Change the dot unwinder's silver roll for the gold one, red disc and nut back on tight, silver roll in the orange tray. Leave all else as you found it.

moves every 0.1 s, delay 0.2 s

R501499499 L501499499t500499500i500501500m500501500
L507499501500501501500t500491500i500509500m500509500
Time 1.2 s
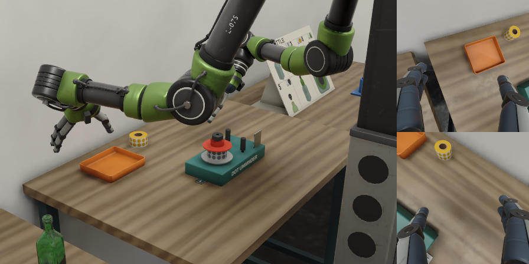C524 R510671676444583507494488599126t500425646i512574647m488574647e590610619 L427657585486589544587490548126t500575645i512426647m488426647e502604525

L516499504t500488500i500512500m500512500
L530500509500503504500t500489500i500511500m500511500
L543500513500504506500t500489500i500511500m500511500
L555499516501506508500t500489500i500511500m500511500
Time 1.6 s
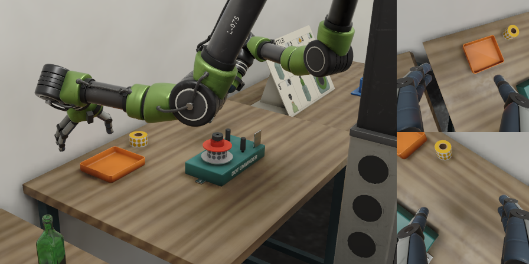C524 R510671676444583507494488599126t500425646i512574647m488574647e590610619 L432657586485588544588492546108t500563646i512438647m488438647e505606525

L563498519501508509500t500489500i500511500m500511500
L567498520500509509500t500489500i500511500m500511500
L568498520498510509500t500489500i500511500m500511500
L568498520495510508500t500489500i500511500m500511500
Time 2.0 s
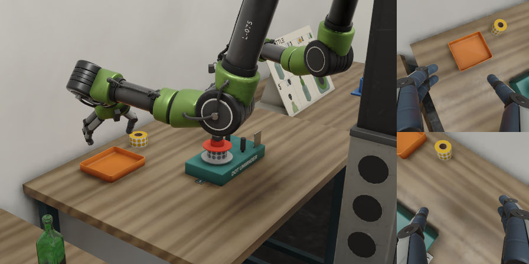C524 R511671676444583507494488599126t500425646i512574647m488574647e590610619 L451656593480587546592501539082t500550646i512451647m488451647e521610522

L568498521492510506500t500498500i500502500m500502500
L567498522489511503500t500492499i500506499m500506499
L567498522487511501500t500499500i500501500m500501500
L567498521484512499500t500492499i500506499m500506499
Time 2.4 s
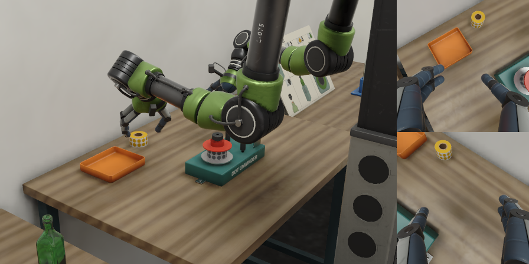C524 R511671676444583507494488599126t500425646i512574647m488574647e590610619 L470656600479589541595510529069t500544646i512457647m488457647e532612518

L566498521482512496500t500499500i500501500m500501500
L564499521481512494500t500494499i500505500m500505500
L563500521480511493500t500502500i500500501m500500501
L561501520481510492500
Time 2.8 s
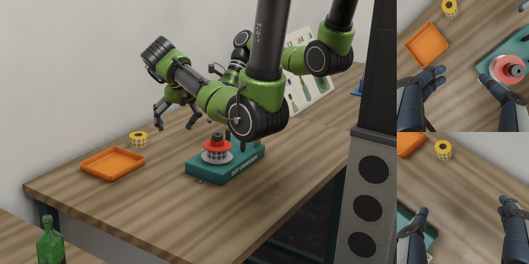C524 R510671676444583507494488599126t500425646i512574647m488574647e590610619 L491656607486596525598511515060t500538645i512461646m488461646e532612521

L558503519482509492500i500498500m500498500
L549506516485507492500
L539508512488506494500
L525507507
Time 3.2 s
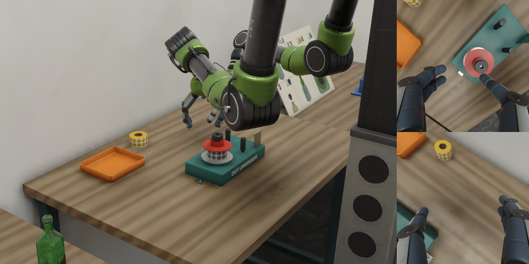C524 R511671676444583507494488599126t500425646i512574647m488574647e590610619 L511657614497600505600503502062t500540645i512461647m488461647e530610531

L514505503496502497500
hold
L502500499500500499500
hold
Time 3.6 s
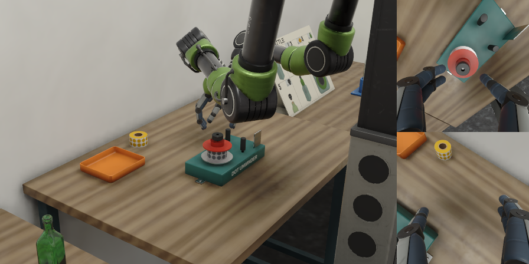C524 R511671676444583507494488599126t500425646i512574647m488574647e590610619 L516659616500600500600500499063t500540645i512461647m488461647e529609535

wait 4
L500499498
hold
hold
hold
L500504499t500495500i500505500m500505500
L500508499t500488500i500512500m500512500
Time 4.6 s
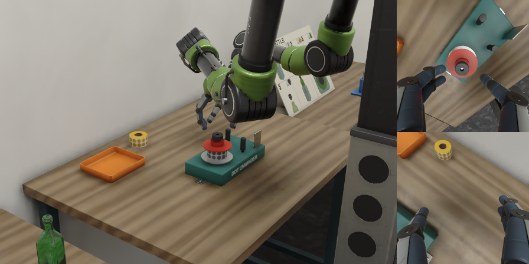C524 R511671676444583507494488599126t500425646i512574647m488574647e590610619 L516659616500600500600500499063t500540645i512460647m488461647e529609535

L499514499t500488500i500512500m500512500
L499518499t500488500i500512500m500512500
L499518499t500488500i500512500m500512500
L500516499t500497499i500503499m500503499
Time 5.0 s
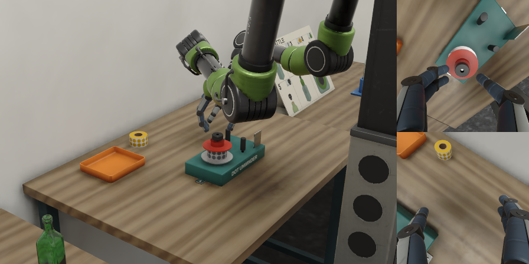C524 R511671676444583507494488599126t500425646i512574647m488574647e590610619 L516663616500600500600500499040t500529645i512472647m488472647e529609535

L500511499t500486496i500511497m500511497
L500507499t500500501i500505500m500505500
Lt500488497i500509498m500509498
Lt500478491i500516495m500516495
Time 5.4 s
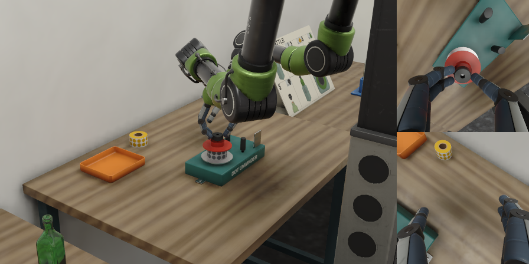C524 R511671676444583507494488599126t500425646i512574647m488574647e590610619 L516667616500600500600500499025t500522644i512479645m488479645e529609535

Lt500469484i500522491m500522491
L500501498500498500500t500473486i500519492m500519492
L500501498500489500500t500474488i500519493m500519493
L499500498500476500500t500476489i500518493
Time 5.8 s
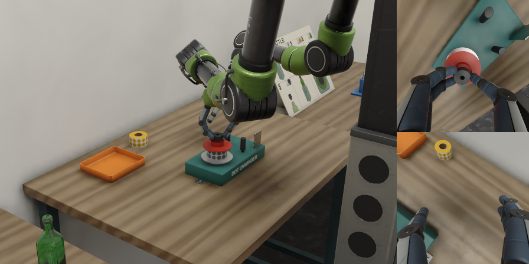C524 R511671676444583507494488599126t500425646i512574647m488574647e590610619 L516667616500600500600500500022t500520644i512481646m488481645e529609535

L499500498500458500500m500518493
L499501498500444500500
L500501498500435500500t500476490i500517494
L500500498501431500500
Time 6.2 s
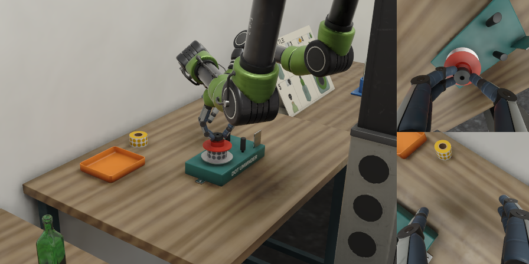C524 R511671676444583507494488599126t500425646i512574647m488574647e590610619 L516667616499600500596501528021t500520644i512481645m488481645e531611529

L500500497501429500500
L500500497502430500500t500482493i500513496m500513496
L500500497502439500500t500493498i500505499m500505499
R500499499 L501500498502453500500t500501500i500499500m500499500
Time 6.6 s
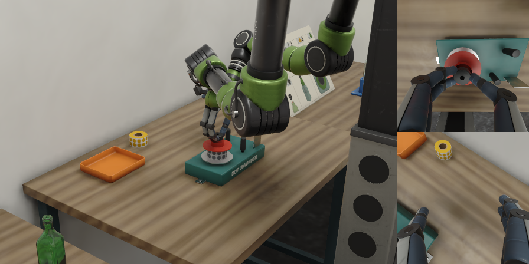C524 R511671676444583507494488599126t500425646i512574647m488574647e590610620 L516667616499600498542502591022t500520644i512482645m488481645e536612519

L501501498502483500500t500502500i500498500m500498500
L501501498501513500500t500502500i500496500m500496500
L501501498500541500500t500503500i500495500m500496500
L500500499500560500500t500505500i500494500m500494500
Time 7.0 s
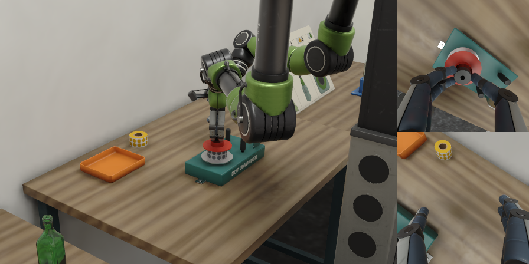C524 R510671676444583507494488599126t500425646i512574647m488574647e589610620 L516668616499600500514501599027t500524645i512479646m488479646e537612515

L501499500501570499500t500505501i500495501m500495501
L500498500501574499500t500502501i500503501m500503501
L500498501501575498500t500501501i500504501m500503501
L501498500501574498500m500505500
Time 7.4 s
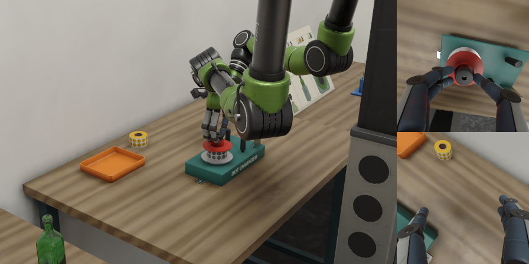C524 R510671676444583507494488599126t500425646i512574647m488574647e589610620 L516668615499600499567502575037t500529645i512474646m488474646e534612523

L501498500500568498500i500505500m500505500
L501498500500555499500t500491498i500506498m500506498
L501498499500523499500t500496500i500503500m500503500
L501499499500490499500t500495500i500501500
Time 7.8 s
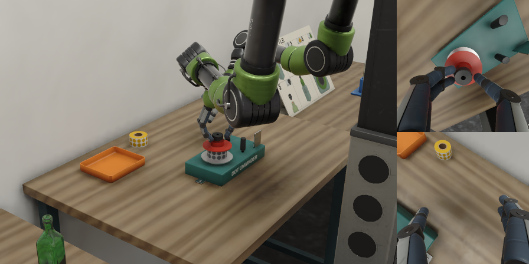C524 R510671676444583507494488599126t500425646i512574647m488574647e590610620 L516668616500600500600500498030t500528646i512480647m488480646e529609535

L501499498500460500500t500498500i500502500m500502500
L501499498500441500500t500486495i500511496m500511496
L501499498500430500500t500476489i500519492m500519492
L501499498501426500500t500476489i500519492m500519492
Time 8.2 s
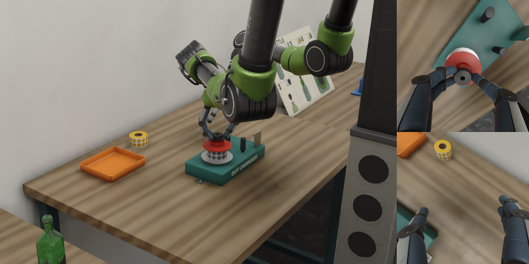C524 R510671676444583507494488599126t500425646i512574647m488574647e590610619 L516668616499600500599501515026t500524645i512481647m488481647e531610531

L501498498501425500500t500478490i500518493m500518493
L501498498501426500500t500484494i500514495m500513495
L501498498502432500500t500494499i500505499m500504499
L501498499503445500500t500501500i500499500m500499500
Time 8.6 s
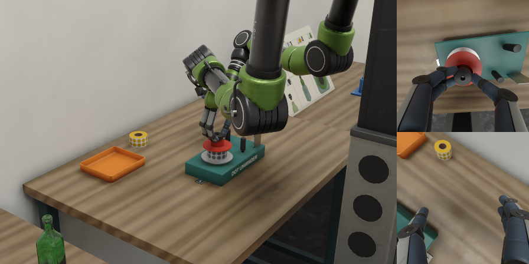C524 R511671676444583507494488599126t500425646i512574647m488574647e590610620 L516668616499600498549502587022t500522644i512483646m488483646e535612520

L501498499503476500500t500502500i500497500m500497500
L501499499502510500500t500502500i500496500m500496500
L500499499500540500500t500503500i500496500m500496500
L500499499500559500500t500505500i500492500m500493500
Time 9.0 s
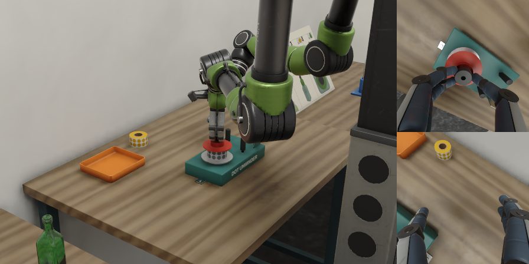C524 R510671676444583507494488599126t500425646i512574647m488574647e590610620 L516668616500600500514500599027t500525645i512480646m488480646e537612515

L500499501501569500500t500506500
L500499501501574499500t500498501i500504501m500504501
L500498501501575499500t500490501i500504501m500504501
L501498500501575499500
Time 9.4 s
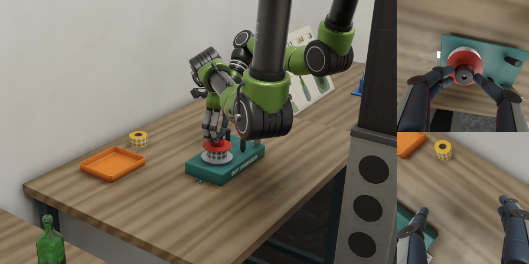C524 R510671676444583507494488599126t500425646i512574647m488574647e589610620 L516668615499600499566501575038t500530645i512474646m488475646e534612523

L501498500500568499500t500495500i500505500m500504500
L501499499500555499500t500498499i500503499m500503499
L500499498499523499500t500493497i500507498m500507498
L500499498500490499500t500488495i500509497m500509497
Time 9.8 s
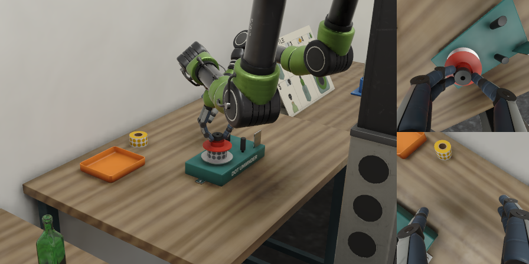C524 R511671676444583507494488599126t500425646i512574647m488574647e590610620 L516668616499600501600501505026t500523646i512480647m488480647e529609535

L500499498500460499500t500486494i500510496m500510496
L500498498500441500500t500485494i500511496m500511496
L500498498500430500500t500485494i500511496m500512496
L501498498500425500500t500482493i500512496m500513496
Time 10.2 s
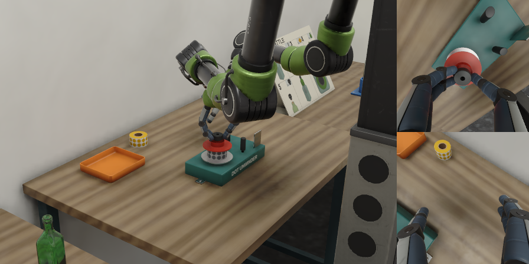C524 R511671676444583507494488599126t500425646i512574647m488574647e590610619 L516668616499600500597501523023t500522645i512482646m488482646e531610531

L501498498501424500500t500481492i500513495m500514495
L501498498502425500500t500485495i500510497m500510497
L501498498502432500500t500495499i500503499m500503499
L501498498503442500500t500501500i500499500m500499500
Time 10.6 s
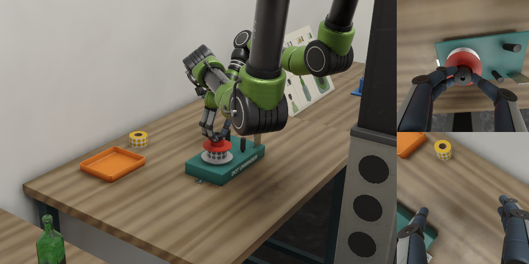C524 R511671676444583507494488599126t500425646i512574647m488574647e590610620 L516668616499600498558502581022t500521645i512482646m488482646e535612520

L501498499503461500500t500502500i500497500m500497500
L501498499502478500500t500503500i500496500m500496500
Lt500503500i500495500m500495500
Lt500505500i500493500m500493500
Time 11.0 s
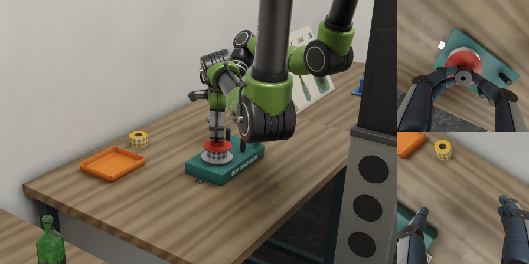C524 R511671676444583507494488599126t500425646i512574647m488574647e590610620 L516667616500600500501500600028t500525645i512480646m488480646e537612515

hold
Lt500502500
L501499499501503500500i500498500
L501499499500515500500m500499500
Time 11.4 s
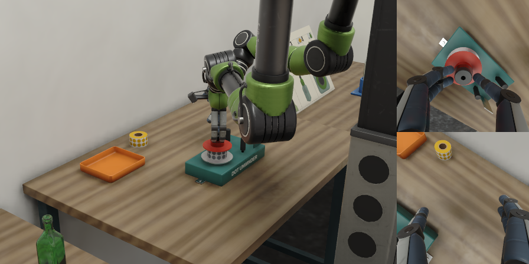C524 R510671676444583507494488599126t500425646i512574647m488574647e589610620 L516667616500600500498500600038t500529645i512474646m488474646e537612514

L500500499500531500500
L500500499500549500500
L500499499500562500500
L500498501501570500500
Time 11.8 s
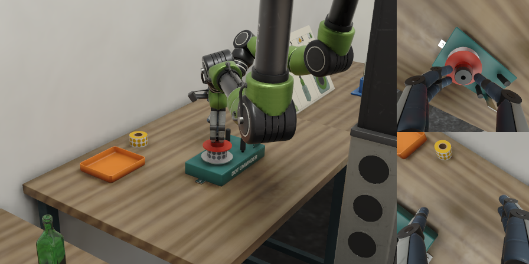C524 R511671676444583507494488599126t500425646i512574647m488574647e589610620 L516668616500600499518501598039t500529645i512473646m488473646e537612516

L500498501501574499500t500496500i500503500m500503500
L500498501501576499500t500492500i500506500m500506500
L501498500501575498500t500492498i500506499m500506499
L501498500501568498500t500498500i500502500m500502500
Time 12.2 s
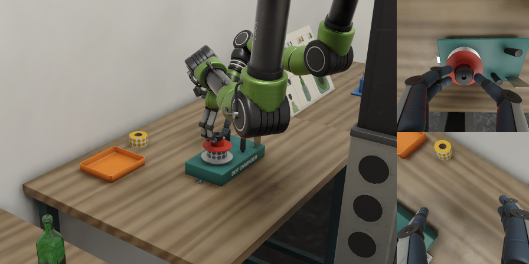C524 R510671676444583507494488599126t500425646i512574647m488574647e590610620 L516668616499600499580502559036t500527645i512474646m488474646e533611526

L501499499500555498500t500501500i500504500m500504500
L501499499500523499500i500503501m500503501
L500499498499490500500
L500499498499459500500t500494499i500503499m500503499
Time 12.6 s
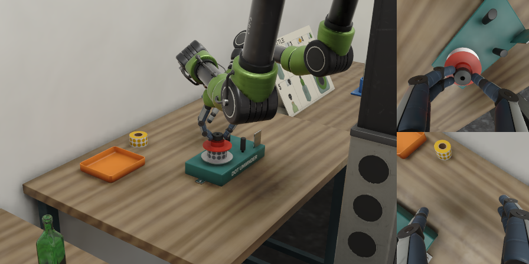C524 R511671676444583507494488599126t500425646i512574647m488574647e590610620 L516668616500600501600500493028t500524645i512479646m488479646e529609536

L500499498500440500500t500481493i500512495m500513495
L501499498500430500500t500472487i500520491m500520491
L501499498501426500500t500474488i500518493m500519493
L500498498501425500500i500519493
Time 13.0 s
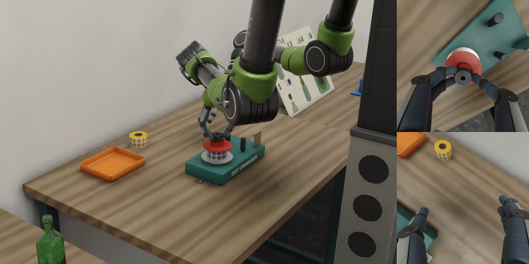C524 R511671676444583507494488599126t500425646i512574647m488574647e590610619 L516668616499600499594501533023t500522644i512482646m488482646e532611528

L500498498502426500500t500481493i500514495m500514495
L501498498502433500500t500493498i500505499m500505499
L501498498503445500500t500501500i500499500m500499500
L501498499502476500500t500502500i500497500m500497500
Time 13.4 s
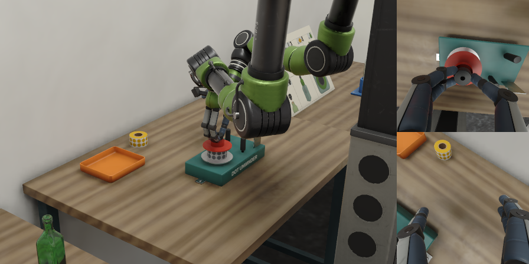C524 R511671676444583507494488599126t500425646i512574647m488574647e590610620 L516668616500600498540502592022t500521644i512482645m488482646e536612517

L501499499502510500500t500502500i500496500m500496500
L500499499501540500500t500503500i500496500m500496500
L500499499500559500500i500497500
L500499500501569500500
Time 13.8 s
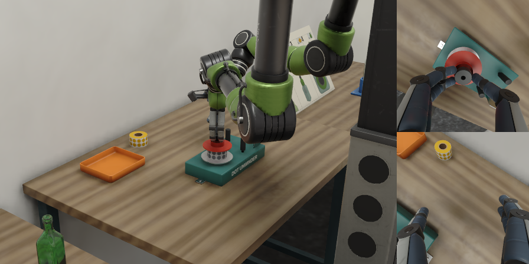C524 R510671676444583507494488599126t500425646i512574647m488574647e589610620 L516667616500600500519500598029t500525645i512479646m488479646e537612516

L501499501501574500500t500498501i500503501m500503501
L500499501501576499500t500497501
L501498501501575499500t500497501
L501498500500568498500t500496500i500503500m500503500
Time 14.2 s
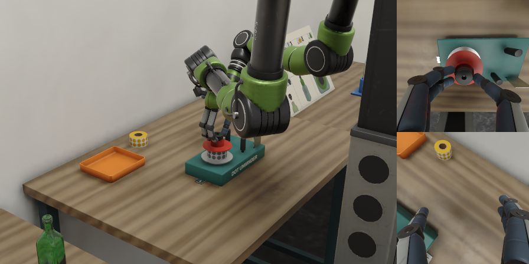C524 R510671676444583507494488599126t500425646i512574647m488574647e589610620 L516668616499600499580501559031t500526645i512478646m488478646e533611526

L501498499500554498500t500495500
L501498499500523499500t500495499i500504499m500504499
L501498499500490500500t500485494i500513495m500513495
L500499499500460500500t500476489i500521492m500520492
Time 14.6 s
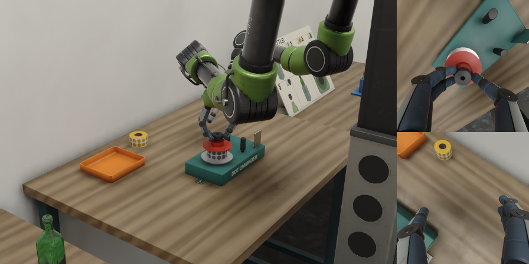C524 R510671676444583507494488599126t500425646i512574647m488574647e590610620 L516668616500600500600500493026t500523646i512480647m488480647e529609536

L500499498500441500500t500479491i500518493m500518493
L500498498500430500500t500481492i500516494m500517494
L500498498500426500500t500482493i500515495m500515495
L501498498501424500500t500483493i500514495m500514495
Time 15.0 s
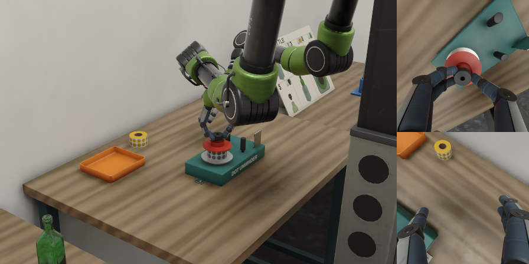C524 R511671676444583507494488599126t500425646i512574647m488574647e590610619 L516668616499600499591501542022t500521645i512482646m488482646e532611528

L501498498502426500500t500487496i500511497m500511497
L501498498502432500500t500495499i500503499m500504499
L501498499503445500500t500501500i500499500m500499500
L501498499502476500500t500501500i500497500m500498500
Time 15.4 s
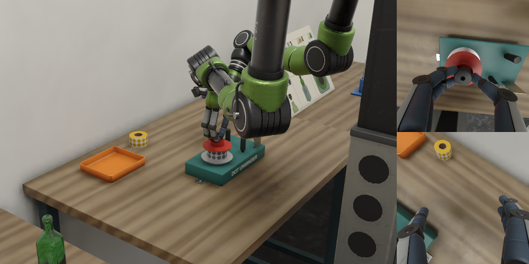C524 R511671676444583507494488599126t500425646i512574647m488574647e590610620 L516668616500600498532502595023t500523645i512482646m488482647e536612517

L501499499502510500500t500502500i500496500m500496500
L500499499501540500500t500503500i500496500m500495500
L500500499500559500500t500506500i500493500m500492500
L500499500501570500500t500506500
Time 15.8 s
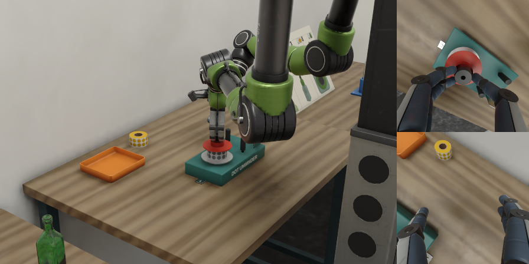C524 R511671676444583507494488599126t500425646i512574647m488574647e589610620 L516667616500600499519501598028t500525645i512479646m488480647e537612516

L501499500501574499500t500496500i500505500m500505500
L501498501501575499500t500492500i500505500m500505500
L501498501501574499500t500489500
L501498500500568499500t500495500i500504500m500504500
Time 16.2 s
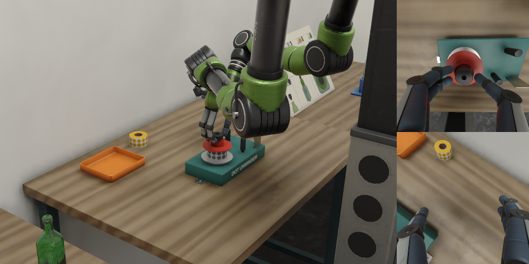C524 R510671676444583507494488599126t500425646i512574647m488574647e589610620 L516668616499600500586501551030t500526645i512478647m488478647e533611526

L501498499500555498500t500498499i500502499m500502499
L500499498499524499500t500490496i500508497m500508497
L500499498500490499500t500483493i500514495m500514495
L500499498500459500500t500487495i500510497m500510497
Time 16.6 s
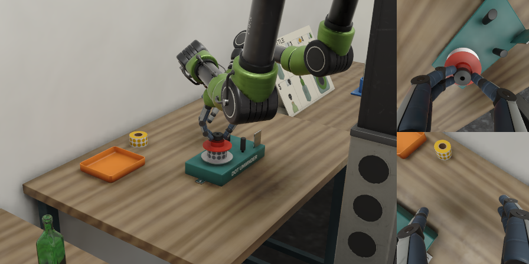C524 R511671676444583507494488599126t500425646i512574647m488574647e590610620 L516667616500600501600500493026t500523646i512480647m488480647e529609536

L500498498500440500500t500486495i500510497m500511497
L500498498500430500500t500484494i500511496m500512496
L501498498500426500500t500482492i500513495m500514495
L501498498501424500500t500480492i500514495m500515495
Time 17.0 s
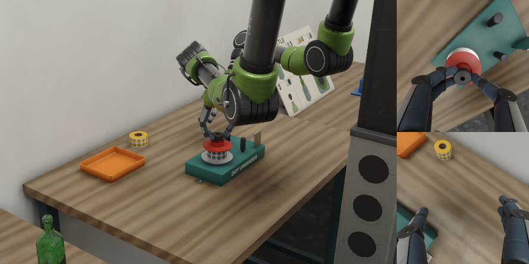C524 R511671676444583507494488599126t500425646i512574647m488574647e590610619 L516668616499600499591501542023t500522645i512482646m488481646e532611528

L501498498502425500500t500485494i500511496m500511496
L501498498502432500500t500495499i500504499m500504499
L501498498503445500500t500501500i500499500m500499500
L501498499503476500500t500502500i500497500m500497500
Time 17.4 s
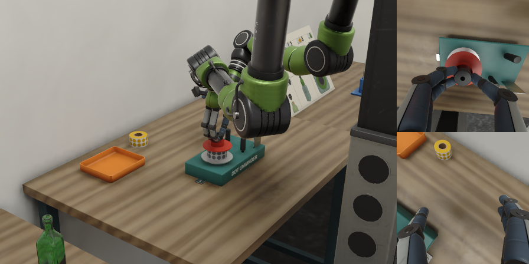C524 R511671676444583507494488599126t500425646i512574647m488574647e590610620 L516668616499600498532502595023t500522645i512482646m488482646e536612518

L501498499502509500500t500503500i500496500m500496500
L500499499501539500500t500503500i500495500m500495500
L500499499500559500500t500505500i500493500m500493500
L500499500501569499500t500505500
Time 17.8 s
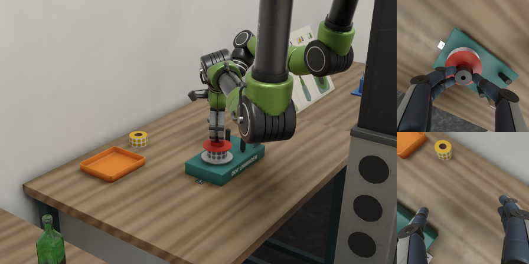C524 R511671676444583507494488599126t500425646i512574647m488574647e589610620 L516667615499600499526501597031t500526645i512479646m488478646e537612516

L501499501501574499500t500497501i500503501m500504501
L501498501501575499500t500490501i500503501m500504501
L501498501501575499500
L501498500500568498500t500494500i500505500m500505500
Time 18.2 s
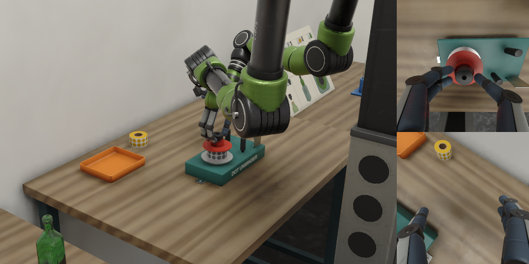C524 R510671676444583507494488599126t500425646i512574647m488574647e589610620 L516668615499600499581501559035t500528645i512475646m488476647e533611526

L501498499500555498500t500497498i500503499m500503499
L500499498499523499500t500491496i500507498m500507498
L500499498500490500500t500488495i500508497m500509497
L500499498500459500500t500486495i500509497m500511496
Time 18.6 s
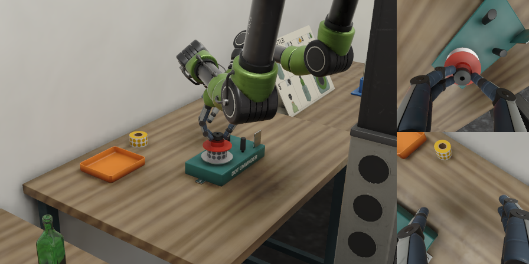C524 R511671676444583507494488599126t500425646i512574647m488574647e590610620 L516667616500600500600500491025t500522645i512480646m488480647e529609536

L500498498500441500500t500483493i500511496m500513495
L500498498500430500500t500483493m500514495
L500498498500426500500t500481493i500513496m500514495
L500498498501424500500m500515495
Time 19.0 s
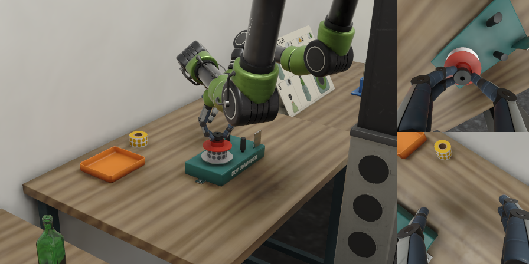C524 R511671676444583507494488599126t500425646i512574647m488574647e590610619 L516667616499600500595501533022t500521645i512481646m488481646e532611528

L500498498502425500500t500485495i500510497m500511496
L500498498502432500500t500495498i500503499m500504499
L501498498503442500500t500501500i500499500m500499500
L501498499503461500500t500501500i500497500m500497500
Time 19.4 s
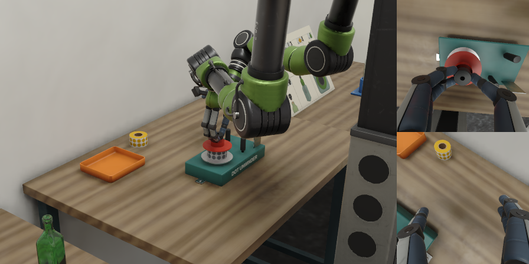C524 R511671676444583507494488599126t500425646i512574647m488574647e590610620 L516667616500600498532502595023t500522645i512482646m488482646e536612518

Lt500502500i500496500m500496500
Lt500503500i500495500m500495500
Lt500505500i500493500m500493500
L500500499500498500500
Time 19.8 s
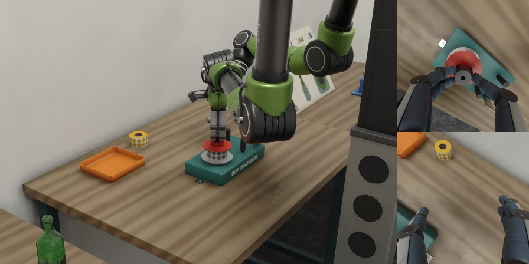C524 R510671676444583507494488599126t500425646i512574647m488574647e589610620 L516667616500600500500500600029t500525645i512478646m488478646e537612514

hold
hold
hold
L501499498500515500500
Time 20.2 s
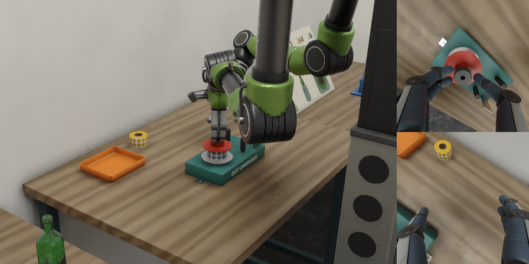C524 R510671676444583507494488599126t500425646i512574647m488574647e589610620 L516667616500600500498500600039t500529645i512473646m488473646e537612514

L501499498500532500500
L500499498500551500500
L500499500500563500500
L500499501501571500500
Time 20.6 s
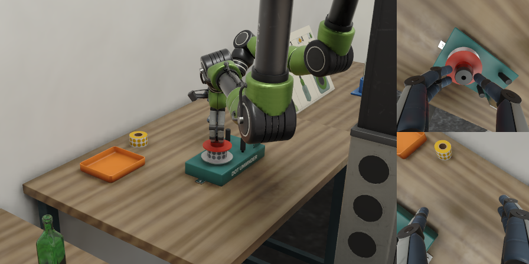C524 R511671676444583507494488599126t500425646i512574647m488574647e589610620 L516667615500600499533501594039t500529645i512473646m488472646e537612516

L500499501501574499500t500496500i500503500m500504500
L500498501501575499500t500493500i500506501m500506500
L501498501501574498500t500492498i500505499m500506499
L501498500500568498500t500498500i500501500m500502500
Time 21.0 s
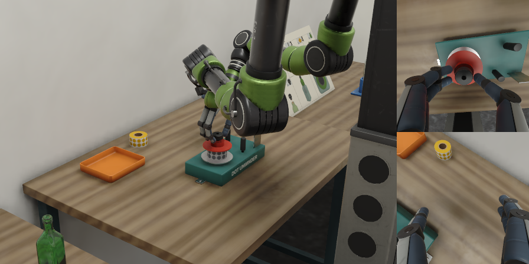C524 R510671676444583507494488599126t500425646i512574647m488574647e590610620 L516667616499600499586501550034t500526645i512475646m488475646e533611526

L501498499500555498500t500501500i500505500m500504500
L501498498500523499500i500503501
L500499498500490500500
L501500498500460500500t500495499i500503499m500503499
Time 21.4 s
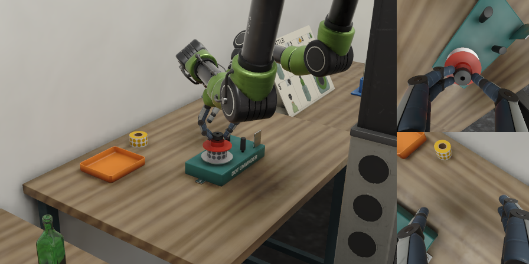C524 R511671676444583507494488599126t500425646i512574647m488574647e590610620 L516667616500600500600500491028t500525645i512479646m488479646e529609536

L501500498500441500500t500482494i500512496m500512496
L501499498500430500500t500472488i500520492m500520492
L500498499501426500500t500472487i500521492m500521492
L500498498501425500500
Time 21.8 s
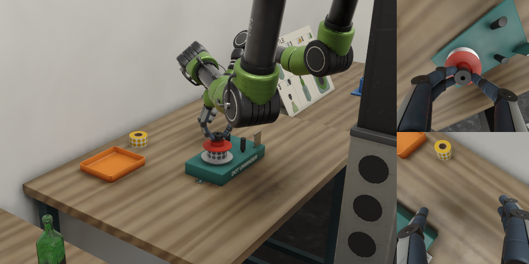C524 R511671676444583507494488599126t500425646i512574647m488574647e590610619 L516667616499600499586501551022t500521644i512482646m488482645e532611528

L500498498502426500500t500481492i500515494m500514495
L501498498502432500500t500493498i500505499m500505499
L501498499502445500500t500501500i500499500m500499500
L501498499502477500500t500502500i500497500m500497500
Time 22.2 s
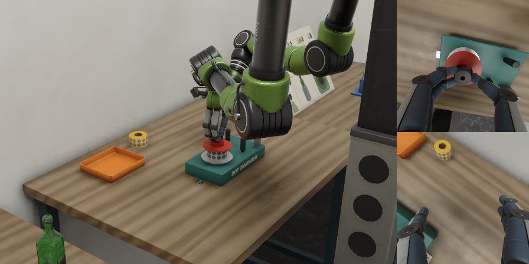C524 R511671676444583507494488599126t500425646i512574647m488574647e590610620 L516667616500600498532502595022t500522644i512482646m488483646e536612517

L501498499502510500500t500502500i500496500m500496500
L500499499501540500500t500503500i500495500m500495500
L500499499500559500500t500505500i500493500m500493500
L500499500501569500500t500505500
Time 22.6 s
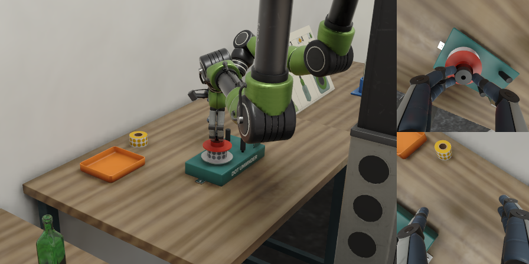C524 R510671676444583507494488599126t500425646i512574647m488574647e589610620 L516667615500600499526501597030t500526645i512479646m488479646e537612516

L500499500501574499500t500498501i500504501m500503501
L500499501501575499500t500491501i500504501m500503501
L501498501501575499500
L501498500500568499500t500495500i500505500m500505500
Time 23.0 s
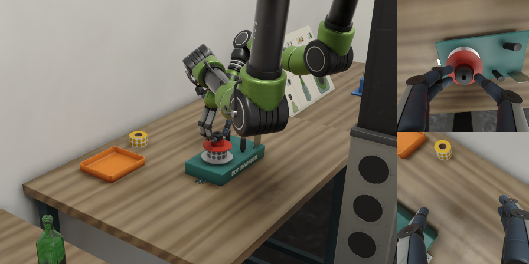C524 R510671676444583507494488599126t500425646i512574647m488574647e589610620 L516667616499600499586501551032t500526646i512477647m488477647e533611526

L501498499500555498500t500497498i500503499m500503499
L500499498499523499500t500491496i500508497m500507498
L500499498500490499500t500485494i500511496m500510496
L500499498500459500500t500488496i500509497m500508497
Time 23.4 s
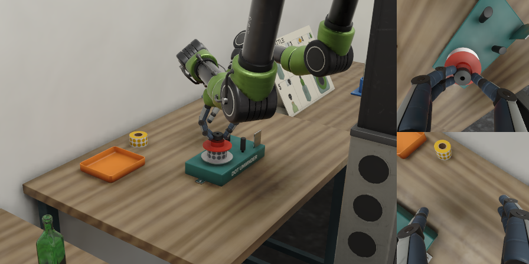C524 R511671676444583507494488599126t500425646i512574647m488574647e590610620 L516667616500600500600500492024t500522645i512481646m488480646e529609536

L500498498500441500500t500486495i500509497m500510497
L500498498500430500500t500483494i500512496m500512496
L500498498501426500500t500481492i500514495m500513495
L500498498501424500500t500479491i500515494m500515494
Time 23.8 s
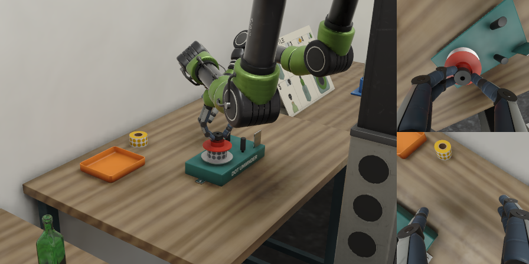C524 R511671676444583507494488599126t500425646i512574647m488574647e590610619 L516667616499600499591501542023t500521645i512482646m488481646e532611528

L501498498502425500500t500484494i500511496m500511496
L501498498502432500500t500494498i500503499m500503499
R500499498 L501498498503445500500t500501500i500499500m500499500
L501498499502476500500t500502500i500497500m500497500
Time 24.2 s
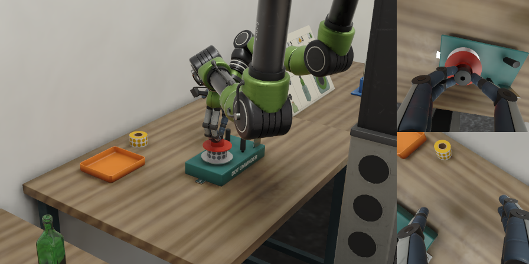C524 R511671676444583507494488599126t500425646i512574647m488574647e590610620 L516667616500600498525502597023t500522645i512482646m488482646e536612517

L501498499502509500500t500503500i500496500m500496500
L500499499501539500500t500503500i500495500m500495500
L500499499500559500500t500505500i500493500m500494500
L500499500501569499500t500505501m500495501
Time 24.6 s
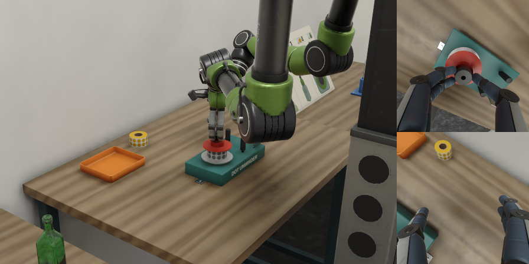C524 R510671676444583507494488599126t500425646i512574647m488574647e589610620 L516667615499600499534501594032t500526645i512478646m488477646e537612516

L501499501501574499500t500498501i500503501m500503501
L500498501501575499500t500491501i500504501m500503501
L501498501501574499500t500490500m500505500
L501498500500568498500t500494500i500505500m500505500
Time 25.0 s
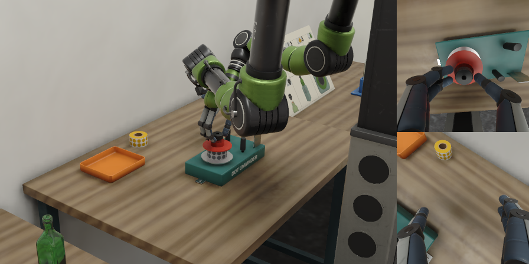C524 R510671676444583507494488599126t500425646i512574647m488574647e589610620 L516667616499600499586501550032t500526646i512477647m488477647e533611526

L501498499500555498500t500497498i500503499m500502499
L500499498500524499500t500491496i500507498m500507498
L500499498500490500500t500485494i500510496m500510496
L500499498500459500500t500482493i500512496m500512496
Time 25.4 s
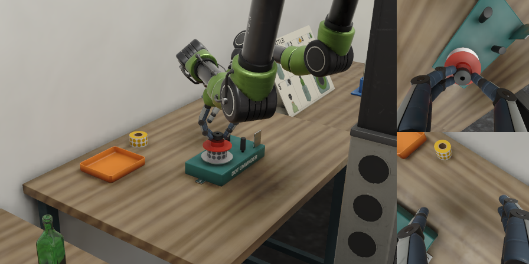C524 R511671676444583507494488599126t500425646i512574647m488574647e590610619 L516667616500600500600500491024t500522645i512481646m488480646e529609536

L500498498500440500500t500480492i500514495m500514495
L500498498500430500500i500514495m500514495
L500498498500426499500t500479491i500515495m500515495
L500498498501424499500
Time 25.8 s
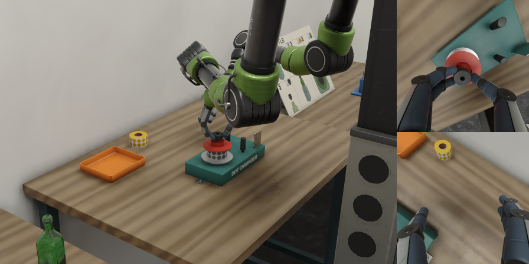C524 R511671676444583507494488599126t500425646i512574647m488574647e590610619 L516667616499600500591501542022t500521645i512482646m488481646e532611528

L500498498501425500500t500484494i500511496m500511496
L501498498502432500500t500494498i500503499m500504499
L501498498503445500500t500501500i500499500m500499500
L501498498503476500500t500502500i500497500m500497500
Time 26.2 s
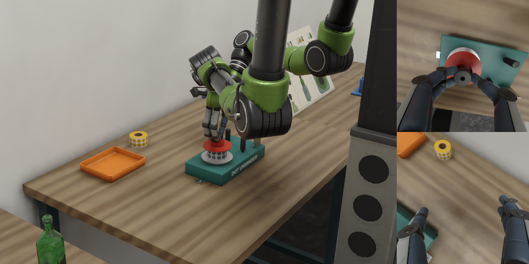C524 R511671676444583507494488599126t500425646i512574647m488574647e590610620 L516667616500600498525502597023t500522645i512482646m488481646e536612518

L501498499502509500500t500502500i500496500m500496500
L500499499501539500500t500503500i500495500m500495500
L500499499500559500500t500505500i500493500m500494500
L501499500501569500500t500505500m500495500
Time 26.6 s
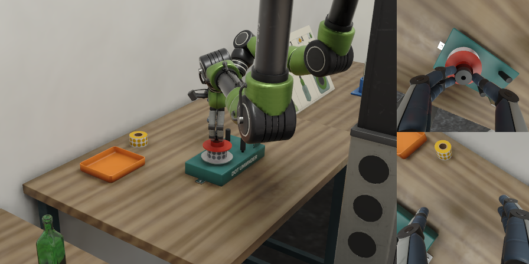C524 R510671676444583507494488599126t500425646i512574647m488574647e589610620 L516667615500600499533501594032t500526645i512478646m488477646e537612516

L501499501501574499500t500497501i500504501m500503501
L501498501501575499500t500493501i500504501m500503501
L501498501501574499500t500490500
L501498500500568499500t500494500i500505500m500505500
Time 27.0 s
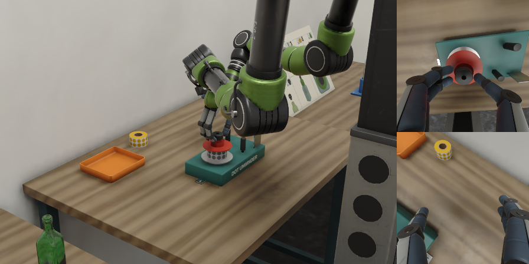C524 R510671676444583507494488599126t500425646i512574647m488574647e590610620 L516667616499600499586501551032t500526646i512477647m488477647e533611526

L501498499500555499500t500497498i500503499m500503499
L500498498499524499500t500490496i500508497m500507497
L500499498500490499500t500485494i500511496m500510496
L500499498500459500500t500483493i500512495m500511496
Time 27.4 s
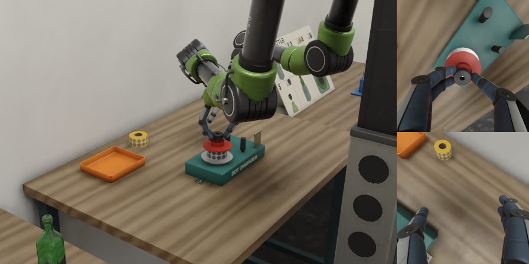C524 R511671676444583507494488599126t500425646i512574647m488574647e590610619 L516667616500600500600500491025t500522645i512480646m488480646e529609536

L500498498500440500500t500481492i500514495m500513496
L500498498500430500500t500480491m500514495
L500498498501426499500i500515495m500514495
L500498498501424500500
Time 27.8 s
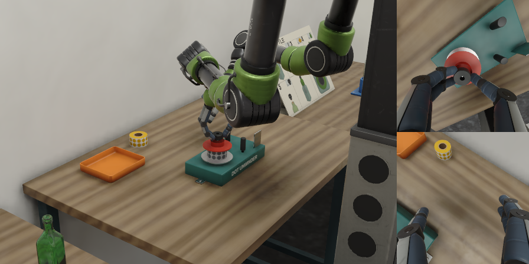C524 R511671676444583507494488599126t500425646i512574647m488574647e590610619 L516667616499600499591501542022t500520644i512482646m488481646e532611528

L500498498501425500500t500485494i500511496m500511496
L500498498502432500500t500494498i500504499m500503499
L501498498503442500500t500501500i500499500m500499500
L501498499503461500500t500501500i500497500m500497500
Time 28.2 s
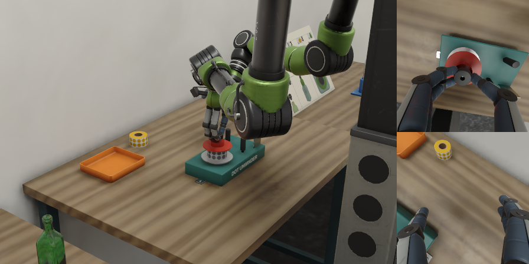C524 R511671676444583507494488599126t500425646i512574647m488574647e590610620 L516667616500600498532502595022t500522644i512482646m488482645e536612518

L501498499t500502500i500496500m500496500
Lt500503500i500495500m500495500
Lt500505500i500493500m500494500
Lt500505501m500495501
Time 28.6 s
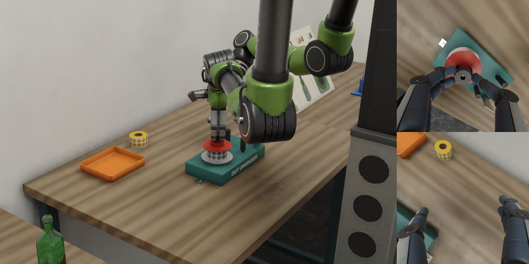C524 R510671676444583507494488599126t500425646i512574647m488574647e589610620 L516667616500600500499500600031t500525645i512478646m488477646e537612514

Lt500503501i500496501m500496501
L501499499500502500500
L501499498500515500500
L500500498500531500500
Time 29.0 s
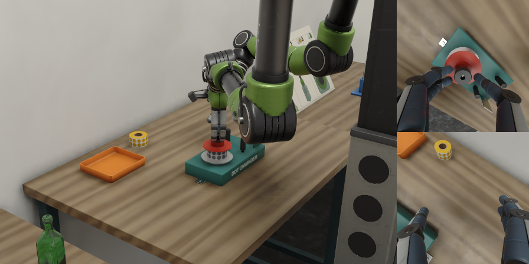C524 R510671676444583507494488599126t500425646i512574647m488574647e589610620 L516667616500600500500500600039t500529646i512473647m488473647e537612514

L500500499500549500500
L500500500500562500500
L500498501501570500500
L500498501501574499500t500495500i500505500m500504500
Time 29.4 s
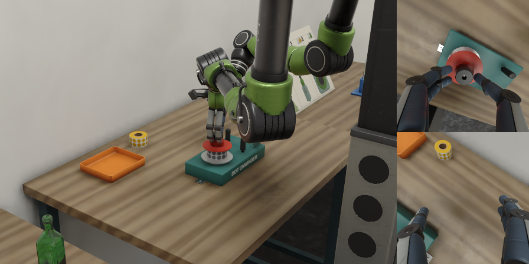C524 R511671676444583507494488599126t500425646i512574647m488574647e590610620 L516667615500600499542501591039t500529646i512473647m488473647e536612518

L500498501501575499500t500494500i500506500m500505500
L501498500501574499500
L501498500500568499500t500494500i500506500m500505500
L501498499500555498500t500499500i500505500m500505500
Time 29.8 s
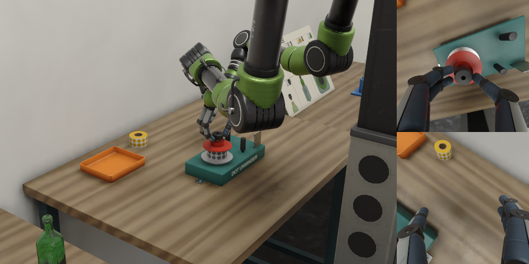C524 R510671676444583507494488599126t500425646i512574647m488574647e590610620 L516667616499600500595501532030t500524646i512477647m488477647e531611529

L501499499499523499500t500498499i500501499m500501500
L500499498500490499500t500493497i500504498m500503498
L500499498500460500500t500486495i500509497m500508497
L500499498500441500500t500480492i500514495m500514495
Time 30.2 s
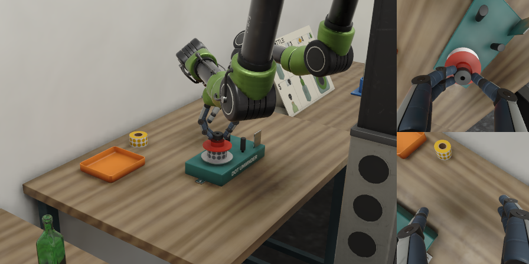C524 R510671676444583507494488599126t500425646i512574647m488574647e590610619 L516667616500600500600500500025t500522645i512481646m488480646e529609536

L500499498500430500500t500477490i500517494m500516494
L500499498501425500500
L500498498501424500500
L500498498502425500500t500483494i500512496m500511497
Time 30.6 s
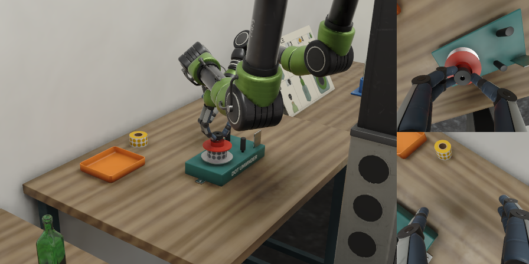C524 R511671676444583507494488599126t500425646i512574647m488574647e590610619 L516667616499600499574502568022t500521644i512482646m488482645e533611525

L501498498502432500500t500494498i500504499m500504499
L501498498503445500500t500501500i500499500m500499500
L501498498502476500500t500502500i500498500m500498500
L501499499502510500500t500502500i500496500m500496500
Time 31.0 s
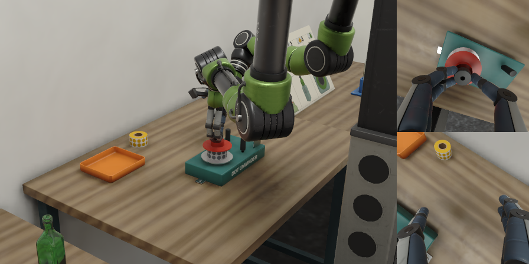C524 R510671676444583507494488599126t500425646i512574647m488574647e590610620 L516667616500600499512501599025t500523645i512482646m488481646e537612516

L500499499501540500500t500503500i500495500m500495500
L500499499500559500500t500505500i500492500m500494500
L500499500501569499500t500505500m500495500
L501499501501573499500t500502501i500504501m500503501
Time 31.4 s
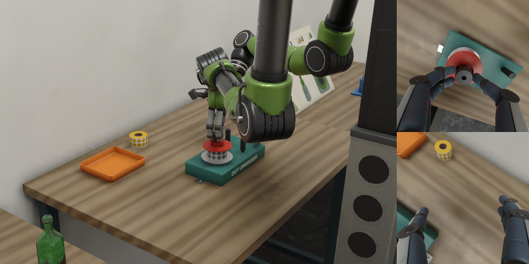C524 R510671676444583507494488599126t500425646i512574647m488574647e589610620 L516667615499600499542501591033t500527645i512477646m488477646e536612518

L501498501501575499500i500504501m500503501
L501498501501574499500t500501500i500504500
L501498500500568499500i500505500m500505500
L501498499500555498500t500495499i500504499m500503499
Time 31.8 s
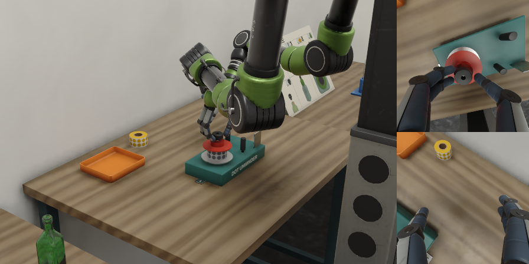C524 R510671676444583507494488599126t500425646i512574647m488574647e590610620 L516667616499600500597501522035t500530646i512478647m488478647e531611529

L501498499500524499500t500484496i500511497m500510497
L501499499500490499500t500493500i500501500m500502500
L501499498500459500500t500497501m500499501
L500499498500440500500t500493498i500508498m500508498
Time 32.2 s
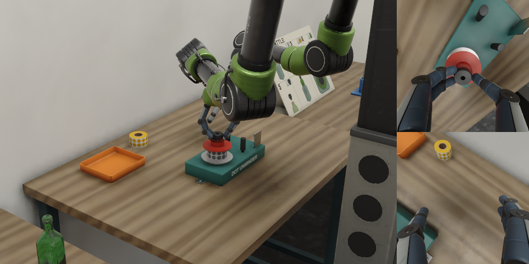C524 R510671676444583507494488599126t500425646i512574647m488574647e590610619 L516667616500600500600500500025t500523645i512481647m488480646e529609536

L500500498500430500500t500481492i500518493m500518493
L501500498500426499500t500475488i500522491m500522491
L501499498501425499500t500477490i500519492m500518492
L501499498501426500500t500483494i500515495m500514495
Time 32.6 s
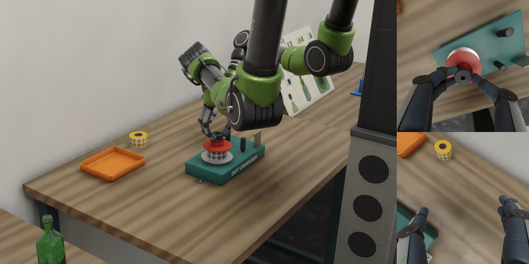C524 R511671676444583507494488599126t500425646i512574647m488574647e590610619 L516667616499600499573501568022t500522644i512483646m488483646e533611525

L501499499502433500500t500494499i500505499m500505499
L501498499502445500500t500501500i500499500m500499500
L501499499503476500500t500502500i500498500m500497500
L501499499502510500500t500503500i500496500m500496500
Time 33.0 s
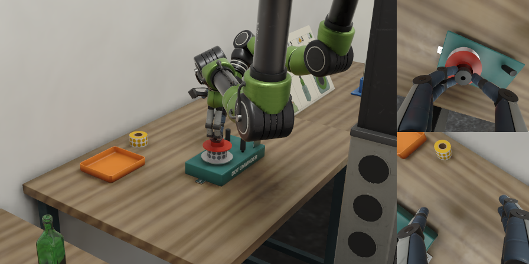C524 R511671676444583507494488599126t500425646i512574647m488574647e590610620 L516667616500600498517501598024t500523645i512482646m488482646e537612516

L500500499501540501500t500503500i500496500m500496500
L500499499500559501500t500506500i500491500m500493500
L500499500501569500500t500506500i500493500
L501499501501574499500t500497501i500504500m500504500
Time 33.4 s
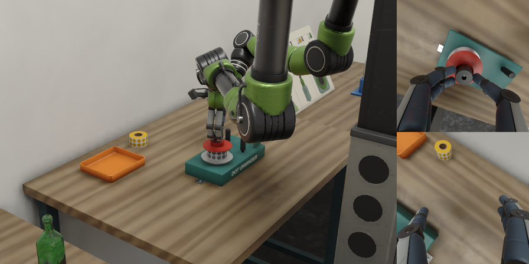C524 R510671676444583507494488599126t500425646i512574647m488574647e589610620 L516667615499600499542501591033t500527645i512478646m488477646e536612518

L501498501501575499500t500490501i500505500m500504501
L501498501501575499500i500505500
L501498500500568499500t500495500i500504500m500504500
L501498499500555499500t500496498i500503499m500504499
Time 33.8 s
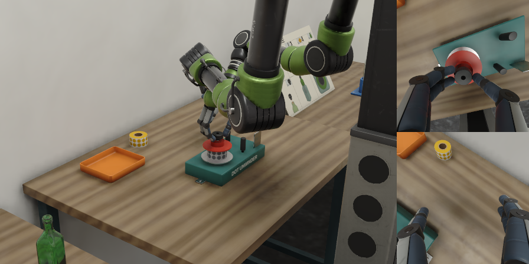C524 R510671676444583507494488599126t500425646i512574647m488574647e590610620 L516667616499600500595501532027t500523646i512479647m488479647e531611529

L500499498499523499500t500487495i500510497m500510497
L500499498499490499500t500479491i500516494m500516494
L500499498500459500500t500481492i500515495
L500498498500441500500t500480492i500515495
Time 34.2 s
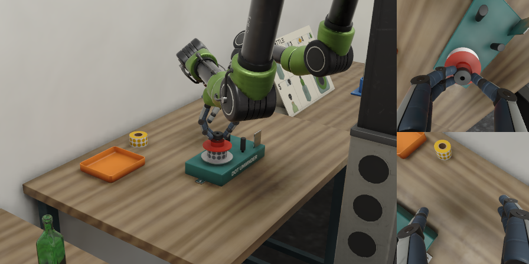C524 R511671676444583507494488599126t500425646i512574647m488574647e590610619 L516667616500600500600500500022t500521645i512482646m488481646e529609536

L500498498500430500500t500481493i500514495
L500498498501426499500
L500498498501424499500
L500498498502425500500t500486495i500510497m500511497
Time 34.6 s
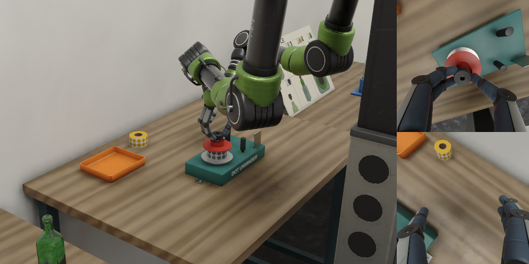C524 R511671676444583507494488599126t500425646i512574647m488574647e590610619 L516667616499600499574501567022t500521645i512482646m488482646e533611525

L501498498502432500500t500495498i500503499m500503499
L501498498502445500500t500501500i500499500m500499500
L501498499502476500500t500501500i500497500m500497500
L501498499502509500500t500502500i500496500m500496500
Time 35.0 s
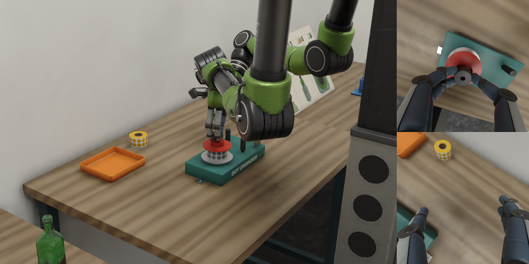C524 R511671676444583507494488599126t500425646i512574647m488574647e590610620 L516667616500600498518502598024t500523645i512482646m488481646e537612516

L500499499501539500500t500503500i500495500m500495500
L500499499501559500500t500505500i500493500m500493500
L500499500501569500500t500505500
L501499500501574499500t500497500i500504500m500504500
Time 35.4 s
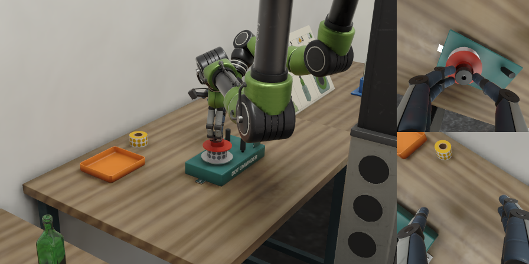C524 R510671676444583507494488599126t500425646i512574647m488574647e589610620 L516667615499600499550501586035t500528645i512475646m488475646e536612518

L501498501501575499500i500504500m500504500
L501498501501574499500t500490500
L501498500500568499500t500495500i500504500m500504500
L501498499500555498500t500501500m500504500
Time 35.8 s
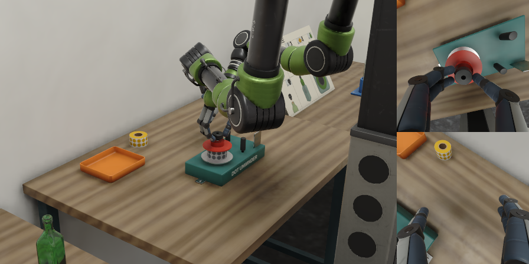C524 R510671676444583507494488599126t500425646i512574647m488574647e590610620 L516667616499600500597501522028t500524646i512478646m488478646e531611529

L500499499499524499500t500497499i500501500m500502500
L500499499500490499500t500487495i500507497m500507497
L500499499500459500500t500478491i500514495m500514495
L500499498500440500500i500514495m500515494
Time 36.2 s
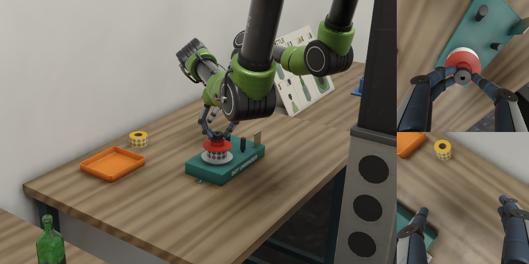C524 R510671676444583507494488599126t500425646i512574647m488574647e590610619 L516667616500600500600500495025t500522645i512480646m488480646e529609536

L500499498500430500500t500479491i500514495m500515494
L500498498501426500500t500478490i500515494m500517493
L500498498501424500500
L500498498502425500500t500483493i500512496m500513495
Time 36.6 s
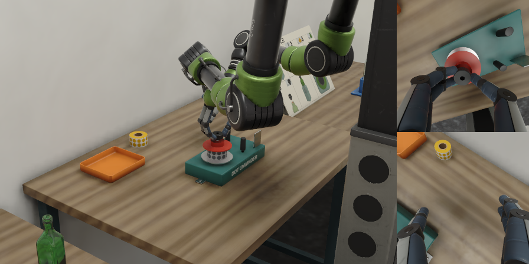C524 R511671676444583507494488599126t500425646i512574647m488574647e590610620 L516667616499600499574502568021t500520644i512482645m488482645e533611525

L500498498502432500500t500494498i500504499m500504499
L501498498503442500500t500501500i500499500m500499500
L501498498503461500500t500502500i500497500m500497500
L501498499t500502500i500496500m500496500
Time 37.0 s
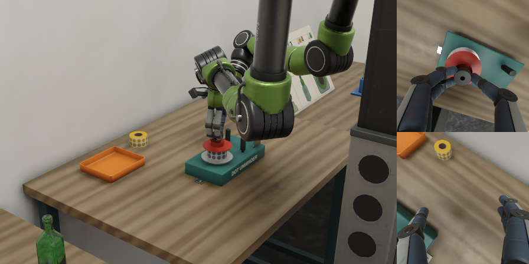C524 R511671676444583507494488599126t500425646i512574647m488574647e590610620 L516667616500600498517502599024t500522644i512482645m488481646e537612516

L501499499501491500500t500503500i500495500m500495500
Lt500504501i500494501m500494501
L500499499t500505501i500495501m500495501
Lt500503501i500496501m500496501
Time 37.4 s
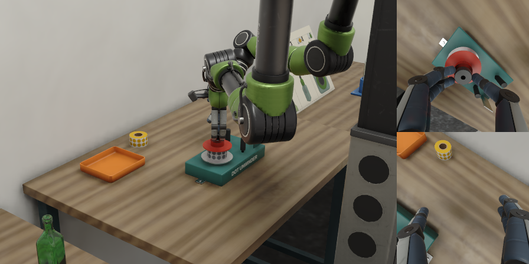C524 R510671676444583507494488599126t500425646i512574647m488574647e589610620 L516667616500600500498500600034t500527645i512476646m488476646e537612514

L500499499500502500500
L500500499500515500500
L500500499500531500500
L500500499500549500500i500499500
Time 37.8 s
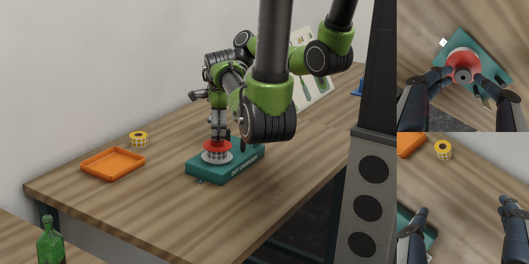C524 R510671676444583507494488599126t500425646i512574647m488574647e589610620 L516666616500600500502500600039t500529646i512473646m488473647e537612514

L500499499500562500500
L500498500501571500500
L501498501501574499500t500495500i500504500m500504500
L501498501501576499500i500510500m500505500
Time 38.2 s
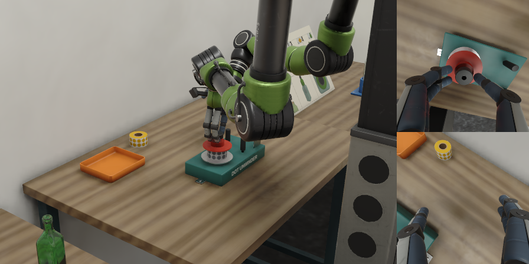C524 R510671676444583507494488599126t500425646i512574647m488574647e590610620 L516667615499600498558502581039t500529646i512472646m488473647e535612520

L501498501501574499500t500495500i500504500m500505500
L501499500501568498500t500495500i500505500m500505500
L501499499500555498500t500495500i500503500m500505500
L501499499499523499500t500493498i500505499m500505499
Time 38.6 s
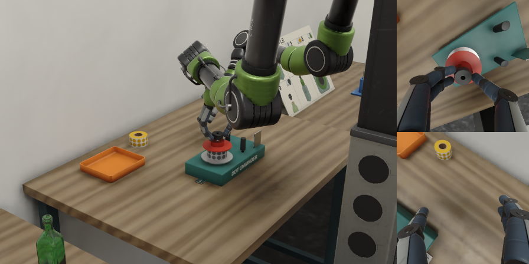C524 R510671676444583507494488599126t500425646i512574647m488574647e590610620 L516667616499600501600501505028t500524646i512479646m488478647e530610533

L500499498499490500500t500485494i500511496m500511496
L500499498500459500500t500480491i500515494m500514494
L500499498500441500500t500483492i500513495m500512495
L500498498500430500500t500482493i500514496m500514496
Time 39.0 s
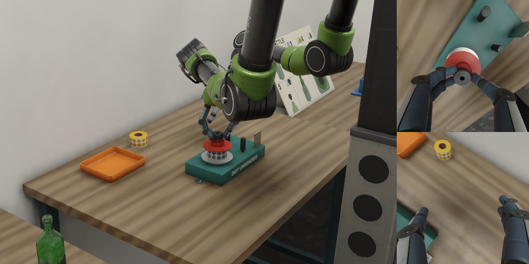C524 R511671676444583507494488599126t500425646i512574647m488574647e590610619 L516667616499600500599501515022t500521645i512482646m488481646e530610534

L500498498501426500500t500481492i500515495m500514495
L500498498501424500500t500479492i500516495m500516495
L500498498502425500500t500484494i500512496m500512496
L501498498502432500500t500494498i500504499m500504499
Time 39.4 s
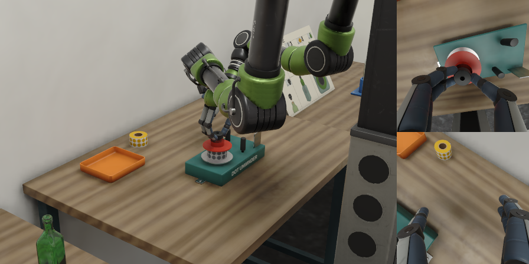C524 R511671676444583507494488599126t500425646i512574647m488574647e590610620 L516667616499600498566502575022t500521645i512482646m488482646e534612522

L501498498503445500500t500501500i500499500m500499500
L501498498503476500500t500502500i500497500m500497500
L501498499502509500500t500502500i500496500m500496500
L500499499501539500500t500503500i500495500m500495500
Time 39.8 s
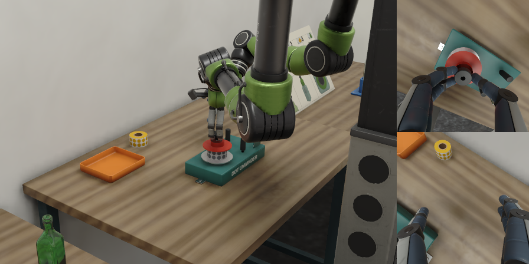C524 R510671676444583507494488599126t500425646i512574647m488574647e590610620 L516667616500600499512501599027t500524645i512481646m488480646e537612515

L500499499500559500500t500505500i500493500m500493500
L500499500501569499500t500505500
L501499501501574499500t500501500i500504500m500504500
L501498501501575499500t500501500i500504500m500504500
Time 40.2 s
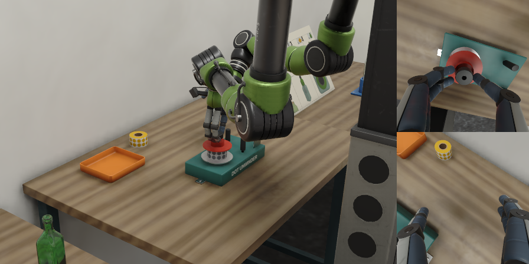C524 R510671676444583507494488599126t500425646i512574647m488574647e589610620 L516667615499600499559502581037t500529645i512475646m488474646e535612520

L501498501501574499500
L501498500500568499500i500504500m500504500
L501498499500554498500t500498500i500501500m500501500
L501498499500518499500t500487497i500508498m500509498
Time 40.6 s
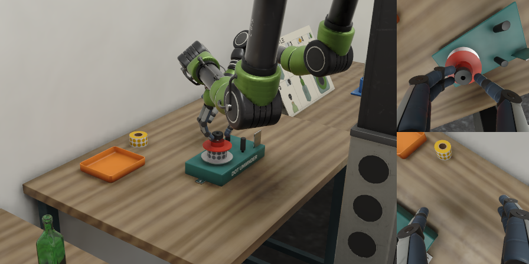C524 R510671676444583507494488599126t500425646i512574647m488574647e590610620 L516667616499600500600501505033t500529645i512479646m488479646e530610532

L501499499500481499500t500493500i500503500m500503500
L500499498500453500500t500497499m500503499
L500499498500440500500t500488496i500511496m500512496
L501499498500436500500t500476489i500520491m500521491
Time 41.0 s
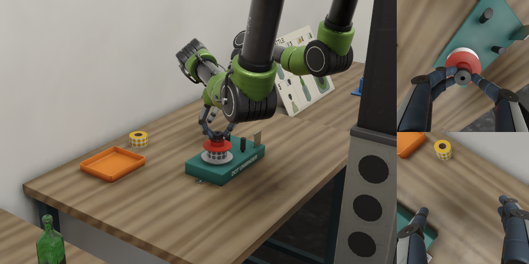C524 R510671676444583507494488599126t500425646i512574647m488574647e590610619 L516666616499600500598501522026t500524645i512481646m488481646e530610533

L501499498500434499500t500473487i500522490m500522490
L501499499501434500500t500473488i500522491m500523491
L501499498501433500500
L501499498502433500500t500473488i500522491m500523491
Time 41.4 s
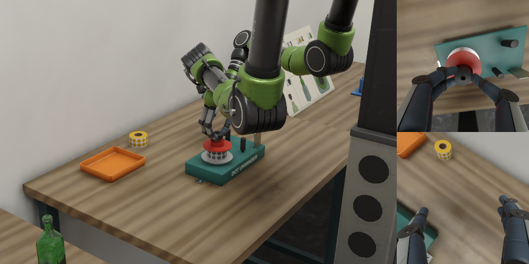C524 R511671676444583507494488599126t500425646i512574647m488574647e590610620 L516667616500600498559502581021t500522643i512483645m488483645e534612522

L501498499502437500500
L501496499502454500500t500474488i500521491m500521491
L501494499502474501500
L501494499t500475490i500520492
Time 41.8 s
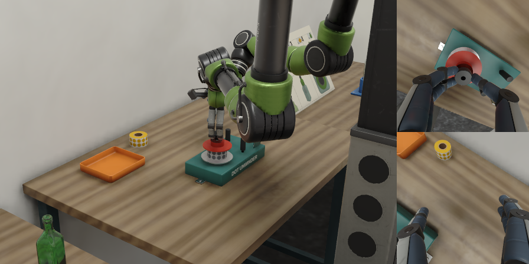C524 R510671676444583507494488599126t500425646i512574647m488574647e590610620 L516666616501600499501501600021t500522643i512484645m488483646e537612515

Lt500476490m500520492
Li500519492
Lt500476490m500519492
Lt500477490i500518492
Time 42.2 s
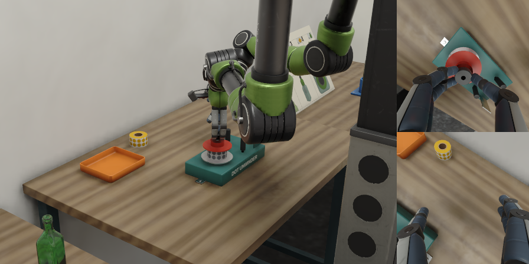C524 R510671676444583507494488599126t500425646i512574647m488574647e590610619 L516666616500600499495501600022t500522644i512484646m488483646e537612514

Lt500478491i500518493m500518493
Lt500483494i500513495m500514495
L501497499t500494498i500505498m500505498
L501500499501502500500t500501500i500499500m500499500
L501500499501512500500t500502500i500498500m500498500
L501500499500526500500t500503500i500498500m500497500
L500501499499543500500t500504500i500497500m500496500
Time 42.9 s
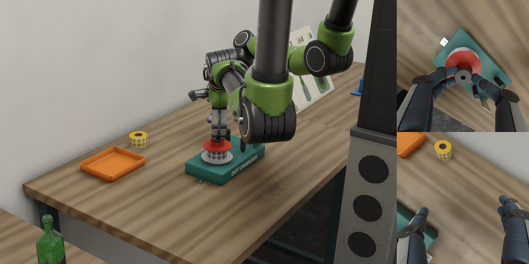C524 R510671676444583507494488599126t500425646i512574647m488574647e590610619 L516666616500600500498500600026t500524644i512481646m488481647e537612514

L500501499500557500500t500506501i500492500m500492500
L500500500500567499500t500504501
L500499500501571499500t500498501i500504500m500504500
L500499501501573499500t500490501i500505500m500505500
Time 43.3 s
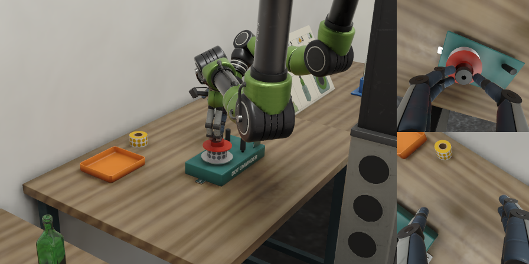C524 R510671676444583507494488599126t500425646i512574647m488574647e589610620 L516667615499600499559502581038t500530645i512474647m488474647e536612519

L501499500501572499500i500505500m500505500
L501498500501563499500t500495500i500504500m500504500
L501498499500548498500t500498499
L500499498500511499500t500492496i500507498m500507498
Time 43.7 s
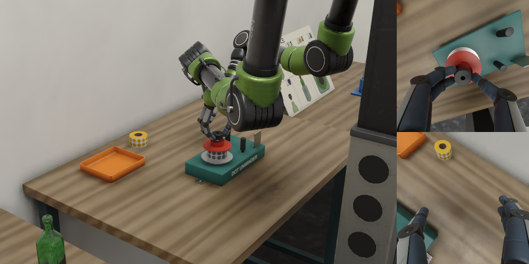C524 R511671676444583507494488599126t500425646i512574647m488574647e590610620 L516667616499600500598501519026t500523646i512480647m488480647e531610531

L500499498500473499500t500485494i500512496m500512496
L500499498500444500500t500485494i500512495m500512495
L500498498500431500500t500485494i500512496m500512496
L501498498500426500500t500484494m500512496
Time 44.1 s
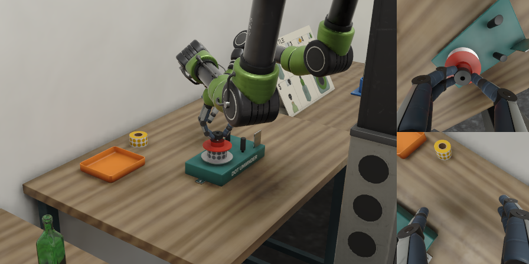C524 R510671676444583507494488599126t500425646i512574647m488574647e590610619 L516667616499600500594501534023t500522645i512482646m488482646e531611529

L501498498501425500500t500483493i500512495m500512495
L501498498502427500500t500482493m500512495
L501498498502430500500i500512495
L501496499503447500500i500513495m500513495
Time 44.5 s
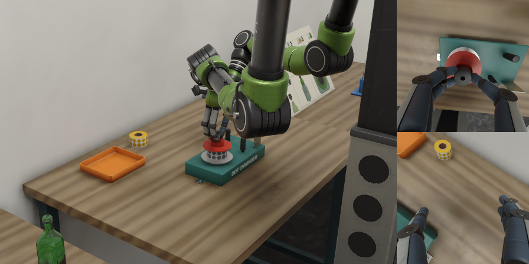C524 R511671676444583507494488599126t500425646i512574647m488574647e590610620 L516667616499600498540502591022t500522645i512483646m488483646e536612518

L501493499503468500500t500480492
L501493499
hold
hold
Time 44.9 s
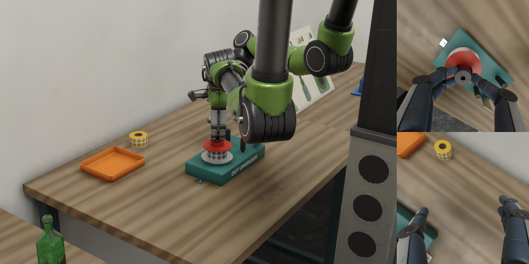C524 R510671676444583507494488599126t500425646i512574647m488574647e590610620 L516666616500600500496500600022t500522645i512483646m488483646e537612514

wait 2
L501496499t500488496i500508497m500508497
L501498499500502500500t500498500i500501500m500501500
L501499499500512500500t500501500i500499500m500499500
L501499499500526500500t500502500i500498500m500498500
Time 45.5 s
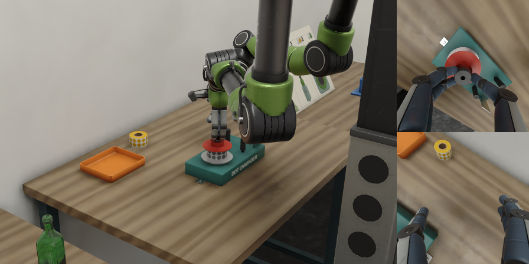C524 R510671676444583507494488599126t500425646i512574647m488574647e590610619 L516666616500600500495500600023t500522645i512482646m488482646e537612514

L501499498500543500500t500503500i500497500m500496500
L500499499500557500500t500505500i500493500m500492500
L500499500501567500500t500505500i500493500
L500499501501571499500t500501500i500504500m500504500
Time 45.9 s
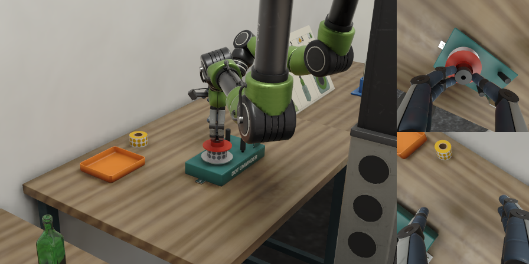C524 R511671676444583507494488599126t500425646i512574647m488574647e590610620 L516666615500600499525501597029t500526645i512479646m488479646e536612517

L500499501501573499500t500491498i500508499m500507499
L500499501501572499500t500497500i500503500m500502500
L500498500501563498500t500496500i500503500m500503500
L501498499500548498500t500497499i500504499m500503499
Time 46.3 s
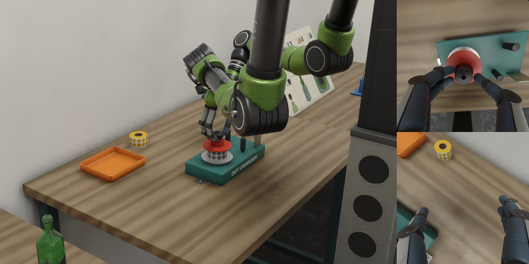C524 R510671676444583507494488599126t500425646i512574647m488574647e590610620 L516667616499600500590501543027t500524645i512480646m488480646e532611528

L501498499500511499500t500485495i500513496m500512497
L501499499500473500500t500474489i500521492m500520493
L501499498500445500500t500472487i500524490m500522491
L501499498500431500500t500474488i500522491
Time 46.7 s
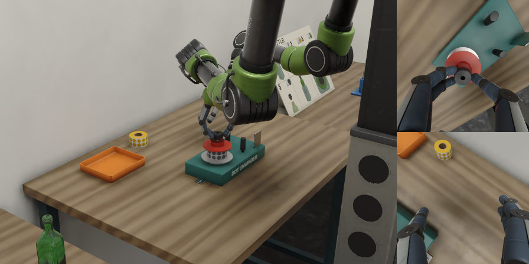C524 R510671676444583507494488599126t500425646i512574647m488574647e590610619 L516667616500600500598501518022t500522644i512482646m488482646e530610532

L501499498501427500500t500475489i500521491m500520492
L501498498501425500500t500476489
L501499499502427500500t500477490i500520492m500519492
L501498499502430500500t500478491i500519493m500518493
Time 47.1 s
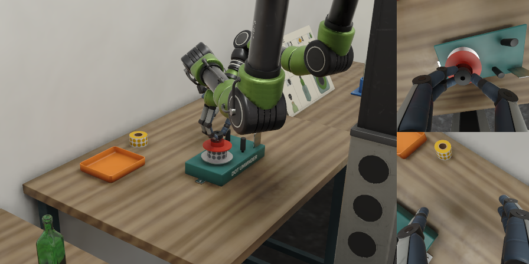C524 R511671676444583507494488599126t500425646i512574647m488574647e590610620 L516667616499600498558502582021t500521644i512483646m488483646e535612521

L501496499503448500500
L501494499502469500500m500517493
L501494499t500479492i500518493
Lt500480492
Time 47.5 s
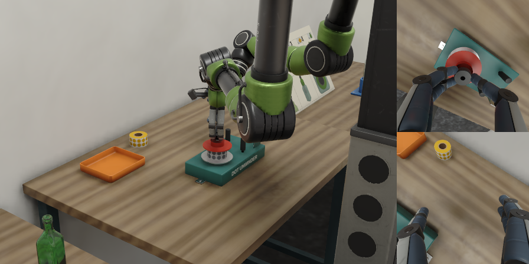C524 R510671676444583507494488599126t500425646i512574647m488574647e590610620 L516666616500600499499501600021t500521644i512483646m488483646e537612515

L500498499
hold
hold
Rt500506500i500494500m500494500 L498493498500501501500t500482493i500517493m500516494
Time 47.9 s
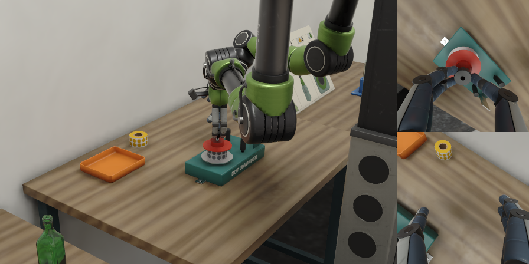C524 R510671676444583507494488599126t500425646i512574647m488574647e589610620 L516665616500600500495500600021t500521644i512483646m488483646e537612514

Rt500512500i500488500m500488500 L495486495501503500500t500483494i500516494m500514495
L485484489501508500500t500485495i500515494m500513495
R501498498t500511499i500490499m500490499 L474486483500513500500i500514495
R501491493499501498500t500511500i500489500m500489500 L464493477500518500500t500486496m500512496
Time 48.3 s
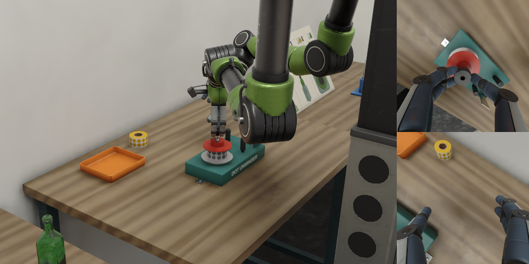C524 R510671676444583507494488599111t500435646i512563647m488563647e590610620 L514662615500600500498500600022t500521644i512483646m488483646e537612514

R501484485498502496500t500511500i500489500m500489500 L458500474500521500500i500513495
R501478470496505492500t500512500i500488500m500488500 L457508473500523500500t500486496
R501476455495507488500t500511500i500489500m500489500 L458514474500524500500i500512495m500511496
R502478442493509485500t500504500i500497500m500497500 L461521476500525500500
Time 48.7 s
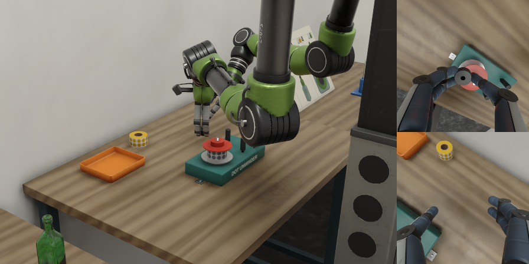C524 R511667671449586506496490599083t500449646i512550647m488550647e591611617 L500662606500600500522500597022t500522644i512483646m488483646e538612513

R503481434492510483500t500502500i500498500m500498500 L464527478501526500500
R504486431492511481500t500503500i500497500m500497500 L469534480501526501500
R504489429492512480500t500511499i500492499m500492499 L474540483501525501500
R504493429493512480500t500502500i500499500m500499500 L480545487500524501500
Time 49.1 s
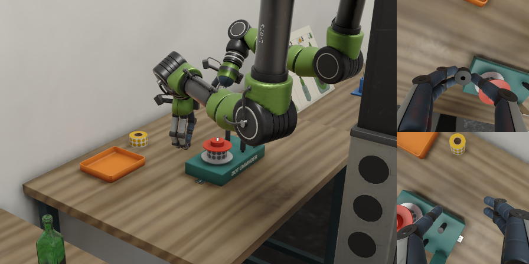C524 R513661650467594505507497600074t500454646i512545647m488545647e596612609 L489671599500600500549500587022t500522644i512483646m488483646e536612516

R504496429494513480500t500508500i500493500m500493500 L485548490500523500500
R504499431495512482500t500496500i500502500m500502500 L490545493500519500500
R504503436495511484500t500497500i500501500m500501500 L495540495500515500500
R504506448496508487500 L498529497
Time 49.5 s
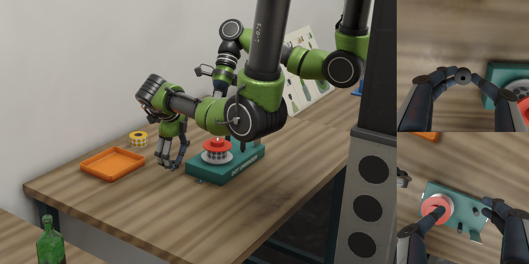C524 R514660628489599503520500598065t500459646i512541647m488541647e600612605 L484686596500600500568500573022t500522644i512483646m488483646e531612521

R503509462497506491500 L500520499500505501500t500487496i500512496
R502508477
L501505500t500490497i500509497m500508497
L501501500500502500500t500497499i500503499m500503499
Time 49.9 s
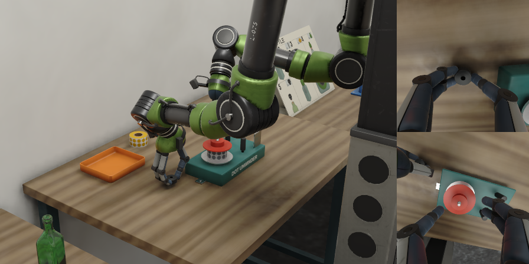C524 R516663617499600501526500597070t500456646i512543647m488543647e602612604 L484693595500600500572500569022t500522645i512483646m488483646e528611523

L500500500500503500500t500501500i500499500m500499500
R501499499500500500500 L500499499t500502500i500498500m500498500
L500497499t500503500i500497500m500497500
L501493499t500504500i500496500m500496500
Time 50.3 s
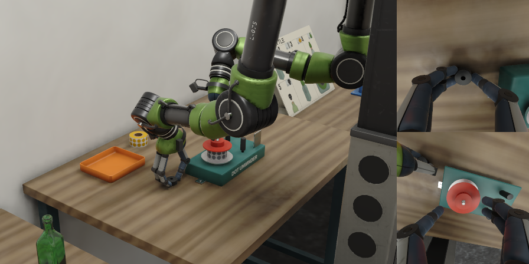C524 R516663616500600500527500596070t500456646i512543647m488543647e602612604 L484693595500600500574500567026t500524645i512481646m488481646e528611524

L501488499t500509500i500488500m500489500
L501481500t500506500i500490500
L501477500
L501478500
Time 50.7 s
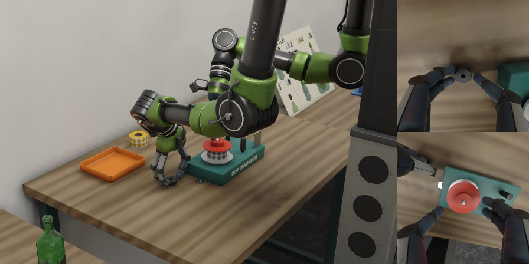C524 R516663616500600500526500596070t500456646i512543647m488543647e602612604 L484690595500600500574500567041t500531645i512473646m488473646e528611523

R501500500 L501483499t500500501
L501489499
hold
hold
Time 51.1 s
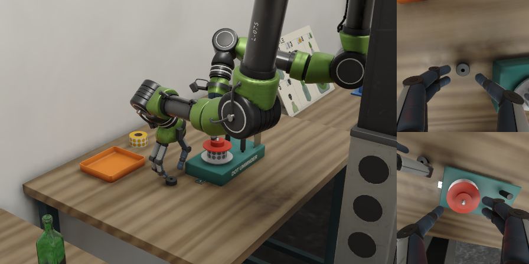C524 R516663616500600500526500596070t500456646i512543647m488543647e602612604 L484684595500600500574500567045t500532646i512470646m488470646e529611522

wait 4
R501499499 L501499500
hold
hold
R501504499t500505500i500495500m500495500
R502508499
R502514499t500505500i500495500m500495500
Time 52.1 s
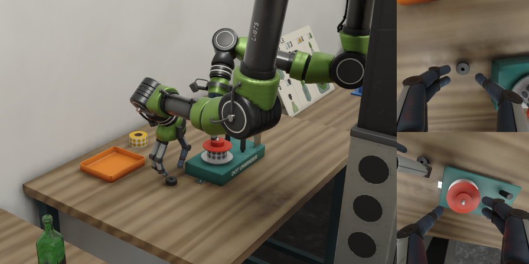C524 R516663616500600500526500596070t500456646i512543647m488543647e602612604 L484683595500600500574500567045t500532646i512470646m488470646e529611522

R501518499t500505500i500495500m500495500
R501518499t500505500i500495500m500495500
R501516499t500505500i500495500m500495500
R501511500t500505500i500495500m500495500
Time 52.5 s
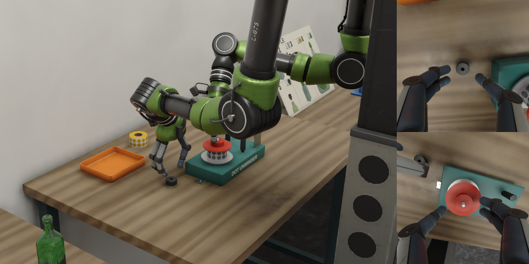C524 R516668615500600500526500596056t500463646i512536647m488536647e602612604 L484683595500600500574500567045t500532646i512470646m488470646e529611522

R501507500t500505500i500495500m500495500
Rt500505500i500495500m500495500
R500501499t500505500i500495500m500495500
Rt500505500i500495500m500495500
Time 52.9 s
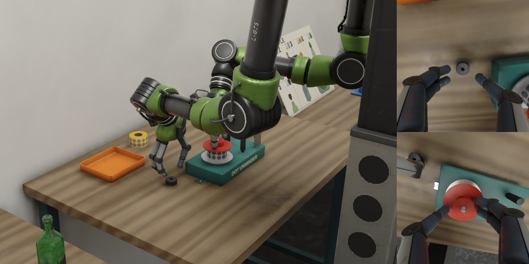C524 R516671616500600500526500596047t500468646i512532647m488532647e602612604 L484683595500600500574500567045t500532646i512470646m488470646e529611522

Rt500505500i500495500m500495500
Rt500505500i500495500m500495500
R501498500t500505500i500495500m500495500
R501490500t500501500i500500499m500498500
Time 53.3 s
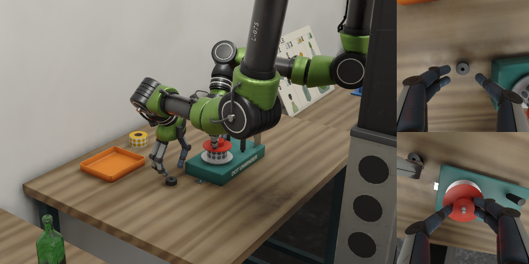C524 R516672615500600500526500596035t500473646i512526647m488526647e602612604 L484683595500600500574500567045t500532646i512470646m488470646e529611522

R501479500t500507498i500495499m500496499
R501464500t500513495i500491497m500491497
R500451502500501500500t500518494i500486497m500487496
R498446509t500516494i500487496
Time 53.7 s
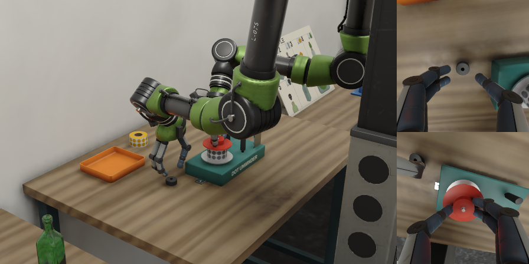C524 R516668616500600500526500596034t500475646i512526647m488525647e602612604 L484683595500600500574500567045t500532646i512470646m488470646e529611522

R496448518500502500500t500515495i500486496m500487496 L501498500t500504500i500496501m500496501
R493459529500502499500 L502489500502501501500t500513500i500487501m500487501
R489473539500502499500 L504478501505503502500t500514500i500486500m500486500
R487491549500503499500 L512464505510506505500
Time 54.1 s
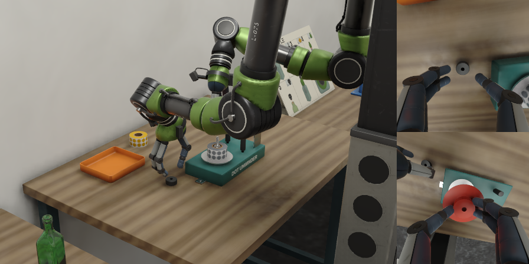C524 R515650620499600500528500596031t500476645i512525647m488525647e598612605 L484683596500600500574500567052t500535646i512466647m488466647e530611522

R485507556500503500500 L520455509514508507500
R485521558500503500500 L532454514517510509500
R486532556501503500500 L540458519518511510500i500499500m500499500
R487542552501503500500 L548466523519512511500
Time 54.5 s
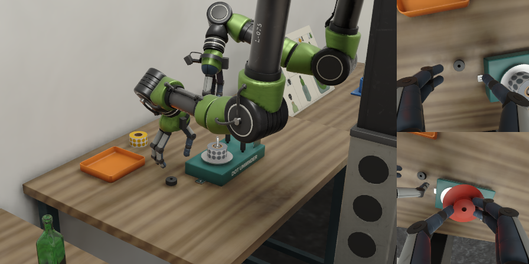C524 R510649635500600499531501595031t500476645i512525647m488525647e588611612 L487672598494599511578498562073t500546646i512456647m488456646e536612515

R488548547501503500500 L552474526519512512500
R490554541501503500500 L555484528518511512500
R491558535501503501500 L554493528517510511500
R494560527501503501500 L545502523514508509500
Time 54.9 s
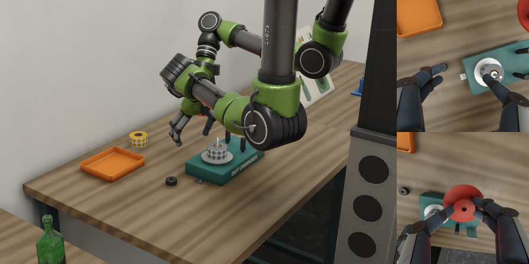C524 R505663651501600499534501594031t500476645i512525647m488525647e580609619 L502661606484594532586497551073t500546646i512455647m488455646e542612506

R495559520 L534508516510506507500
R498552512501502500500 L520508509506504504500
R499542506
R500529502
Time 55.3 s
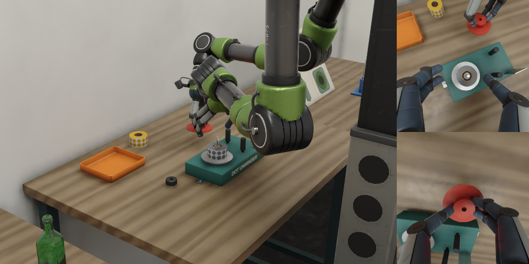C524 R502684661500600499537500593031t500476645i512525647m488525647e574606625 L516662615478586546590501543073t500546646i512455647m488455646e542611500

R500518500
R501510499
Rt500511497i500489497m500490497
R501501499500502501500t500504499i500496499m500496499
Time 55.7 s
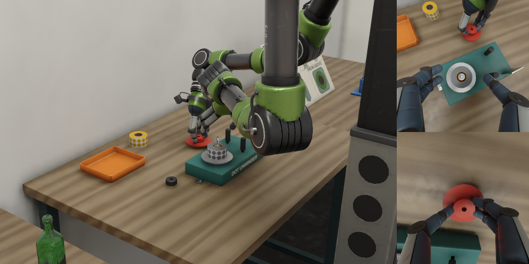C524 R502692661500600500538500593031t500476645i512525647m488525647e571605627 L516663615478585547591501542073t500546646i512455647m488455646e542611500

R500500500500503501500t500499500i500501500m500501500
R501499500500503500500t500498500i500502500m500502500
R501496499t500497500i500504500m500504500
R501489499t500497500i500504500m500504500
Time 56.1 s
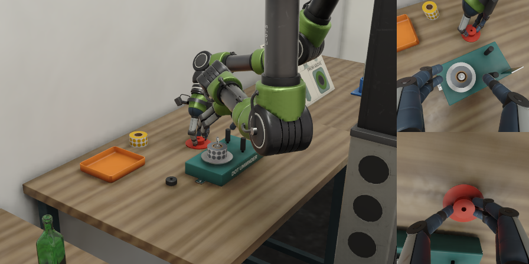C524 R502692661500600500539500592034t500474645i512526647m488525647e572605627 L517663615478585547591500542073t500546646i512455647m488455646e542611500

R500481499t500496500i500504500m500504500
R494477499501501502500t500488500i500511500m500511500
R486476498503501505500t500483500i500516500m500516500
R472478498505502509500t500485500i500514500
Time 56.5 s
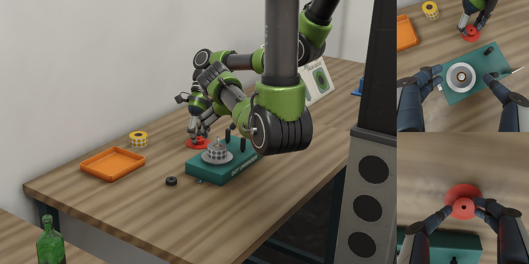C524 R502688661500600500540500591045t500469645i512532647m488531647e573606626 L516663615478585547591500542073t500546646i512455647m488455646e542611500

R458480498507503512500
R447483498509504516500
R440486498511505518500i500501500
R438489497512505520500
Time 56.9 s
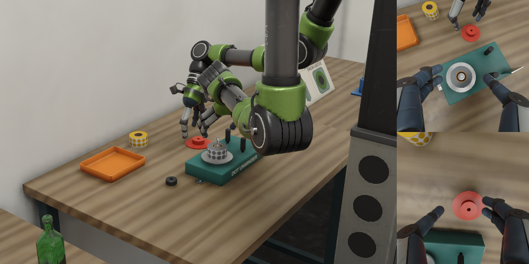C524 R490682661488599507543499590073t500455645i512545647m488544647e572606624 L517663615478585547591500542073t500546646i512455647m488455646e542611500

R437492497511505521500
R438496497510505520500
R442499498509504518500
R453504499508503515500
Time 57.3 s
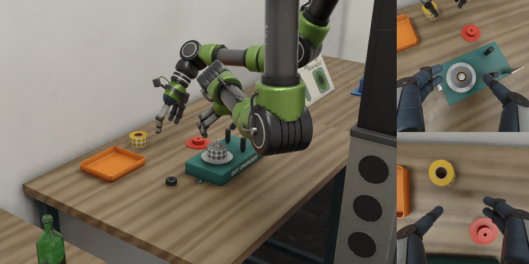C524 R472679660470594518548498588073t500454645i512545647m488545647e568605623 L516663615478585547591500542073t500546646i512455647m488455646e542611500

R467508499506502511500
R482507500
R492504499
hold
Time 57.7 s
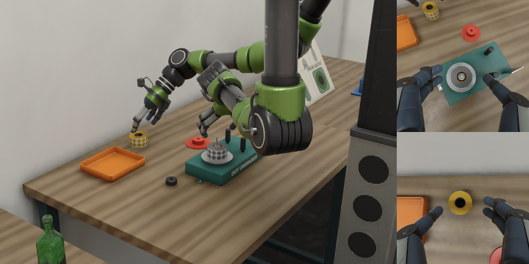C524 R456681660457586526551499586074t500454645i512545647m488545647e562602624 L516663615478585547591500542073t500546646i512455647m488455646e542611500

hold
hold
hold
L500505500
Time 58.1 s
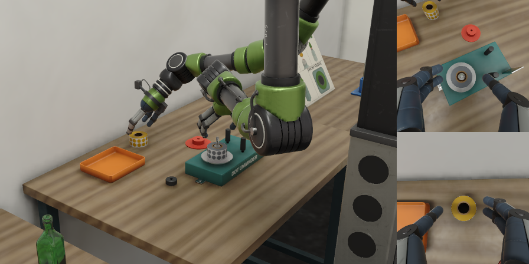C524 R455681660456586527551500586074t500454645i512545647m488545647e561602624 L517663615478585547591500542073t500546646i512455647m488455646e542611500

L500512500
L501521499
L501527499
L501529499
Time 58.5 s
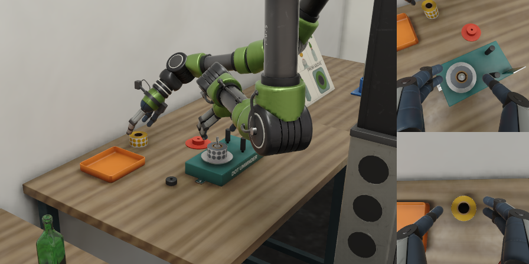C524 R455681660456586527551500586074t500454645i512545647m488545647e561602624 L516667615478585547591500542073t500546646i512455647m488455646e542611501

L500529499t500496500i500504500m500505500
L501525499t500495500i500505500
L501520499i500505500m500505500
L501513499t500495500i500505500m500505500
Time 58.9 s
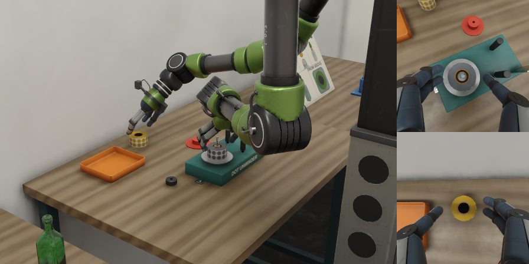C524 R455681660456586527551500586074t500454645i512545647m488545647e561602624 L516675615478585547591500542068t500543646i512458647m488458646e542611502

Lt500495500i500505500m500505500
L501503500t500495500i500505500m500505500
Lt500495500i500505500m500505500
Lt500495500i500505500m500505500
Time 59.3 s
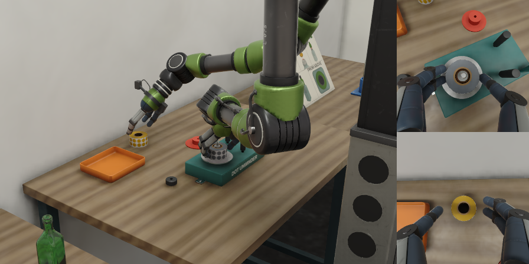C524 R455681660456586527551500586074t500454645i512545647m488545647e561602624 L516679615478585547591500542056t500537646i512464647m488464646e542611502

L500498499t500495500i500505500m500505500
L500490499t500497499i500502500m500502500
R501500500 L500479499t500491498i500506499m500506499
R500504500 L501465499t500485496i500511498m500511498
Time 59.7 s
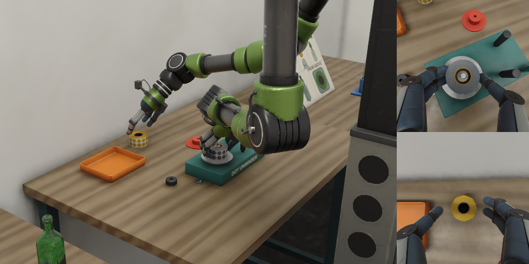C524 R455681660456586527551500586074t500454645i512545647m488545647e561602624 L516678615478585547591500542053t500535646i512465647m488466647e542611502

R500509500 L501454500t500483495i500513497m500513497
R500516500 L500449500500498500500t500483496i500514497m500514497
R500520500t500505500i500496500m500496500 L497449500500496500500
R500521500i500495500m500495500 L490453500500493500500
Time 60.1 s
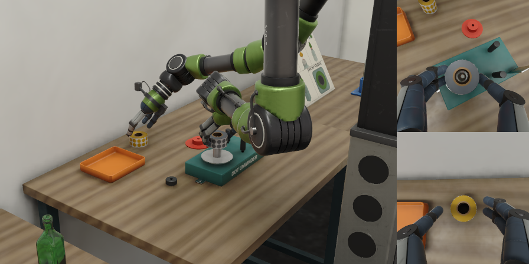C524 R455684660456586527551500586074t500454645i512545647m488545647e559601625 L516665615478585547591500542050t500533645i512466647m488466646e542611500

R501518499t500505500 L480458501500492500500
R501513499t500505500i500495500m500495500 L465468502500491500500
R501508499t500505500i500495500m500495500 L452480503500491500500
Rt500505500i500495500m500495500 L442494503500491500500
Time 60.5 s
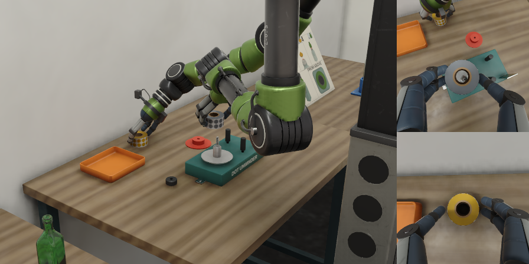C524 R455691660456586527551500586062t500460645i512540647m488539647e555598627 L509651616474585545586500550050t500533645i512466647m488466646e542611502

Rt500505500i500495500m500495500 L437505503500491500500
Rt500505500i500495500m500495500 L435514504500491500500
R501497499t500501500i500495500m500495500 L435520503499491500500
R502488499i500499500m500499500 L435524503500491501500
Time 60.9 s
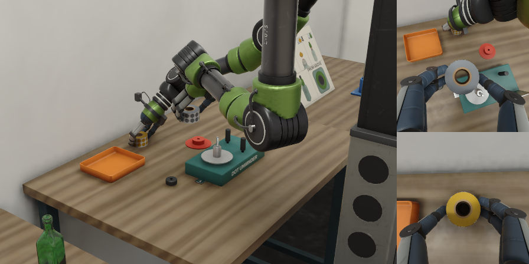C524 R455691660456586527551500586053t500465645i512535647m488535647e554597628 L488653617470586542581499558050t500533645i512466647m488466646e540612510

R504477497500499501500t500507499i500496499m500495499 L437527503500491501500
R511464492500498501500t500514497i500492498m500491498 L438530503500492501500
R521453485500496500500t500519495i500488497m500487497 L439532503500492501500
R533450476500495500500t500517496 L441534503500493501500
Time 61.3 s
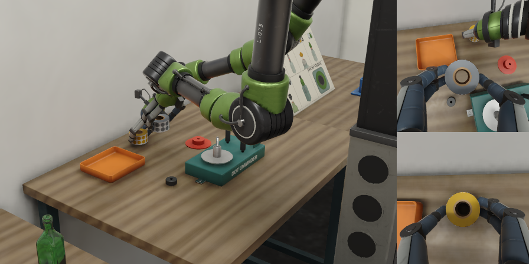C524 R456684659455585526550500587051t500466645i512534646m488534647e560601625 L467662617466586539575500566050t500533645i512466647m488466646e533612519

R543452468500494500500i500487497m500486497 L442535502500494501500
R550458463500494500500m500485497 L446536502500494501500
R554464460500493499500 L451535502500495501500
R556470458500493499500 L462531501500496501500
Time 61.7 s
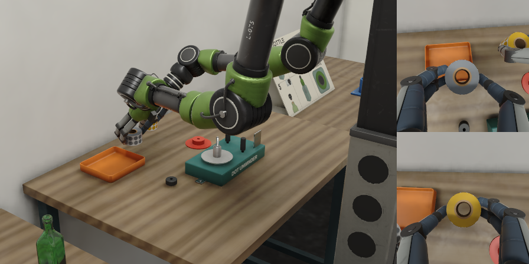C524 R469669649453585523544500590050t500467645i512534646m488534647e578609616 L449674618463585537571500571050t500533645i512466647m488466646e522610527

R558474456500493500500 L474525501
R559478455500493500500 L486516500
R560481455500492500500
R560485454500492500500
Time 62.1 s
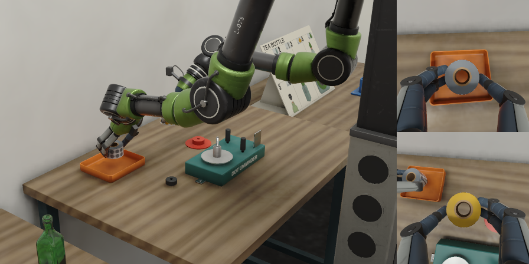C524 R485662638452586520538500592050t500467645i512534646m488534647e597612606 L440681618462585536569500572050t500533645i512466647m488466646e513607533

R560489455500493500500
R557495457500494500500
R553501460500494500500
R542508468
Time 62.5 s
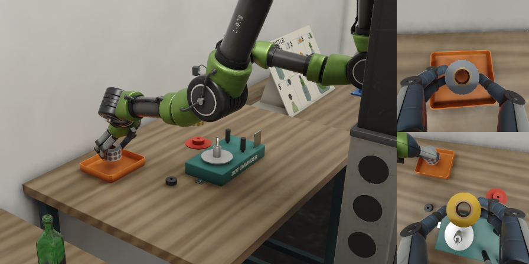C524 R507658623451586516530499595050t500467645i512534646m488534647e617610597 L440682618462585536569500573050t500533645i512466647m488466646e513607534

R529512478500497500500
R517510487
hold
hold
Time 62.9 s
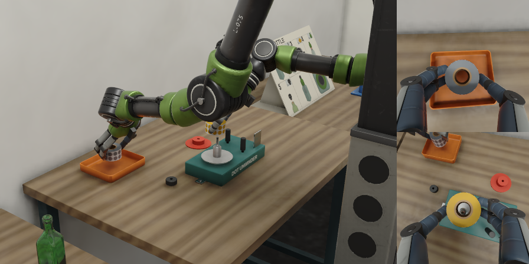C524 R516661616450586515527499596050t500467645i512534646m488534647e629607593 L440682618462585536569501573050t500533645i512466647m488466646e513607534

hold
hold
hold
R501506499 L501503499
R501513499 L501508499
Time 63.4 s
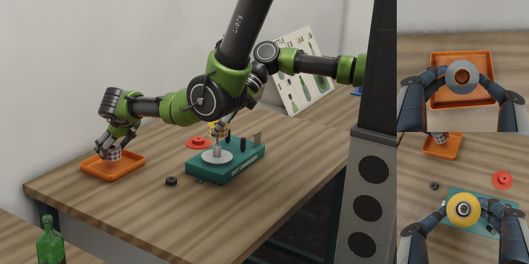C524 R517662616450586514527500596050t500467645i512534646m488534647e629607593 L440682618462585536569501573050t500533645i512466647m488466646e513607534

R500522499 L501513499
R500528499 L501517499
R500531499 L501517499
R501531499 L501515499
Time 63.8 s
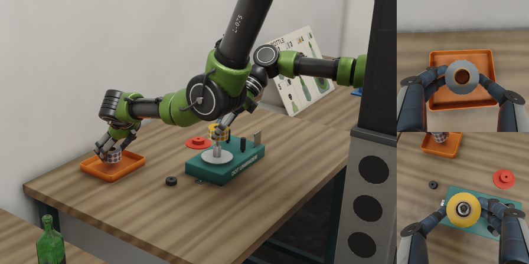C524 R517668615450586514527500596050t500467645i512534646m488534647e629607594 L440686618462585536569500573050t500533645i512466647m488466646e512606535

R501526499 L501510499
R501521499 L501506499t500489498i500511498m500511498
R501514499 L501503499500501500500t500496500i500504500m500504500
R501508500t500512498i500490499m500489498 L501500499499502501500t500501500i500499500m500499500
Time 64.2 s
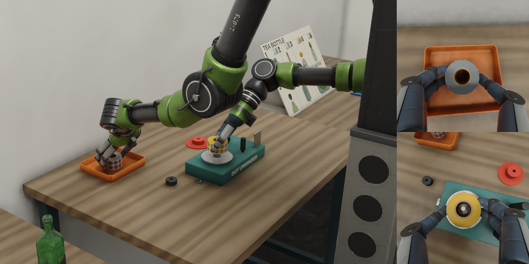C524 R516676615450586514527500596050t500467645i512534646m488534647e627607594 L440690618462585536569500573050t500533645i512466647m488466646e510605536

R501504499499501501500t500504500i500497500m500496500 L501498499t500502500i500498500m500498500
R501501500498502501500t500499500i500501500m500501500 L501496499t500503500i500496500m500496500
R501499499t500498500i500502500m500502500 L501488499t500503500i500496500m500496500
R501496499t500497500i500503500m500503500 L501480499t500501501i500504500m500504500
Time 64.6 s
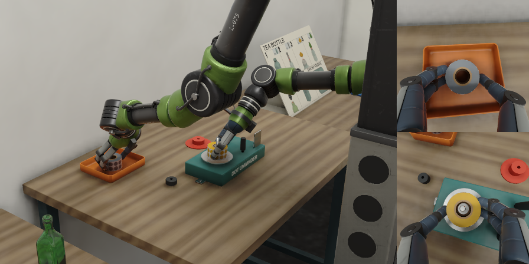C524 R516679615450585514528501596052t500465645i512534647m488535647e627608594 L440690618462585536570502571055t500536645i512463647m488464647e510605536

R501488499t500496500i500504500m500504500 L501474499
R501477499t500491500i500508500m500508500 L504472498499500499500m500505500
R501465500m500506500 L512476493497500497500t500499500i500501500m500501500
R500456500t500503501i500496500m500496500 L523481487495500495500t500492498i500505499m500505499
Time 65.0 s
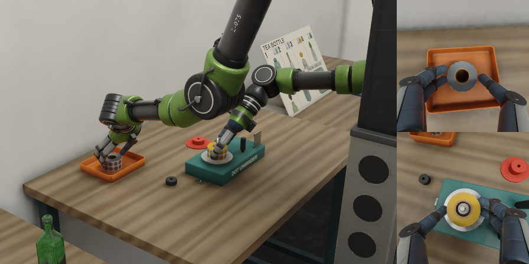C524 R517676615450585514529501596061t500461645i512539647m488539647e628607594 L440683618462585536570502571054t500537646i512466647m488467647e513607534

R499456503500500499500t500508500i500494500m500494500 L535487481492501492500t500496500i500503500m500502500
R498462507499500497500t500503500i500497500m500497500 L545492475489501489500t500496499i500504499m500504499
R495474519498501495500t500502500i500498500m500498500 L552496472486501486500t500491499i500508499m500508499
R490484533497502492500t500508499i500493499m500493499 L555499470484501485500t500499500i500499500m500500501
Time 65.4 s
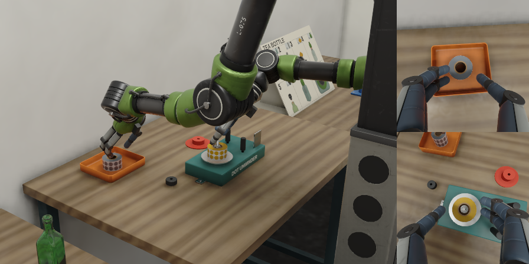C524 R516663616451586513529501596057t500463645i512537647m488538647e628607593 L450678613469590529571501571046t500533645i512470646m488469646e519609529

R485496549496502488500t500502500i500498500m500497500 L556502470484501484500i500498501m500498501
R482506559494503484500t500506499i500495499m500495499 L556506469484501484500i500496501
R481515564493503482500t500497500i500502500m500501500 L553509471485501485500
R481521565493504480500 L549511473487501487500
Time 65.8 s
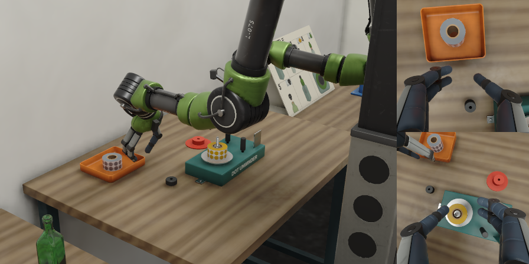C524 R512660629461592511531502595050t500466645i512534646m488534646e614611597 L468679604485598514572501570044t500531645i512470647m488470647e526611525

R482527563493504480500t500497501 L539513478490501490500
R483532560494504480500 L528513484493501493500
R485537552495503482500 L516509491
R487540543496503484500 L508505496
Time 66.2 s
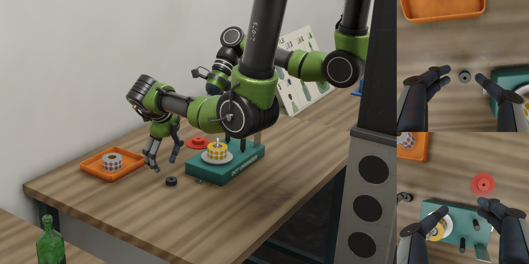C524 R506669649482598504535502594053t500464645i512535646m488534646e591612611 L482683596498600502572500569045t500531645i512469647m488469647e529611522

R491537530497502488500 L503502498499500499500
R495531518498501491500
R499520508
L501499499
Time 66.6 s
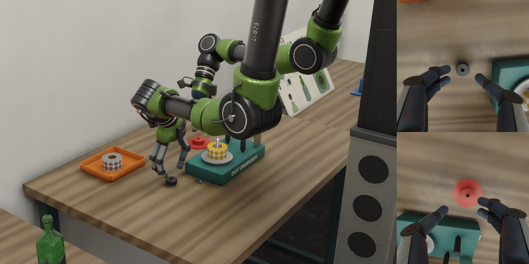C524 R502680660497600501537501593054t500464646i512535646m488535646e576607624 L484684596500600500573500569045t500531645i512469647m488469647e530611522

hold
hold
R500500499
hold
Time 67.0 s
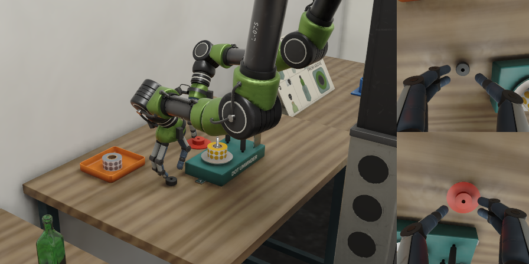C524 R502684662500600500538500593054t500464646i512535646m488535646e574606625 L484684595500600500572500569045t500531645i512469647m488469647e530611522

hold
R500503500 L501504500
R501508500 L501508499
R501514500 L501514499
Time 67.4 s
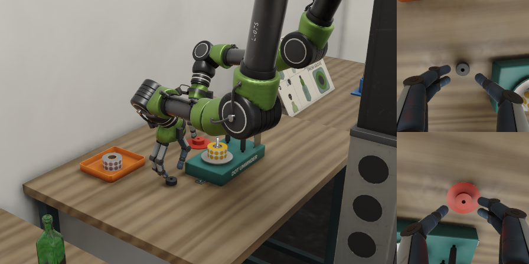C524 R502685662500600500538500593054t500464646i512535646m488535646e574606626 L484685595500600500572500569045t500531645i512469647m488469647e530611522

R501518500t500504500i500496500m500496500 L501518499t500496500i500505500m500505500
R500517500t500505500m500495500 L501518499
R501515500i500495500 L501516500t500495500i500505500m500505500
R501511499t500505500i500496500m500495500 L501511499t500496500i500505500m500505500
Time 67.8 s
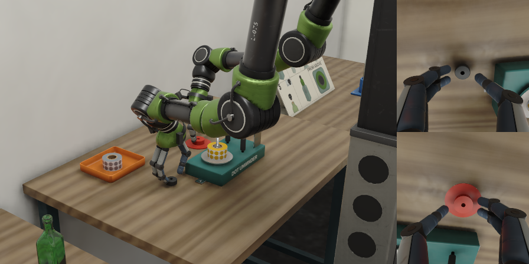C524 R502690662500600500538500593047t500467646i512532646m488531646e572605627 L484691595500600500573500569038t500528645i512473647m488473647e529611523

Rt500505500i500496500m500495500 L501507499t500496500i500505500m500505500
Rt500505500i500496500m500495500 Lt500496500i500505500m500505500
R500500499t500506500i500496500m500495500 Lt500496500i500505500m500505500
Rt500506500i500496500m500496500 Lt500496500i500505500m500505500
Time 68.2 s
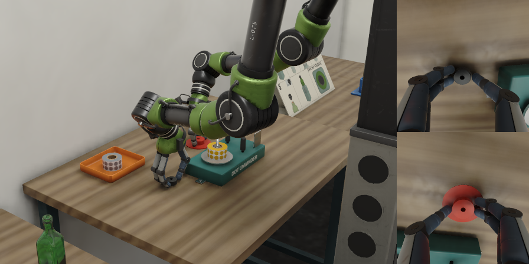C524 R502693662500600500538500593039t500472646i512529646m488527646e571605628 L484693595500600500573500569029t500524645i512478647m488478647e528611523

R500498500t500501500i500496500m500500501 L500499500t500496500i500505500m500505500
R501490499i500499501 L500495500t500499500i500501500m500501500
R501479499t500507498i500496500m500495499 L500489499t500494498i500505498m500505498
R502463497500499500500t500514495i500492498m500490497 L501482499t500488495i500510496m500509496
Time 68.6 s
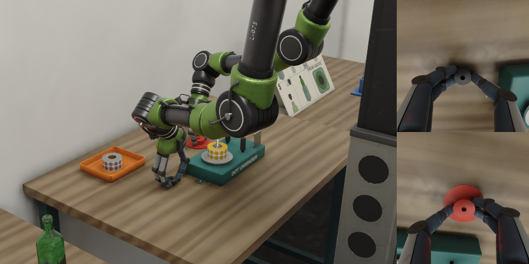C524 R502691662500600500538500593036t500474646i512526647m488526647e572605628 L484692596500600500572500569025t500523646i512480647m488481647e528611523

R503450493t500516495i500490497m500488497 L501478499t500484493i500513495m500513495
R504440486500498500500t500515495i500489496m500487496 L501478499m500512496
R506437479500497500500t500516495i500487496m500486496 L501482499t500485495i500513496
R509439469500496500500 L500488499
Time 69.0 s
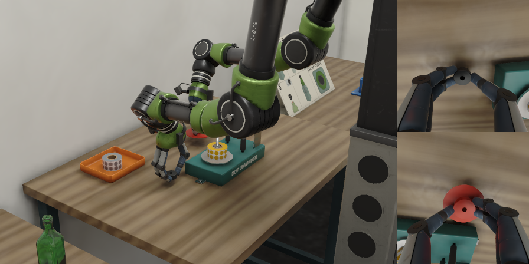C524 R502676660499600500536500593032t500477645i512525646m488525647e576607624 L484686596500600500573500569022t500520644i512481647m488482646e529611522

R512445459500496499500m500486496 Lm500513496
R515457448499496499500
R517468440499496500500
R519483434499496500500
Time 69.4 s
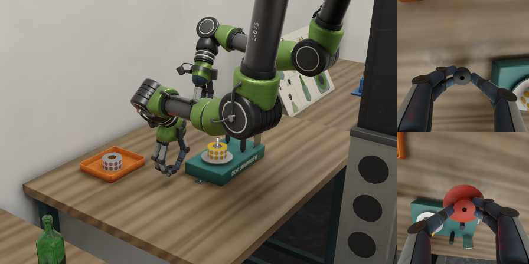C524 R505660649500600501533500594031t500477645i512525646m488525647e583610617 L484684595500600500573500569022t500520644i512481647m488482647e530611522

R519494432500496500500
R518506435
R517513441499497500500
R513518455499498500500
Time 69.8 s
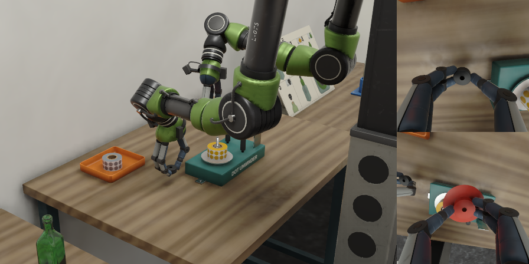C524 R512657628500600501529499596031t500477645i512525646m488525647e594612608 L484684595500600500572500569022t500521644i512481647m488482647e530611522

R510518468 L501500500
R506514482
hold
hold
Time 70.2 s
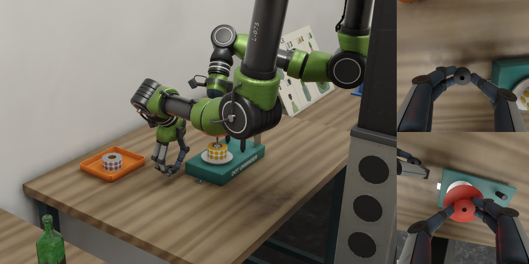C524 R515662616500600500527500596031t500477645i512525646m488525647e601612604 L484684595500600500572500569022t500521644i512481647m488482647e530611522

hold
hold
R501501499
R500503499
R500506499
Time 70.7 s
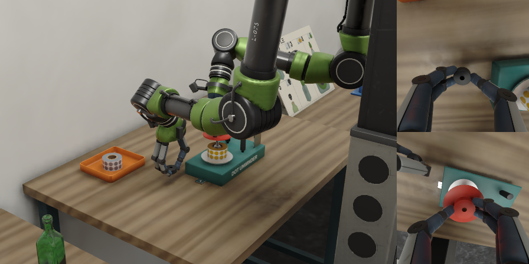C524 R516663616500600500527500596031t500477645i512525646m488525647e602612604 L484684595500600500573500569022t500521644i512481647m488482647e530611522

R500506499
R501505499
R501503499
hold
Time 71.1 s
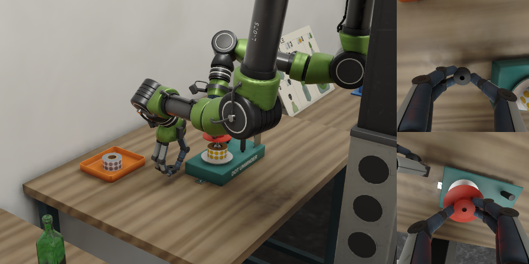C524 R515665616500600500527500596031t500477645i512525646m488525647e602612604 L484684595500600500573500569022t500521644i512481647m488482647e530611522

hold
hold
R501504499
R501509499
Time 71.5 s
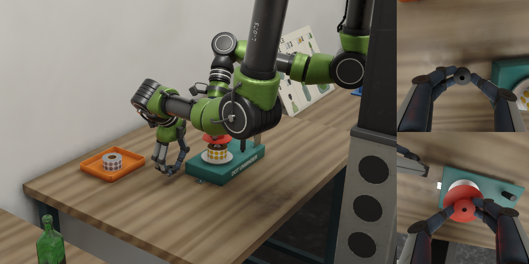C524 R515666615500600500527500596031t500477645i512525646m488525647e602612604 L484684595500600500573500569022t500521644i512481647m488482647e530611522

R501514500
R501515500
R501513500
R501508499t500512497i500490497m500489497
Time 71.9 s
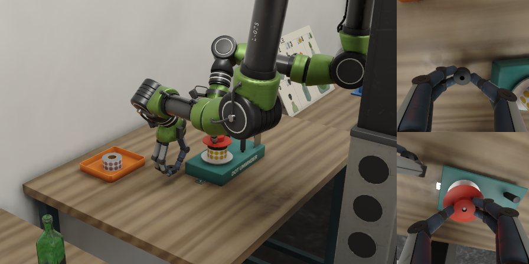C524 R516670615500600500527500596031t500477645i512525646m488525647e602612604 L484684595500600500573500569022t500521644i512481647m488482647e530611522

R501504499500501500500t500504499i500497499m500496499
R501501499500502500500t500499500i500501500m500501500
R501499499t500498500i500502500m500502500
R501496500t500497500i500503500m500503500 L501498499
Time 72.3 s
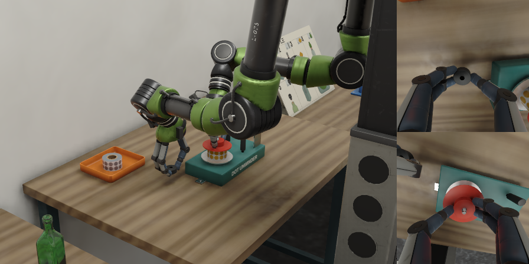C524 R516672615500600500528500596034t500475645i512526646m488526647e602612604 L484684595500600500573500569022t500521644i512481647m488482647e530611522

R500488500t500496500i500504500m500504500 L501491500500497500500
R501480500t500495500i500504500m500504500 L503482501500493500500
R502475501501501501500t500488500i500511500m500511500 L506471503500488500500
R505474504501502502500t500481500i500518500m500518500 L511464506500484500500
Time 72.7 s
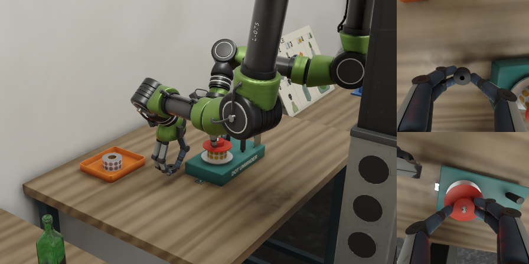C524 R515668616500600500529500596043t500470645i512530647m488530647e602612604 L484681596500600500570500572022t500521644i512481647m488482647e530612521

R512477513503503503500t500479500i500520500m500520500 L518462509500480500500
R520481524504505505500 L523464512500478500500
R529485536506508509500 L528469515500477500500t500486496i500514495m500513495
R536489545508511511500 L530473518501476500500
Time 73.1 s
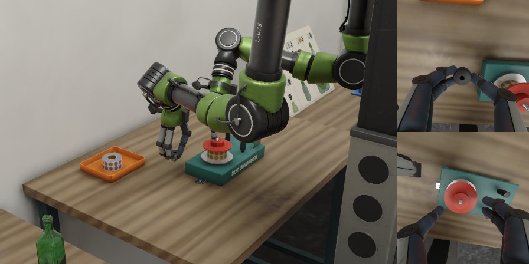C524 R518661619497600502532499595081t500451646i512548647m488549647e605612602 L488671598500600499555501583022t500521644i512481647m488482647e534612518

R540491551509513514500 L533478519501476500500
R543493553510513515500t500499500 L535481520501476500500
R543495554510514516500 L537486521501476500500
R543496554510513516500 L538490522501477500500
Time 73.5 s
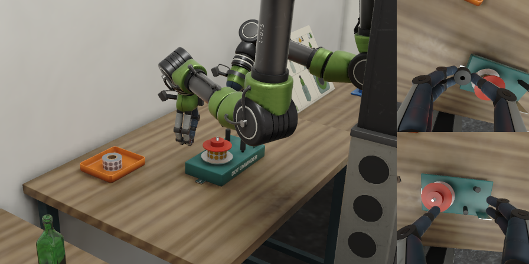C524 R531658638481597512545497589086t500448645i512551647m488551647e615610593 L499662606500600500528501596022t500521645i512482647m488482646e537612514

R541496552509512515500 L539495523501478500500
R538496548508511514500 L537499522501479500500
R531496540506508510500 L531505519501483499500
R524497530504506507500 L524509514500487499500
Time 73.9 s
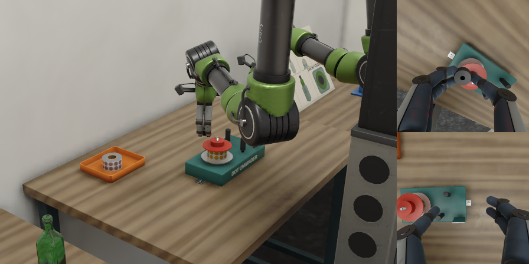C524 R543657654467592524557499582087t500448645i512551647m488551647e614608582 L511661613499600500504500600022t500521645i512482647m488482646e537612514

R515498519 L515508508500492500500
R508499509501502502500
R503499503501501501500 L503501500501498500500
hold
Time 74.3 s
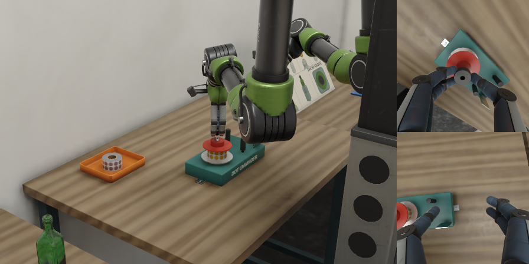C524 R547656661464589527560500580087t500448645i512551647m488551647e610608580 L516663616499600500495500600022t500521645i512482647m488482646e537612515

hold
hold
hold
hold
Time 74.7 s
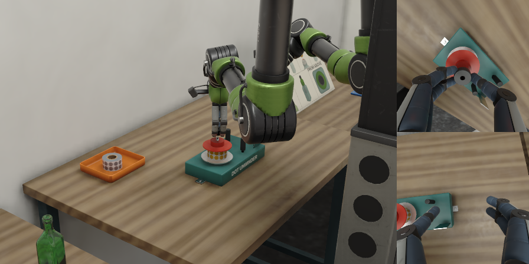C524 R547656661464589527560500580087t500448645i512551647m488551647e610608580 L516664616500600500494500600022t500521645i512482647m488482646e537612515

L500502499t500477490i500519492m500518493
L500504498t500470485i500525488m500524489
L500506498t500469484i500526488m500525489
L500507499
L500507499m500526488
L500505499500503500500t500471485
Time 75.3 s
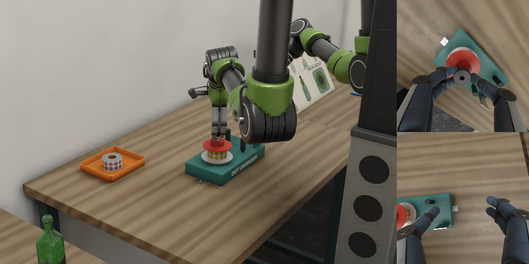C524 R547656661464589527560500580087t500448645i512551647m488551647e610608580 L516665616500600500494500600021t500520644i512482646m488482646e537612514

L500503499500516500500
L500501499500533500500
L500500499499551500500
L499499499500564500500
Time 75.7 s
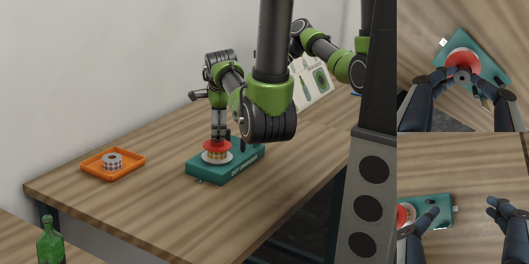C524 R547656661464589527560500580087t500448645i512551647m488551647e610608580 L516667616500600500503500600021t500520644i512482646m488482646e537612515

L499499499501571500500
L499499500501575499500
L499499500501576499500
L500499501501575498500
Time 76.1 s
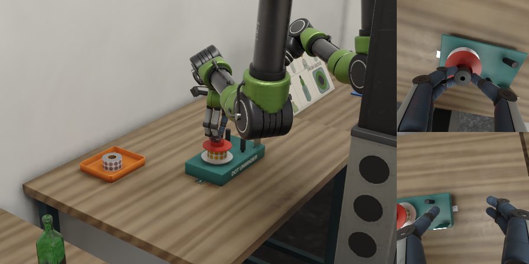C524 R547656661464589527560500580087t500448645i512551647m488551647e610608580 L516667616498600499572502569021t500521644i512483646m488483646e534612523

L500499501501569498500
L500499501500560498500
L500499501500541499500
L500499501499523499500
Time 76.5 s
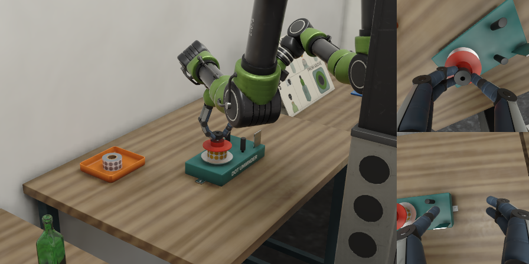C524 R547656661464589527560500580087t500448645i512551647m488551647e610608580 L516667616499600501600501500021t500521644i512483646m488483646e529609535

hold
hold
hold
hold
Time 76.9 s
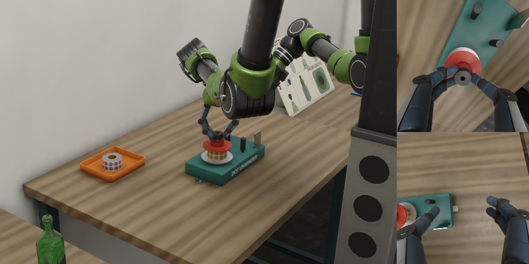C524 R547656661464589527560500580087t500448645i512551647m488551647e610608580 L516667616500600500598500480021t500521644i512483646m488483646e528608539

L500498500501499500500t500476490i500519493m500519493
L501497500501495500500t500492497i500507498m500507498
L501498500501481500500t500501500i500499500m500499500
L501498500500465500500t500502500i500498500m500498500
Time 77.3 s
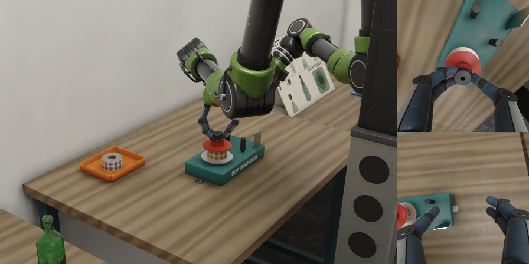C524 R547656661464589527560500580087t500448645i512551647m488551647e610608580 L516667616500600500598500483022t500522645i512482646m488482646e528608538

L501498500500448500500t500503500i500497500m500497500
L501499499500436500500t500503500i500496500m500496500
L501499499500429500500t500506500i500491500m500492500
L501499498501426500500t500498501i500502500m500503500
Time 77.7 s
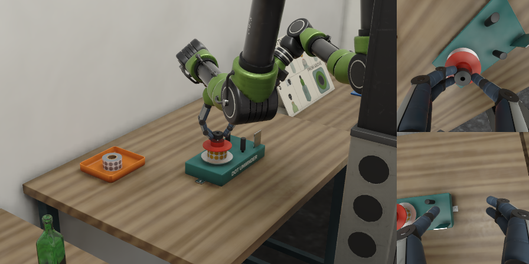C524 R547656661464589527560500580087t500448645i512551647m488551647e610608580 L516667616499600499592501538030t500525645i512479646m488478647e531610531

L501499499501425500500
L501499499502426500500t500496501i500504500m500505500
L502498500502432500500t500495500i500504500m500504500
L502498500503444500500t500494498i500503499m500504499
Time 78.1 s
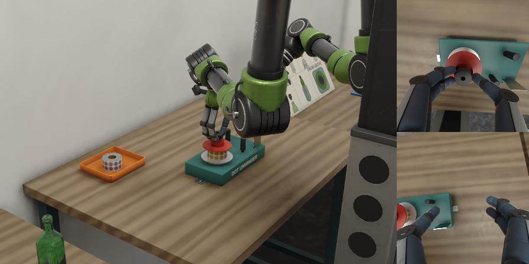C524 R547656661464589527560500580087t500448645i512551647m488551647e610608580 L516667616500600498535502594027t500525646i512480646m488480647e536612520

L501498500502477500500t500482493i500512496m500513495
L501499500502512500500t500474487i500519492m500520491
L501499500501543500500t500478490i500517493m500517493
L500499499500561500500t500479492i500517494
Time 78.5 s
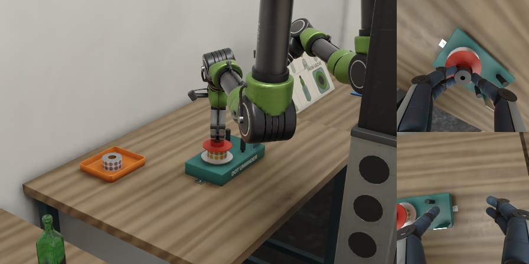C524 R547656661464589527560500580087t500448645i512551647m488551647e610608580 L516667616500600499514501599021t500521644i512482646m488483646e537612516

L500498499501571500500t500480492i500516494m500516494
L500498500501575499500
L500498500501577498500
L500498500501576498500t500485494i500512496m500512496
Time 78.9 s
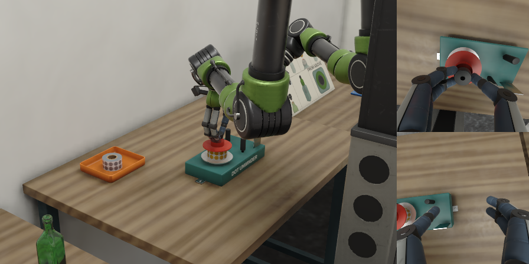C524 R547656661464589527560500580087t500448645i512551647m488551647e610608580 L516667616498600499571502571021t500521644i512482646m488483646e534612523

L500498500500571498500t500495499i500504499m500504499
L501498500500559498500t500501500i500499500m500499500
L501498500500526498500t500502500i500498500m500498500
L501498500500489499500t500503500i500497500m500497500
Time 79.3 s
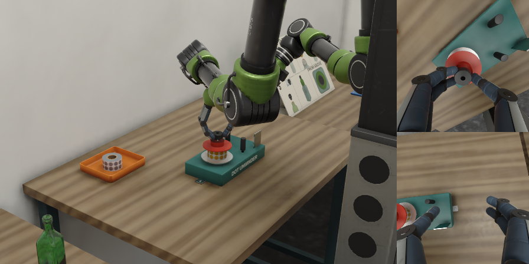C524 R547656661464589527560500580087t500448645i512551647m488551647e610608580 L516667616499600500600501495025t500523645i512481646m488482646e529609535

L501499499500458500500t500503500i500496500m500496500
L501499498500439500500t500506500i500493500m500492500
L501499498500430499500t500504500
L501499498501427499500t500496501i500503501m500504501
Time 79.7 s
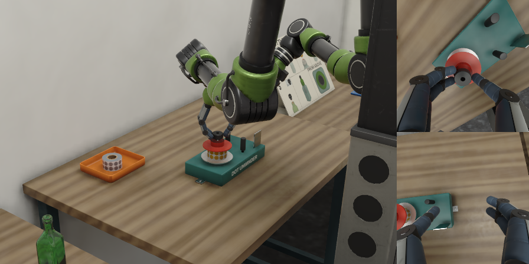C524 R547656661464589527560500580087t500448645i512551647m488551647e610608580 L516667616499600500596501528032t500527645i512478646m488477646e531610531

L501499499501426500500t500491501i500503501m500504501
L501499499501426500500t500491500m500504500
L502499500502431500500t500499500i500505500m500505500
L501498500502442500500t500494497i500505498m500505498
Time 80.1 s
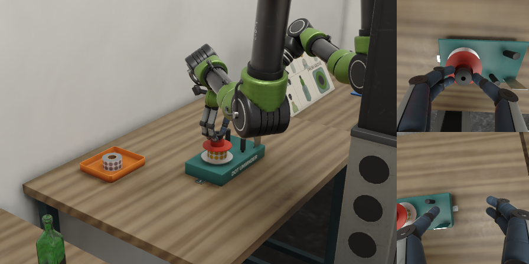C524 R547656661464589527560500580087t500448645i512551647m488551647e610608580 L516667616500600498536502593028t500523646i512478647m488478647e535612520

L501499500502476500500t500486495i500510497m500511497
L501499500502512500500t500480492i500513495m500514495
L501499499501543500500t500480492i500514495m500514495
L500499499500561500500
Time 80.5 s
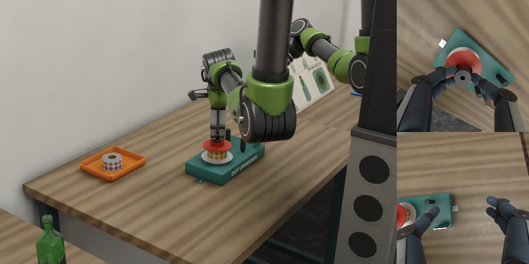C524 R547656661464589527560500580087t500448645i512551647m488551647e610608580 L516667616500600499515501599023t500521645i512481646m488482646e537612516

L500499499501570500500t500480492i500515495m500514495
L500498500501575499500
L500498500501576499500
L500498500501576498500t500485494i500511496m500511496
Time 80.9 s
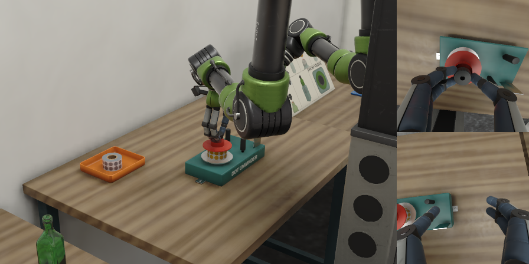C524 R547656661464589527560500580087t500448645i512551647m488551647e610608580 L516667616498600499578502563022t500521645i512481646m488482646e534612523

L500498500500571498500t500495499i500504499m500504499
L500498500500559498500t500501500i500499500m500499500
L501498500500526499500t500502500i500498500m500498500
L501499500500490499500t500503500i500496500m500497500
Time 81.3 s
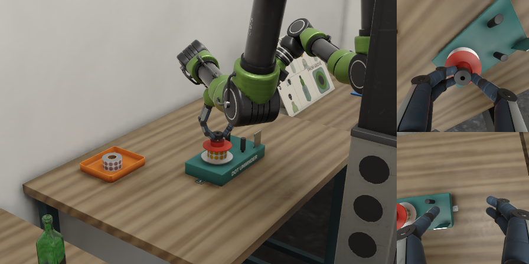C524 R547656661464589527560500580087t500448645i512551647m488551647e610608580 L516667616499600500600501495025t500523645i512480646m488481646e529609535

L501499499500458500500t500503500i500496500m500496500
L501499498500439500500t500505500i500494500m500492500
L501499498500430499500t500503500i500495500
L501499498501427499500t500496500i500504500m500504500
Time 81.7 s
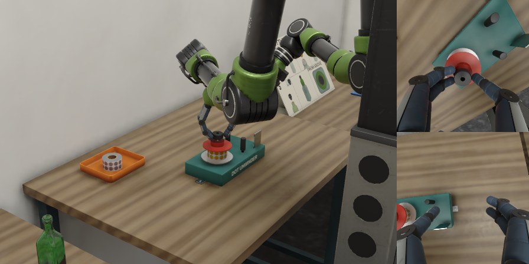C524 R547656661464589527560500580087t500448645i512551647m488551647e610608580 L516667616499600500593501537035t500527645i512476646m488475646e531610531

L501499499501425499500t500496500i500504500m500504500
L501499499501426500500t500496500
L502498500502431500500t500501500i500504500m500504500
L502498501502443500500t500499500i500499500m500500501
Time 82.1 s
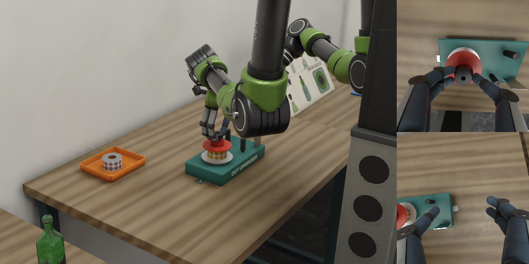C524 R547656661464589527560500580087t500448645i512551647m488551647e610608580 L516667616500600498536502593029t500525645i512479646m488478646e536612519

L501498501502476500500t500491498i500505499m500506499
L501499500502511500500t500479492i500514495m500514495
L501500499501542500500t500469485i500523490m500523490
L501500499500561500500i500523491
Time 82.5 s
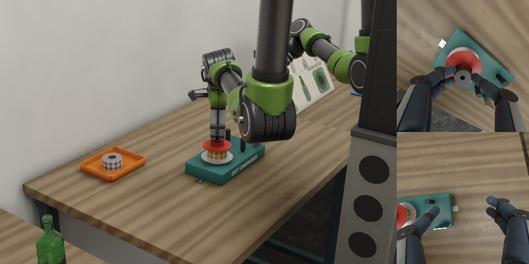C524 R547656661464589527560500580087t500448645i512551647m488551647e610608580 L516667616500600499509501600024t500522645i512480646m488481646e537612516

L500499499500571500500t500473487i500521492m500520492
L500499499501575499500t500475488
L500499499501576498500t500475489i500520492m500519493
L500499499501576498500t500481493i500515495m500514495
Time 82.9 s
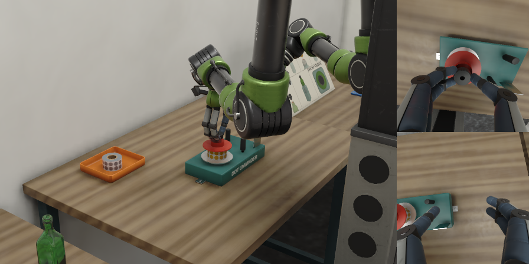C524 R547656661464589527560500580087t500448645i512551647m488551647e610608580 L516667616498600499578502563021t500520644i512482645m488482645e534612523

L500498500500571498500t500493498i500505499m500505499
L500498500500562498500t500501500i500499500m500499500
L500499500499543498500t500502500i500498500m500498500
Lt500502500i500497500m500497500
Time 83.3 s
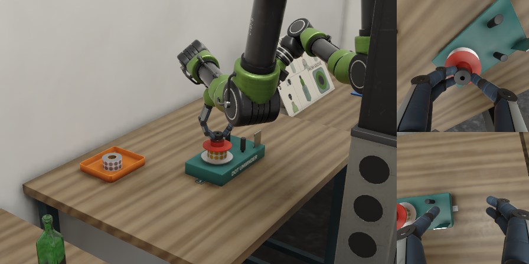C524 R547656661464589527560500580087t500448645i512551647m488551647e610608580 L516667616499600500600501500024t500522644i512481646m488481646e529609535

L501499499500511499500t500503500i500496500m500496500
Lt500505500i500494500m500493500
Lt500506500i500494500
Lt500503501i500496501
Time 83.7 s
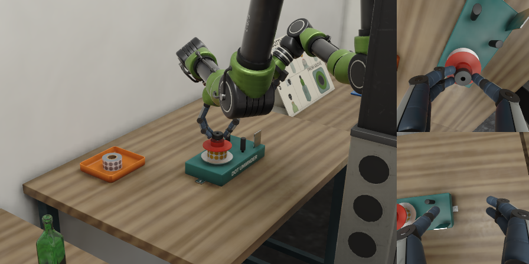C524 R547656661464589527560500580087t500448645i512551647m488551647e610608580 L516667616500600500598500480032t500526645i512477646m488477646e528608539

L501499499500497500500m500498501
L500500499500483500500i500499501
L500500499500465500500
L500500499500448500500
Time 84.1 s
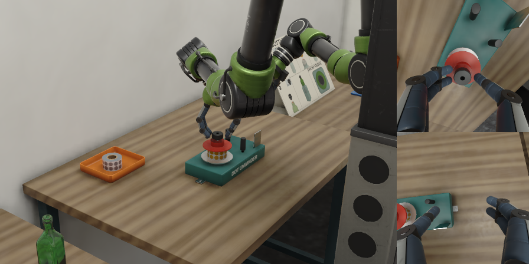C524 R547656661464589527560500580087t500448645i512551647m488551647e610608580 L516667616500600500599500488039t500529645i512473647m488472647e528609538

L501499499500436500500
L501499498500429500500
L501498498501426500500t500496500i500505500m500505500
L501499499501425500500t500490500i500506500m500506500
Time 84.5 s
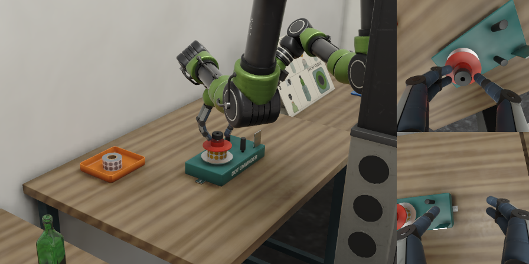C524 R547656661464589527560500580087t500448645i512551647m488551647e610608580 L516667616499600499589501546039t500529646i512473647m488472647e532611528

L501499499501426500500t500495500
L502499500502431500500t500495500i500506500m500506500
L501498500502443500500t500497499i500503499m500502499
L501498501502476500500t500488496i500508497m500508497
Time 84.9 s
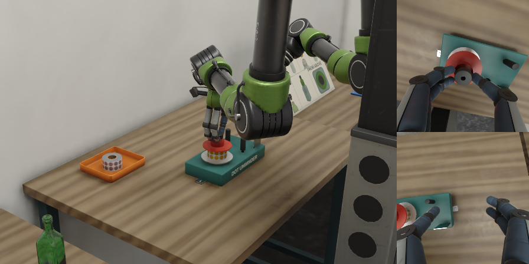C524 R547656661464589527560500580087t500448645i512551647m488551647e610608580 L516667616500600498519502598028t500524646i512479647m488479647e536612518

L501499500502511500500t500480492i500513495m500513495
L501499499501542500500t500486495i500509497m500509497
L500499499501561500500t500486495i500510496
L500499499501571500500t500484494i500512496m500510497
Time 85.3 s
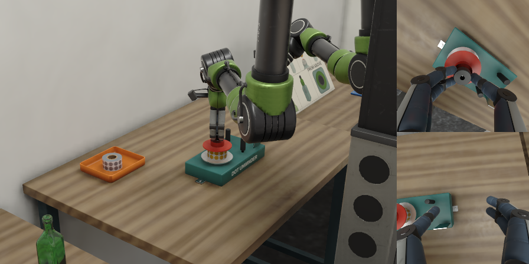C524 R547656661464589527560500580087t500448645i512551647m488551647e610608580 L516667616500600499521501598023t500521645i512481646m488482645e537612516

L500499499501575499500t500481492i500513495m500512496
L500498500501576499500t500479491i500515494m500514495
L500498500500576498500t500484494i500511496m500510496
L500498500500571498500t500495499i500504499m500504499
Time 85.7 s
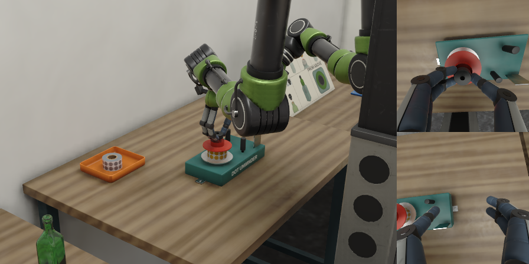C524 R547656661464589527560500580087t500448645i512551647m488551647e610608580 L516667616498600499584502554022t500521644i512481646m488482645e533611526

L500498500500559498500t500501500i500499500m500499500
L500498500500526498500t500502500i500498500m500498500
L500498500500490499500t500503500i500496500m500496500
L501499499500458500500t500503500i500495500m500496500
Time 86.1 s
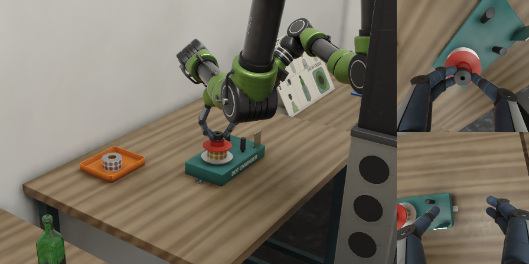C524 R547656661464589527560500580087t500448645i512551647m488551647e610608580 L516667616500600500600500494027t500524645i512480646m488480646e529609536

L501499498500439500500t500505500i500494500m500493500
L501499498500430500500i500495501m500494501
L501499498501426499500t500496501i500503501m500503501
L501499499501425500500t500496501i500504501m500503501
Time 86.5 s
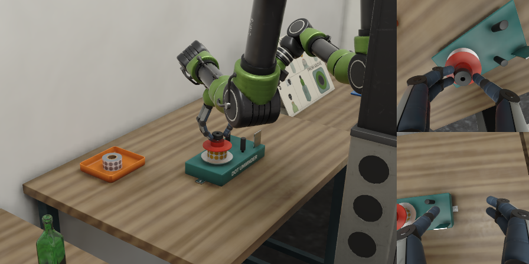C524 R547656661464589527560500580087t500448645i512551647m488551647e610608580 L516667616499600499589501546036t500528645i512475646m488474646e532611528

L501499499501426500500t500496500i500505500m500504500
L502499500502431500500t500499500i500506500m500505500
L502498501503443500500t500495498i500503499m500503499
L502498501503476500500t500486495i500509497m500509497
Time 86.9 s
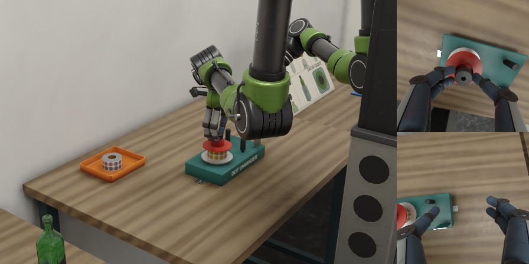C524 R547656661464589527560500580087t500448645i512551647m488551647e610608580 L516667616500600498527502596030t500525646i512479647m488478647e536612518

L501498500502512500500t500477490i500515494m500515494
L501499499500543500500t500480492
L501499499500561500500t500479492i500516494m500515495
L501498499500571499500t500477490i500518493m500516494
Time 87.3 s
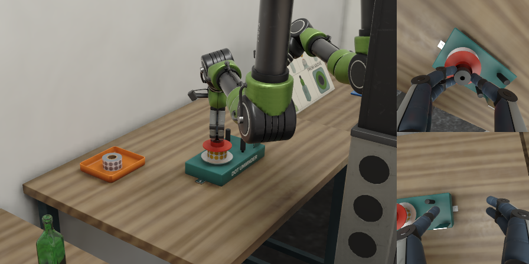C524 R547656661464589527560500580087t500448645i512551647m488551647e610608580 L516667616499600499521501598022t500521644i512482646m488482645e537612516

L501498499501575499500
L500498499501576498500
L500498499501576498500t500483493i500513495m500512496
L500498500500571498500t500494498i500505499m500504499
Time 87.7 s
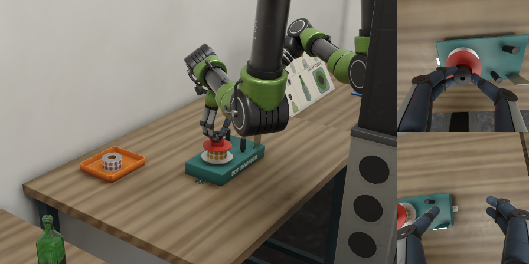C524 R547656661464589527560500580087t500448645i512551647m488551647e610608580 L516667616498600499589502546022t500521644i512482646m488482645e533611526

L500498500500559498500t500501500i500499500m500499500
L501498500500526498500t500502500i500498500m500498500
L501498500500490499500t500503500i500496500m500497500
L501499499500459499500t500503500i500496500m500496500
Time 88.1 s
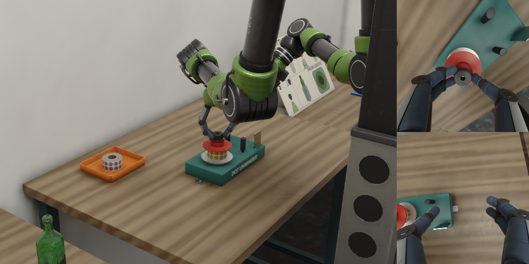C524 R547656661464589527560500580087t500448645i512551647m488551647e610608580 L516667616499600500600501494027t500524644i512480646m488480646e529609536

L501499498500440500500t500505500i500493500m500493500
L501499498500430500500t500503501m500494501
L501499498501426500500t500498501i500504500m500503501
L501499499501425499500t500491501i500504501m500503501
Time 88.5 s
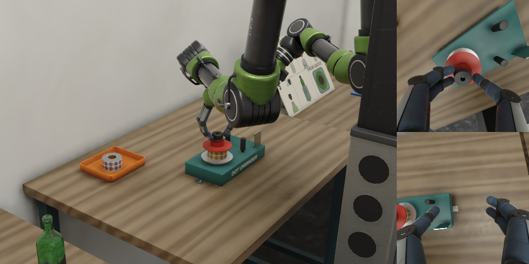C524 R547656661464589527560500580087t500448645i512551647m488551647e610608580 L516667616499600499584502555037t500528645i512474646m488474646e532611528

L501499499502426500500t500496500m500504500
L502498500502431500500t500501500i500504500m500505500
L501498500502443500500t500497499i500502499m500503499
L501498500502476500500t500487496i500508497m500509497
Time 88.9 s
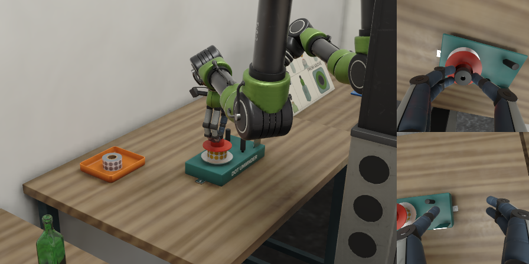C524 R547656661464589527560500580087t500448645i512551647m488551647e610608580 L516667616500600498519502598029t500525646i512479647m488479647e536612517

L501499500502512500500t500477491i500515494m500515494
L501500499501543500500t500472487i500521492m500520492
L501499499500561500500t500475488i500519492
L501499499500571500500t500476489i500519493m500518493
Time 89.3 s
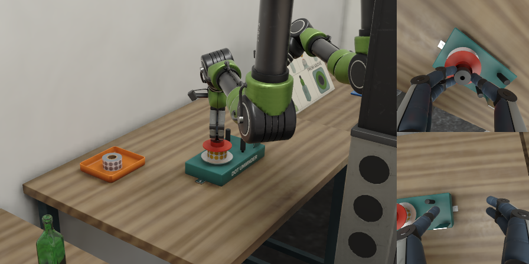C524 R547656661464589527560500580087t500448645i512551647m488551647e610608580 L516667616500600499521501598022t500521644i512482646m488482645e537612516

L501499499501575499500i500518493m500517494
L500499499501576498500t500477490
L500498499501576498500t500482493i500513495m500513495
L500498500500571498500t500494498i500505499m500505499
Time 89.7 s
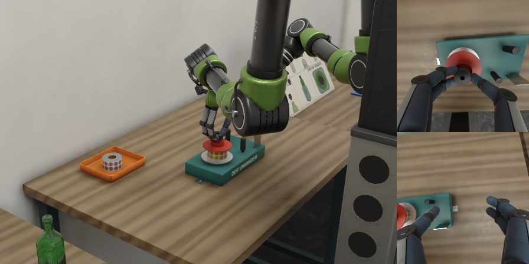C524 R547656661464589527560500580087t500448645i512551647m488551647e610608580 L516667616498600499584502555022t500521644i512482645m488482645e533611526

L500498500500560498500t500501500i500499500m500499500
L500498500500526498500t500502500i500498500m500498500
L501499500500490499500t500502500i500496500m500497500
L501499499500458499500t500503500i500496500m500496500
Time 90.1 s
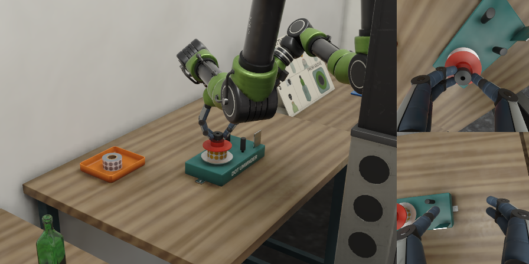C524 R547656661464589527560500580087t500448645i512551647m488551647e610608580 L516667616499600500600501493026t500524645i512481646m488481646e529609536

L501499498500440500500t500505500i500494500m500493500
L501499498500430499500i500494501m500493501
L501499498501427499500t500497501i500503501m500503501
L501499499501425500500t500492501i500504501m500503501
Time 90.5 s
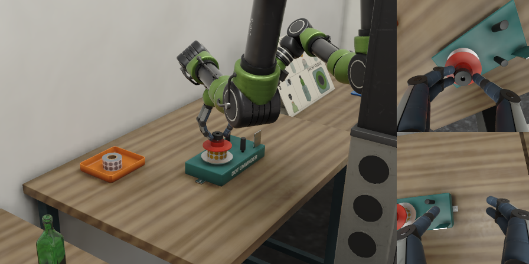C524 R547656661464589527560500580087t500448645i512551647m488551647e610608580 L516667616499600499584501555037t500528645i512474646m488474646e532611528

L502499499501426500500t500491501m500505500
L502499500502431500500t500501500i500505500m500505500
L501499500502443500500t500494497i500505498m500505498
L500499500502476500500t500485494i500511496m500511496
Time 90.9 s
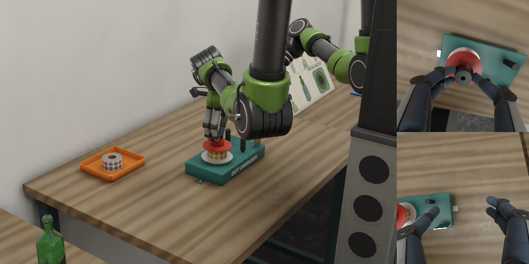C524 R547656661464589527560500580087t500448645i512551647m488551647e610608580 L516667616500600498519502598027t500524646i512480647m488479647e536612517

L501498500502511500500t500479492i500513495m500513495
L501498500501542500500t500477491i500516494m500515495
L501498499500561500500t500478490m500515494
L501498499501571500500t500477490i500518493m500516494
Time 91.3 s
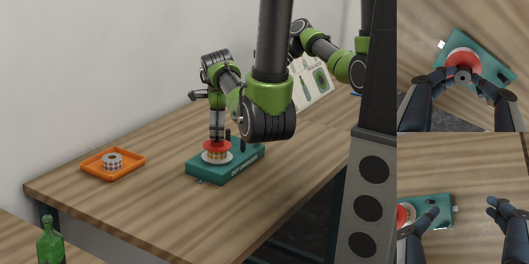C524 R547656661464589527560500580087t500448645i512551647m488551647e610608580 L516667616500600499521501598022t500521645i512481646m488482645e537612516

L500498499501575499500i500517494
L500498500501576499500t500478491
R500499498 L500498500501576498500t500483494i500513496m500512496
L500498500501571498500t500494498i500504499m500504499
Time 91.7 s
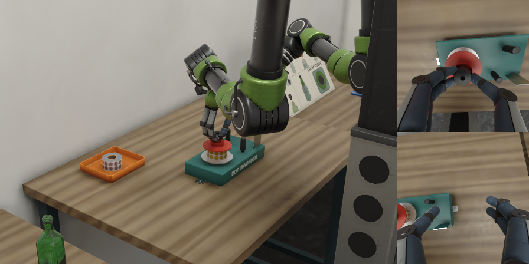C524 R547656661464589527560500580087t500448645i512551647m488551647e610608580 L516667616498600499584502555022t500521644i512482646m488482645e533611526

L500498500500562498500t500501500i500499500m500499500
L501498500500543498500t500502500i500498500m500498500
L501498500499524499500t500503500i500497500m500497500
Lt500503500i500496500m500496500
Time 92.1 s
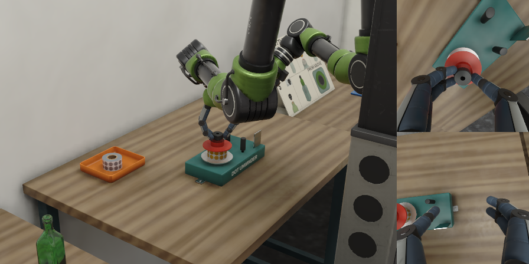C524 R547656661464589527560500580087t500448645i512551647m488551647e610608580 L516667616500600501599500485027t500524645i512480646m488480646e529609537

Lt500505500i500494500m500493500
Li500494500
L501499498500501500500t500502500
hold
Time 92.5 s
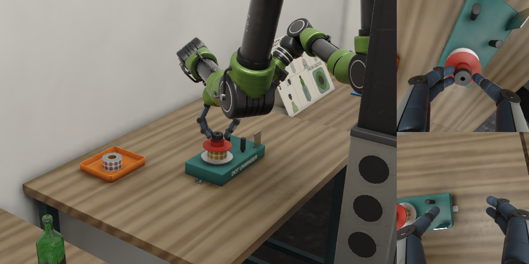C524 R547656661464589527560500580087t500448645i512551647m488551647e610608580 L516667616500600500598500480036t500528645i512475646m488475646e528608539

Lm500499500
L500500499500497500500
L500500499500483500500m500500501
L500500499500465500500
L500500498500448500500
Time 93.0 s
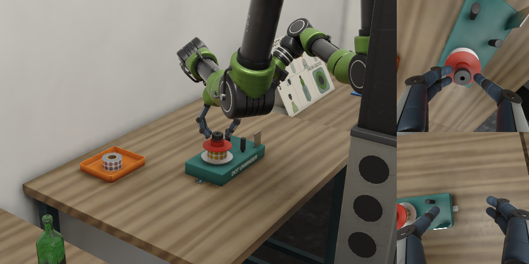C524 R547656661464589527560500580087t500448645i512551647m488551647e610608580 L516667616500600500599500484039t500529645i512473646m488472646e528608538

L501499498501436500500
L501499498501429500500
L501499499501426500500t500497501i500504501m500505500
L501499499501425500500t500490501i500509501
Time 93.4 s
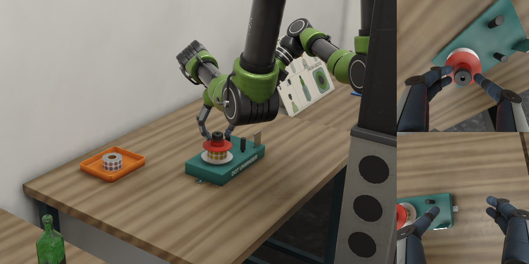C524 R547656661464589527560500580087t500448645i512551647m488551647e610608580 L516667616499600499593501536039t500529645i512473646m488473647e532611528

L501498500501426500500i500505500m500505500
L502498500502431500500t500495500i500506500m500505500
L501498500503443500500i500502499m500502500
L500499500502476500500t500494498i500505499m500503499
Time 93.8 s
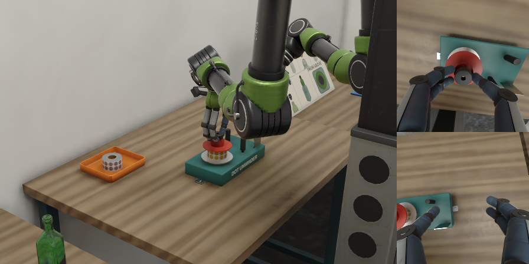C524 R547656661464589527560500580087t500448645i512551647m488551647e610608580 L516667616500600498536502593028t500523647i512479647m488477647e536612518

L500499500502511500500t500488496i500508498m500506498
L500499499501542500500t500486495i500510497m500508497
L500499499500561500500t500491497i500507498m500504499
L500499499500571500500t500490497
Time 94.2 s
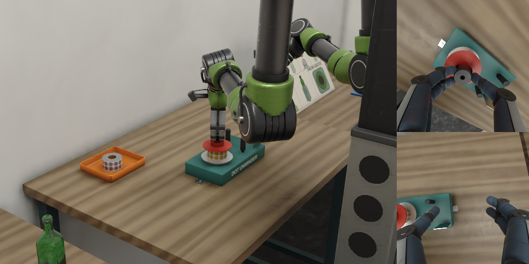C524 R547656661464589527560500580087t500448645i512551647m488551647e610608580 L516667616500600499521501598023t500521646i512481647m488481646e537612516

L500499500501575499500t500489496i500507498m500504499
L500499500501576499500t500487495i500508497m500505498
L500499500501576498500t500490497i500507498m500504499
L500498500501571498500t500497499i500502499m500502499
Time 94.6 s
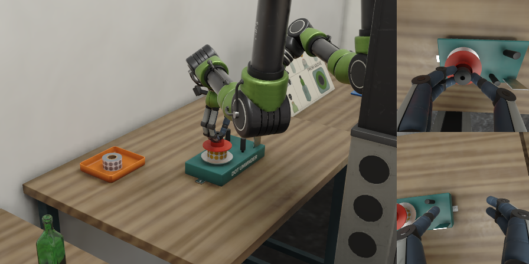C524 R547656661464589527560500580087t500448645i512551647m488551647e610608580 L516667616499600499578502563023t500521646i512481647m488481646e533611526

L500498500500559498500t500501500i500499500m500499500
L500498500500526499500t500503500i500498500m500498500
L500499500499490499500t500503500i500496500m500496500
L501499498499458500500t500504500i500495500m500495500
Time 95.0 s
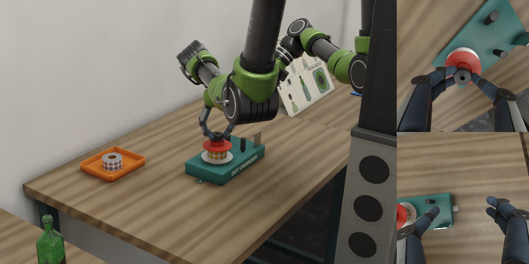C524 R547656661464589527560500580087t500448645i512551647m488551647e610608580 L516667616499600501600501493026t500523646i512480647m488480646e529609536

L501499498500439500500t500506500i500493500m500493500
L501499498501430500500t500504500m500495501
L501499498501427499500t500495500i500505500m500503501
L501499498501425499500t500495500i500505500m500504501
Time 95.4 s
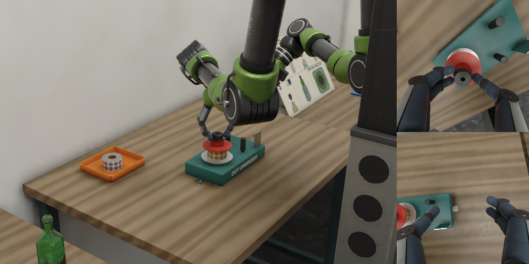C524 R547656661464589527560500580087t500448645i512551647m488551647e610608579 L516667616499600499593501537036t500528646i512475647m488474646e532611528

L501499499501426500500t500494500m500505500
L502499500502431500500t500499500i500505500m500506500
L502498501502443500500t500495498i500503499m500503499
L501498501502476500500t500486495i500509497m500509497
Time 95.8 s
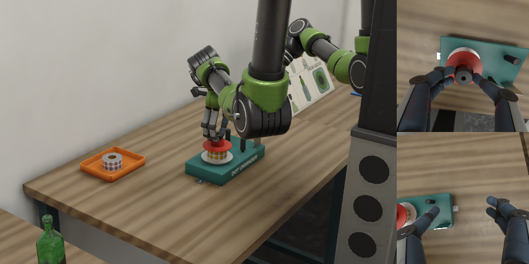C524 R547656661464589527560500580087t500448645i512551647m488551647e610608580 L516667616500600498536502593030t500525646i512478647m488477647e536612517

L501498500502512500500t500477491i500515494m500515494
L501499499501543500500t500481492i500514495m500513495
L500499499501561500500t500480492i500515494m500513495
L500498499501570500500t500479491i500516494m500514495
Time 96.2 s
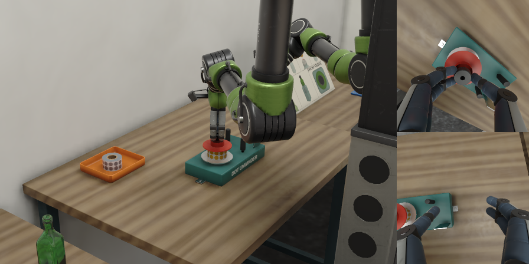C524 R547656661464589527560500580087t500448645i512551647m488551647e610608580 L516667616500600499515501599022t500521644i512481646m488482646e537612516

L500498499501575499500
L500498500501576499500i500515494
L500498500501576498500t500485494i500511496m500510496
L500498500500571498500t500495498i500504499m500504499
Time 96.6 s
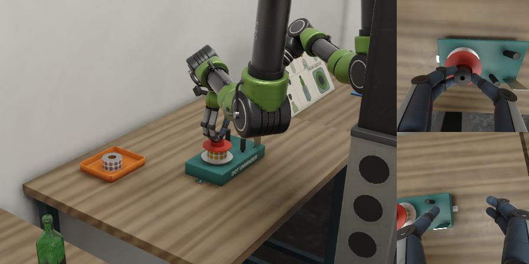C524 R547656661464589527560500580087t500448645i512551647m488551647e610608580 L516667616498600499584502554022t500521644i512482646m488482645e533611526

L500498500500559498500t500501500i500499500m500499500
L501498500500526498500t500502500i500498500m500498500
L501498500500490499500t500502500i500496500m500496500
L501499499500459499500t500503500i500495500m500496500
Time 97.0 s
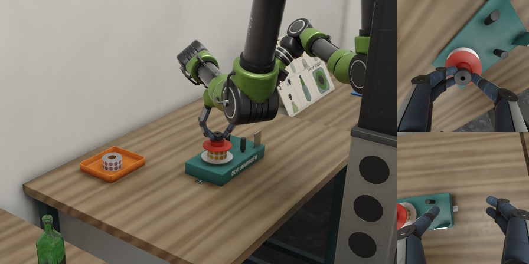C524 R547656661464589527560500580087t500448645i512551647m488551647e610608580 L516667616499600501600501494026t500524645i512481646m488481646e529609536

L501499498500440500500t500505500i500493500m500493500
L501499498500430500500t500505501i500494501m500494501
L501499498500426499500t500497501i500503501m500503501
L501499499501425499500t500492501i500504501m500503501
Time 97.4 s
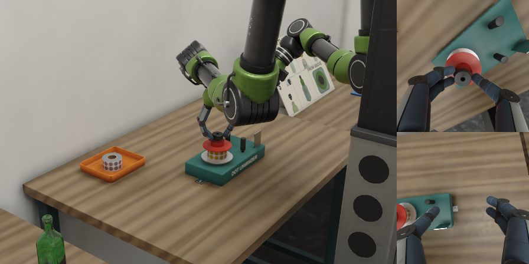C524 R547656661464589527560500580087t500448645i512551647m488551647e610608579 L516667616499600499589501546036t500528645i512475646m488475646e532611528

L501499499502426500500t500495500m500505500
L502498500502431500500t500499500i500505500m500505500
L501498500502443500500t500493497i500505498m500505498
L501498501502476500500t500483494i500511496m500511496
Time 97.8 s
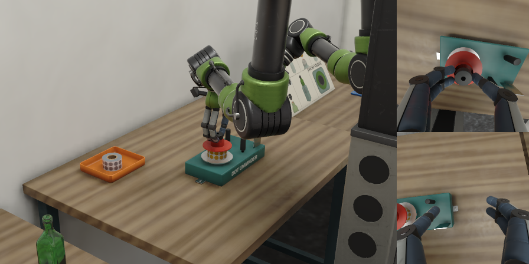C524 R547656661464589527560500580087t500448645i512551647m488551647e610608580 L516667616500600498527502596029t500525646i512479647m488479647e536612517

L501499500502512500500t500476490i500516494m500516494
L501499499501543500500t500477490i500516494m500515494
L501499499500561500500t500477490i500518493m500517494
L500499499501570500500t500478491i500517494m500516495
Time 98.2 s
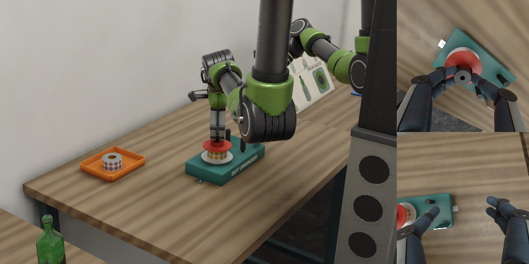C524 R547656661464589527560500580087t500448645i512551647m488551647e610608580 L516667616500600499515501599022t500521644i512481646m488482645e537612516

L500498499501575499500
L500498500501576499500i500516494m500515494
L500498500501576498500t500484494i500512496m500511496
L500498500500571498500t500494499i500504499m500504499
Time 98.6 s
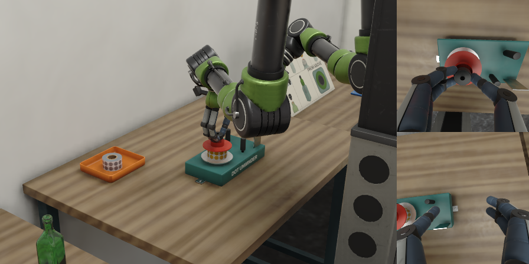C524 R547656661464589527560500580087t500448645i512551647m488551647e610608580 L516667616498600499578502563021t500521644i512482646m488482646e533611526

L500498500500559498500t500501500i500499500m500499500
L501498500500526498500t500502500i500498500m500498500
L501499500500490499500t500503500i500497500m500497500
L501499499500458499500t500503500i500496500m500496500
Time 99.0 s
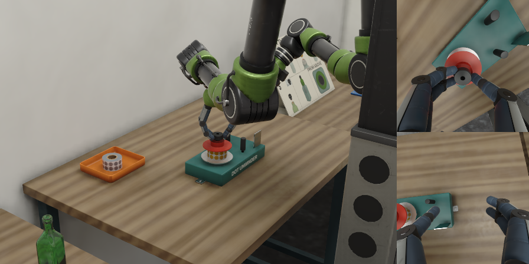C524 R547656661464589527560500580087t500448645i512551647m488551647e610608580 L516667616499600501600501493026t500524645i512481646m488481646e529609536

L501499498500439500500t500505500i500493500m500492500
L501499498500430500500t500504500
L501499498500427500500t500496500i500504500m500503500
L501499499501425499500t500496500i500504500m500504500
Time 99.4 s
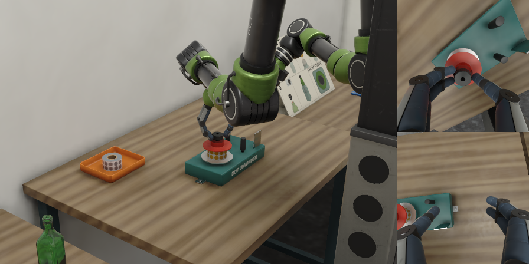C524 R547656661464589527560500580087t500448645i512551647m488551647e610608579 L516667616499600499589501546036t500528645i512475646m488474646e532611528

L501499499502426500500
L502499500502431500500t500501500i500504500m500504500
L502498501502443500500m500504500
L501498501502476500500
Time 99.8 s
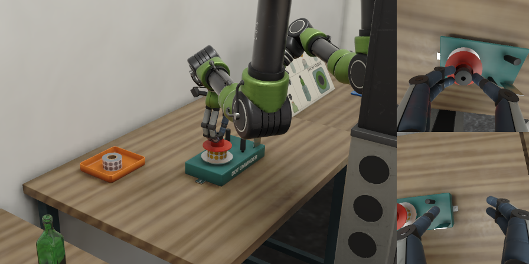C524 R547656661464589527560500580087t500448645i512551647m488551647e610608580 L516667616500600498527502596029t500525645i512479646m488478646e536612517

L501499500502512500500t500490498i500505499m500505499
L501499500501543500500t500478492i500514495m500514495
L501499500501561500500t500468485i500523490m500522490
L501499500500570499500t500471486m500520491
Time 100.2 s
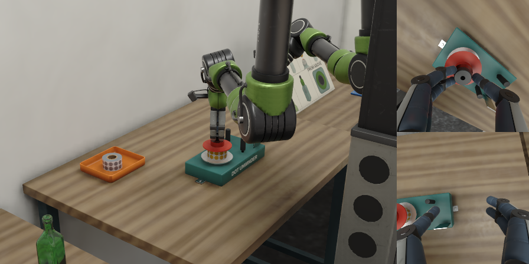C524 R547656661464589527560500580087t500448645i512551647m488551647e610608580 L516667616500600499515501599025t500523645i512481646m488482646e537612516

L501499500501574499500t500473488m500520492
L500498500501576498500t500475489i500521492m500519493
L500498500501576498500t500481493i500516494m500514495
L500498500500571498500t500493498i500505498m500505498
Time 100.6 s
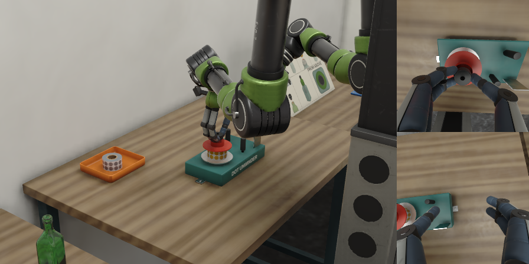C524 R547656661464589527560500580087t500448645i512551647m488551647e610608580 L516668616498600499584502554021t500521644i512482646m488483645e533611526

L501498500500562498500t500501500i500499500m500499500
L501498500500543498500t500502500i500498500m500498500
Lt500503500i500497500m500497500
Lt500503500i500496500m500496500
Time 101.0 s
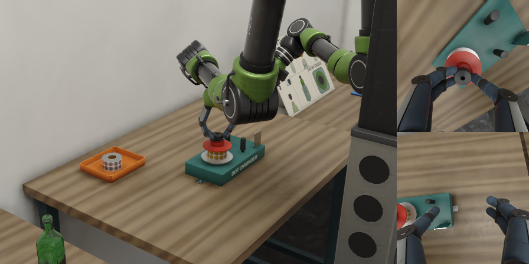C524 R547656661464589527560500580087t500448645i512551647m488551647e610608580 L516667616499600501600501493025t500523644i512481646m488481646e529609537

Lt500505500i500493500m500493500
Lt500504501m500493501
Lt500502501
hold
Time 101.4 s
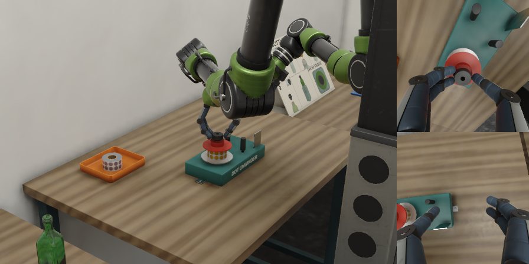C524 R547656661464589527560500580087t500448645i512551647m488551647e610608580 L516667616500600501598500480034t500527644i512476646m488476646e528608539

Lm500499500
hold
L500500498500500501500
hold
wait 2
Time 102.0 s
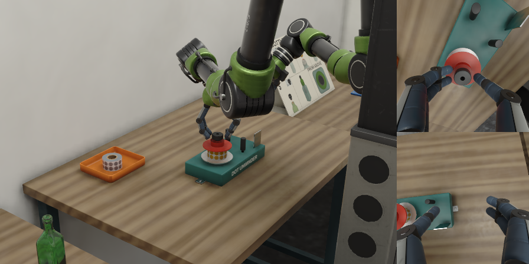C524 R547656661464589527560500580087t500448645i512551647m488551647e610608580 L516667616500600500598500479039t500528645i512473646m488472647e528608538

L500500499500483500500
L500500499500465500500
L500500499500446500500
L500499498500435500500
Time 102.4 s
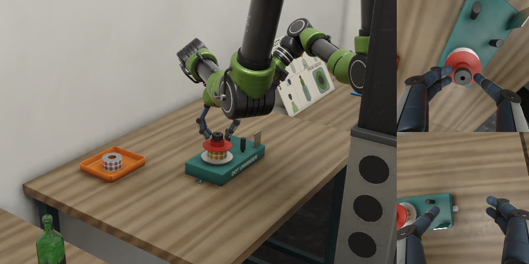C524 R547656661464589527560500580087t500448645i512551647m488551647e610608580 L516667616499600500600501494039t500528645i512473646m488472647e529609536

L501498498501429500500
L501498498501426499500t500496500i500503500m500504500
L501499499501425500500t500495500i500509500m500510500
L501499499502426500500m500505500
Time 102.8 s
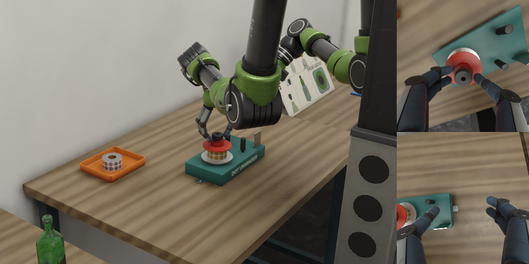C524 R547656661464589527560500580087t500448645i512551647m488551647e610608580 L515667616499600499584502555039t500528645i512473646m488472647e533611525

L502499500502431500500t500501500i500504500m500505500
L502498501503443500500t500499500i500499500m500501500
L501498501502476500500t500491497i500503499m500506498
L501499500502512500500t500479493i500513496m500514495
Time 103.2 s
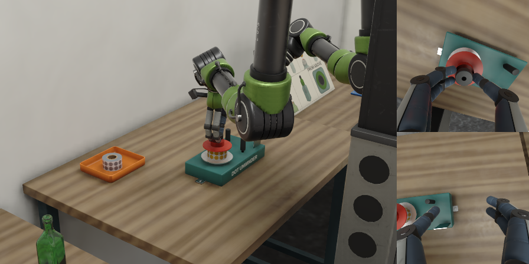C524 R547656661464589527560500580087t500448645i512551647m488551647e610608580 L516668616500600498512502599029t500526646i512480646m488479647e537612516

L501500499500543500500t500470486i500522491m500522491
L500500499500561500500
L500499499500571499500i500519492
L500499499501575499500t500474488i500518493
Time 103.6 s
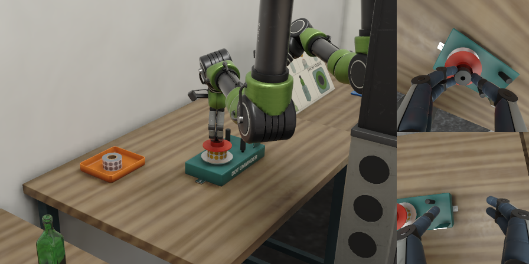C524 R547656661464589527560500580087t500448645i512551647m488551647e610608580 L516667616499600499529501596021t500521644i512483645m488483645e536612518

L500499499501576498500t500475489i500517493m500519493
L500499499501576498500t500481492i500513495m500514495
L500499499500571498500t500493498i500505499m500505499
L500498499500560498500t500501500i500499500m500499500
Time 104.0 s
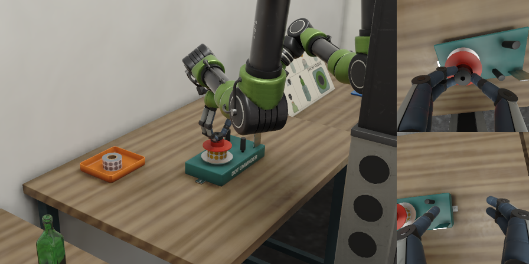C524 R547656661464589527560500580087t500448645i512551647m488551647e610608580 L516668616498600499589502546021t500521644i512483645m488483645e531611529

L501498499500526498500t500502500i500498500m500498500
L501499499500490498500t500502500i500497500m500496500
L501499498500458499500t500503500i500496500m500496500
L501499498500439500500t500505500i500493500m500492500
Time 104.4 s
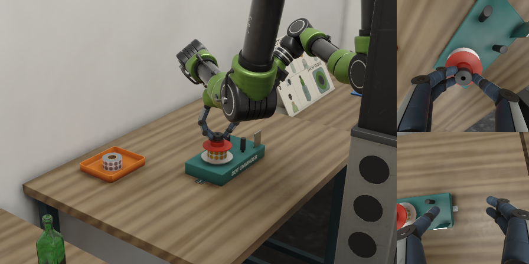C524 R547656661464589527560500580087t500448645i512551647m488551647e610608580 L516667616499600500600501494026t500524644i512481645m488481646e529609536

L501499498500430500500t500505501i500493501m500493501
L501499499501427500500t500497501i500503501m500503501
L501499499501426500500t500491501i500503501m500503501
L501499499501426500500m500505500
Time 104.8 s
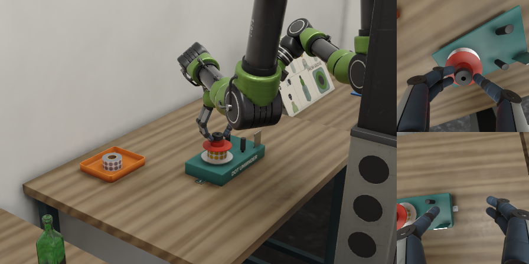C524 R547656661464589527560500580087t500448645i512551647m488551647e610608579 L515668616499600499584501555037t500529645i512475646m488474646e533611525

L502499500502431500500t500501500i500505500m500505500
L501499500503442500500t500493497i500505498m500506498
L500499500503476500500t500484493i500511496m500512496
L500499500502512500500t500476490i500516494m500516494
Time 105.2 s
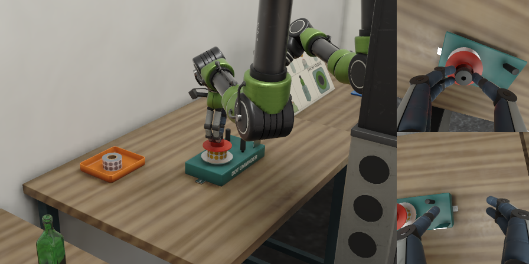C524 R547656661464589527560500580087t500448645i512551647m488551647e610608580 L516668616500600498519502598028t500525646i512480647m488480647e537612516

L500498499500543500500t500476490i500516494m500516494
L500498499500561500500t500476489i500518493m500517493
L500498500501571500500i500517493
L500498500501575499500t500476490
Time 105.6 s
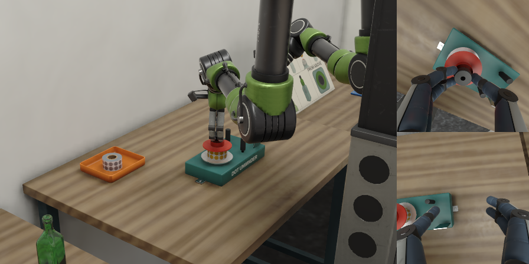C524 R547656661464589527560500580087t500448645i512551647m488551647e610608580 L516668616500600499529501596022t500522644i512482645m488483646e536612518

L500498500501577498500
L500498500501576498500t500482493i500513495m500512495
L500498500501571498500t500494498i500505499m500504499
L500497500500559498500t500501500i500499500m500499500
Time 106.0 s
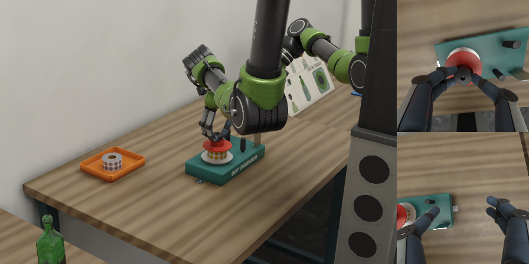C524 R547656661464589527560500580087t500448645i512551647m488551647e610608580 L516668616498600499589502545022t500522644i512482645m488483645e531611529

L501497500500526498500t500502500i500498500m500498500
L501498499500490499500t500502500i500497500m500497500
L501499498500459499500t500503500i500496500m500496500
L501499498500440500500i500496500
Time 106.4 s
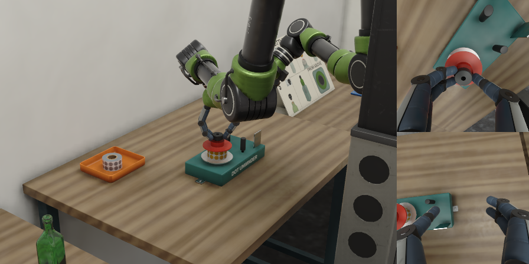C524 R547656661464589527560500580087t500448645i512551647m488551647e610608580 L516668616499600500600501495027t500525645i512481646m488481646e529609536

L501499498500430500500i500495500m500496500
L501499498501427499500t500498501i500503501m500503501
L501499499501425499500t500492501i500503501m500503501
L501499499501426500500t500497501
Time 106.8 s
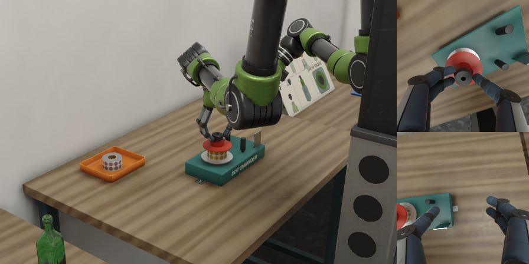C524 R547656661464589527560500580087t500448645i512551647m488551647e610608579 L515668616499600499577502563033t500527645i512476646m488477646e533611525

L502498500502431500500t500501500i500501500m500501500
L501498500502443501500t500494497i500505498m500505498
L501499501502476500500t500484494i500511496m500511496
L501499500502511500500t500476490i500517493m500517493
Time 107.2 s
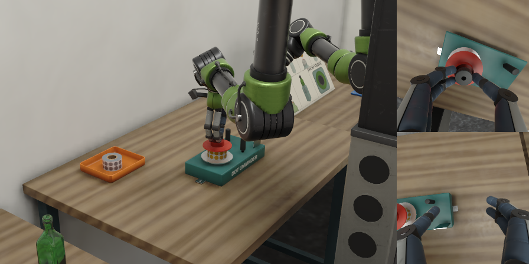C524 R547656661464589527560500580087t500448645i512551647m488551647e610608580 L516668616500600498512502599028t500525645i512480646m488481646e537612516

L500499500501542500500t500473487i500519492m500520492
L500499499501561500500t500474488m500519492
L500499499501571500500t500474488i500519492m500519492
L500498499501575499500
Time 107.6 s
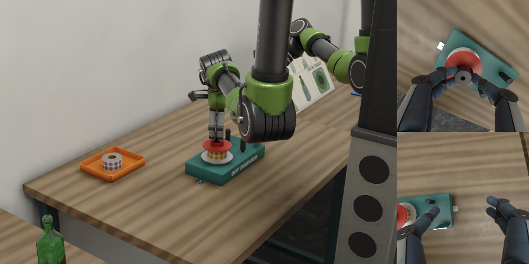C524 R547656661464589527560500580087t500448645i512551647m488551647e610608580 L516668616499600499537501593021t500521644i512483645m488483645e536612518

L500498499501576498500t500475489i500519493
L500498499500576498500t500481493i500515495m500515495
L500498500500571498500t500493498i500505499m500505499
L501498499500559498500t500501500i500499500m500499500
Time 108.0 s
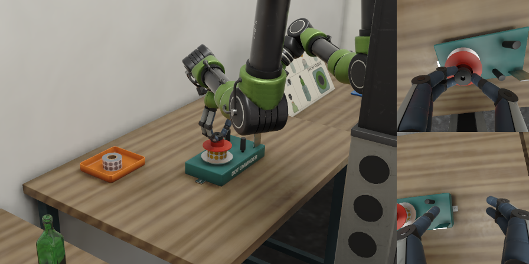C524 R547656661464589527560500580087t500448645i512551647m488551647e610608580 L516668616498600500593502536021t500522644i512483645m488483645e531611529

L501498499500526498500t500502500i500498500m500498500
L501499499500490499500t500503500i500497500m500497500
L501499499500458500500t500503500i500496500m500496500
L501499498500439500500
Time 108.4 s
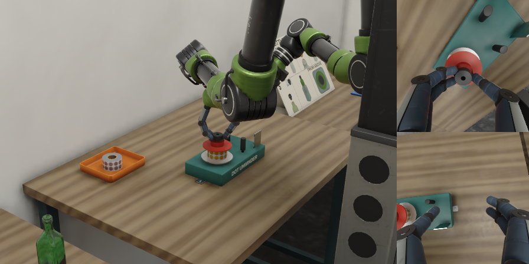C524 R547656661464589527560500580087t500448645i512551647m488551647e610608580 L516668616500600500600500498027t500525644i512481646m488481646e529609536

L501499498500430500500t500501500i500496500m500496500
L501499498501427499500t500498501i500503501m500502501
L501499499501426499500t500493501i500503501
L501499499501426500500t500497501
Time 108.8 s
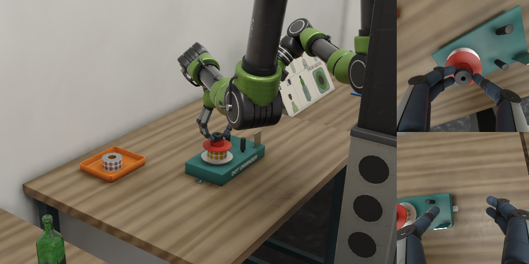C524 R547656661464589527560500580087t500448645i512551647m488551647e610608579 L516668616499600499584502555032t500527644i512477646m488477646e533611525

L501499500502431500500t500498500i500501500m500501500
L501498500502442500500t500490496i500507497m500507497
L501498501502476500500t500480491i500514494m500514494
L501499500502512500500t500477489i500517493m500517493
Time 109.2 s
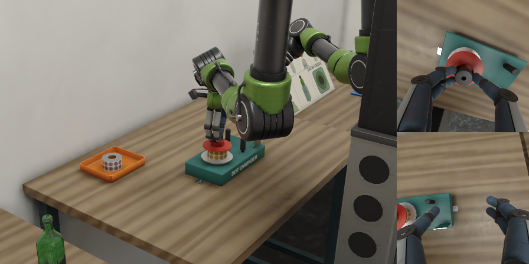C524 R547656661464589527560500580087t500448645i512551647m488551647e610608580 L516668616500600498512502599026t500524645i512481646m488481646e537612516

L500499499501543500500t500477490i500517494m500516494
L500498499501561500500t500476489i500519492m500518493
L500498499501570500500t500475489
L500498499501575499500
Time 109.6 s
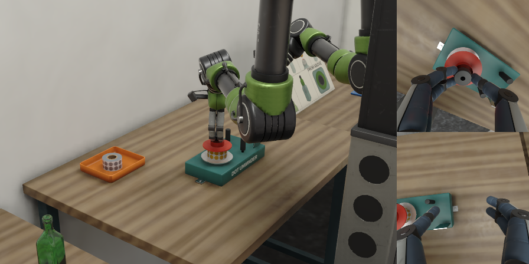C524 R547656661464589527560500580087t500448645i512551647m488551647e610608580 L516668616500600499538501593022t500522644i512483645m488483645e536612518

L500498499501576499500
L500498500501576498500t500481492i500514495m500513495
L500498500500571498500t500494498i500505499m500505499
L501498499500562498500t500501500i500499500m500499500
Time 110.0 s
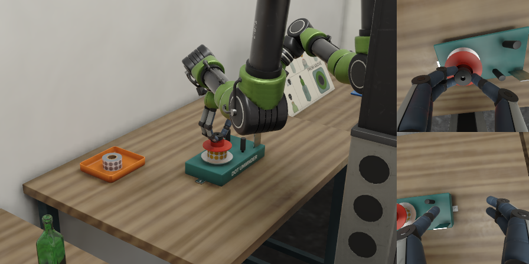C524 R547656661464589527560500580087t500448645i512551647m488551647e610608580 L516668616498600500593502536022t500522644i512483645m488483645e531611529

L501498499500543498500t500502500i500498500m500498500
Lt500502500i500497500m500496500
L501498499499511499500t500503500i500496500m500496500
hold
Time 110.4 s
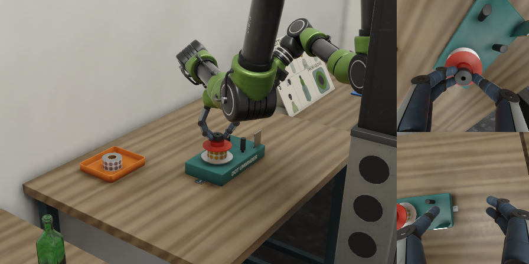C524 R547656661464589527560500580087t500448645i512551647m488551647e610608580 L516668616500600501599500485026t500525644i512481646m488481645e529609538

Li500497500m500497500
L501499499500500500500i500495501m500495501
L501500499500497500500t500501501m500495501
L500500499500483500500i500496501
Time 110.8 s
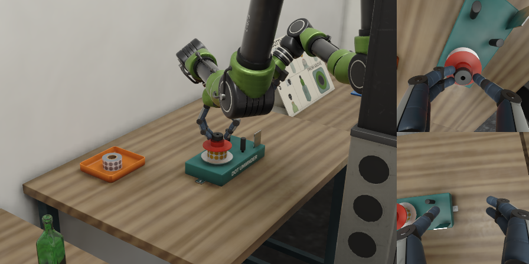C524 R547656661464589527560500580087t500448645i512551647m488551647e610608579 L516667616500600500598500479033t500527644i512477646m488477645e528608539

L500500499500465500500t500501501
L500500498500447501500m500498500
L501499498501436500500t500501500i500499500
L501499498501429500500
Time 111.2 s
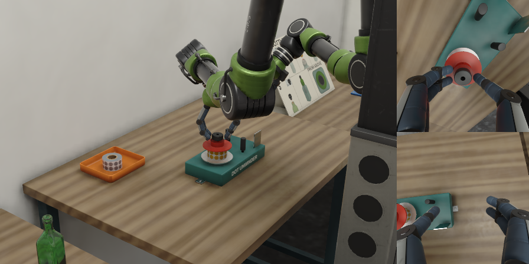C524 R547656661464589527560500580087t500448645i512551647m488551647e610608580 L516668616500600499600500509038t500528645i512473647m488473646e530610534

L501498498501426500500t500496500i500504500m500504500
L501499499501425500500t500490500i500505500m500510500
L501499499501426500500t500493500i500505500
L502499500502431500500t500501500i500505500m500504500
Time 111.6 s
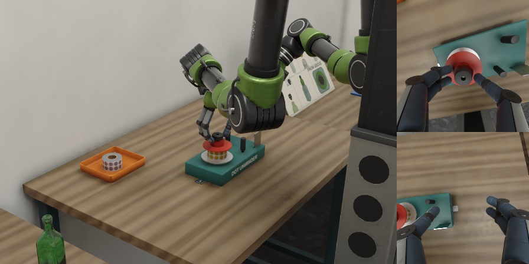C524 R547656661464589527560500580087t500448645i512551647m488551647e610608580 L515668616499600498563502578033t500526645i512475647m488475646e534612522

L501499500502443500500i500505500m500503500
L500498500502476500500t500495499i500502500
L500499500502512500500t500484495i500508497m500509497
L500499500501543500500t500474490i500515494m500517494
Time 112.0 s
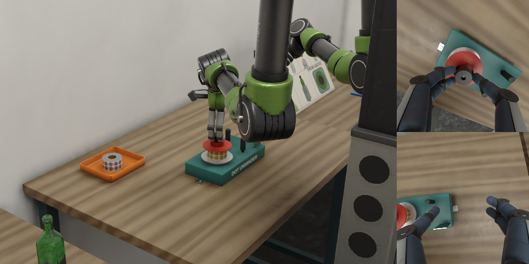C524 R547656661464589527560500580087t500448645i512551647m488551647e610608580 L516668616500600499506501600029t500526646i512480647m488481646e537612515

L500500500500561500500t500473488i500518493m500519492
L501499499501571500500t500473488i500517493m500520492
L501499499501575499500t500475489i500516494m500519492
L500499499501576499500t500476490i500515494m500518493
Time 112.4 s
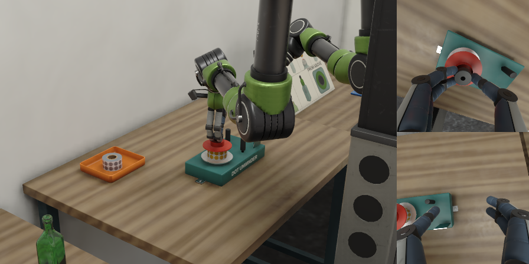C524 R547656661464589527560500580087t500448645i512551647m488551647e610608580 L516668616499600498555502584022t500522644i512482645m488483646e535612520

L500498499501576498500t500482493i500511496m500513495
L500498499500571498500t500494498i500504499m500505499
L500498499500560498500t500501500i500499500m500499500
L501498499500527498500t500502500i500498500m500498500
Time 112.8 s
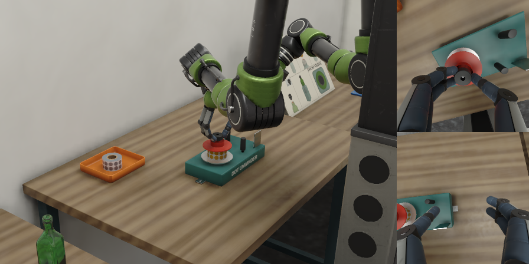C524 R547656661464589527560500580087t500448645i512551647m488551647e610608580 L516668616498600500598502517023t500522644i512482646m488483646e530610532

L501499499500491499500t500502500i500497500m500496500
L501499499500459499500t500503500i500496500m500496500
L501499498500440500500t500505500i500493500m500492500
L501499498500430500500
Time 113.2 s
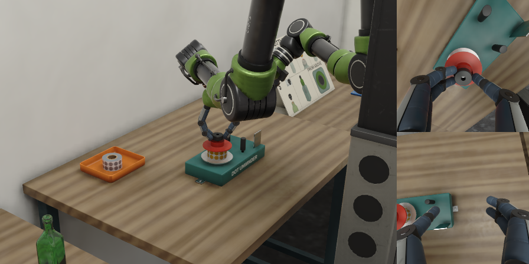C524 R547656661464589527560500580087t500448645i512551647m488551647e610608580 L516668616499600500600501510029t500525645i512479646m488479646e530610534

L501499498501426499500t500497501i500503501m500504501
L501499499501425499500t500490501i500503501m500504501
L501499499501426500500
L502498500502431500500t500501500i500505500m500505500
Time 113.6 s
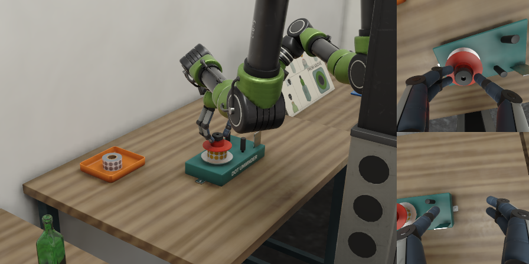C524 R547656661464589527560500580087t500448645i512551647m488551647e610608580 L515668616499600498563502578031t500526646i512477647m488477647e534612522

L501499500502444500500t500494497i500505498m500506498
L500499500502480500500t500486494i500510497m500511496
L500499500501518500500t500479491i500513495m500514494
L500499499501549500500t500478491i500515495m500515494
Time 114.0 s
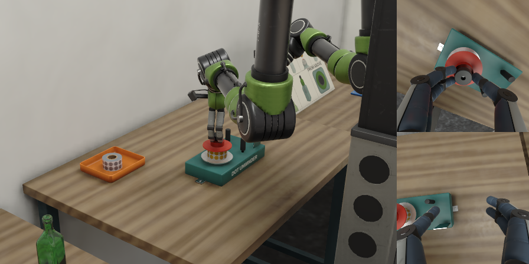C524 R547656661464589527560500580087t500448645i512551647m488551647e610608580 L516668616500600499508501600026t500524645i512481646m488481647e537612515

L500498499501565500500t500477491i500516494m500516494
L500498500501573500500t500477490i500516494m500516494
L500498500501575499500t500476490i500517494m500517494
L500498500501577499500i500517493m500516494
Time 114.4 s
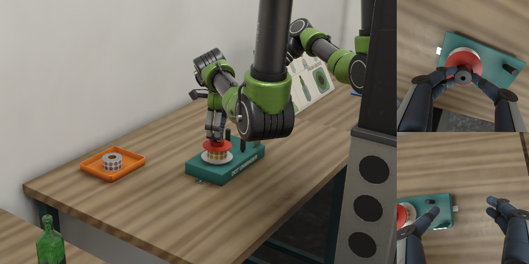C524 R547656661464589527560500580087t500448645i512551647m488551647e610608580 L516668616499600498552502585022t500522644i512482646m488483645e535612521

L500498500501576498500
L500497501501559498500
L500497501500536498500t500478491m500513495
hold
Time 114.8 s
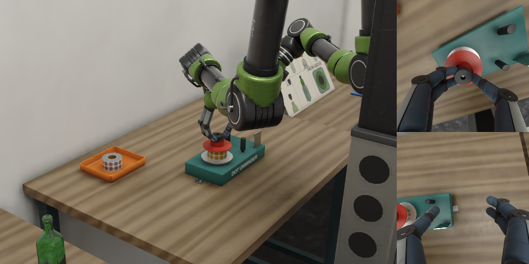C524 R547656661464589527560500580087t500448645i512551647m488551647e610608580 L516668615498600500598502522021t500522644i512482646m488485645e530610532

Lt500479492m500510496
hold
Lt500481493m500508497
Lt500484494i500516494m500507497
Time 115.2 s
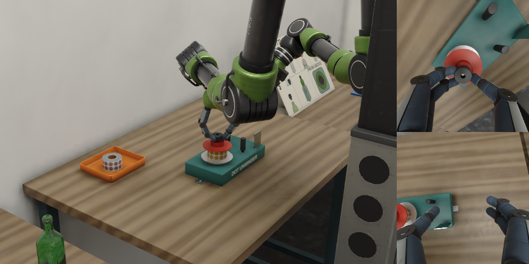C524 R547656661464589527560500580087t500448645i512551647m488551647e610608580 L516668615499600499600501501020t500521644i512480646m488487645e529609535

L500498504501503499500t500493498i500507498m500503499
L500498504501505499500t500501500i500499500m500499500
L500497504t500502500i500499500m500498500
L500495503t500503500i500497500m500497500
L501489503t500503500i500496500m500497500
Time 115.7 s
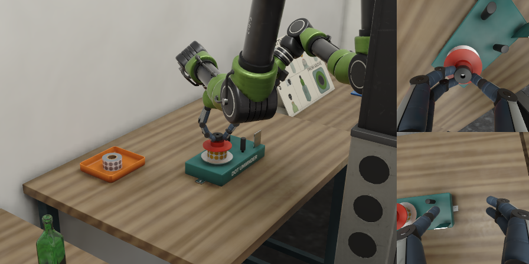C524 R547656661464589527560500580087t500448645i512551647m488551647e610608580 L516668615500600500600500499024t500523644i512478646m488485645e529609535

L501480502i500497500m500493500
L499474498502499501500t500512500i500490500m500483500
L495472494503495503500t500519501i500483501m500474500
L486476486505489504500t500525501i500476501m500472501
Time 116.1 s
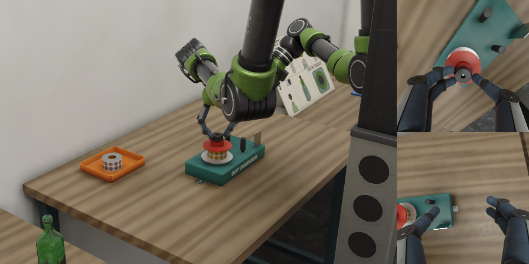C524 R547656661464589527560500580087t500448645i512551647m488551647e610608580 L516664616500600500600500497031t500526645i512475646m488480646e529609536

L477480480507485505500t500517500i500481500m500481500
L470486475509482506500m500490500
L467491473510480506500t500503500
L467495473511480506500
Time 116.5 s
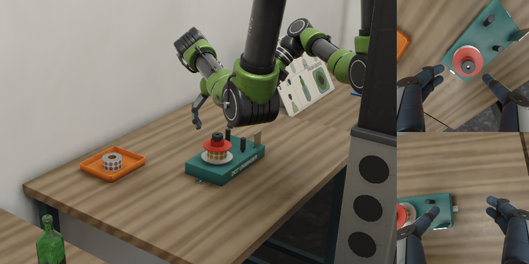C524 R547656661464589527560500580087t500448645i512551647m488551647e610608580 L511657612495600506599504509079t500549645i512453647m488452647e531611528

L468498473511479506500
L468500473512479506500
L468501473513479506500
L467502473513479505500
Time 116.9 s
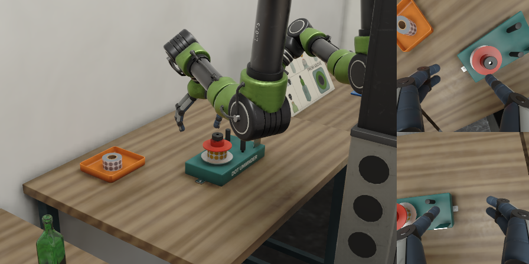C524 R547656661464589527560500580087t500448645i512551647m488551647e610608580 L500655604486598515594508532084t500551646i512450647m488450647e536612515

L467502473514479504500
L466502472514480504500
L466502472513482503500
L470500475511485503500
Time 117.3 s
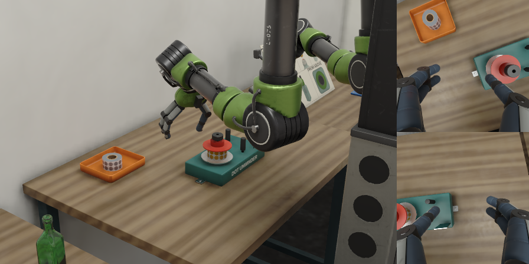C524 R547656661464589527560500580087t500448645i512551647m488551647e610608580 L489656596477594525584506554084t500551646i512450647m488450647e544612506

L475500480509488502500
L484499487506492501500
L491499493
hold
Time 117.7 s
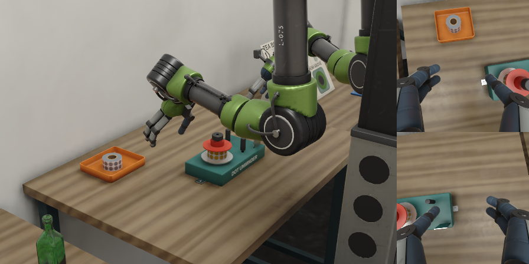C524 R547656661464589527560500580087t500448645i512551647m488551647e610608580 L480656588470590532574501567084t500551646i512450647m488450647e550611503

hold
hold
hold
L501500499
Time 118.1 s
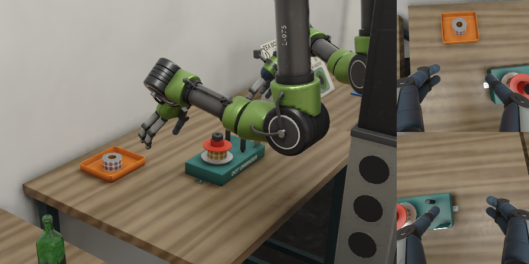C524 R547656661464589527560500580087t500448645i512551647m488551647e610608580 L478656587469589533572500569084t500551646i512450647m488450647e551611503

hold
hold
hold
hold
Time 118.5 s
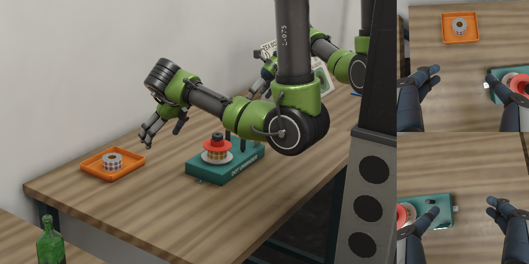C524 R547656661464589527560500580087t500448645i512551647m488551647e610608580 L478656587469589533572500569084t500551646i512450647m488450647e551611503

hold
hold
hold
hold
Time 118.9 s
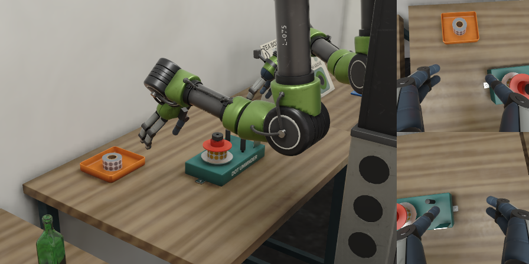C524 R547656661464589527560500580087t500448645i512551647m488551647e610608580 L478656587469589533572500569084t500551646i512450647m488450647e551611503

done
